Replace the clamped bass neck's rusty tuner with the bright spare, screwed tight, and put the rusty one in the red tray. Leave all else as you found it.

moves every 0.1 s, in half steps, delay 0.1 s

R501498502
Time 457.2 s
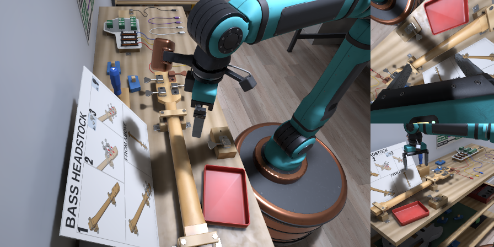C549 R519609354500600500482500402110

R499496506500502500500
R491494512500508500460
R475490527500518500460
R454486545500532500464
R431482565500546500500
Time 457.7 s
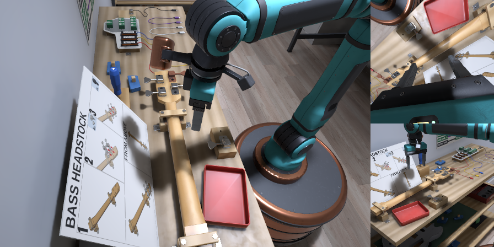C549 R517608355500600500479500402070

R412476582500558500500
R400474594500566500500
R393472600501572502500
R389472602501574502500
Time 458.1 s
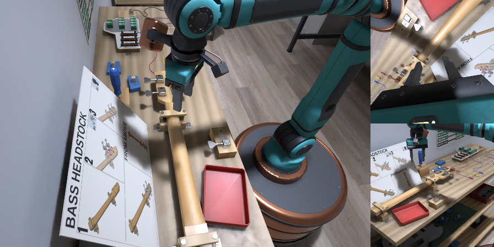C549 R503605367501600499450500413053

R391472604501574502500
R391472604501574502500
R391472604501574502500
R391472601501572502500
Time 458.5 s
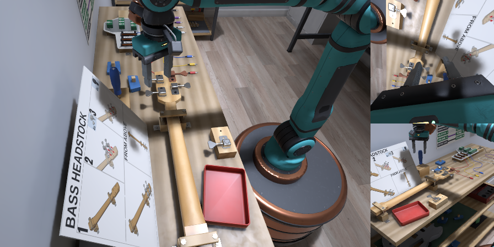C549 R489602380500600499424500435053

R394474599500568500500
R405482590500558500500
R418492578500546500500
R438502560503530500500
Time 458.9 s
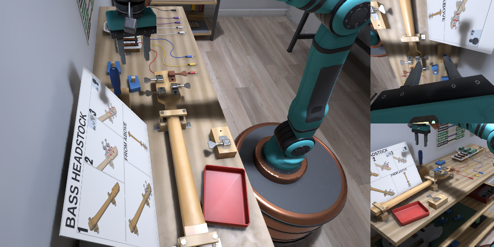C549 R470598397500600499405500470053

R454510545503518500500
R470512530
R480510520
R490504513
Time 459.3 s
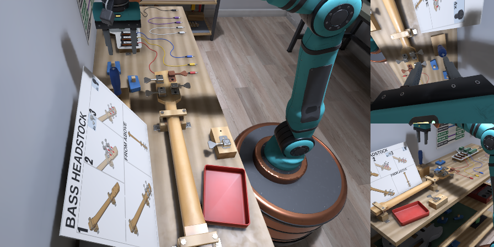C549 R463599403500600500402500480053

hold
R500500503
hold
hold
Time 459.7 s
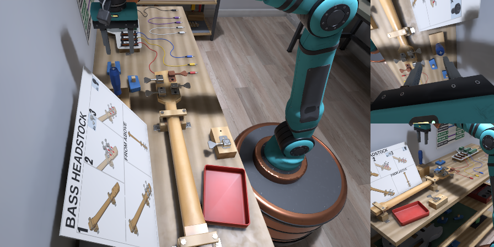C549 R462600404500600500402500480053

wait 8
R504496502
R505494504
hold
hold
hold
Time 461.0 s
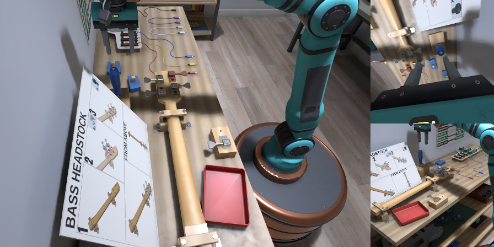C549 R462600405500600500402500480053

R501498502
R497504500
R494512499498500501500
R486524498
R479538499497500500488
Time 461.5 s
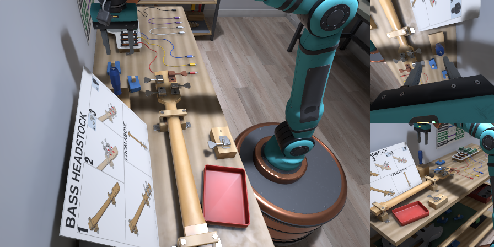C549 R461602404500600500402500480053

R470554497
R468570497497500500500
R475582497
R483590498
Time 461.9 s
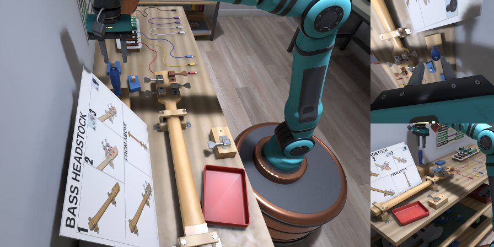C549 R456611404500600499402500480041

R492592499
R497590500
R500576500
R501560502
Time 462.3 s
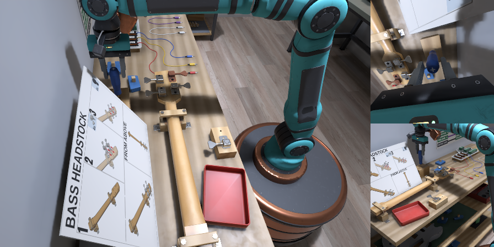C549 R455624404500600499402500480041

R501542502
R501526502
hold
hold
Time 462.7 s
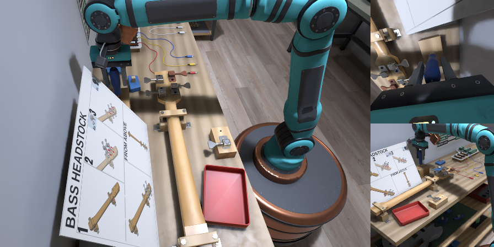C549 R455631404500600499402500480041

hold
R503498500500502500460
R503498500500502500460
R503498500500500500468
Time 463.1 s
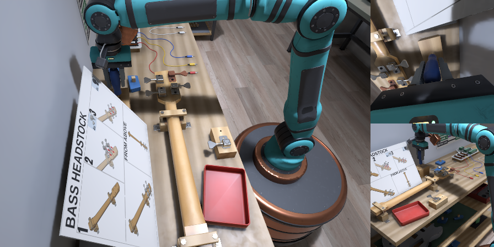C549 R455631404500600499402500481027

hold
hold
hold
R503492500
R503484500
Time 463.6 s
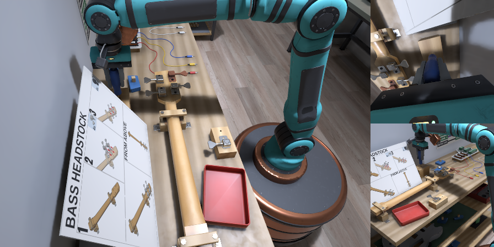C549 R455631404500600499402500480027

R503468500
R501452502
R501432502
R502416503
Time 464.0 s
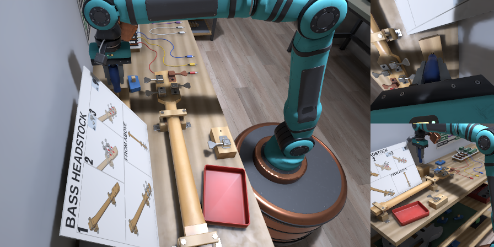C549 R455627403500600499402500480027

R505404504
R510400507
R525410516
R542426528
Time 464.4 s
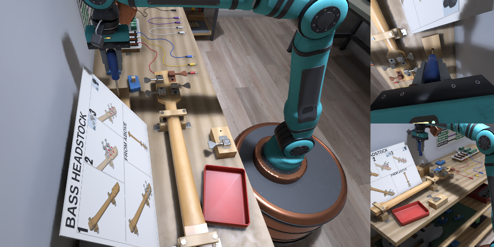C549 R455613404500600499402500480027

R567448545
R589464560
R606478570
R615488575
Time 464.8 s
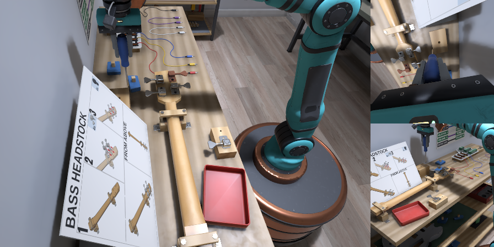C549 R467605412500600498402500480027

R621494579503502500500
R622496578
R620498577
R616500573
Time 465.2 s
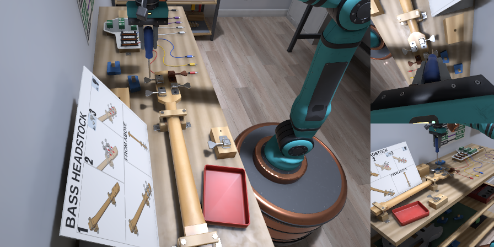C549 R485605423499600499402499481027

R599508563
R579516550
R554524534
R533526520
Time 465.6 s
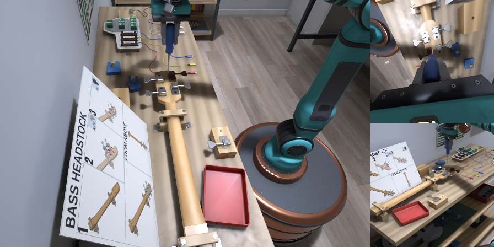C549 R497607432499600499402499481027

R517522509
R508516504
hold
hold
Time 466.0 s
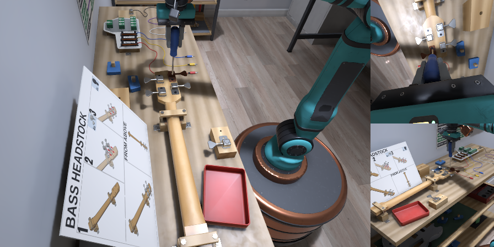C549 R500611434500600500402500481027

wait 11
R502498499
hold
hold
R504504495
R504510492
R504518492
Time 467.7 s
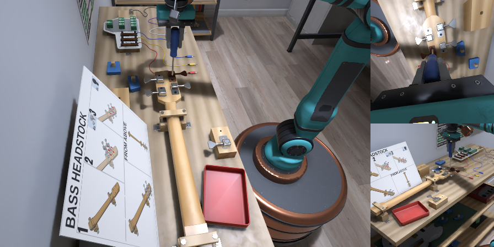C549 R500611433500600500402500481027

R504520495
R502518499
R503514500
R503512500
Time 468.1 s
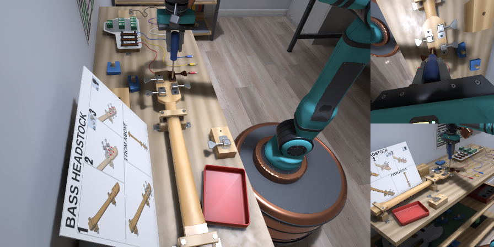C549 R500614432500600500402500481027

R503510500
R502510499502500499500
hold
hold
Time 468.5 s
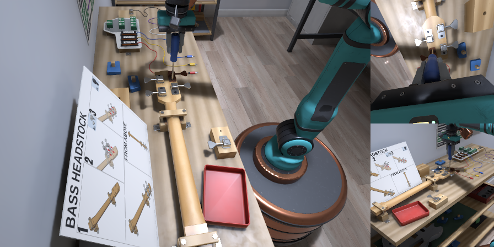C549 R500615432499600500402499481027

hold
hold
R501500502
R501492502
R503490500
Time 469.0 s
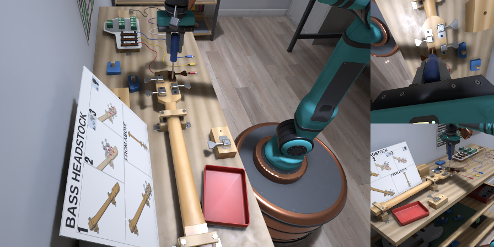C549 R500615432500600500402500481027

hold
R504490499
hold
hold
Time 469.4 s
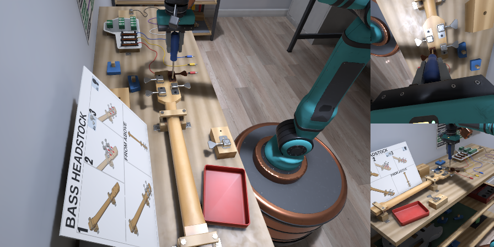C549 R500614432500600500402500481027

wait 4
R501500502
R502502503498500501500
R502506503
R501508502
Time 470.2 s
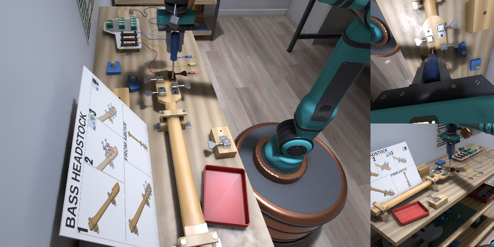C549 R500614433500600500402500481027

R501508502
R500508500
R502506499
hold
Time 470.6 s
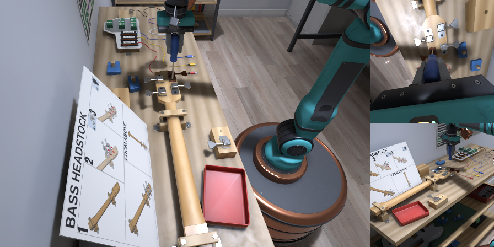C549 R500616433500600500402500481027

hold
R502504499500488500500
R503504500500476500500
R503504500500460500500
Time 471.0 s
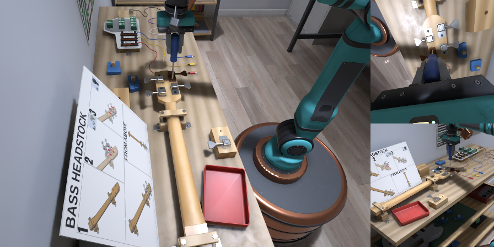C549 R500616433500600500403500477027

R503504500498448501500
R504504502498436501500
R506504501498428501500
R506504501500426503500
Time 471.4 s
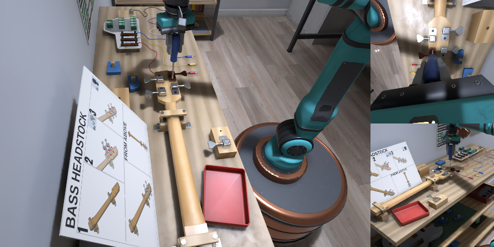C549 R500616433500600499414500449027

R506504501501424502500
R504502502501406502500
R502502503500382500500
R504502505500362500500
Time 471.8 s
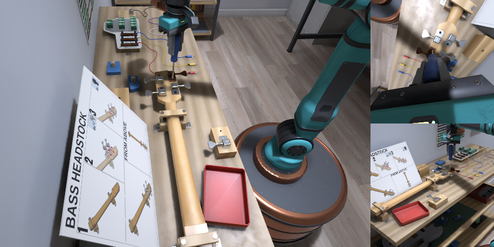C549 R501616433500600500445500416027

R502502506498352501500
R502502506500350503500
R502502506498348501500
R499502506498348501500
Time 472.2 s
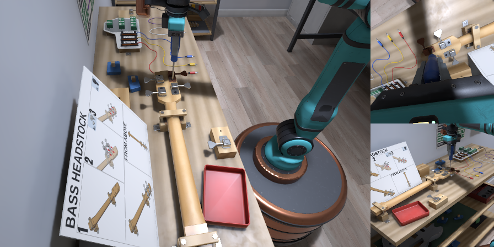C549 R501615434500600500520500402027

R499502506498346501500
R498502504498346501500
R498502504498346501500
R497502502498346501500
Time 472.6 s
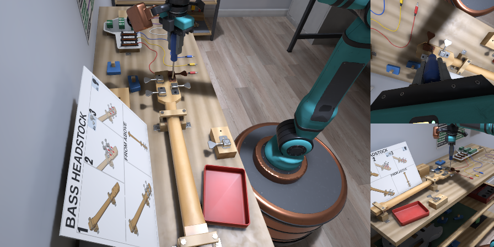C549 R500615435500600500584500446027

R496502501498348501500
R496502501498346501500
R494502499500344500500
R496502498500342500500
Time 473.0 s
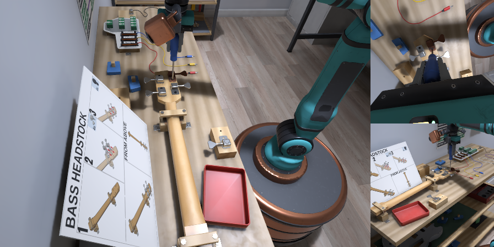C549 R500615435500600500597500524027

R495502496500340500500
R496502495500352500500
R498502497500378500500
R499498496498416501500
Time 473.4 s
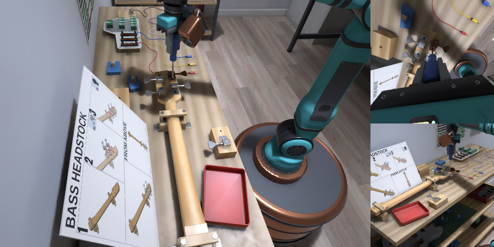C549 R499615435500600500552500585027

R500490497498458501500
R502486499498494501500
R503486500500524500500
R504490502500556500500
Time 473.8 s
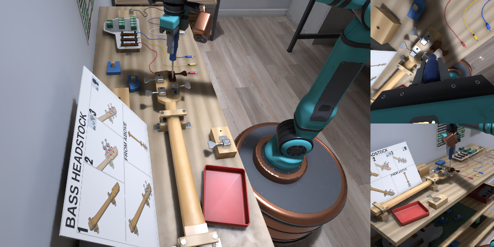C549 R499614434500600499540501592027

R504494505500592500500
R505496504500622500500
R505498504500642500500
R507498502500648500500
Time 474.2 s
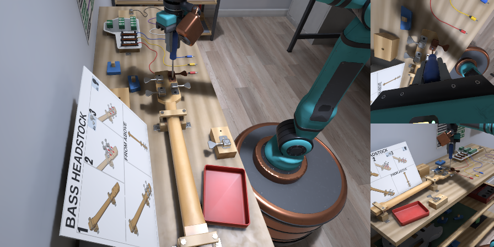C549 R499614435500600500575500566027

R508498501500652500500
R508498501500652500500
R509496498501652502500
R509496498501652502500
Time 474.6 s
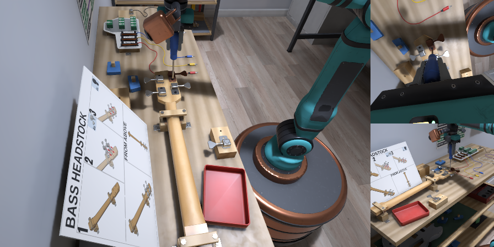C549 R500614435501600499598499482027

R508496497501652502500
R508496497500654500500
R506498495500654500500
R505498494500654500500
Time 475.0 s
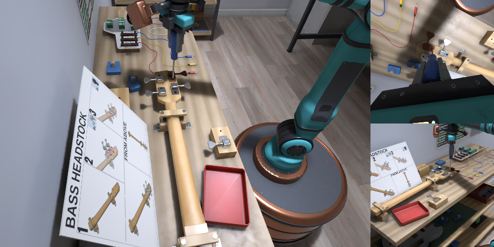C549 R501614435500600499555499416027

R502498493500652500500
R502496493500652500500
R501496494502652499500
R501496494502652499500
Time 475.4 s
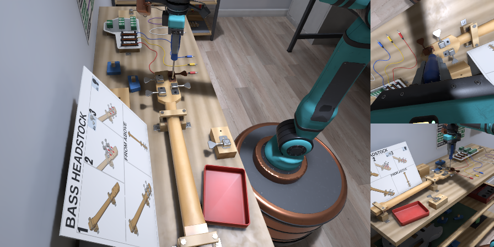C549 R501614434500600499478499402027

R498498494502652499500
R498498494502652499500
R496498495500652500500
R496496498500652500500
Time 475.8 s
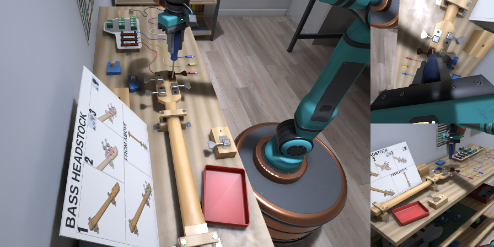C549 R500614433500600500414500448027

R496496498500652500500
R497498500499640498500
R497498500499616498500
R497498500499582498500
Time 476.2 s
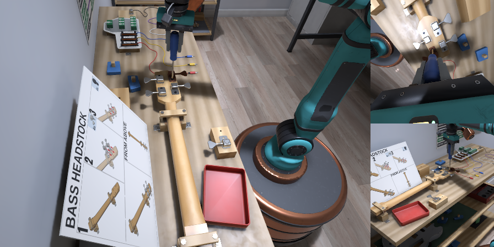C549 R500614433499600500401499513027

R500498500500548500500
hold
R503498500500508500500
hold
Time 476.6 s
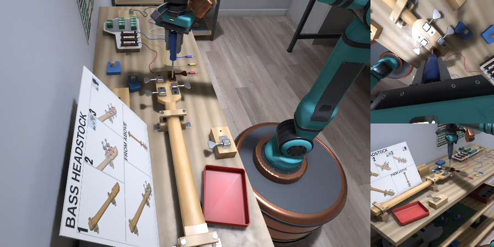C549 R499614433500600500409500540027

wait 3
R503498500500502500500
hold
R503502500502502499500
R503506500
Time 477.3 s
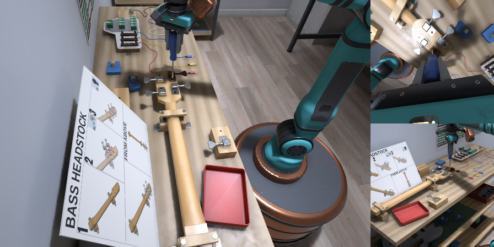C549 R499614433500600500409500541027

R502508499
R502508499
hold
hold
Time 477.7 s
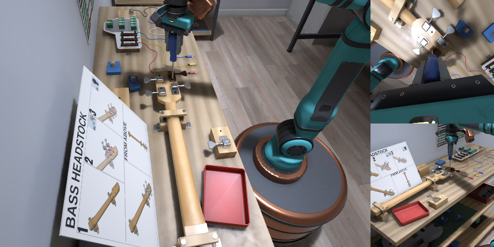C549 R499615433500600500409500542027

hold
R503500500500482500500
R503500500500460500500
R506500501500422500500
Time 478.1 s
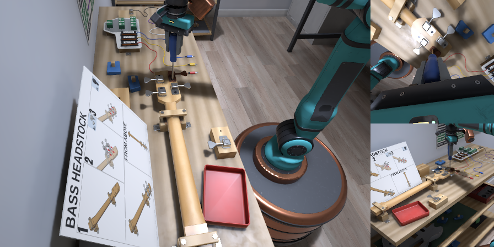C549 R499615433500600500407500536027

R506500501500388500500
R506500501500362500500
R506500501500350500500
R507500502500346500500
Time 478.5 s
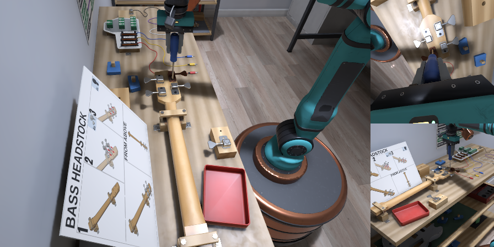C549 R500615433501600500403501474027

R505500504498344501500
R505500504498344501500
R504500505498344501500
R504500505498344501500
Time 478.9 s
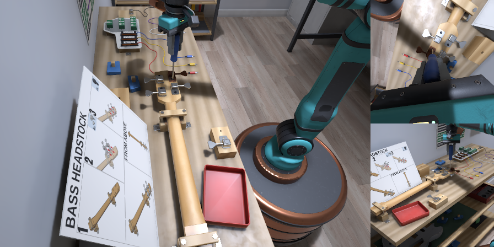C549 R500615434501600500453501412027

R504500505498344501500
R501500504498344501500
R501500504498344501500
R500500503498344501500
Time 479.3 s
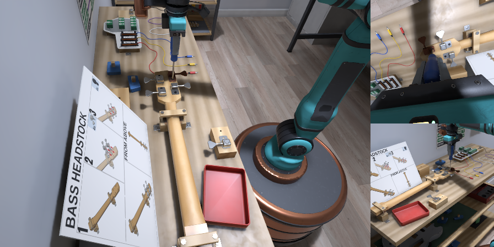C549 R501615434501600501532501405027

R498500504498344501500
R497500502497344500500
R497500502497344500500
R496500501499344498500
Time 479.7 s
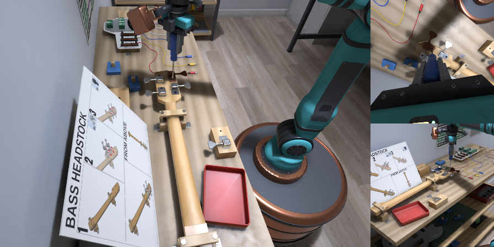C549 R500615435500600501591500458027

R497500500498344501500
R497500500500344500500
R497500500499344498500
R498500497499344498500
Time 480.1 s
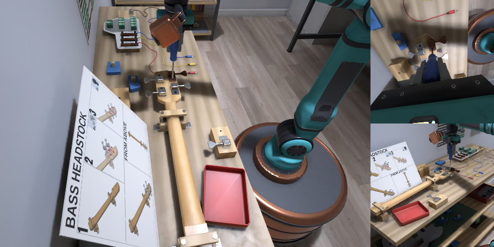C549 R499615435500600501593500538027

R498500497499348498500
R499500496500372500500
R500500497500402500500
R500492497
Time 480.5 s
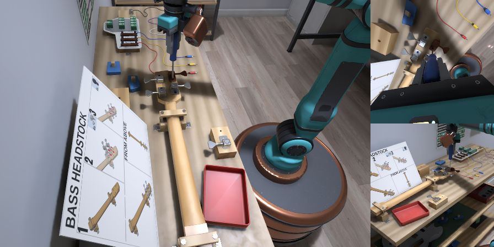C549 R499615434500600500546500589027

R502486499500480500500
R502486499500514500500
R503488500500542500500
R504494502500578500500
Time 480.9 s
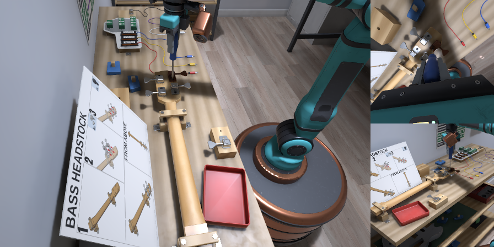C549 R499614434500600500543500590027

R504496505500612500500
R505496504498636501500
R505496504500646503500
R507498502500650503500
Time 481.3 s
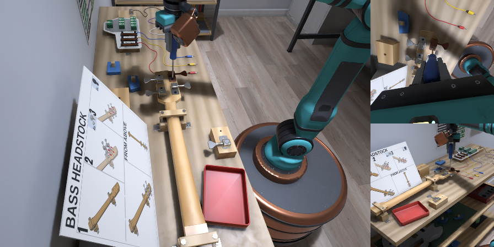C549 R499613435500600500588500548027

R508498501501652502500
R507498500500652500500
R507496500500652500500
R506496498501652502500
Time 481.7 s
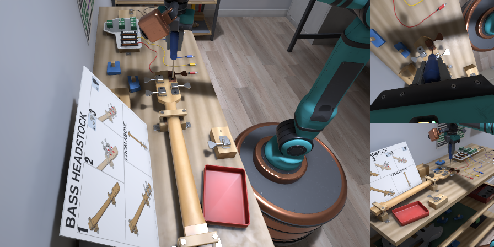C549 R500614435501600500595499470027

R506496498501652502500
R508498497501654502500
R506498495501654502500
R504498495501654502500
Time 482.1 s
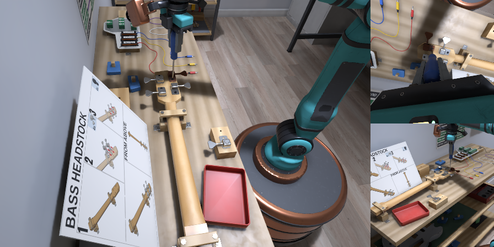C549 R501614434500600500544500410027

R504496495501652502500
R501496494501652502500
R501496494500652500500
R501498494500652500500
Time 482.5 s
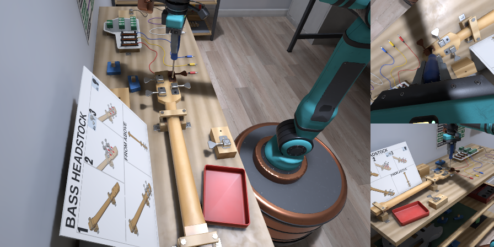C549 R501613434500600500466500406027

R499498496500652500500
R499498496500652500500
R498496497500654500500
R496496498500654500500
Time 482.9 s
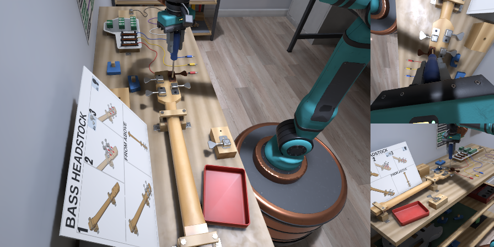C549 R500614433499600500409499459027

R496498498500648500500
R497498500500626500500
R500498500499596498500
R500498500499560498500
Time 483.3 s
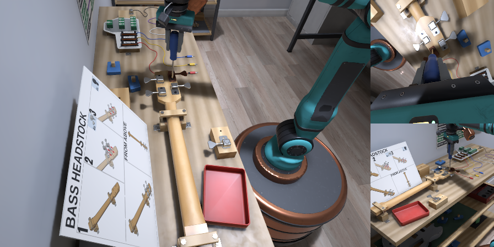C549 R499613433499600500404499528027

hold
hold
hold
hold
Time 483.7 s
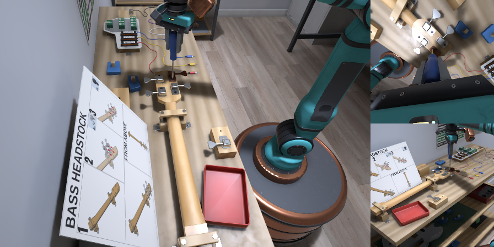C549 R499614433500600500409500541027

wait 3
R503498500501502502500
R503502500
R503506500
R503508500500500500500
R503506500
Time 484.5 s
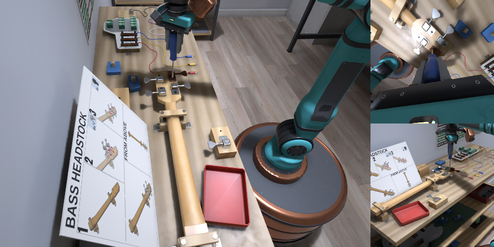C549 R499614433500600500409500542027

R503504500
hold
hold
R503500500500482500500
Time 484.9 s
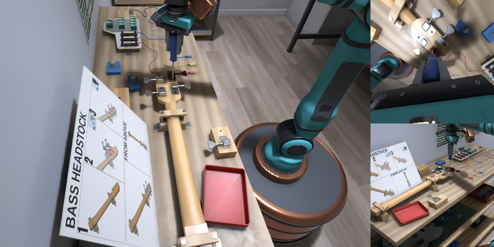C549 R499615433500600500409500541027

R503500500500460500500
R504500499500420500500
R504500499502388499500
R506500501502362499500
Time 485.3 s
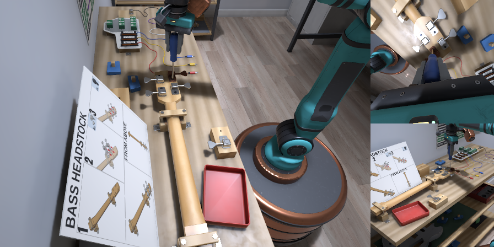C549 R500615433500600500401500511027

R506500501500350500500
R507500502500346500500
R507500502500346500500
R505500504500346500500
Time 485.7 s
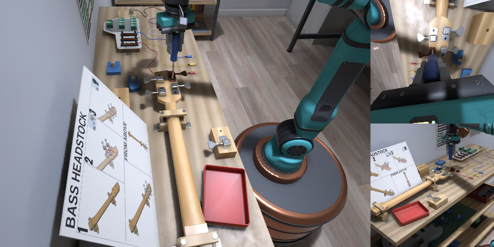C549 R500615433500600500422500438027

R505500504500344500500
R504500505500344500500
R504500505500344500500
R502500506498344501500
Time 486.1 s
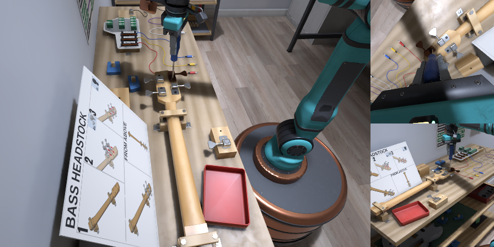C549 R501615434500600501491501400027

R501500504498344501500
R499500506500344500500
R498500504500344500500
R497500502499344498500
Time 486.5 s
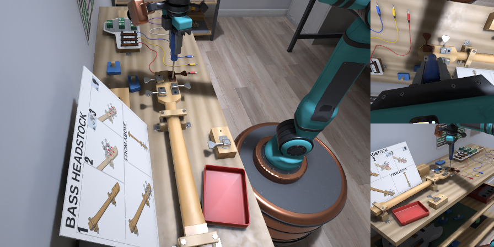C549 R500615435500600501567501425027

R497500502499344498500
R498500501499344498500
R497500500499344498500
R497500500499344498500
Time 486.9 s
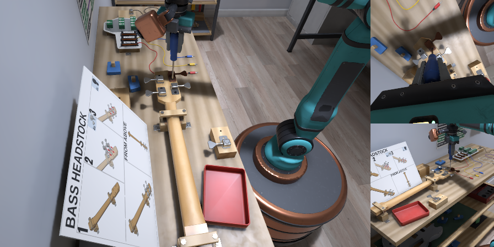C549 R500615435500600501599500487027

R496500498499344498500
R498500497499344498500
R499500496499350498500
R500500497499372498500
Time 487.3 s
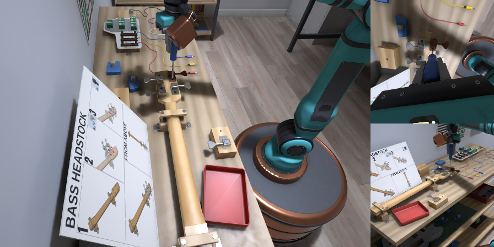C549 R499615435500600501571500571027

R500498497499402498500
R502492499499444498500
R502486499500480500500
R502484499500514500500
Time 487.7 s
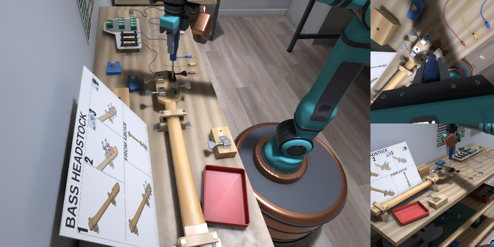C549 R499614434500600500537500593027

R503486500500542500500
R504494502500580500500
R504496502500612500500
R505498504500636500500
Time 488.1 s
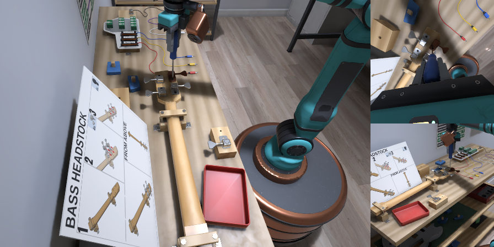C549 R499613434500600500565500576027

R507496502500646503500
R507498502500650503500
R507498502500650503500
R507498500501652502500
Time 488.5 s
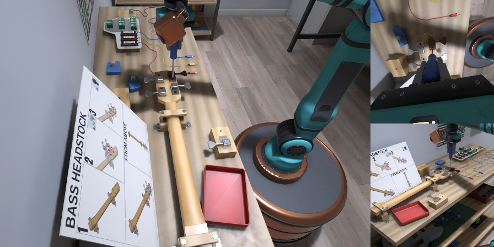C549 R500613435500600500600500509027

R507498500500652500500
R506496498501654502500
R506496498500652503500
R505496496501652502500
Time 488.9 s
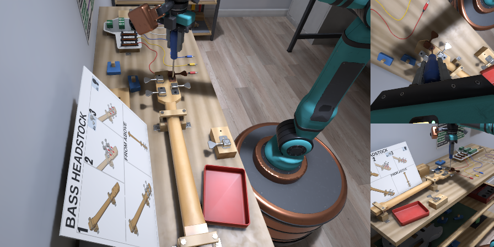C549 R500613435500600500576500435027

R506496495501652502500
R504498495500654500500
R504498495501654502500
R502498496501654502500
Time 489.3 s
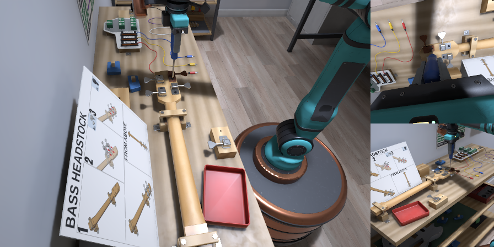C549 R501613434500600500505500400027

R501496494501652502500
R501496494500652500500
R499496496500652500500
R498498497500652500500
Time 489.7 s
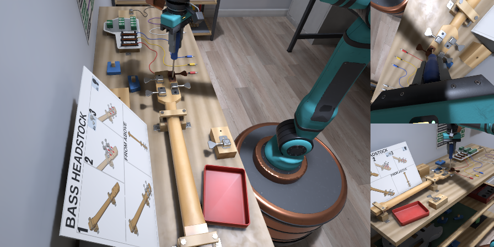C549 R501613433500600500432500427027

R498498497500652500500
R498498497500652500500
R499498498500648500500
R497498500500626500500
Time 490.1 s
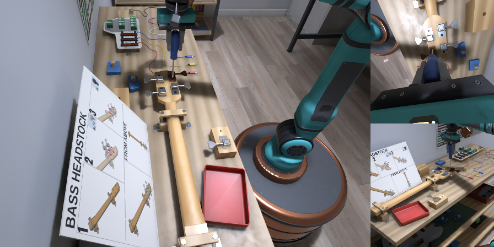C549 R500613433499600500400499498027

R498498501500598500500
R500496500500560500500
hold
hold
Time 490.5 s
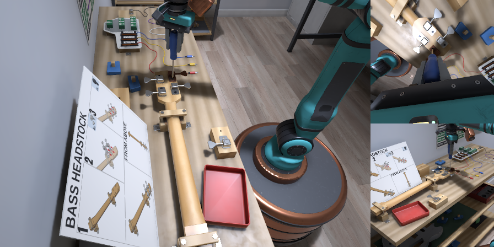C549 R500613433500600501408499540027

hold
R502498499500502500500
hold
hold
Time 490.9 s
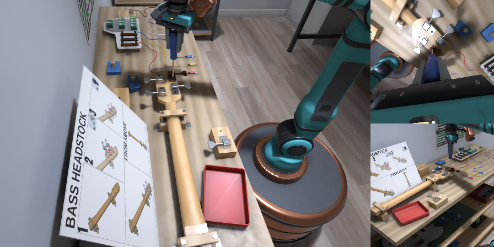C549 R500613433500600501409500541027

hold
R501500502499500498500
R500502503
R500506503497500500500
R501508502
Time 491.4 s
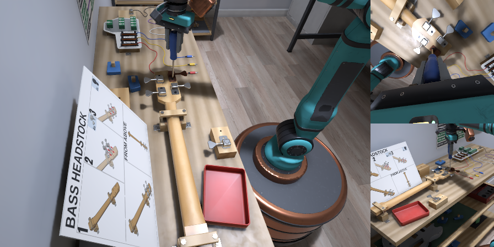C549 R499613433500600500409500542027

R503508500
R502506499
R502504499
hold
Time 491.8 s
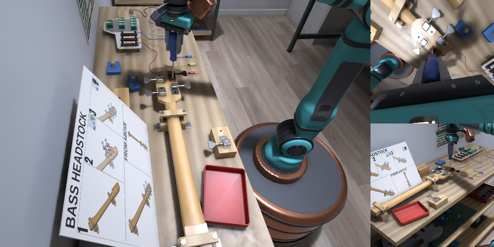C549 R499615433500600500409500542027

hold
R502502499500482500500
R502502499500458500500
R504502499500420500500
R504502499500388500500
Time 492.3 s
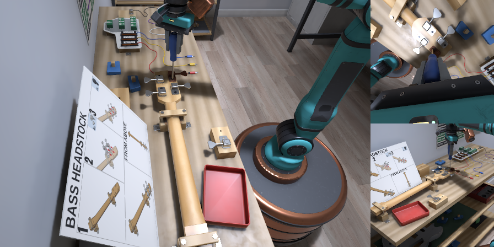C549 R499615433500600500405500531027

R507502500498364501500
R507502500498350501500
R507502502498346501500
R507502502498344501500
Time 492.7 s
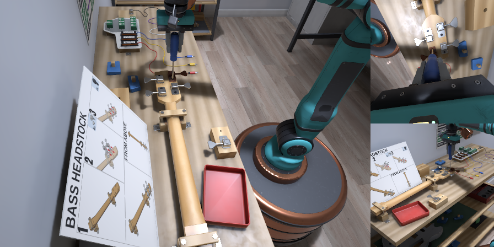C549 R500615433501600500403500474027

R505502504498344501500
R505502504498344501500
R505502504498344501500
R502502503498344501500
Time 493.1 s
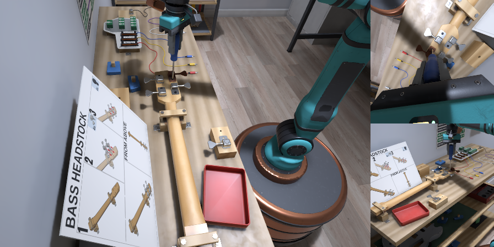C549 R501615434501600500462500407027

R502502503498344501500
R501502504498344501500
R500502503497344500500
R498502504497344500500
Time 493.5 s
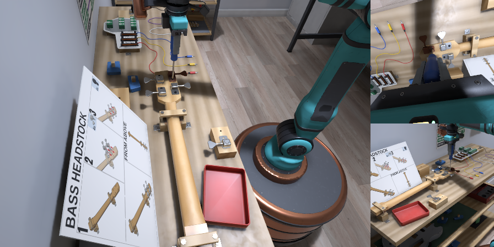C549 R501615434500600500541500409027

R497502502497344500500
R497502502497344500500
R498502501497344500500
R497502500497344500500
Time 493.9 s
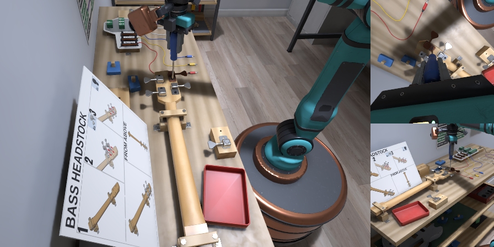C549 R500615435500600500595500468027

R497502500497344500500
R496502498499344498500
R498502497499344498500
R498502497500350500500
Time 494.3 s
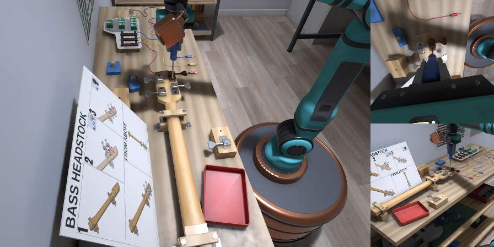C549 R499615435500600500588500547027

R500502497498372501500
R500500497498402501500
R500494497500444500500
R502488499500480500500
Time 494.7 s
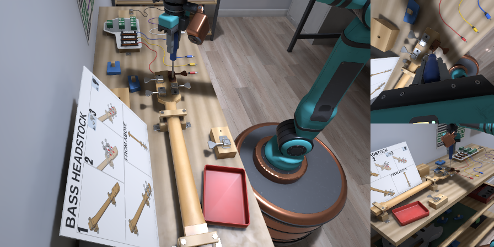C549 R499614435500600500542500591027

R502486499500514500500
R503486500500542500500
R504492502500580500500
R504496502500612500500
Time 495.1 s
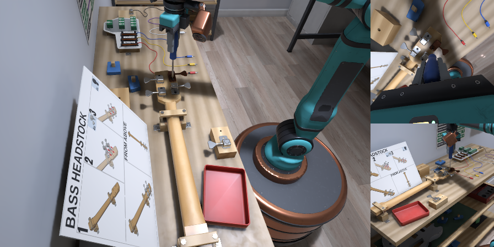C549 R499613434500600500547500588027

R505498504500636500500
R505498504500646500500
R507496502500650500500
R506496501500652500500
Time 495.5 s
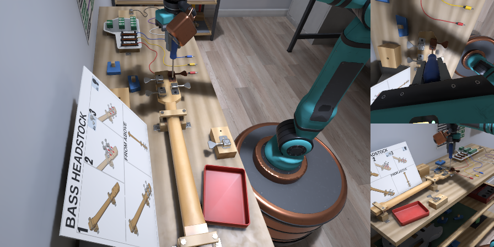C549 R499613435501600500592499538027

R507496500500652500500
R507498500501652502500
R506498498501652502500
R506498498501652502500
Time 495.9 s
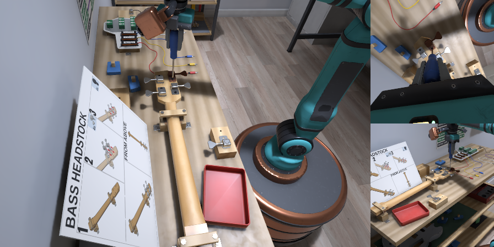C549 R500613435501600499592499460027

R505496496500652500500
R505496496500652500500
R504496495502654499500
R504498495502654499500
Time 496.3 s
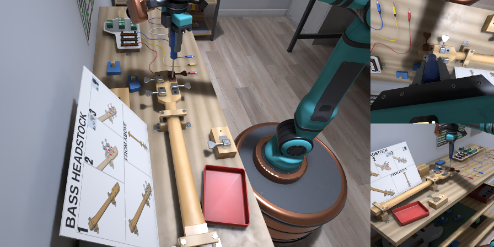C549 R500613434500600499535499406027

R502498493502654499500
R501498494502652499500
R499496496502652499500
R499496496502652499500
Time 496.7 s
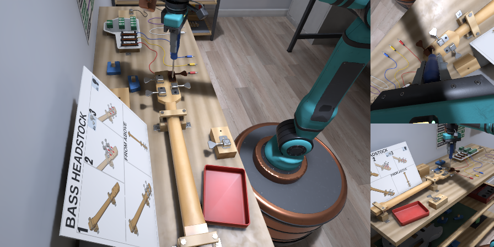C549 R500613434500600499456499410027

R498498497502652499500
R499498498502652499500
R499498498502652499500
R497498500500648500500
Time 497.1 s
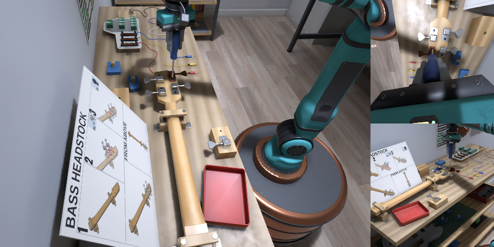C549 R500613433500600500409500459027

R497498500500626500500
R497498500500598500500
R500496500499560498500
hold
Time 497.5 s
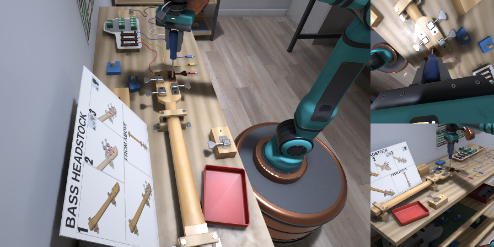C549 R499613433500600500406500533027

hold
R503498500500504500500
hold
hold
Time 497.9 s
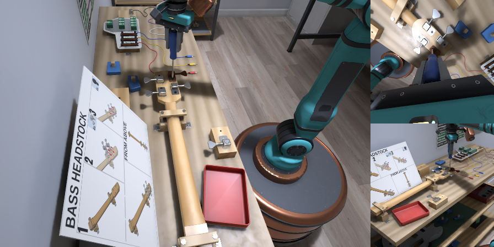C549 R499613433500600499409501541027

hold
R502498499
R502500499
R502504499
R503506500
R503508500501502502500
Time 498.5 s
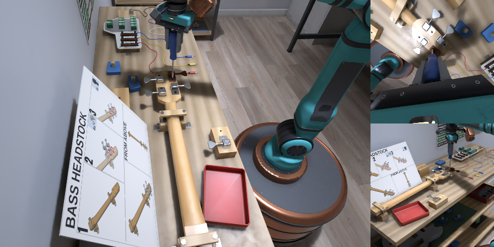C549 R499614433500600500409500541027

R503506500
R502504499
hold
hold
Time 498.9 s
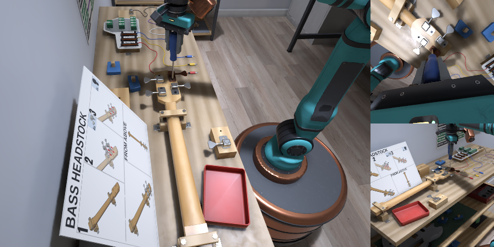C549 R499614433500600500409500542027

R502502499500480500500
R503502500500458500500
R504502499500420500500
R506502501500388500500
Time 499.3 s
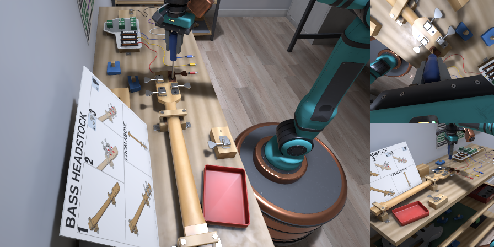C549 R499614433500600500404500526027

R506502501500362500500
R506502501500350500500
R506502501500346500500
R507502502500344500500
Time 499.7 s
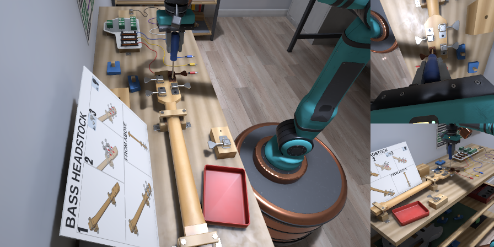C549 R500614433500600500411500455027

R505502504500344500500
R505502504500344500500
R504502505500344500500
R504502505500344500500
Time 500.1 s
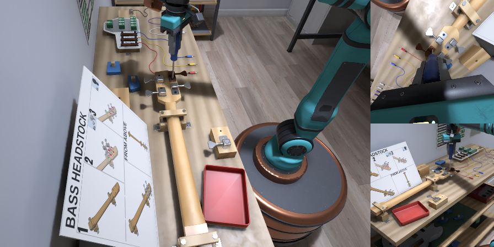C549 R500614434500600500472501404027

R502502506498344501500
R501502504498344501500
R499502506500344500500
R498502504500344500500
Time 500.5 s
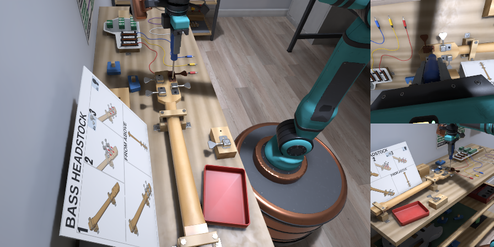C549 R501614434500600500541500409027

R498502504500344500500
R497502502500344500500
R497502502500344500500
R496502501499344498500
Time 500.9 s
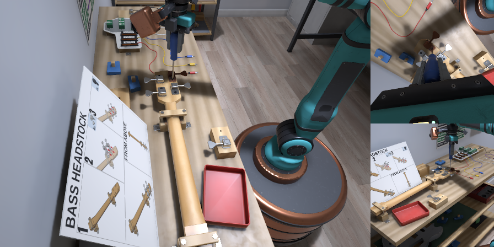C549 R500614435500600501595500468027

R497502500499344498500
R497502500499344498500
R499502498500344500500
R498502497500348500500
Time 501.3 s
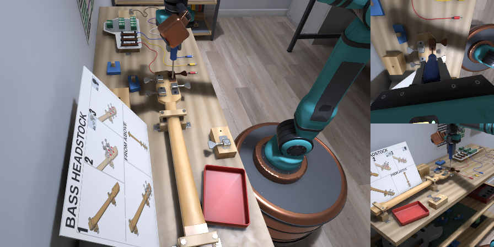C549 R499614435500600500583500556027

R498502497500372500500
R499500498499402498500
R500494497500444500500
R502486499500480500500
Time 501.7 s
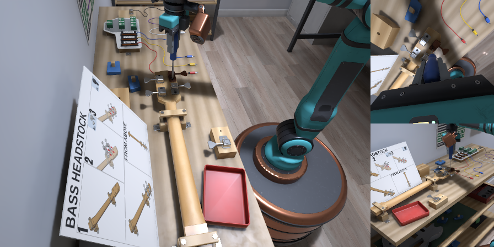C549 R499614434500600500539500592027

R503486500500514500500
R503486500500542500500
R504494502500578500500
R504496502500612500500
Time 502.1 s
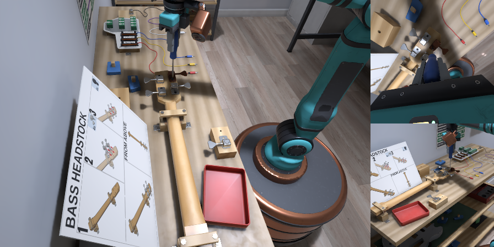C549 R499613434500600500552500586027

R505496504500636500500
R505496504500646503500
R507498502500650503500
R507498500500652503500
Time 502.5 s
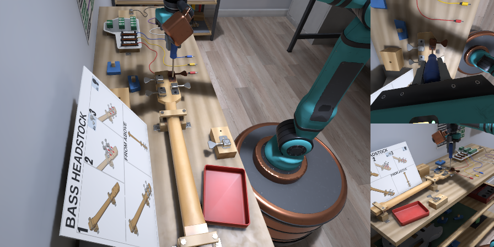C549 R499613435500600500596500529027

R507498500500652500500
R506496498500652500500
R506496498500652500500
R506496498501652502500
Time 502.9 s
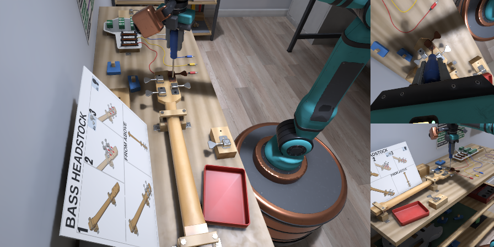C549 R500613435501600500587499452027

R506498498501654502500
R505498496501654502500
R504498495501654502500
R504496495501652502500
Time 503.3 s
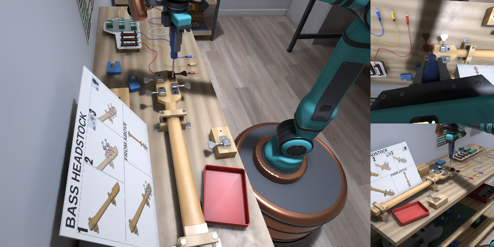C549 R500613434500600500525500403027

R501496494500652500500
R501496494500652500500
R499498496500652500500
R499498496502652499500
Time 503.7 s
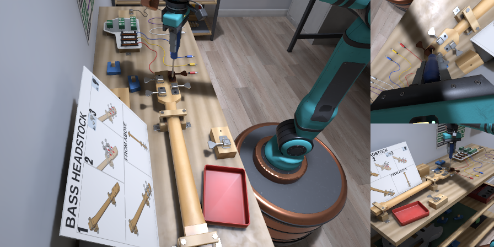C549 R500613434500600500448499415027

R499498496502652499500
R498498497500654500500
R497498500500654500500
R497498500500648500500
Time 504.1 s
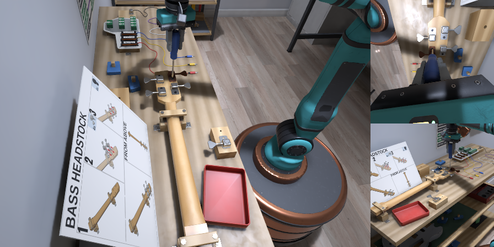C549 R500613433500600500405500469027

R498496501500626500500
R499496498500596500500
R500496500500560500500
hold
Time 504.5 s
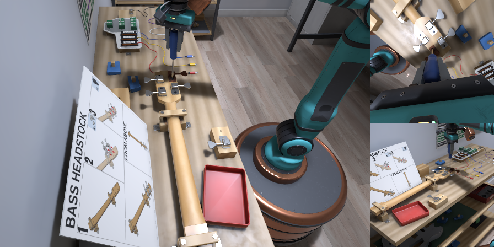C549 R499613433500600500407499536027

R503498500499512498500
R503498500
hold
hold
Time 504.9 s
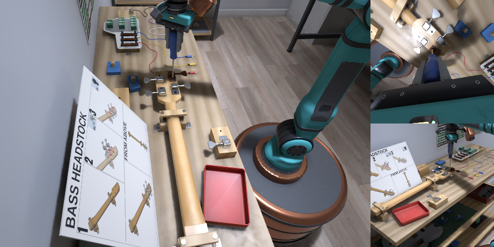C549 R499613433500600500409500541027

hold
R502498499
R502500499
R503504498501502502500
R502508499
R502508499
R503508500
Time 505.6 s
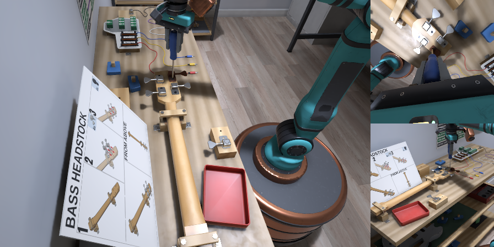C549 R499614433500600500409500542027

hold
hold
hold
hold
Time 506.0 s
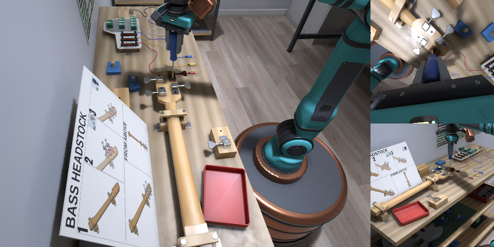C549 R499614433499600500409499542027

R502502499499480498500
R503502500499456498500
R504502499499418498500
R506502498500386500500
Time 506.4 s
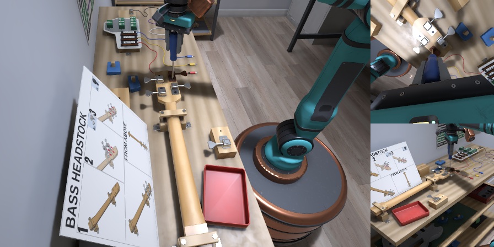C549 R499614433500600500405500531027

R507502500500362500500
R507502500500350500500
R506502501500346500500
R507502502500344500500
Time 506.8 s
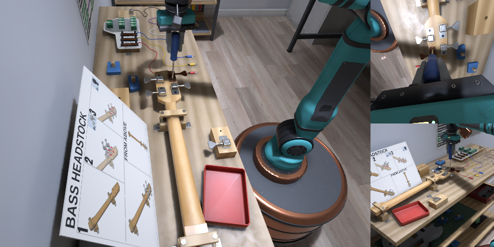C549 R500614433500600500411500454027

R505502504500344500500
R505502504500344500500
R504502505500344500500
R502502503500344500500
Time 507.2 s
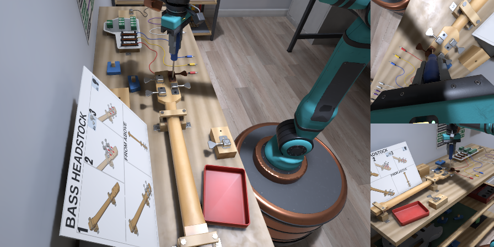C549 R501614434500600501463501407027

R501502504498344501500
R501502504497344500500
R499502506497344500500
R498502504499344498500
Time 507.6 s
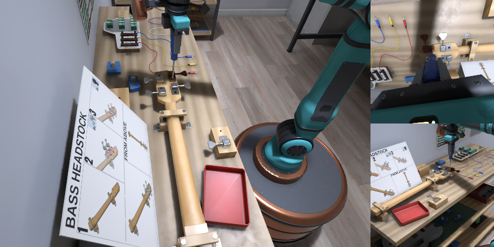C549 R501614434500600501551501414027

R498502501500344500500
R498502501500344500500
R498502501497344500500
R497502500499344498500
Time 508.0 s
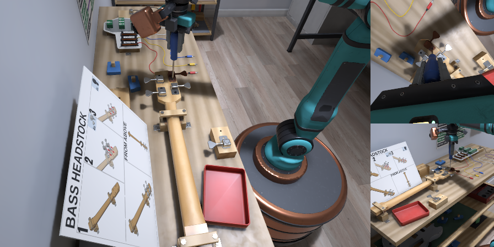C549 R500614435499600501598501479027

R497502500499350498500
R497502500499372498500
R499502498499402498500
R500502500499440498500
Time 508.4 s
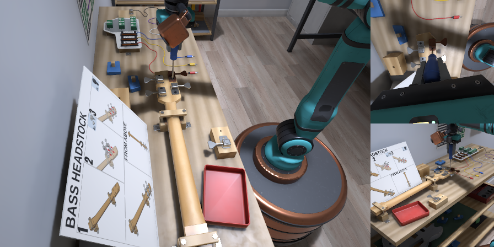C549 R500614435500600501591500542027

R502502499500468500500
hold
hold
hold
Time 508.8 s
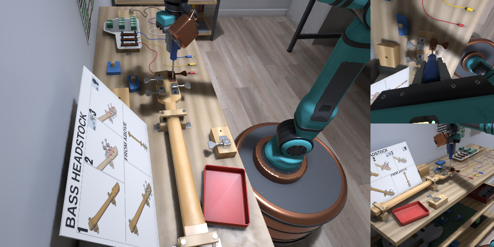C549 R499614435500600501581500559027

hold
R502496499
R502490499
R499478498499504498500
R498464497500510500500
R491456492498528501500
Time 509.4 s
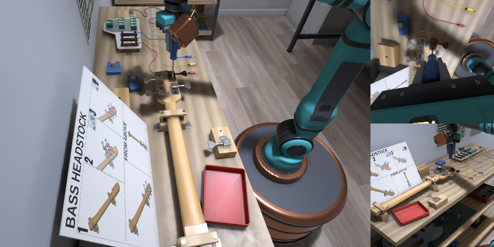C549 R499613434500600500581500559027

R481456485500548500500
R469466476500576500500
R457478467500600500500
R451488462500618500500
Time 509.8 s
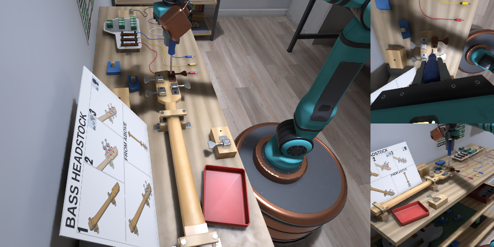C549 R497607433500600500591500541027

R448492459500626503500
R446496458500630503500
R446498458500630503500
R446498458500632503500
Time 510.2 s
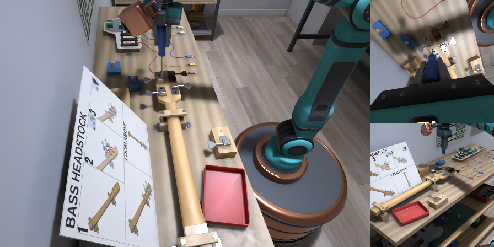C549 R488606426500600500596500471027

R446498458498632501500
R446496458500632500500
R446498458500632500500
R446498458500632500500
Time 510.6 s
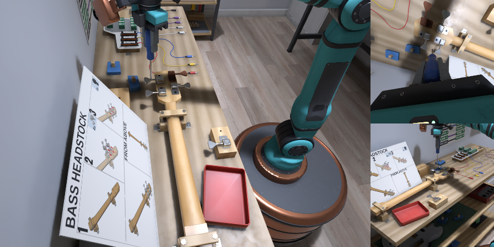C549 R479606420500600500555500416027

R446498458501632502500
R446496458501632502500
R446496458501632502500
R446498458500632500500
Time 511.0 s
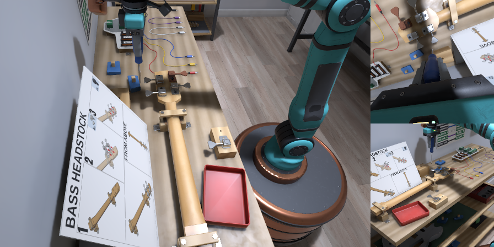C549 R471606413500600500488500401027

R446498458500632500500
R446500458500632500500
R448500459500628500500
R453506465500614500500
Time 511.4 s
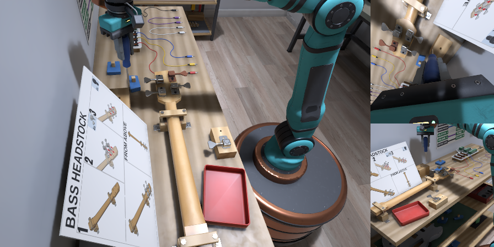C549 R462606407500600500427500431027

R463514471500594500500
R474520479500568500500
R485524487500544500500
R492522493
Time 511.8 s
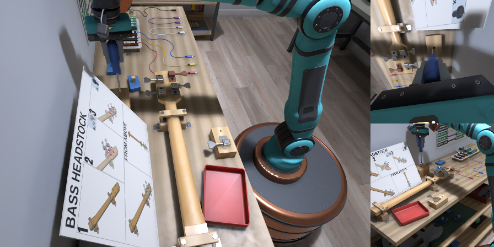C549 R456608403500600500404500471027

R497516500
R500508500
hold
hold
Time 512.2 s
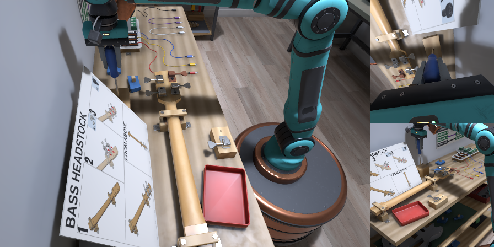C549 R455612402500600500402500480027

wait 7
R504498502498502501500
hold
hold
R501496502500500500500
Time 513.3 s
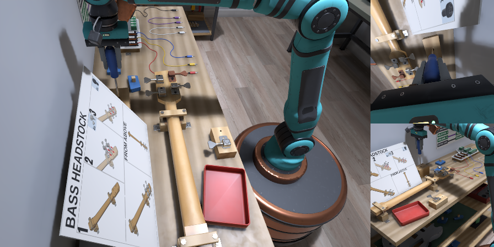C549 R455612402500600500402500481027

hold
hold
R501500502
R503504500
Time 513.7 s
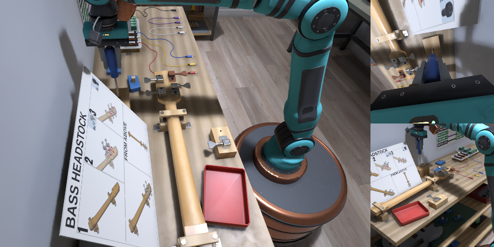C549 R455612402500600500402500481027

R501512502
R501522502
R501536502
R501552502
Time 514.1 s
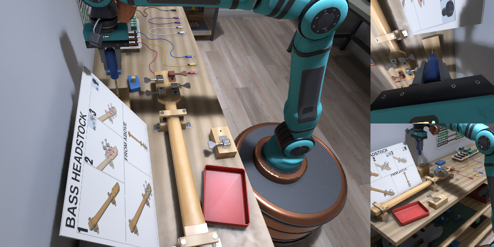C549 R455614402500600500402500481027

R501566502500498500500
R500586500
R498592501
R498584501
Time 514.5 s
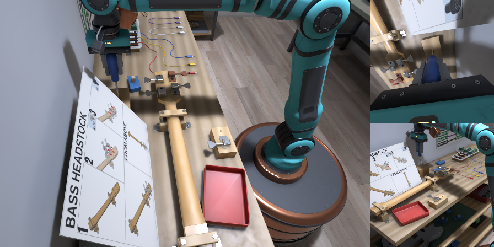C549 R455620402500600500402500481027

R503500500500500500500
hold
hold
R503500500
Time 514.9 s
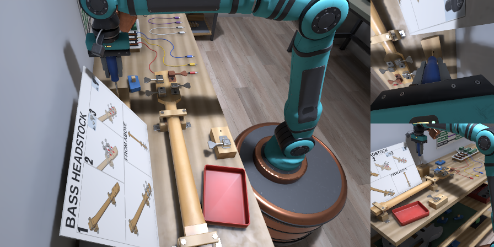C549 R455620402500600500402500481027

hold
R503498500
R501496502
R501494502498498501500
R502490506498492501500
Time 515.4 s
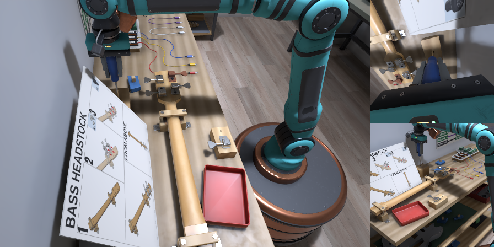C549 R455620402500600500402500481027

R502492509498488501500
R501498512500482500500
R502514509500480500500
R502530506500478500500
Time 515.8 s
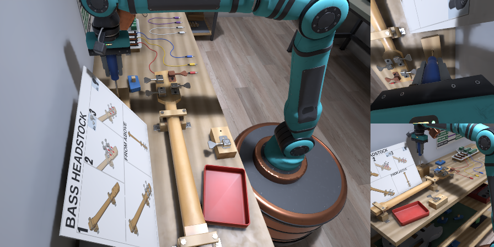C549 R455620403500600500404500473027

R502546503500478500500
R501560502501476502500
R501570502500478500500
R501564502500480500500
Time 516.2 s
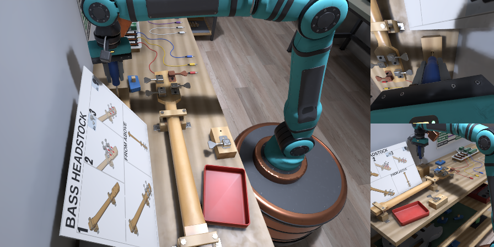C549 R455628403500600500408500461027

R503552500500486500500
R503534500
R503520500
hold
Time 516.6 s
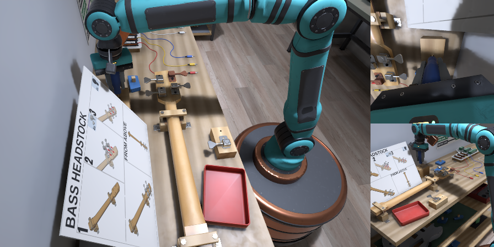C549 R455636404500600500410500456027

hold
hold
R503498500498500501523
hold
hold
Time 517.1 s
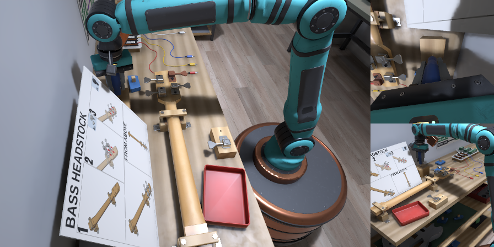C549 R455636403499600500410500456045

R503500500500500500500
R503496500
R503490500
R503478500
R501456502
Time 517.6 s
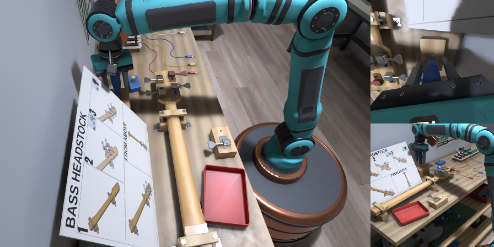C549 R455635403500600500410500456050

R501430502
R501404502
R505390504
R513388507500502500500
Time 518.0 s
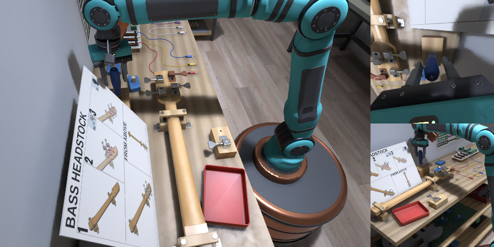C549 R455623403499600500410499456050

R526402518500506500470
R546432530500510500500
R567464545500516500500
R588496559500520500500
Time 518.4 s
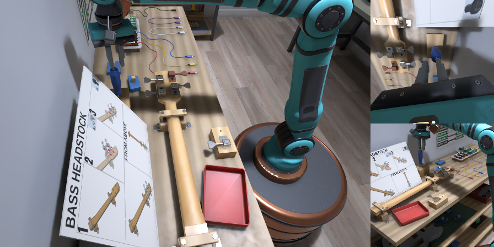C549 R460612407499600500409499459020

R602520568500524500500
R610534575500526500500
R614540577500526500500
R615542578500528500500
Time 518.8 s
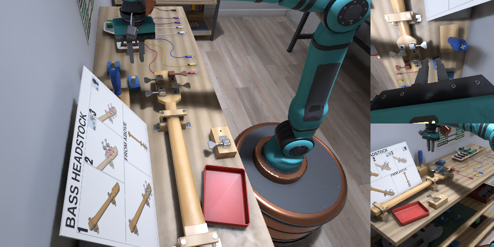C549 R475615417499600500404499472020

R614544577500526500500
R610546572500526500500
R600552565500524500500
R584560554502520499500
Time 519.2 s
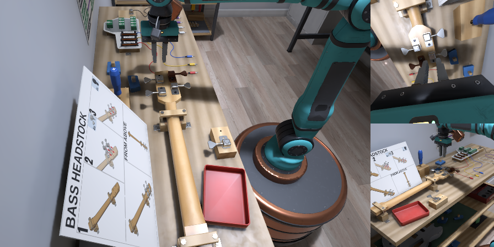C549 R492623429499600499401499485020

R563568540502514499500
R539574525502508499500
R523574513
R509564506
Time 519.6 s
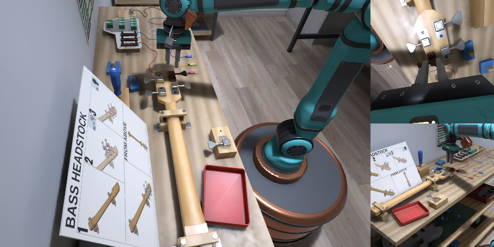C549 R499634434499600500400499491020

R504550502
R503532500
R503516500
hold
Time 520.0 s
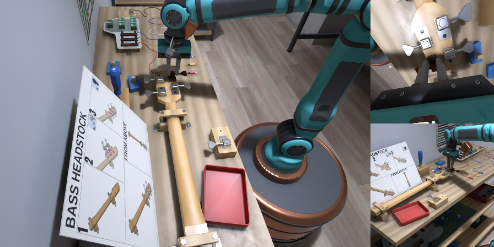C549 R500640434499600500400499492020

R503502500
hold
hold
hold
hold
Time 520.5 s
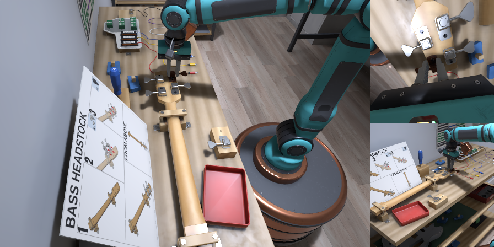C549 R500641434499600500400499492020

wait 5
R502500499
R502504499
R502508499
R502514499499502498500
R502516499
R501518502
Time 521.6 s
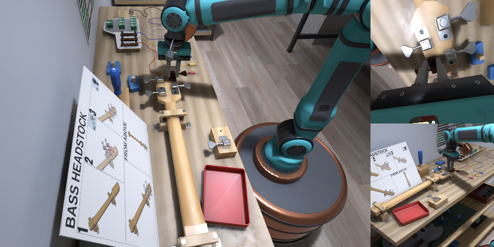C549 R500642434499600500400499492020

R501514502500500500500
R501510502
hold
R502502499
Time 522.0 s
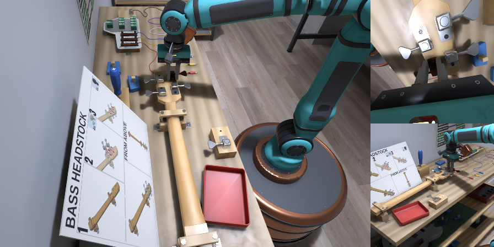C549 R500645434500600500400500492020

hold
R502498499500500500480
hold
hold
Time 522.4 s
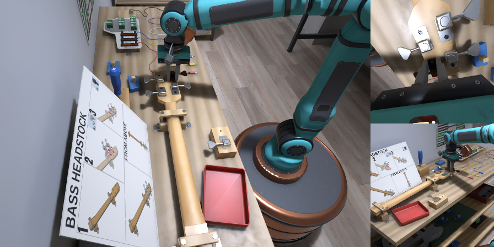C549 R500645434500600500400500492008

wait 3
R503498500500496500500
R503498500500492500500
R503496500500486500500
R502496499500480500500
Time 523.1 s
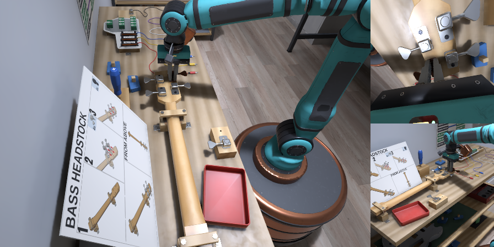C549 R500645434500600500401500490008

R502492499500474500500
R502490499500472500500
R503478500500474500500
R502464499501480502500
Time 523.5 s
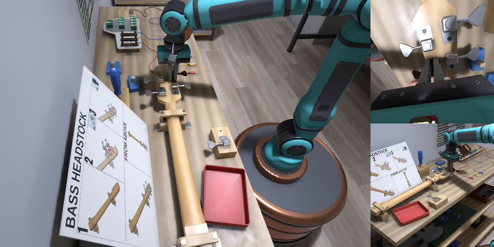C549 R500645434501600500403501477008

R510448493
R517440482
R535444460500500500500
R551456438500504500500
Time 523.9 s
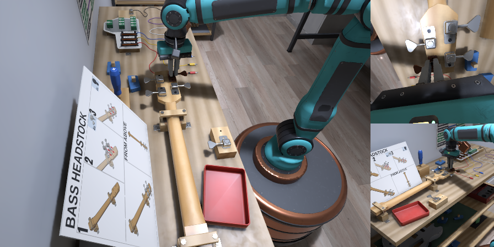C549 R501638433500600500404500471008

R570472417499506498500
R583484398500506500500
R593494388499508498500
R597498383
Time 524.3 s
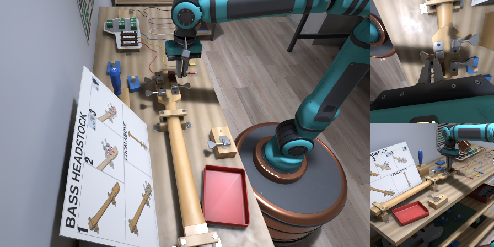C549 R511633420500600501404500473008

R599502382497508500500
R599502382497508500500
R599502382497508500500
R600504383499508498500
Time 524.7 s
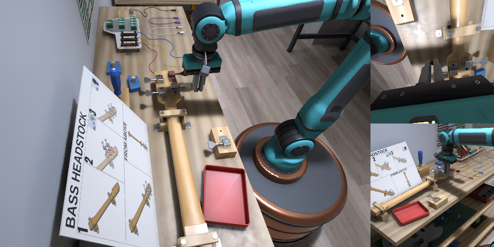C549 R525634403500600501403500477008

R593512391499506498500
R583522401499506498500
R565540423
R546552445497504500500
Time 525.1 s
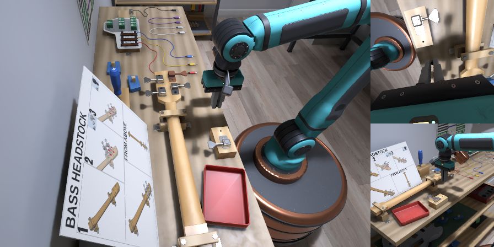C549 R539636386500600501402500481008

R529558468
R515556483
R508542494
R503528498
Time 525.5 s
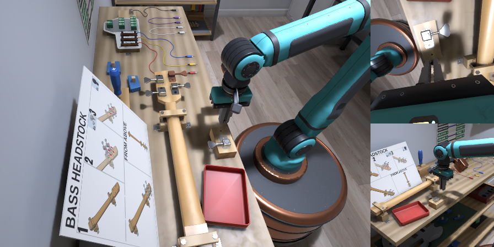C549 R543644381500600500402500482008

hold
hold
hold
hold
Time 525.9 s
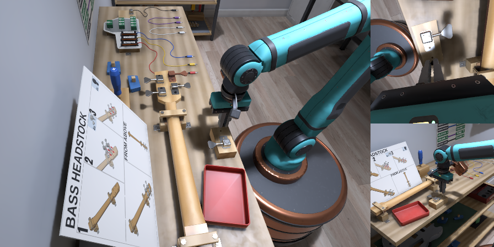C549 R543647381500600500402500482008

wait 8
R503502500
R501506502
R501510502501498502500
R500512500
R502514499
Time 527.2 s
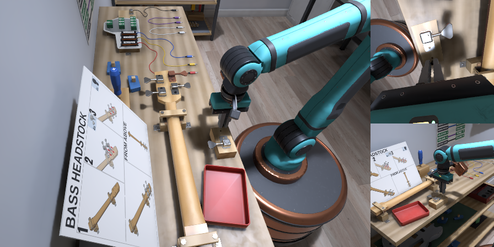C549 R543648381500600500402500482008

R503514500
R503514500
R501514502
R500514500
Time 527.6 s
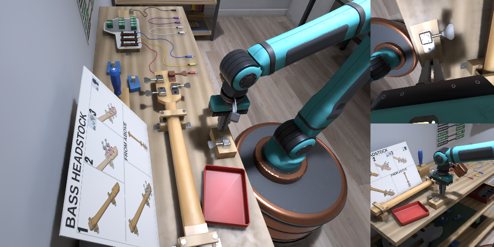C549 R543650381500600500402500481008

R500514500
R503514500
R503512500
R503510500
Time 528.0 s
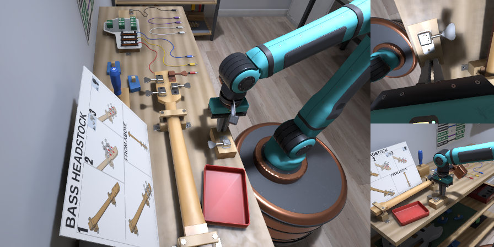C549 R543653381500600500402500481008

R503508500
hold
hold
hold
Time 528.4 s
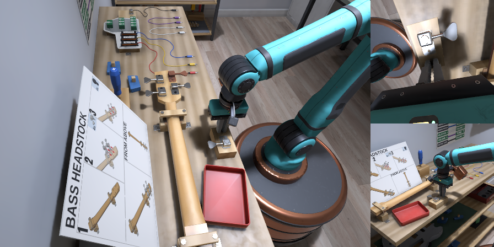C549 R543655381500600500402500481008

hold
R500498500500500500510
hold
hold
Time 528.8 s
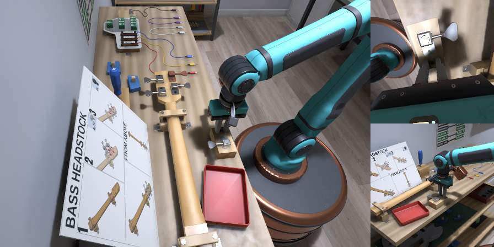C549 R543655381500600500402500481018

hold
R503494500
R503488500
R503472500
R503448500
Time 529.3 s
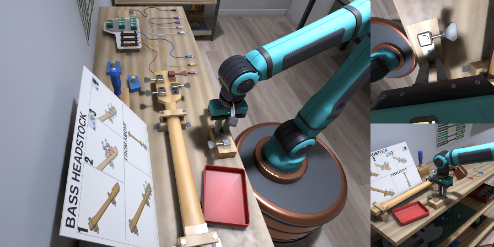C549 R543654381500600500402500481018

R499426506503496500520
R494410515506490501500
R483410533511478501500
R470424556516462505500
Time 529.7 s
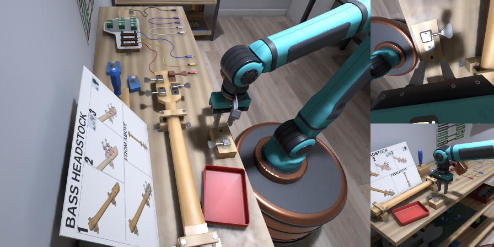C549 R543644382500600502402500479038

R455444580524446509500
R443464599530434513500
R432476612532424519500
R426484617533420523500
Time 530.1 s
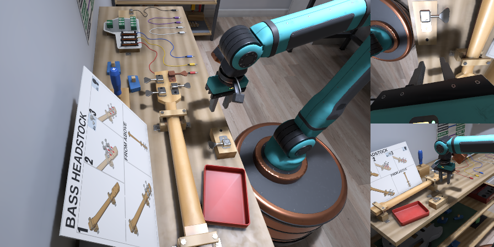C549 R536635393493599512412500453038

R424486618531418527500
R423486617530418530500
R422486615526416533500
R422484612524416537500
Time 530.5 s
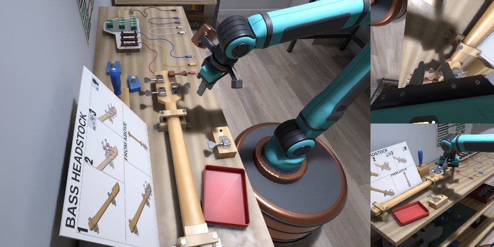C549 R526633409477595519435500424038

R426484607519420538500
R433486597514426537500
R438486587510432536500
R442492579506438534500
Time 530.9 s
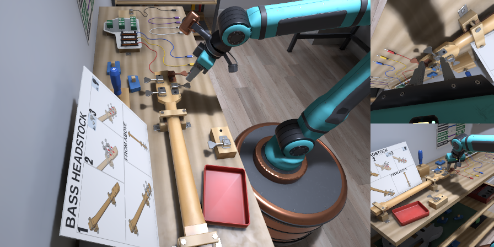C549 R513631426451586511477499403038

R446496574503444530500
R448508567502450529500
R450524556501458524500
R455542540500468520500
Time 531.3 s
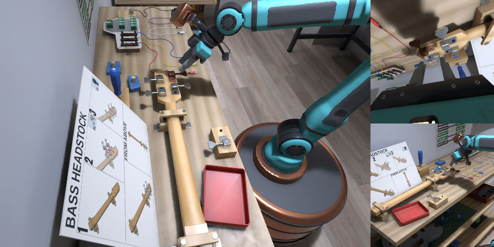C549 R504632437438578495507499400038

R461556522
R470560510
R478552501
R486540498
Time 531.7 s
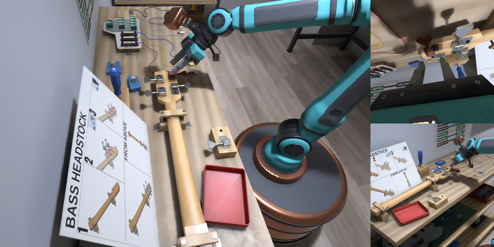C549 R498640441434574488518500402038

R490526497
R496516498500500500462
hold
hold
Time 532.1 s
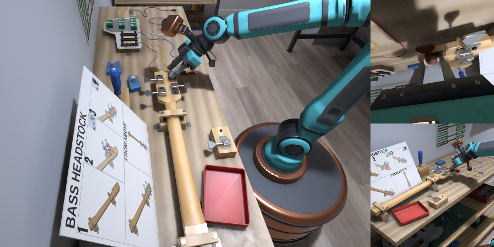C549 R496644440433574488518500402025

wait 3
R502496499
R502488499
R502472499
R502452499
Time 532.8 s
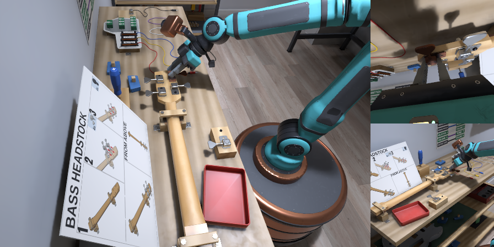C549 R496643440434574488518500402024

R503430498
R505416494
R510416477503500500500
R516426455504498499500
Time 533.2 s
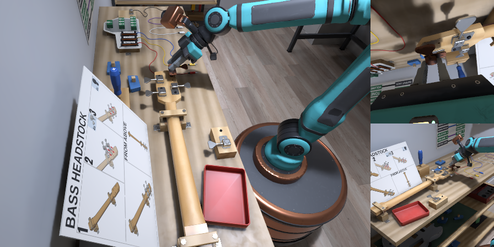C549 R497633440434574488518501402024

R526446425507498500500
R533466399507496500500
R540482378510496500500
R546492366510496500500
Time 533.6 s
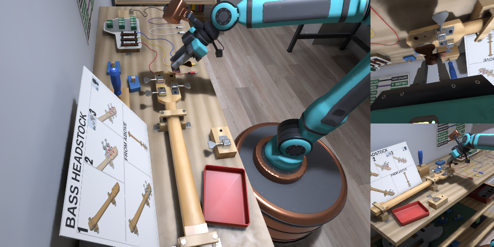C549 R501626427434575490520505402024

R547498361511496501500
R549500360510494500500
R548500358510494500500
R549500357510494500500
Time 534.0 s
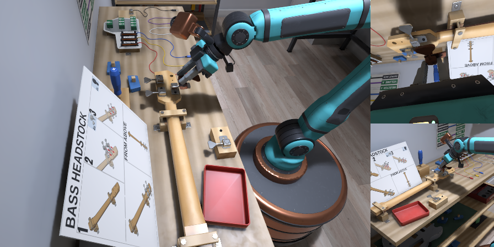C549 R508626406434575494521511403024

R548502355511496501500
R548502355511496501500
R548502355511494501500
R548500355511494501500
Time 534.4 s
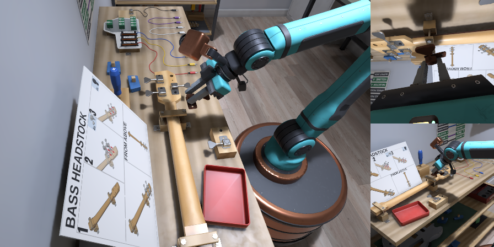C549 R515627384434575498523517404024

R549500357511494501500
R549500357511494501500
R549502357511494501500
R548502355511494501500
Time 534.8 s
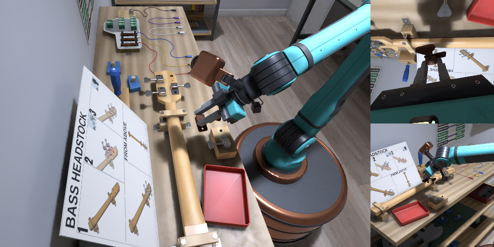C549 R522627363433574501526524406024

R548502355511496501500
R548502355511496501500
R546506359511496501500
R545512368511494501500
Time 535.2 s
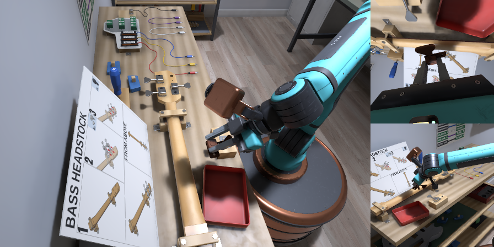C549 R529628341432573504527530409024

R538526388508496501500
R530544411507496500500
R521562441
R512570466503498500500
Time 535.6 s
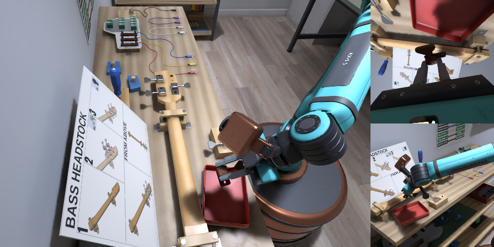C549 R533632327431572505529534410024

R506562485
R505548496
R504526499
hold
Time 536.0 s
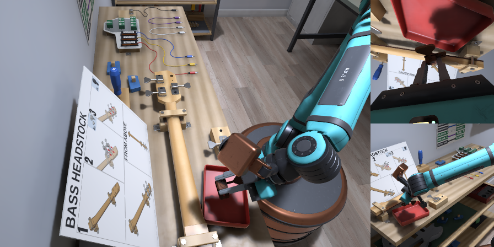C549 R534641324431572506529535411024

hold
hold
R501498502
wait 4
R502496503
hold
hold
R501502502
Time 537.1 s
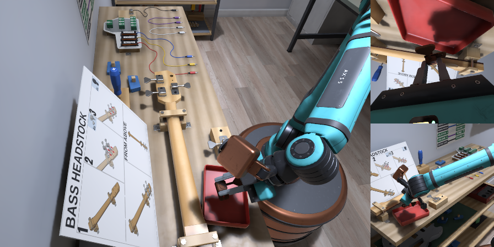C549 R534642324431572506529535411024

R501508502
R501518502
R503528500
R503536500
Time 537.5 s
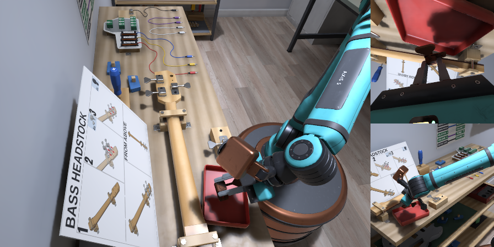C549 R534645324431572506529535411024

R504538502
R502534503
R502526503
R501518502
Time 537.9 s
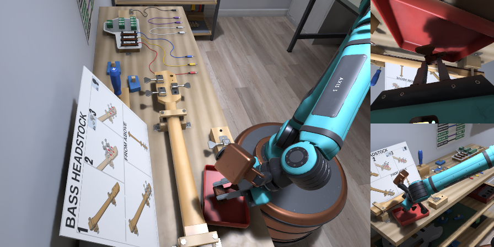C549 R534650324431572506529535411024

R501512502500500500536
hold
hold
hold
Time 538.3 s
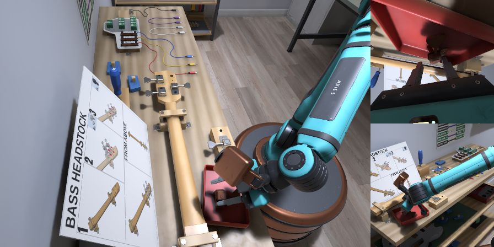C549 R534652324431572506529535411057

hold
hold
R504488502
R505476504
R510458510500500497500
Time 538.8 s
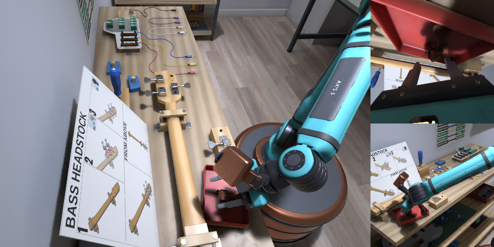C549 R534652324431572506529535411060

R513442520500502493480
R519436541499504483500
R521438564501506472500
R526454593499512456500
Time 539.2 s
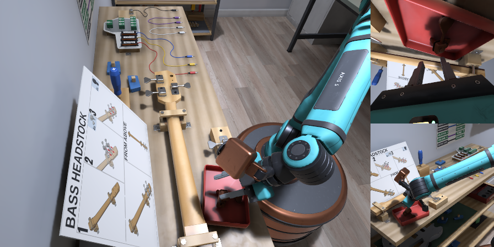C549 R536644327435576506530533411040

R531468617496516442500
R535480632492520433500
R537486638487524430500
R538492632482526431500
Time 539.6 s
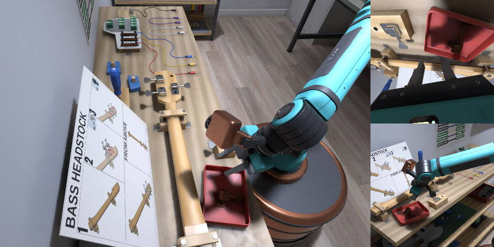C549 R540640344460591509530523407040

R535500622481528436500
R530514598483524448500
R524526575487520460500
R515534546491512474500
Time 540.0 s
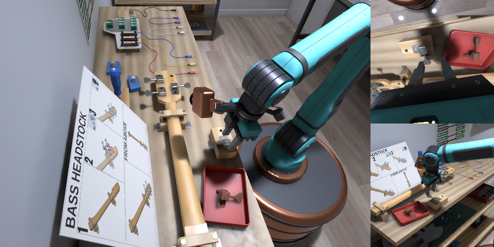C549 R545640362492600503522504403040

R509538526
R504530512
R502520506
R502510503
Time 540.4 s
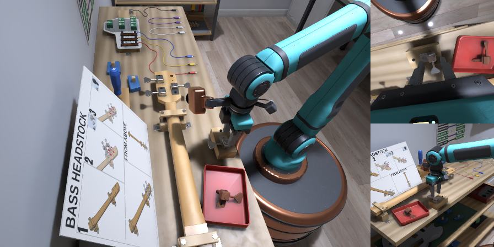C549 R546646366500600500519500402040

hold
hold
hold
hold
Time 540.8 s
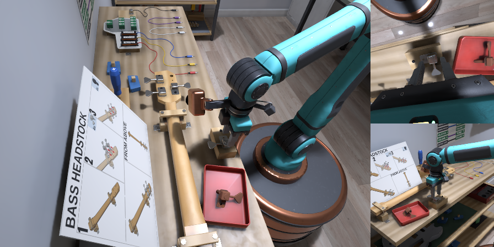C549 R546647367500600500519500402040

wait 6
R502502499
R502506499
R502514499
R501522502
R501528502500502500500
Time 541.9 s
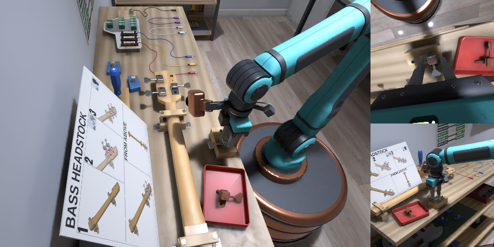C549 R546648366500600500519500402040

R501530502
R502524499
R502518499
R503510500
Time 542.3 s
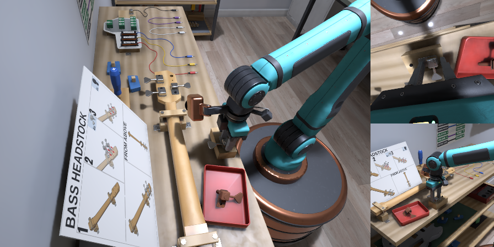C549 R546653367500600500518500402040

hold
hold
R501498502501500502460
hold
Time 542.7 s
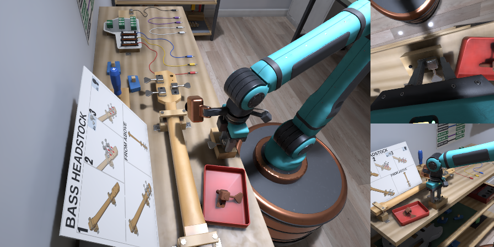C549 R546654367500600500518500402040

hold
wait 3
R502492499
R502486499
R503468500
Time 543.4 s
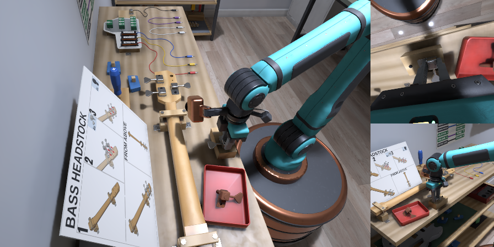C549 R546654367500600500518500402024

R501450502
R499428506
R494412512
R485404527500506500500
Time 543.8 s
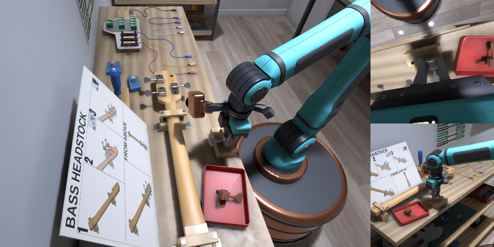C549 R546646367500600500518500402024

R476406541500516500500
R465422560500536500500
R456440571500556500500
R451464580500578500500
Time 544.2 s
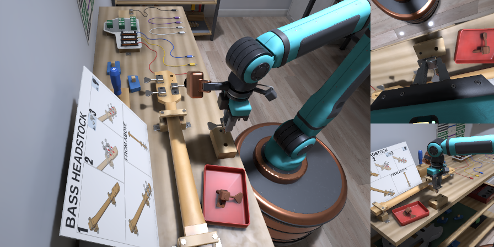C549 R543634372500600500511500401024

R449480584502594499500
R447490586503606500500
R447496586503612500500
R447498588503614500500
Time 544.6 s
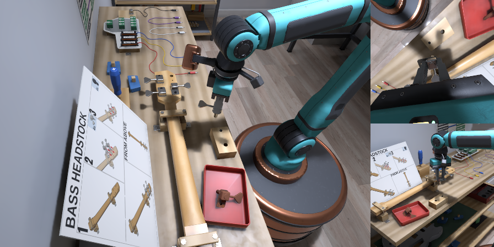C549 R534630385500600500461500408024

R447498588501614502500
R447496588501614502500
R446498587501614502500
R447498586502614499500
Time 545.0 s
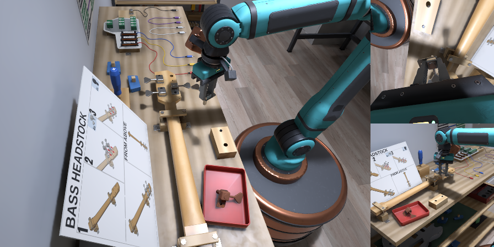C549 R526629397500600500420500440024

R447498586502616499500
R447498586502616499500
R448498587503614500500
R448496587501614502500
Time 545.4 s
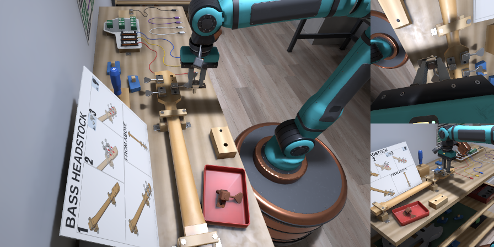C549 R517629411500600500400500504024

R447496586501614502500
R447496586500614500500
R446498587500614500500
R447500586500612500500
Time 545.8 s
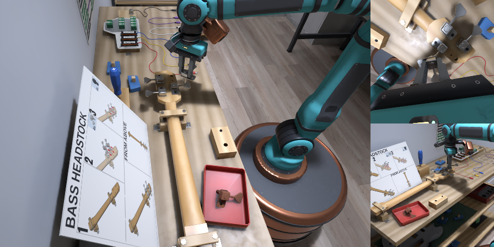C549 R509629424500600500420500560024

R450502583501608502500
R457510573501594502500
R465518560500578500500
R476528541500554500500
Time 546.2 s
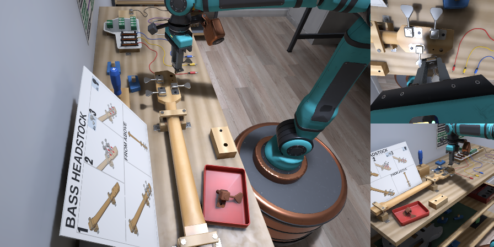C549 R502630435500600500459500591024

R485532524500532500500
R494528512
R499520506
hold
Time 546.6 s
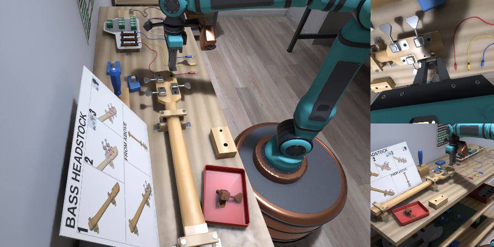C549 R498634441500600500481500598024

hold
R502498499
hold
hold
hold
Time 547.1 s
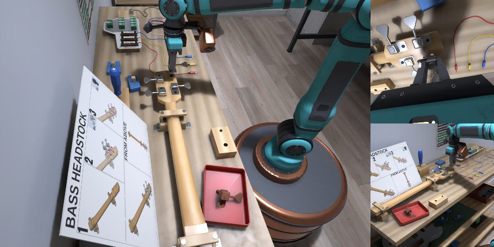C549 R498636441500600500482500598024

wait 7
R502498499
hold
hold
R502498499
R502500499500502500500
R502504499
R503508500
R503510500
R503512500
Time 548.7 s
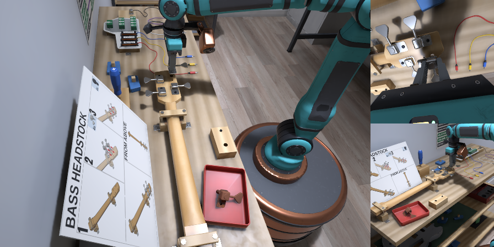C549 R498637441500600500482500598024

R503512498
R503514498
R502514499
R503514500
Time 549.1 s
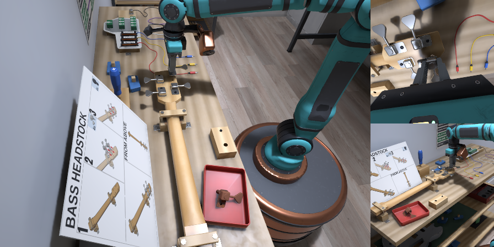C549 R499639441500600500483500598024

R502514499
R502512499
R502512499
R502512499
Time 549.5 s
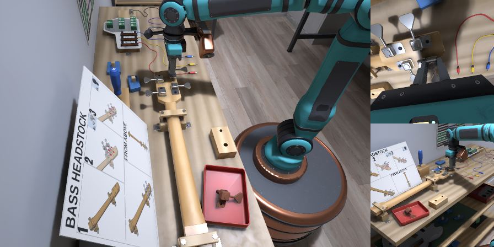C549 R499642441500600500482500598024

R502512499
R502512499
R502514499
R502514499
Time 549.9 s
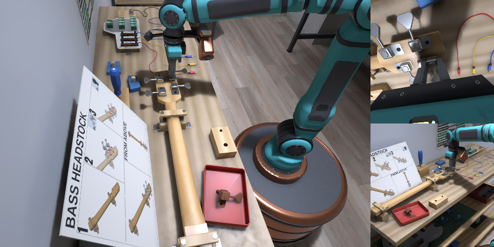C549 R498644441500600500482500598024

R502512499
R502510499
hold
hold
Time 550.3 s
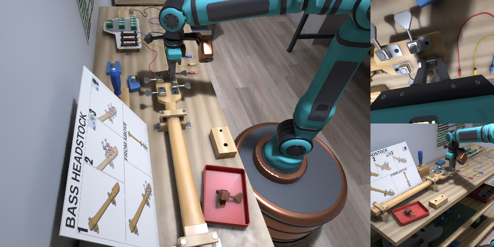C549 R499646441500600500482500598024

R502498499
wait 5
R502498499500500500514
hold
hold
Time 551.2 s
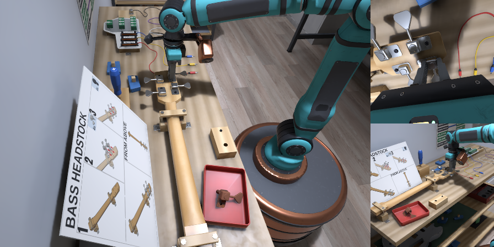C549 R499646441500600500482500598032

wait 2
R503494500
R503488500
R503472500
R503456498500498500482
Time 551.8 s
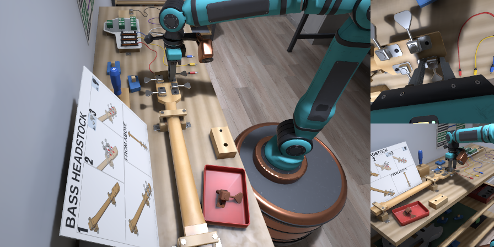C549 R499645440500600500482500598038

R509440488500492500500
R517434477500484500500
R534440456500468500500
R551454436501452502500
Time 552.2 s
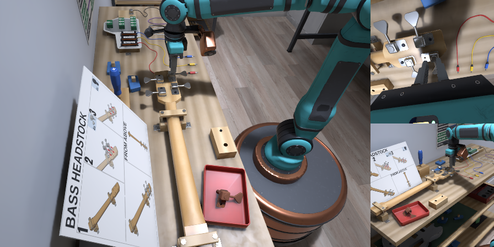C549 R500636438500600500476500597020

R566472415500436500500
R576486399498424501500
R583496391500416500500
R587502386500414500500
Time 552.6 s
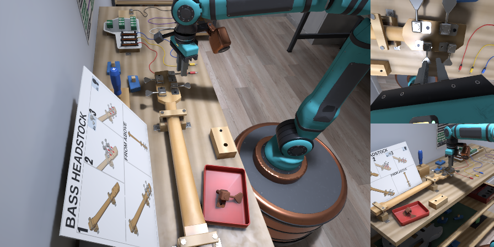C549 R511633424500600500443500582020

R588502385500412500500
R588502385500412500500
R590502384499412498500
R591504385499414498500
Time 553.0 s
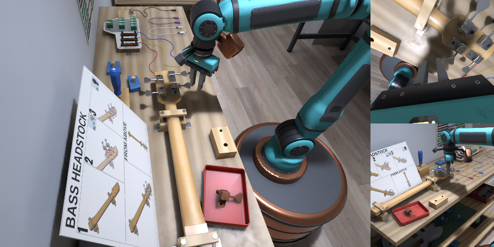C549 R522634409499600501415499553020

R589504386499414498500
R586508389497416500500
R578516398497422500500
R567530413497434500500
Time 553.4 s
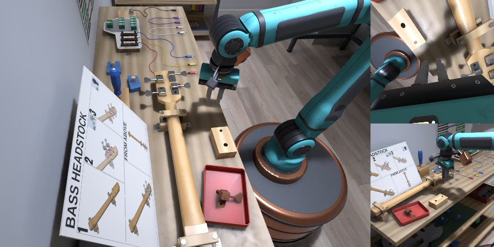C549 R537635390500600501400500505020

R550546434500450500500
R534562456500468500500
R519564475500482500500
R510560490
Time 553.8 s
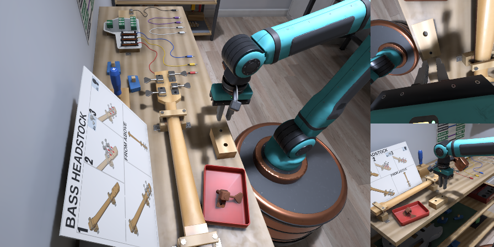C549 R543643381500600501401500483020

R505542496
R502528499
hold
hold
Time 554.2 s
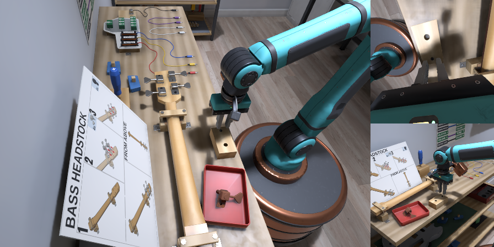C549 R543649381500600500402500482020

hold
hold
R503498500
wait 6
R501502502
R501504502
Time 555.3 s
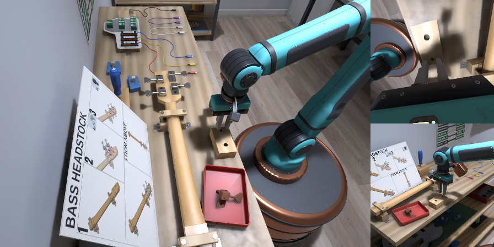C549 R543649381500600500402500482020

R501512502497500500500
R501516502
R503522500
R502522499
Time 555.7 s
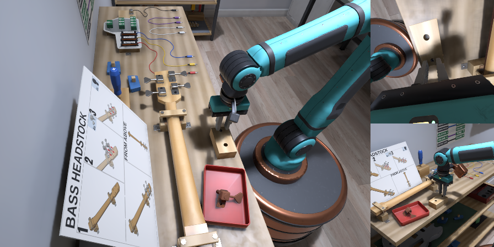C549 R543651381500600499402500482020

R502518499
R502512499
R501506502
hold
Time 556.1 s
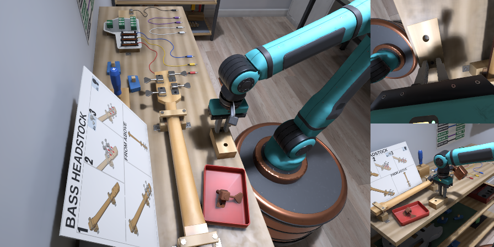C549 R543654381500600499402500482020

R501500502
R503498500500500500480
hold
R502498499
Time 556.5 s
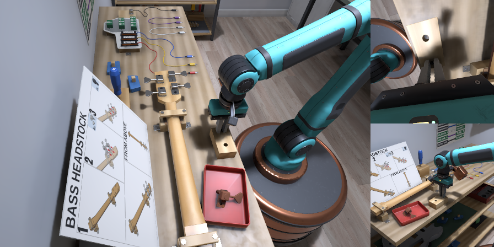C549 R543655381500600499402500482008

hold
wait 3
R501496502
R501490502
R503478500
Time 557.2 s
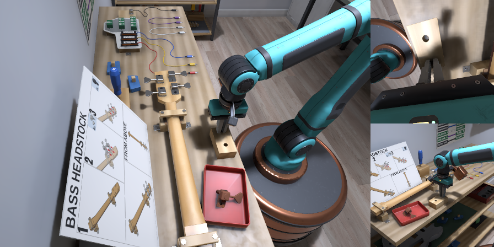C549 R543655381500600499402500482008

R503462500
R503438500
R498418504
R489408516
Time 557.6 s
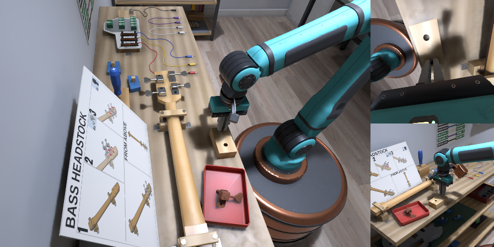C549 R543649381500600499402500482008

R476412531
R457432556
R438454577
R423474597
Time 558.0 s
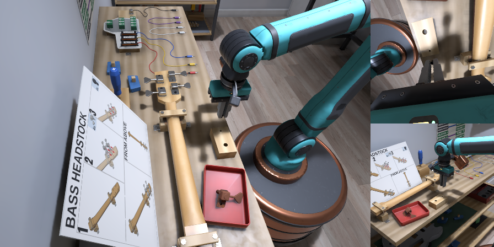C549 R539636386500600499402500482008

R414488611
R409494618
R405498620
R404498621
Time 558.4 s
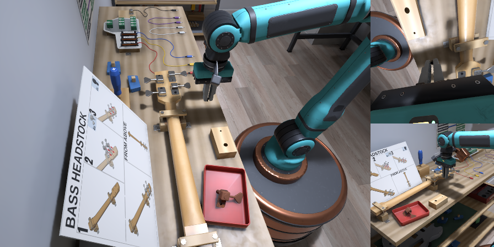C549 R526634402500600498402500482008

R405500623
R405500620
R409504618
R419510605
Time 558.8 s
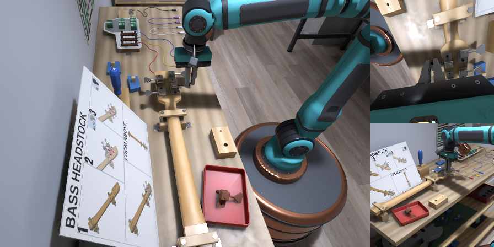C549 R511634420500600498402500482008

R433520587
R453528561
R472532539
R486528521
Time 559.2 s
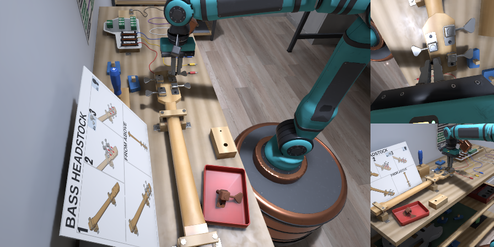C549 R501637432500600499402500482008

R496520508
hold
hold
hold
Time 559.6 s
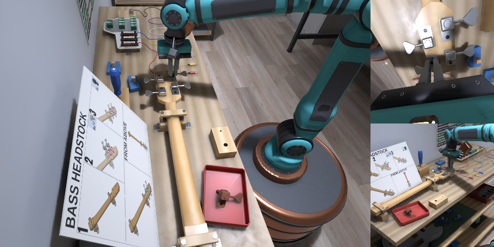C549 R500641434500600499402500482008

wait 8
R500500500
hold
R500504500
R500508500502500499500
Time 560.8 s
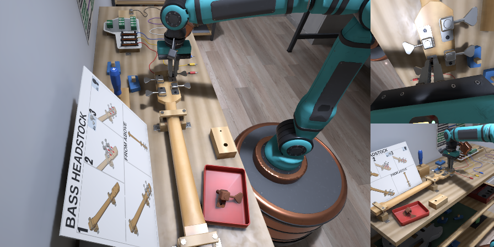C549 R500641434500600499402500482008

R502510499
R502512499
R502512499
R503512500
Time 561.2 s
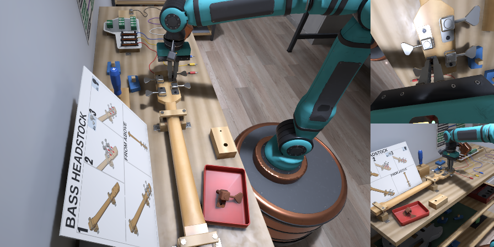C549 R500643434501600500402501482008

R501510502
R501508502
R500506500
R502504499
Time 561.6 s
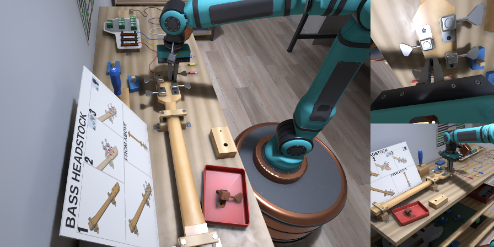C549 R500645434501600500402501482008

R502502499501500502500
R502498499500500500500
hold
hold
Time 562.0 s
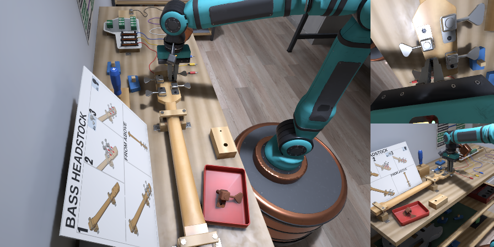C549 R500645434501600500402501482008

hold
hold
hold
R500498500501500502512
hold
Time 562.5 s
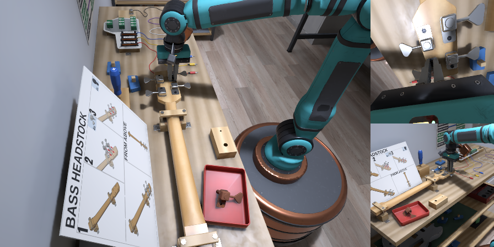C549 R500645434501600500402501482008

hold
hold
R503494500
R503490500
R503476500
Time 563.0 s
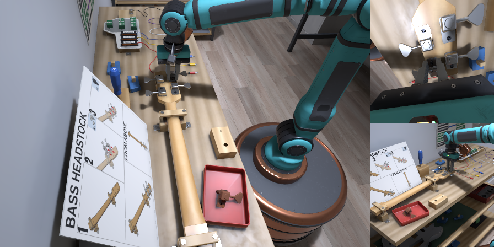C549 R500645434500600500402500482020

R502454499
R502426499
R502398499
R498380497500500500534
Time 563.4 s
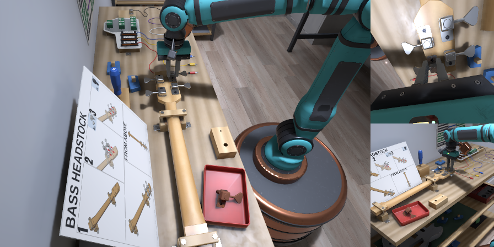C549 R500640434500600500402500482020

R488374491500498500500
R471382479500494500500
R448404464500488500500
R423426448500484500500
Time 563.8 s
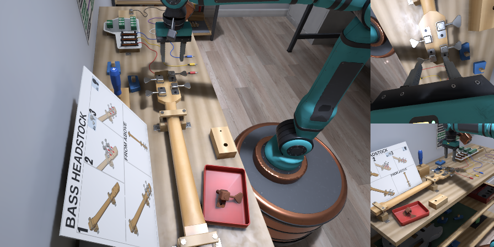C549 R497620433500600501402500480054

R402448434498480501500
R387462425498478501500
R381470420498476501500
R380474418498476501500
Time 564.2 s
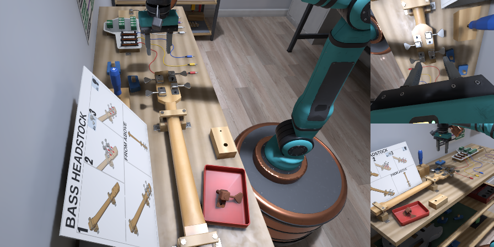C549 R483612423500600501404500471054

R382478421498478501500
R391484427498480501500
R406492436498484501500
R424500447498488501500
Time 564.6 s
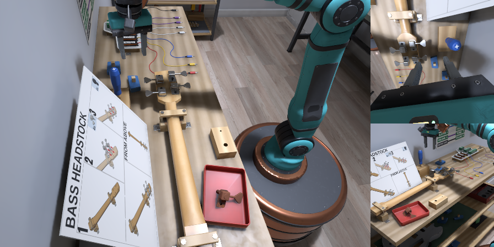C549 R465609411500600500409500460054

R444508460
R461512472
R475512484
R486508491
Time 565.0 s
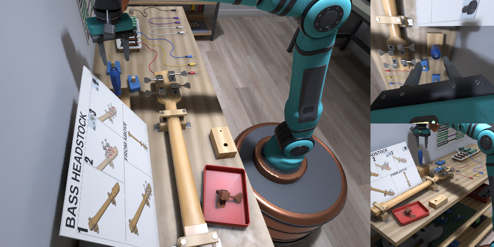C549 R456610405500600500410500456054

hold
hold
hold
hold
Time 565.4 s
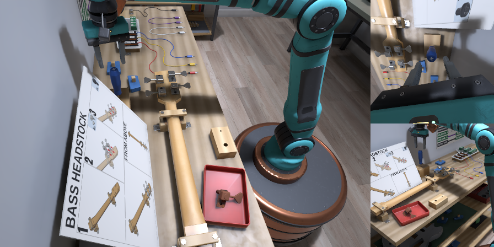C549 R454611404499600500410499456054

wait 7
R504504499503500500500
R505512496504500502488
R505532496
R505552496504500502500
R504572499
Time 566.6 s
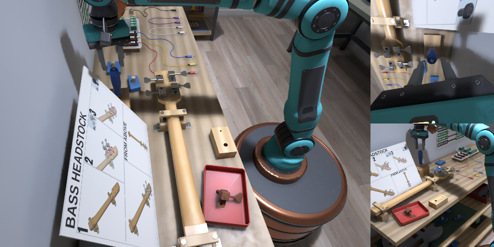C549 R455614404499600501410500456042

R503584500503500500500
R502580503
R501568502
R502548503
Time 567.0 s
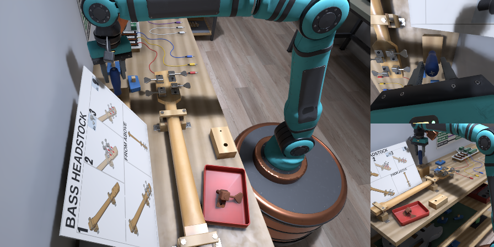C549 R455626403499600503410500456042

R502528503
R501512502
hold
hold
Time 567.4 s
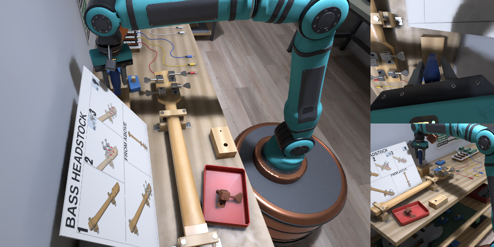C549 R455631404499600503410500456042

R503498500500500500460
R503498500500500500460
R503498500500500500468
hold
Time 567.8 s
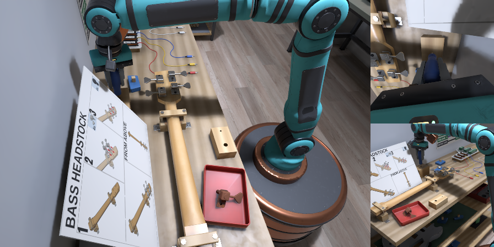C549 R455631404499600503410500456027

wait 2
R503492500
R503484500
R503468500
R503448500
R503426500
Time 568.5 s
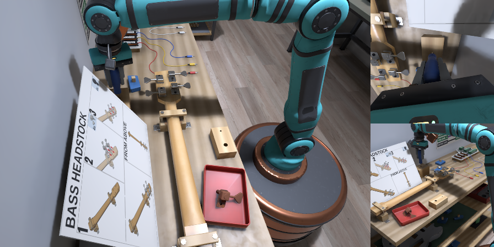C549 R455628403499600503410500456027

R504410499
R507402502500496500500
R514400505500488500500
R528410517500472500500
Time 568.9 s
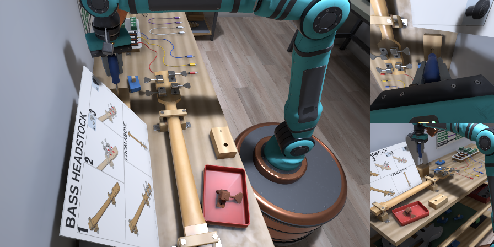C549 R455615403499600503411500454027

R546426530500452500500
R571448547499424498500
R592466561499402498500
R605480571499386498500
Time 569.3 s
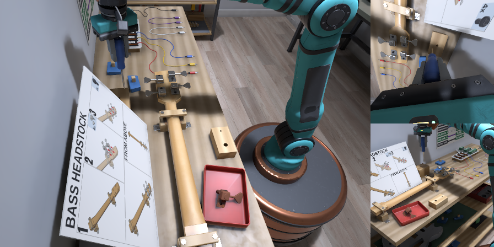C549 R462606408498600502426500433027

R612486578499378498500
R616490580499374498500
R618492581500372497500
R615494578500372497500
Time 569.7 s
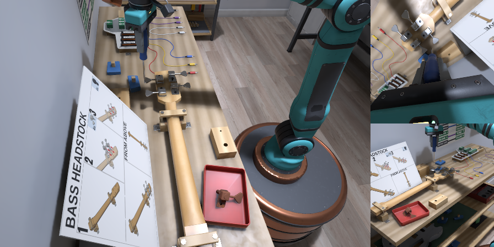C549 R480604421499600500488500401027

R610496575500378497500
R595504566500394497500
R580512555502412499500
R556522537502440499500
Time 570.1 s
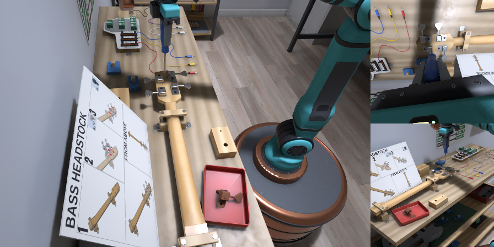C549 R496605431499600500546500411027

R535526523500462500500
R519522511
R508516504
hold
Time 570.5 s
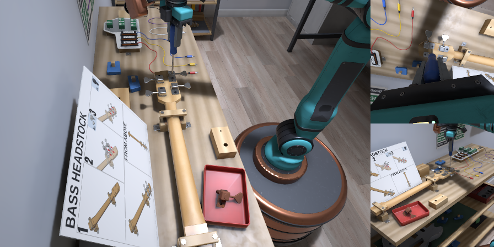C549 R500608434500600500559500420027

hold
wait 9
R502506499
R502512499502498499500
R502520499
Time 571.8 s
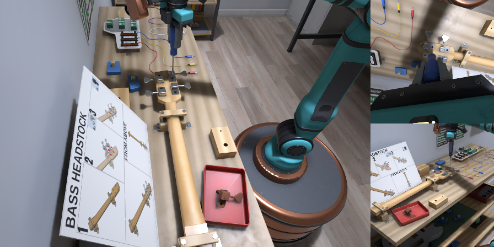C549 R500609434499600500560500420027

R502520499
R502518499
R504514499
R503512500
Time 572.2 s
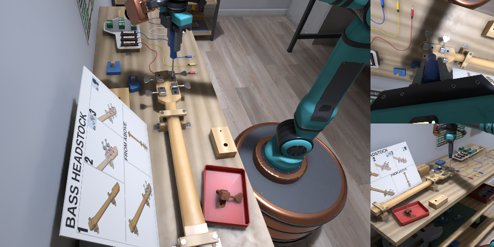C549 R500613434500600501560501420027

R503508500
hold
hold
R502502499500520500500
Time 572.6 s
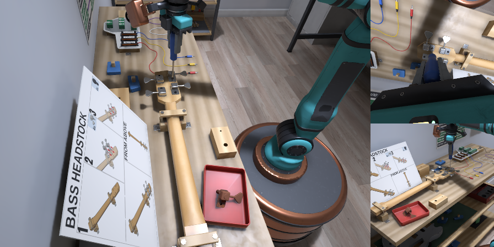C549 R500614434500600501560501420027

R502502499500542500500
R502502499500580500500
R502502499500612500500
R500502500498636501500
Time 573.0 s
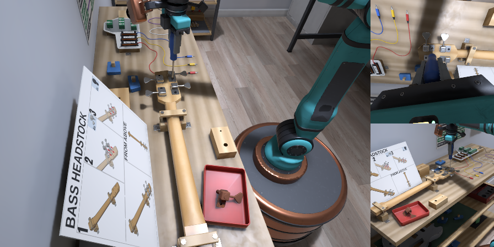C549 R500614434500600501532501405027

R500502500500646500500
R502502499500650500500
R502502499500652500500
R502502499501652502500
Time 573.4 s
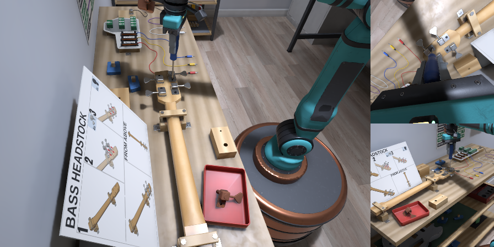C549 R500614434500600500457500410027

R503502500501654502500
R500502500500652500500
R501502502500654500500
R500502500500652500500
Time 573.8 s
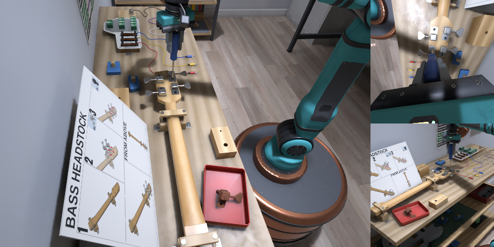C549 R500614434500600500405500468027

R503502500500654500500
R503502500500652500500
R503502500500654500500
R503502500500652500500
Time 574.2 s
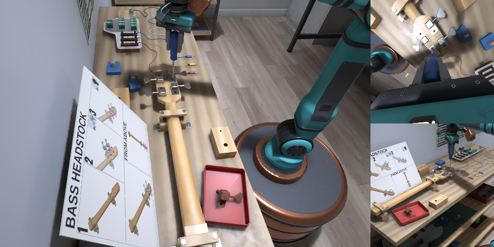C549 R500614434499600500411499545027

R502502499500654500500
R502502499500646500500
R503502500499622498500
R501500502499590498500
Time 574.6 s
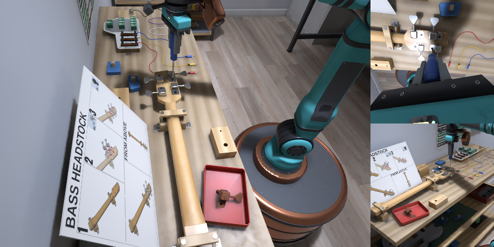C549 R500614434500600501460499592027

R503492500499548498500
R503488500500512500500
R502486499500478500500
R503488500500448500500
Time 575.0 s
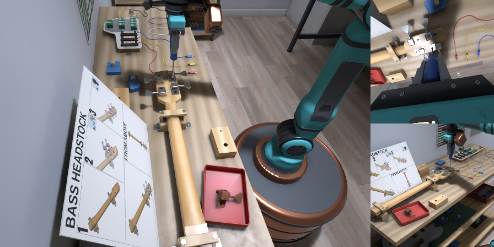C549 R500613434500600500484500599027

R502494499500410500500
R502496499500378500500
R502498499500358500500
R502496499500348500500
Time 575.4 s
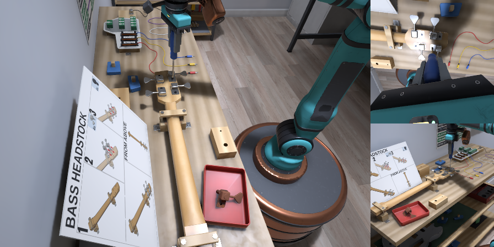C549 R500613434500600500435500576027

R503498500500344500500
R503498500500342500500
R503498500500342500500
R502498499500342500500
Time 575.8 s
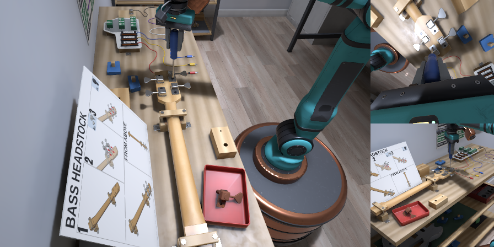C549 R500613434501600500400501504027

R502496499500344500500
R502496499500344500500
R502496499498342501500
R502498499498342501500
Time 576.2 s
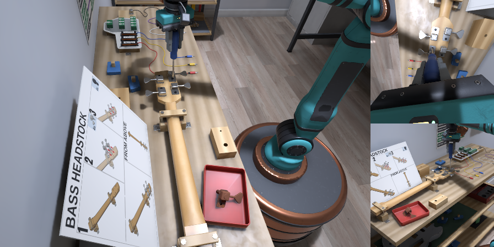C549 R500613434501600500429501429027

R503498500498342501500
R503498500498342501500
R503498500498342501500
R503498500498342501500
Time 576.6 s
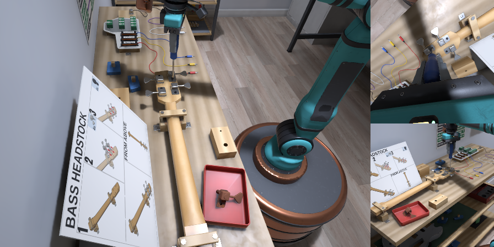C549 R500613434500600500505500400027

R503498500500342500500
R503496500500342500500
R503496500499342498500
R503496500499342498500
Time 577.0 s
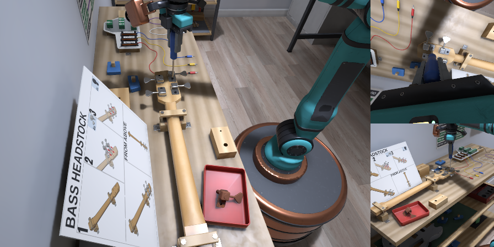C549 R500613434500600501577501437027

R503498500499352498500
R503498500499376498500
R503498500499406498500
R502496499500444500500
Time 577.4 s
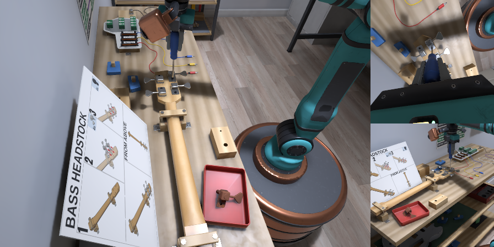C549 R500613434500600500600500502027

R502496499500472500500
hold
hold
R501498502
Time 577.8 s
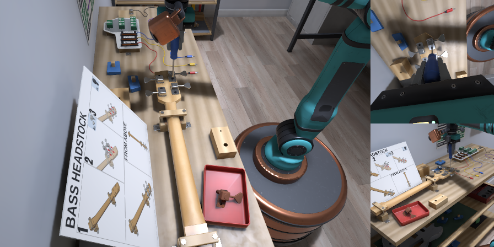C549 R500613434500600500599500514027

hold
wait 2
R502498499500498500500
hold
hold
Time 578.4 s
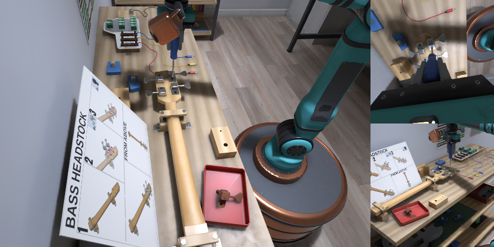C549 R500613434500600500599500515027

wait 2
R503498500498502501500
R503502500
R503504500
R503506500
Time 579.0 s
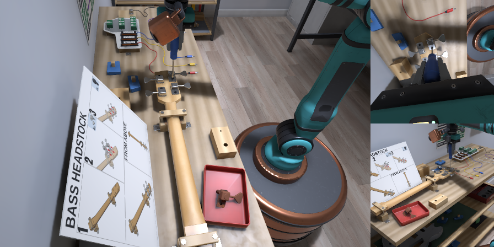C549 R500613434500600500599500514027

R502506499
R502504499
hold
hold
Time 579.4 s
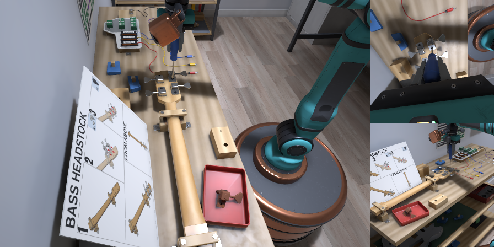C549 R500614434500600500599500514027

R502500499500518500500
R502500499500540500500
R502500499500578500500
R502500499500612500500
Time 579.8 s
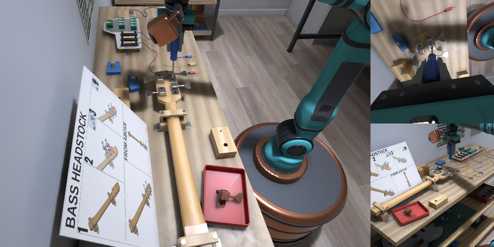C549 R500614434500600500600500504027

R502500499500636500500
R502500499500648500500
R502500499500652500500
R502500499500654500500
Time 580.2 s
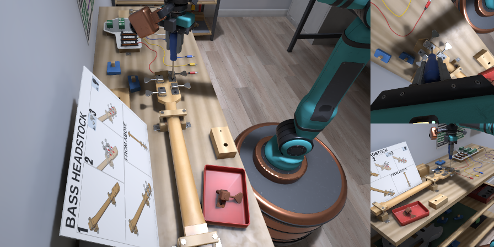C549 R500614434500600500580500440027

R502500499500654500500
R502500499500654500500
R502500499500654500500
R503500500500656500500
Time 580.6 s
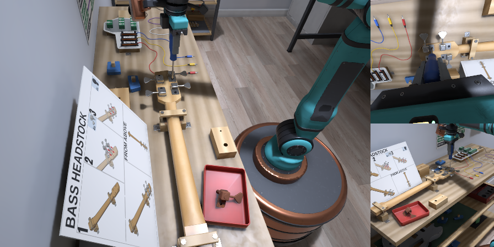C549 R500614434500600500512500401027

R503500500500656500500
R503500500500654500500
R502500499500654500500
R502500499500654500500
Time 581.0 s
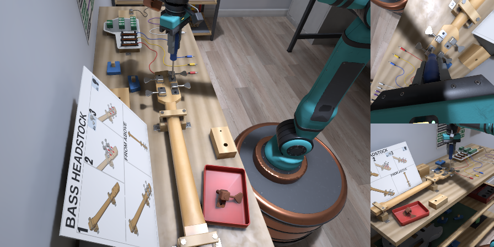C549 R500614434499600500436500423027

R502500499499654498500
R502500499499654498500
R503500500497654500500
R503500500498654501500
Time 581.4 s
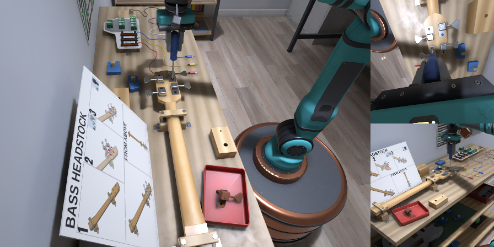C549 R500614434500600500400500493027

R503500500498654501500
R502500499499654498500
R502500499499654498500
R502500499499648498500
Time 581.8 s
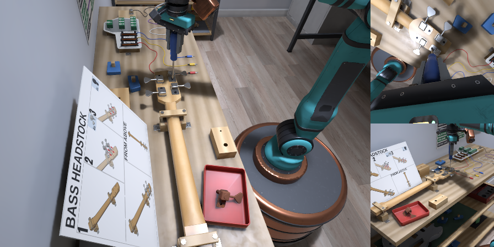C549 R500615434499600500420499560027

R503500500498626501500
R503500500498596501500
R503492500
R502486499500518500500
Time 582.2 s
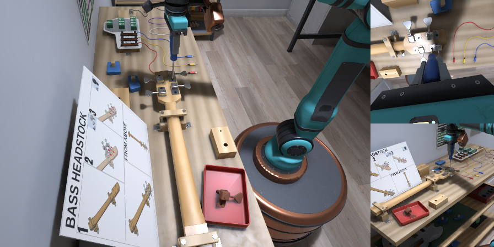C549 R500615434500600500483500598027

R502484499500482500500
R502488499500454500500
R503494500500416500500
R503496500500384500500
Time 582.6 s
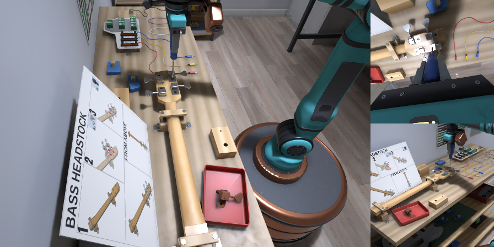C549 R500613434500600500480500598027

R503498500500360500500
R502496499500350500500
R500498500500346500500
R500498500501344502500
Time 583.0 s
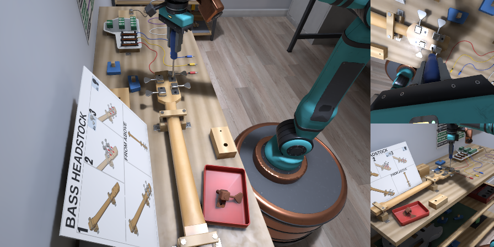C549 R500613434500600500418500557027

R502498499501342502500
R502498499501342502500
R502496499501342502500
R502496499500342500500
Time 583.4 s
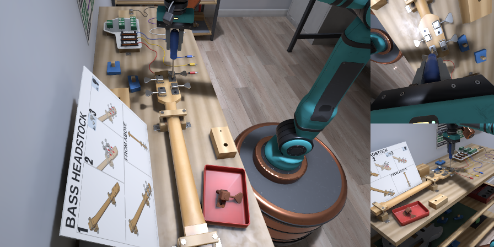C549 R500613434500600500402500478027

R503496500500342500500
R503498500500342500500
R503498500500342500500
R502498499498342501500
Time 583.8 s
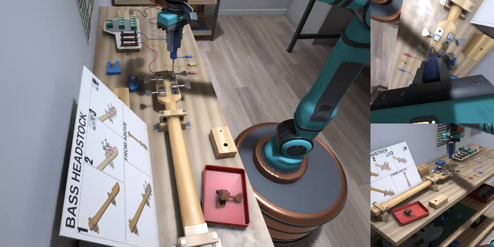C549 R500613434500600500450501413027

R503498498498342501500
R504498499498342501500
R504496499500342500500
R503496500500344500500
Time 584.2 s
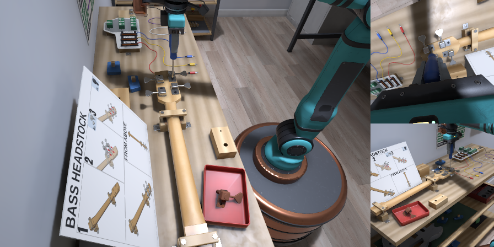C549 R500613434500600500521500402027

R503496500500344500500
R503498500499342498500
R503498500499346498500
R503498500499368498500
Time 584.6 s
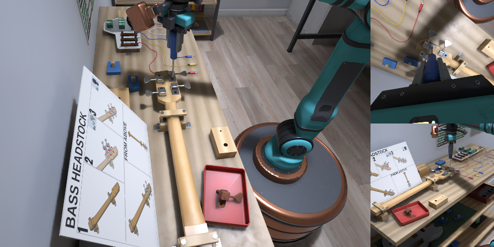C549 R500613434500600501586501449027

R501498502500398500500
R501496502500438500500
R502496499500468500500
R502496499
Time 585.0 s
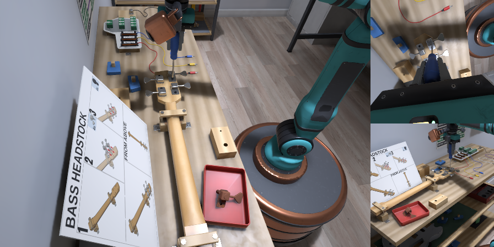C549 R500613434500600500599500510027

hold
hold
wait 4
R503500500500498500500
R503502500
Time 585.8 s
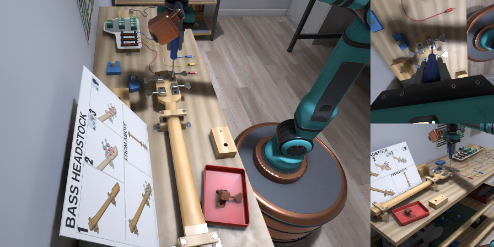C549 R500613434500600500599500514027

R503504500
R502506499498498501500
R500508500
R500508500
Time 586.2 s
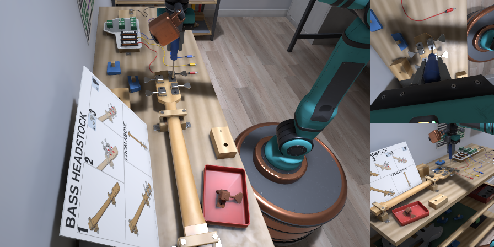C549 R500614434500600500599500515027

hold
hold
hold
R502502499500518500500
R502502499500540500500
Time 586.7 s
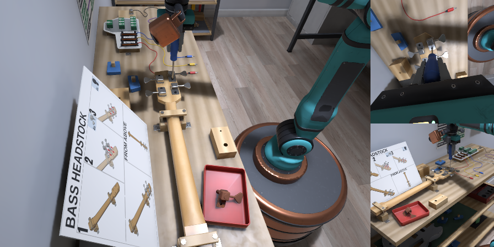C549 R500615434500600500599500515027

R502502499500578500500
R502502499500612500500
R502502499500636500500
R502502499500648500500
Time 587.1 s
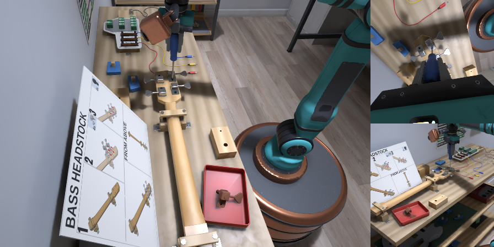C549 R500615434500600500597500475027

R502502499500652500500
R502502499500654500500
R502502499500654500500
R502502499500656500500
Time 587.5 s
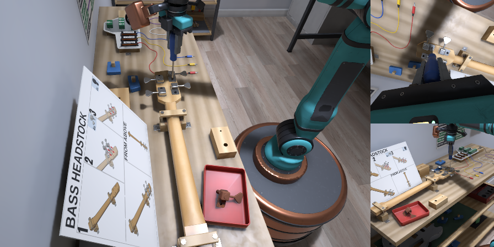C549 R500615434500600500551500414027

R502502499500656500500
R502502499500656500500
R503502500498654501500
R503502500497654500500
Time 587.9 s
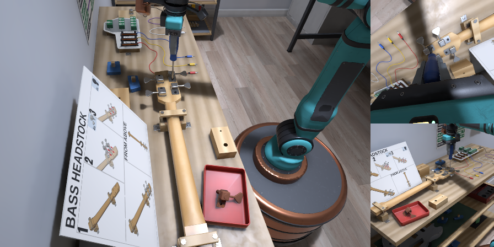C549 R500615434500600500472500404027

R503502500497654500500
R502502499499654498500
R502502499499654498500
R502502499499654498500
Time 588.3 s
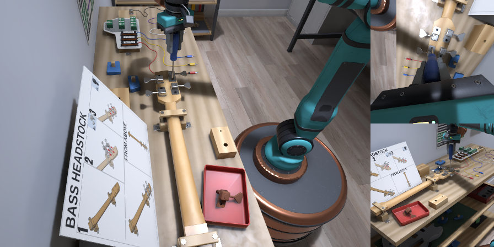C549 R500615434499600500411499454027

R502502499499654498500
R502502499497656500500
R502502499497656500500
R502502499497656500500
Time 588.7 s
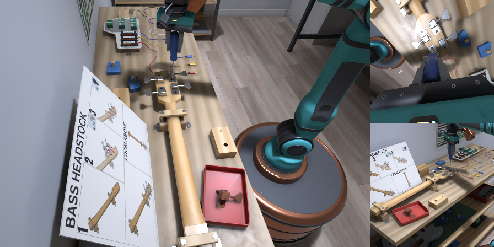C549 R500615434500600500405500532027

R502502499497654500500
R502502499499650498500
R502502499500628500500
R503500500500598500500
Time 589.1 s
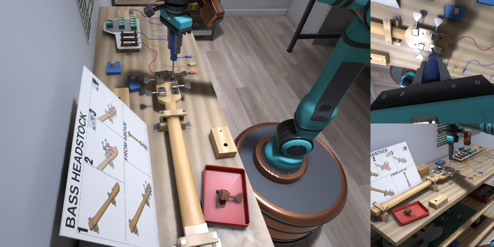C549 R500615434500600500457500590027

R503494500498554501500
R503488500498518501500
R503486500498484501500
R502486499500456500500
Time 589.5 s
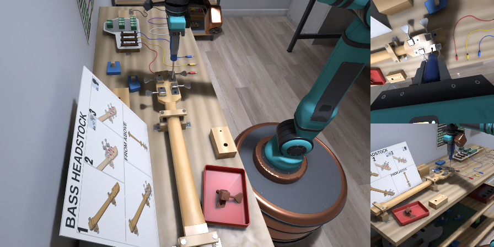C549 R500614434500600500486500599027

R502492499500418500500
R500496500500384500500
R500498500500360500500
R501498502501348502500
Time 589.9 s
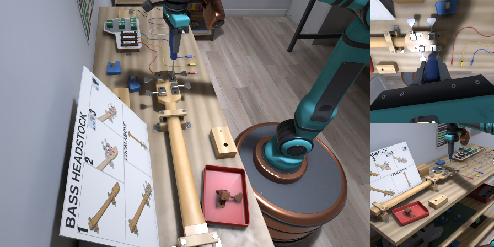C549 R500613434500600499446501584027

R503498500501344502500
R502498499501344502500
R502496499501344502500
R502496499501342502500
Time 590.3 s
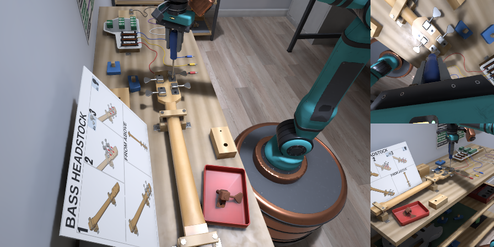C549 R500613434500600499404500529027

R502496499501342502500
R502498499501342502500
R502498499501342502500
R502498499500342500500
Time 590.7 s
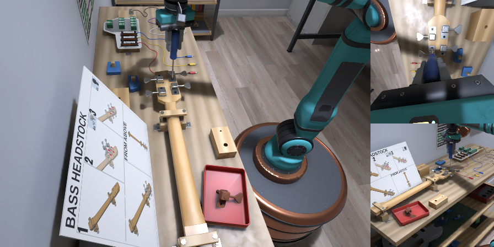C549 R499613434500600500414500449027

R502498499498342501500
R503496498498342501500
R503498498498342501500
R504496499498342501500
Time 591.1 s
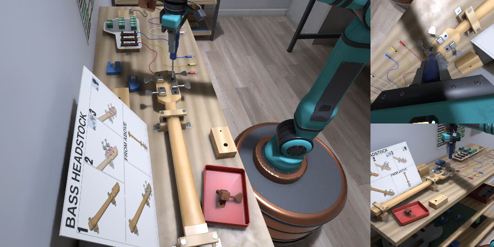C549 R499613434500600500491500400027

R503498500500342500500
R503496500500344500500
R503498500500344500500
R503498500500344500500
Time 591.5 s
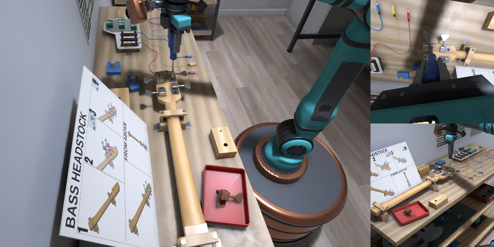C549 R500613434500600500567500426027

R503498500500346500500
R503496500500368500500
R503496500499398498500
R503496500499436498500
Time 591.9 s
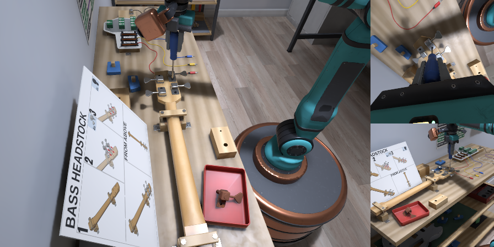C549 R500613434499600500600501494027

hold
hold
hold
hold
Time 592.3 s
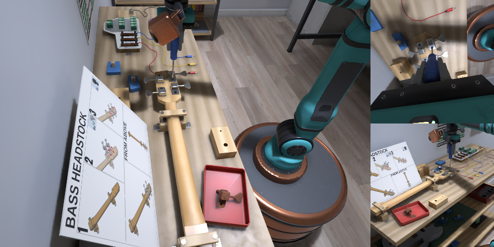C549 R500613434500600500599500514027

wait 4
R503500500
hold
R503504500
R501506502
R501508502
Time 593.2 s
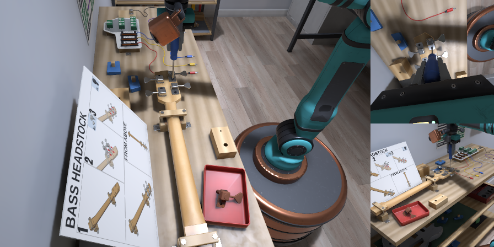C549 R500614434500600500599500515027

R500508500
R502504499
hold
hold
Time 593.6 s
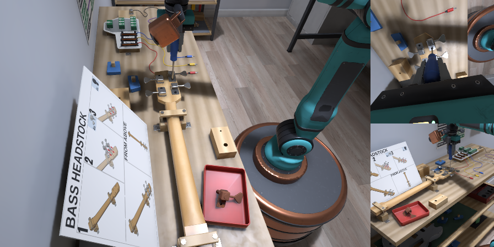C549 R500615434500600500599500515027

R502502499498518501500
R502502499498540501500
R502502499498580501500
R502502499500612500500
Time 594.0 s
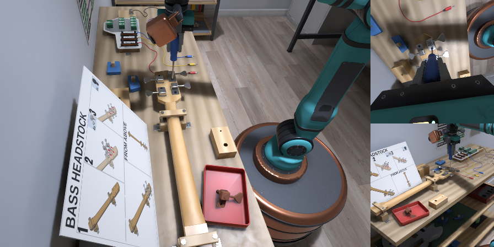C549 R500615434500600500600500499027

R502502499500636500500
R502502499500648500500
R502502499500652500500
R502502499500654500500
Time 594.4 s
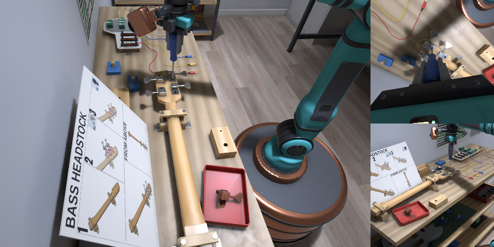C549 R500615434500600500574500432027

R502502499500654500500
R502502499500654500500
R502502499500654500500
R502502499500656500500
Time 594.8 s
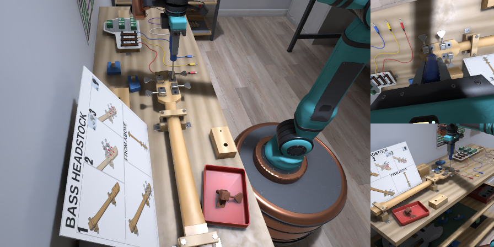C549 R500615434500600500502500400027

R502502499500656500500
R502502499500656500500
R502502499500654500500
R502502499500654500500
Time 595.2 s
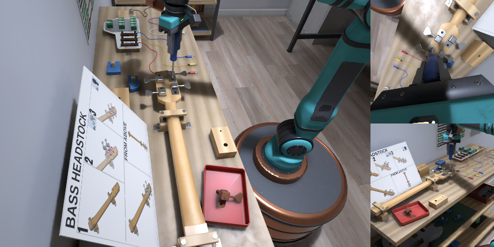C549 R500615434500600500436500423027

R502502499500654500500
R502502499500654500500
R502502499500654500500
R502502499497654500500
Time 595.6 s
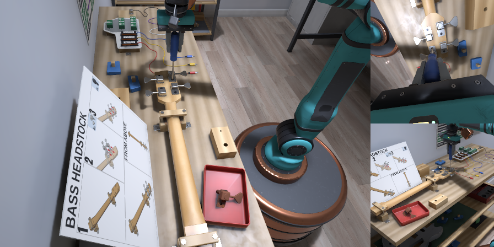C549 R500615434500600500400500503027

R500502500497654500500
R500502500497654500500
R502502499498656501500
R502502499498650501500
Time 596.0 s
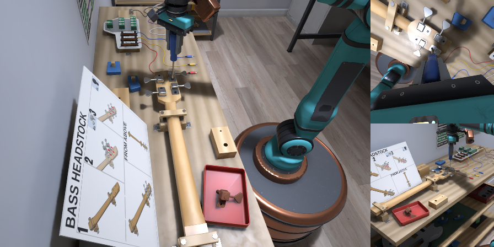C549 R500615434500600500426500567027

R503502500498628501500
R503500500498598501500
R503494500497556500500
R502488499500520500500
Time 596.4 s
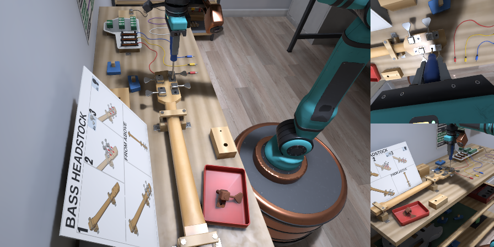C549 R500615434500600500485500599027

R502486499500484500500
R502486499500454500500
R502492499500416500500
R502496499500384500500
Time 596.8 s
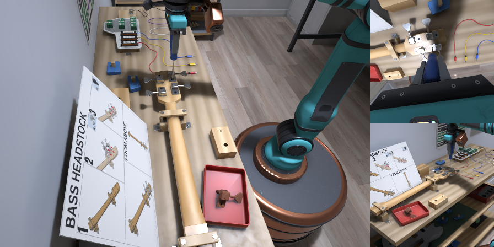C549 R500614434500600500469500595027

R502498499500360500500
R503498500501350502500
R503498500501346502500
R503498500501344502500
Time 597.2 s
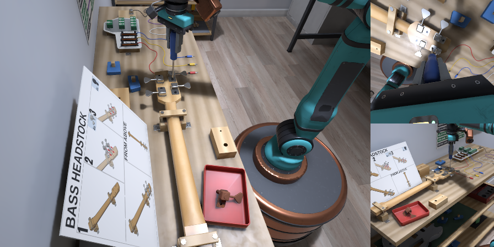C549 R500614434500600499418500557027

R502496499501342502500
R502496499501342502500
R502496499501342502500
R502498499501342502500
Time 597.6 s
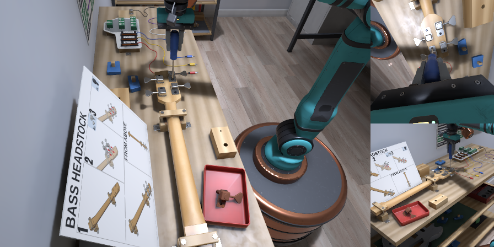C549 R500614434500600500405500468027

R503498500501342502500
R503498500500342500500
R503496500500342500500
R503496500500344500500
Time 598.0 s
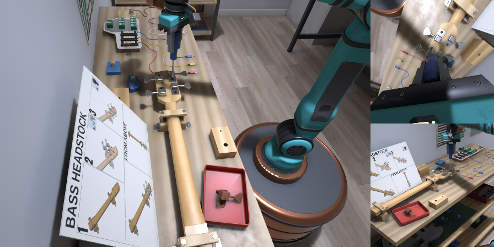C549 R500614434500600500460500408027

R502498499500344500500
R503498500498342501500
R503498500498342501500
R503496500498342501500
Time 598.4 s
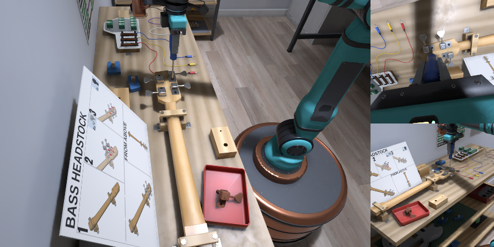C549 R500614434500600500541500409027

R503496500500342500500
R503496500500342500500
R503498500500346500500
R503498500500370500500
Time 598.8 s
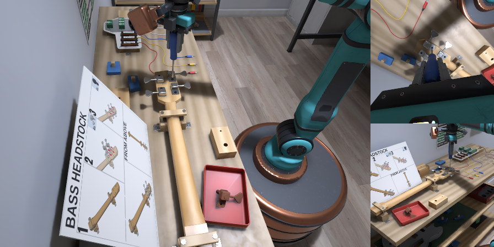C549 R500614434499600500595501469027

R503498500500400500500
R503498500500438500500
hold
R502496499499486498500
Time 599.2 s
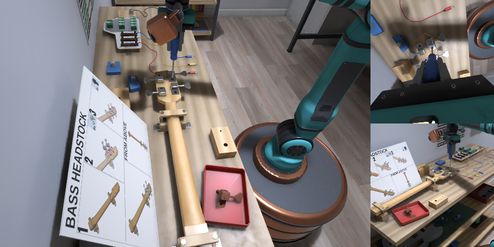C549 R500614434499600500599501512027

hold
R500496500
hold
hold
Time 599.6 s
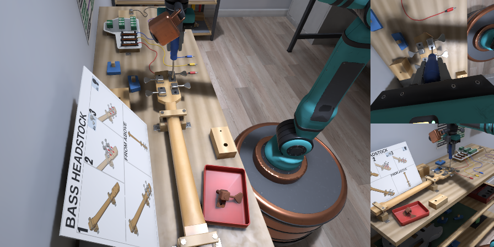C549 R500614434500600499599500514027

R503498500
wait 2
R503498500503500500500
R503500500
R503504500
R503506500
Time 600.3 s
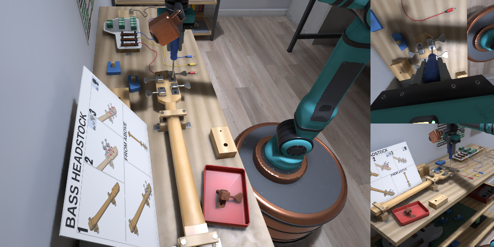C549 R500614434500600500599500514027

R501508502
R500506500
R503504500
R503502500
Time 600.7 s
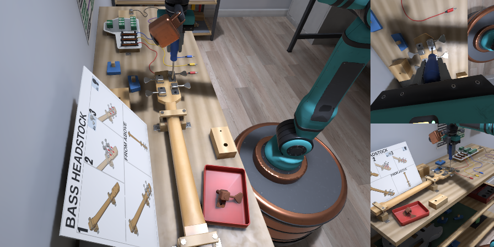C549 R500615434500600500599500514027

hold
hold
R502502499500518500500
R502502499500540500500
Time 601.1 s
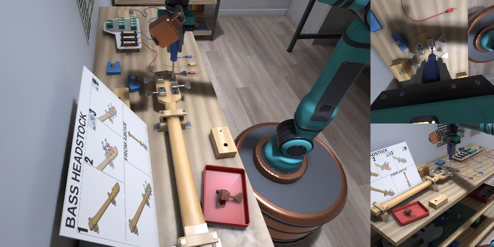C549 R500615434500600500599500514027

R502502499500578500500
R502502499500612500500
R503502500500636500500
R503502500501648502500
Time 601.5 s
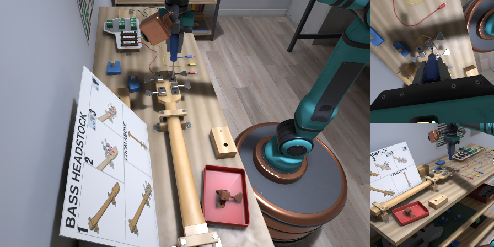C549 R500615434500600500599500483027

R503502500501652502500
R502502499501654502500
R502502499501654502500
R502502499501654502500
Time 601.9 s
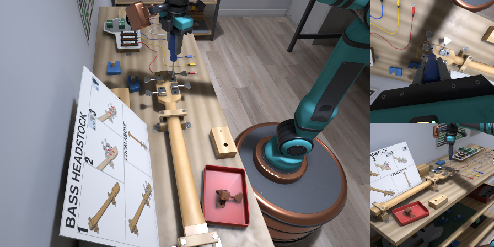C549 R500615434500600500550500413027

R502502499501654502500
R502502499501654502500
R500502500501656502500
R500502500501656502500
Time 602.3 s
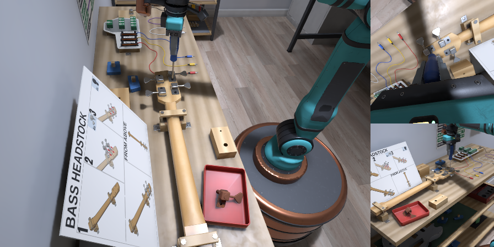C549 R500615434500600500472500404027

R500502500501656502500
R500502500500654500500
R502502499500654500500
R500502500500654500500
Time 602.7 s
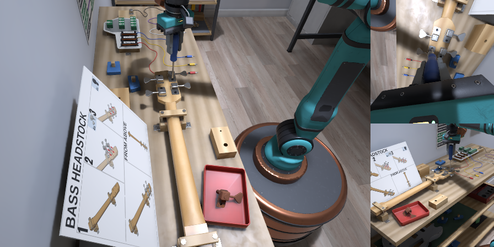C549 R500615434500600500411500454027

R503502500500654500500
R501502502500654500500
R501502502500654500500
R501502502500654500500
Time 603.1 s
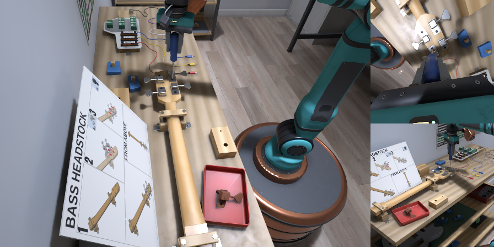C549 R500615434500600500405499533027

R501502502500654500500
R503502500501650502500
R503502500501628502500
R503500500501598502500
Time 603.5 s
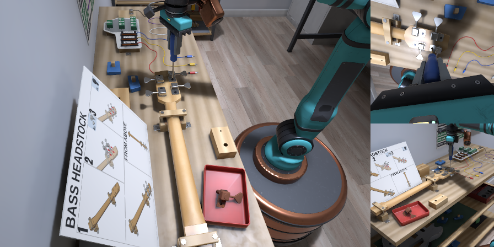C549 R500615434500600501457500590027

R501494502500556500500
R501488502500520500500
R501486502500484500500
R502486499501454502500
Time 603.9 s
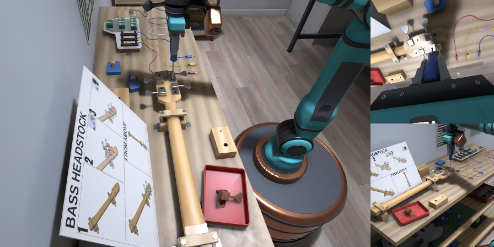C549 R500615434500600500487500599027

R502492499500416500500
R502496499500384500500
R502498499502362499500
R502498499502350499500
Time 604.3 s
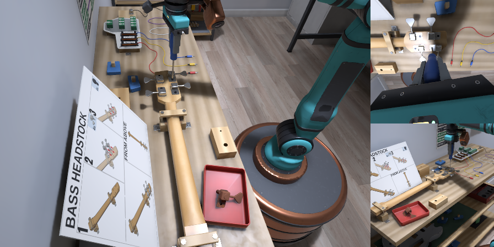C549 R500614434500600500446500584027

R502496499502346499500
R502496499500344500500
R502496499500342500500
R504498499500342500500
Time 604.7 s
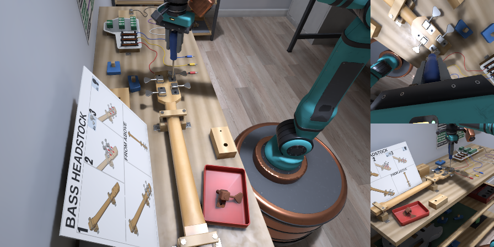C549 R500614434500600501402500520027

R504498499500342500500
R504498499500342500500
R503498500500342500500
R503498500500342500500
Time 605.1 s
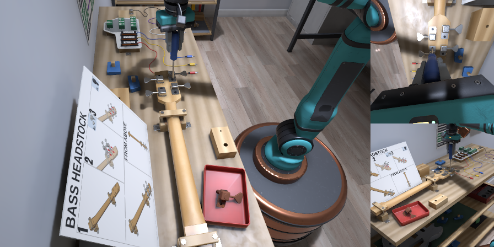C549 R500614434500600501420501440027

R503496500500342500500
R503496500500342500500
R503496500500342500500
R503498500500342500500
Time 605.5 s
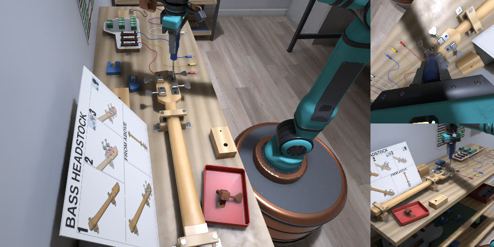C549 R500614434500600501490501401027

R503498500499342498500
R503498500499342498500
R503496500499344498500
R503496500499344498500
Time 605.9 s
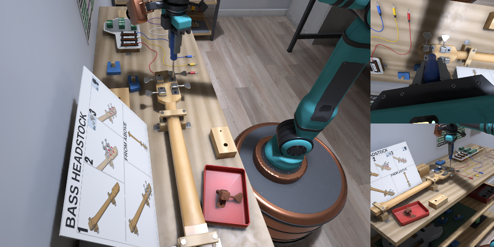C549 R500614434500600501567501426027

R503496500499348498500
R501498502499368498500
R500498500499398498500
R500498500500436500500
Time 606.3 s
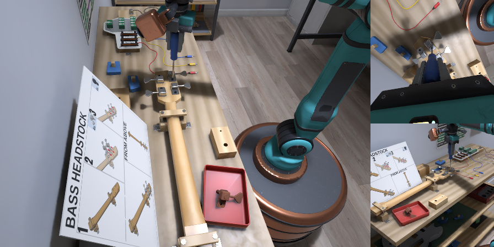C549 R500614434500600501600500493027

hold
hold
R503496500500496500500
hold
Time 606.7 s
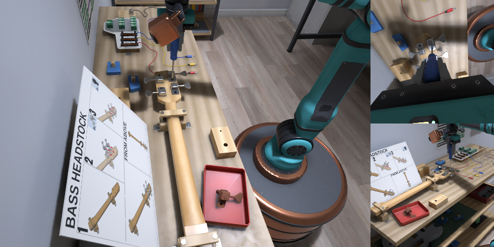C549 R500614434499600501599500514027

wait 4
R502500499
R502502499499500498500
R502504499
R502506499
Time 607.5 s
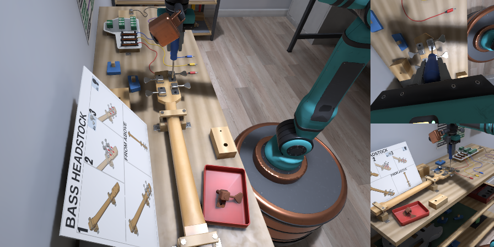C549 R500614434500600500599500514027

R502508499
R502508499
hold
hold
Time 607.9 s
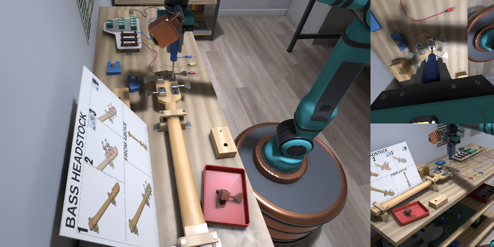C549 R500615434500600500599500514027

R503502500
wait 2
R503502500500516500500
R502502499500538500500
R502502499500576500500
R502502499500608500500
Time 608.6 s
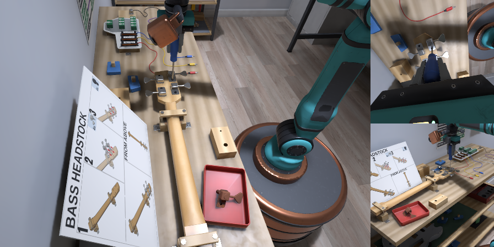C549 R500615434500600500600500508027

R502502499500632500500
R502502499500642500500
R502502499500646500500
R502502499500648500500
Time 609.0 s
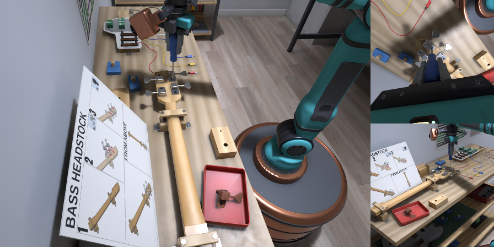C549 R500615434500600500581500442027

R502502499500648500500
R502502499500650500500
R502502499502650499500
R502502499502646499500
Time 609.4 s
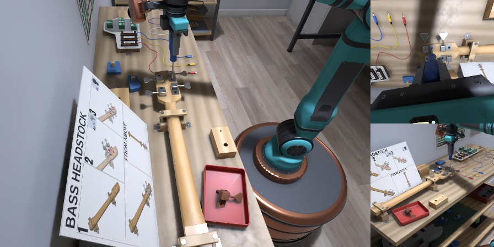C549 R500616434500600500517500402027

R503502500502622499500
R503502500500594500500
R503502500500558500500
hold
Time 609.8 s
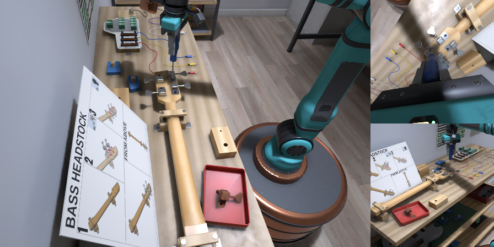C549 R500616434500600500456500410027

hold
hold
hold
hold
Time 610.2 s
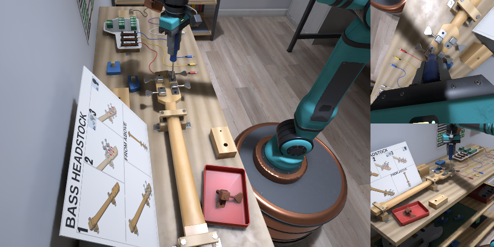C549 R500616434500600500448500414027

R502504499500508500500
R502504499500518500500
R503504500500532500500
R503504500500542500500
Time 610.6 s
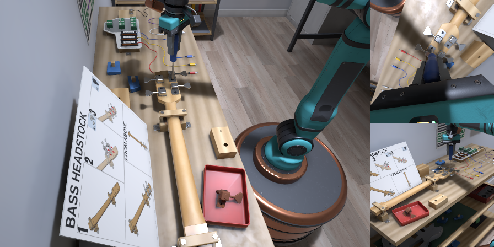C549 R500616434500600500443500418027

R503504500500548500500
R503504500500550500500
R502504499502552499500
R502504499502552499500
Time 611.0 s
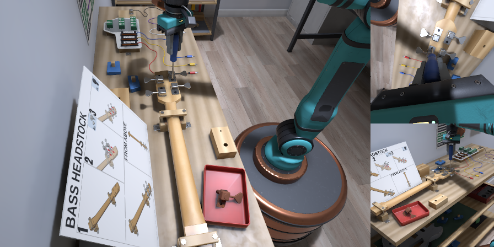C549 R500616434500600500424500435027

R503504500502554499500
R501504502499554498500
R501504502499554498500
R501504502500554500500
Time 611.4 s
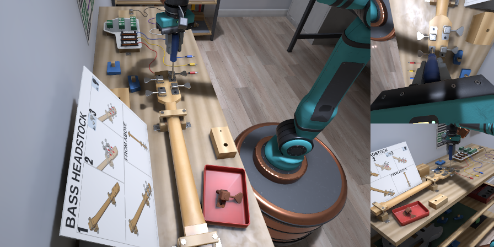C549 R500616434500600500409500459027

R503504500500554500500
R503504500500554500500
R503504500500554500500
R503504500500554500500
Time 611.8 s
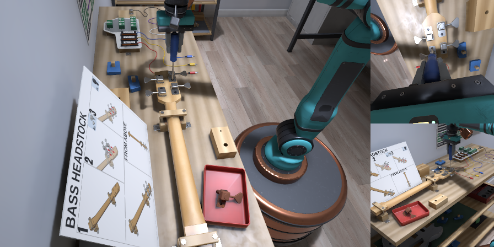C549 R500616434500600500402500481027

R503504500500546500500
R503504500500536500500
R502498499500494500500
hold
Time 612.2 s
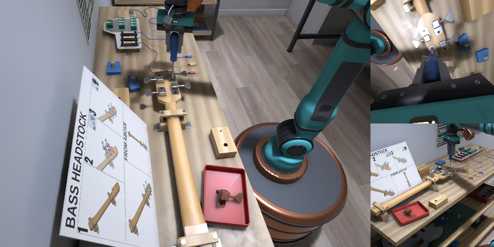C549 R500616434500600500400500503027

hold
hold
hold
R503492500
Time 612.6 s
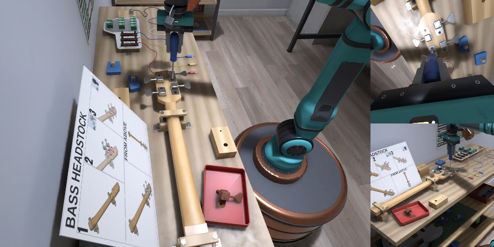C549 R500616434500600500400500495027

R503488500
R500474500
R496462495
R483454488500496500500
R466454476500494500500
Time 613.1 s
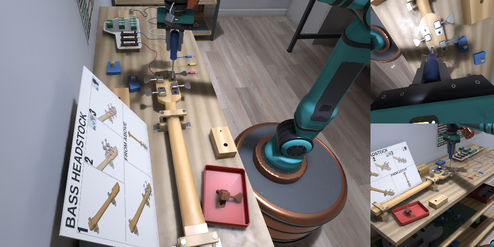C549 R499612434500600500400500495027

R441462459500490500500
R419474444500486500500
R401484433500484500500
R390492423498482501500
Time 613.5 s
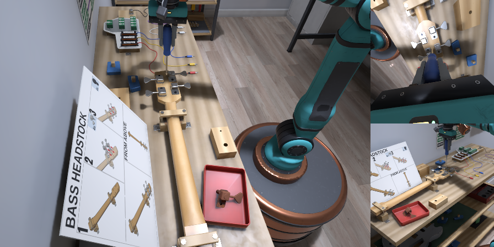C549 R490607428500600500401500489027

R384494420498482501500
R382496419498480501500
R384498420498480501500
R389502424498482501500
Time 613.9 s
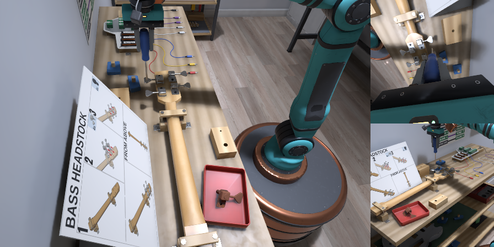C549 R473606416500600500402500479027

R403508433498484501500
R420516445498488501500
R445522461
R467524477498494501500
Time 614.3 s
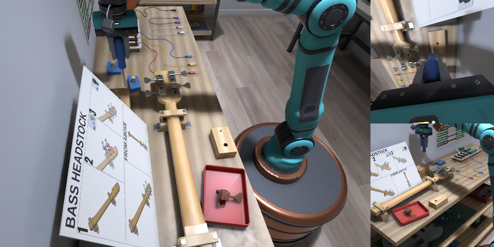C549 R458608406500600500404500471027

R486520488
R496514495
R500508500501500502500
hold
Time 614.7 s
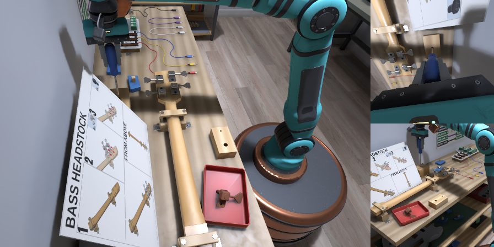C549 R455611404500600499405500469027

hold
R503496500500500500500
R503496500
hold
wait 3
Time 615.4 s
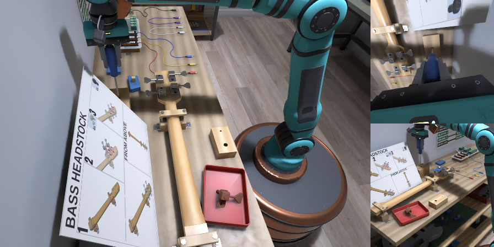C549 R455612404500600500405500470027

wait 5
R502496503
hold
hold
R501500502
R501504502
R501512504
R501520504500502500500
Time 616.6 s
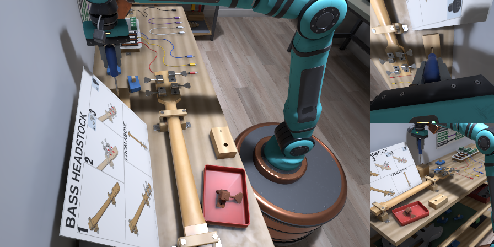C549 R454612404500600500405500470027

R501536504
R501552504
R502568503
R502574503
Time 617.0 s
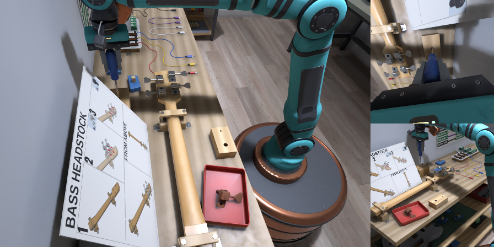C549 R454617404500600500404500470027

R504568502
R501556502
R501538502
R501522502
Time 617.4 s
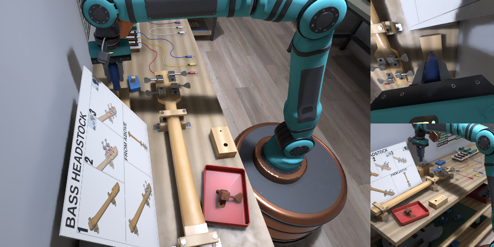C549 R454628405500600500404500470027

R503510500
hold
hold
hold
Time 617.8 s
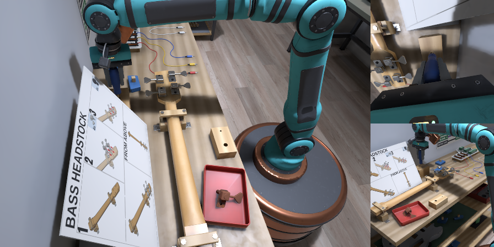C549 R454631405500600500404500471027

R501498502500500500533
hold
hold
hold
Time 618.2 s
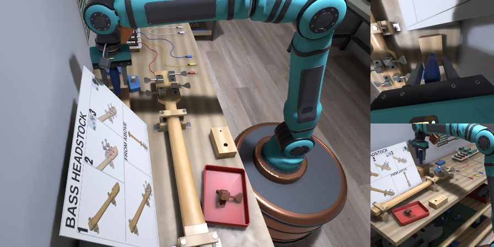C549 R454631405500600500404500471060

R503496500
R503490500
R503482500
R503464500
R501444502
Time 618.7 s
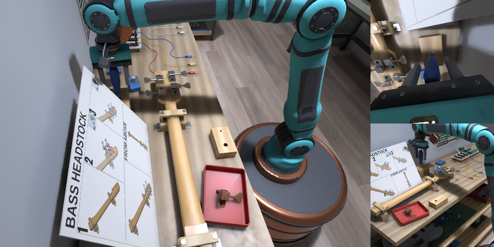C549 R454630405500600500404500471060

R504418502
R507402502
R519396505
R536402508
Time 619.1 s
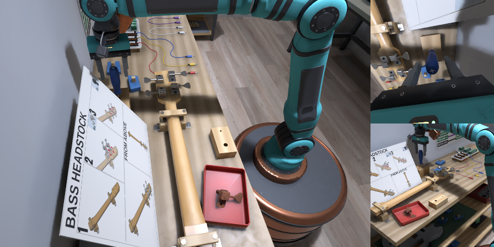C549 R454621405500600500404500471060

R563422513
R586440517
R610460522
R622474525
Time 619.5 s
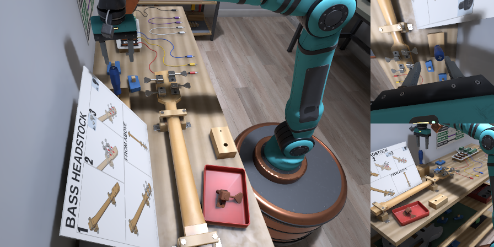C549 R463607406500600500404500471060

R619484525
R607488521
R583492517
R560494512
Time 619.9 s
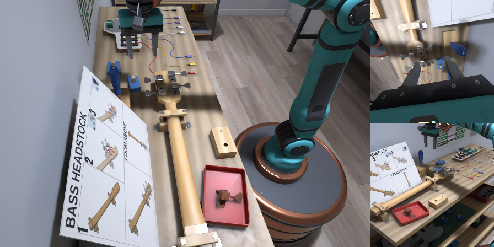C549 R481605410500600500404500471060

R536496508
hold
hold
hold
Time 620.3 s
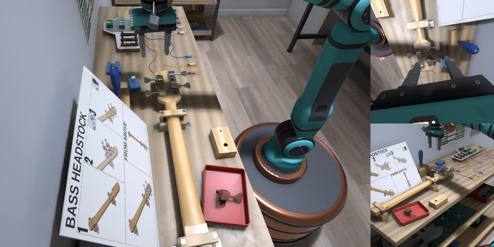C549 R486604411500600500404500471060

hold
hold
hold
hold
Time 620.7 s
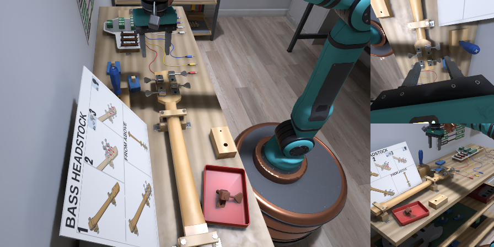C549 R486604411500600500404500471060

hold
hold
hold
hold
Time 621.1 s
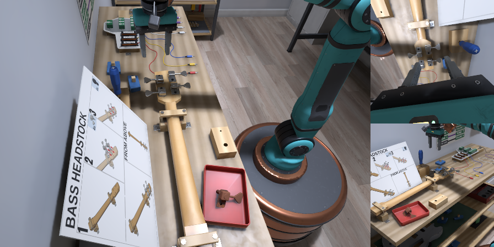C549 R486604411500600500404500471060

done
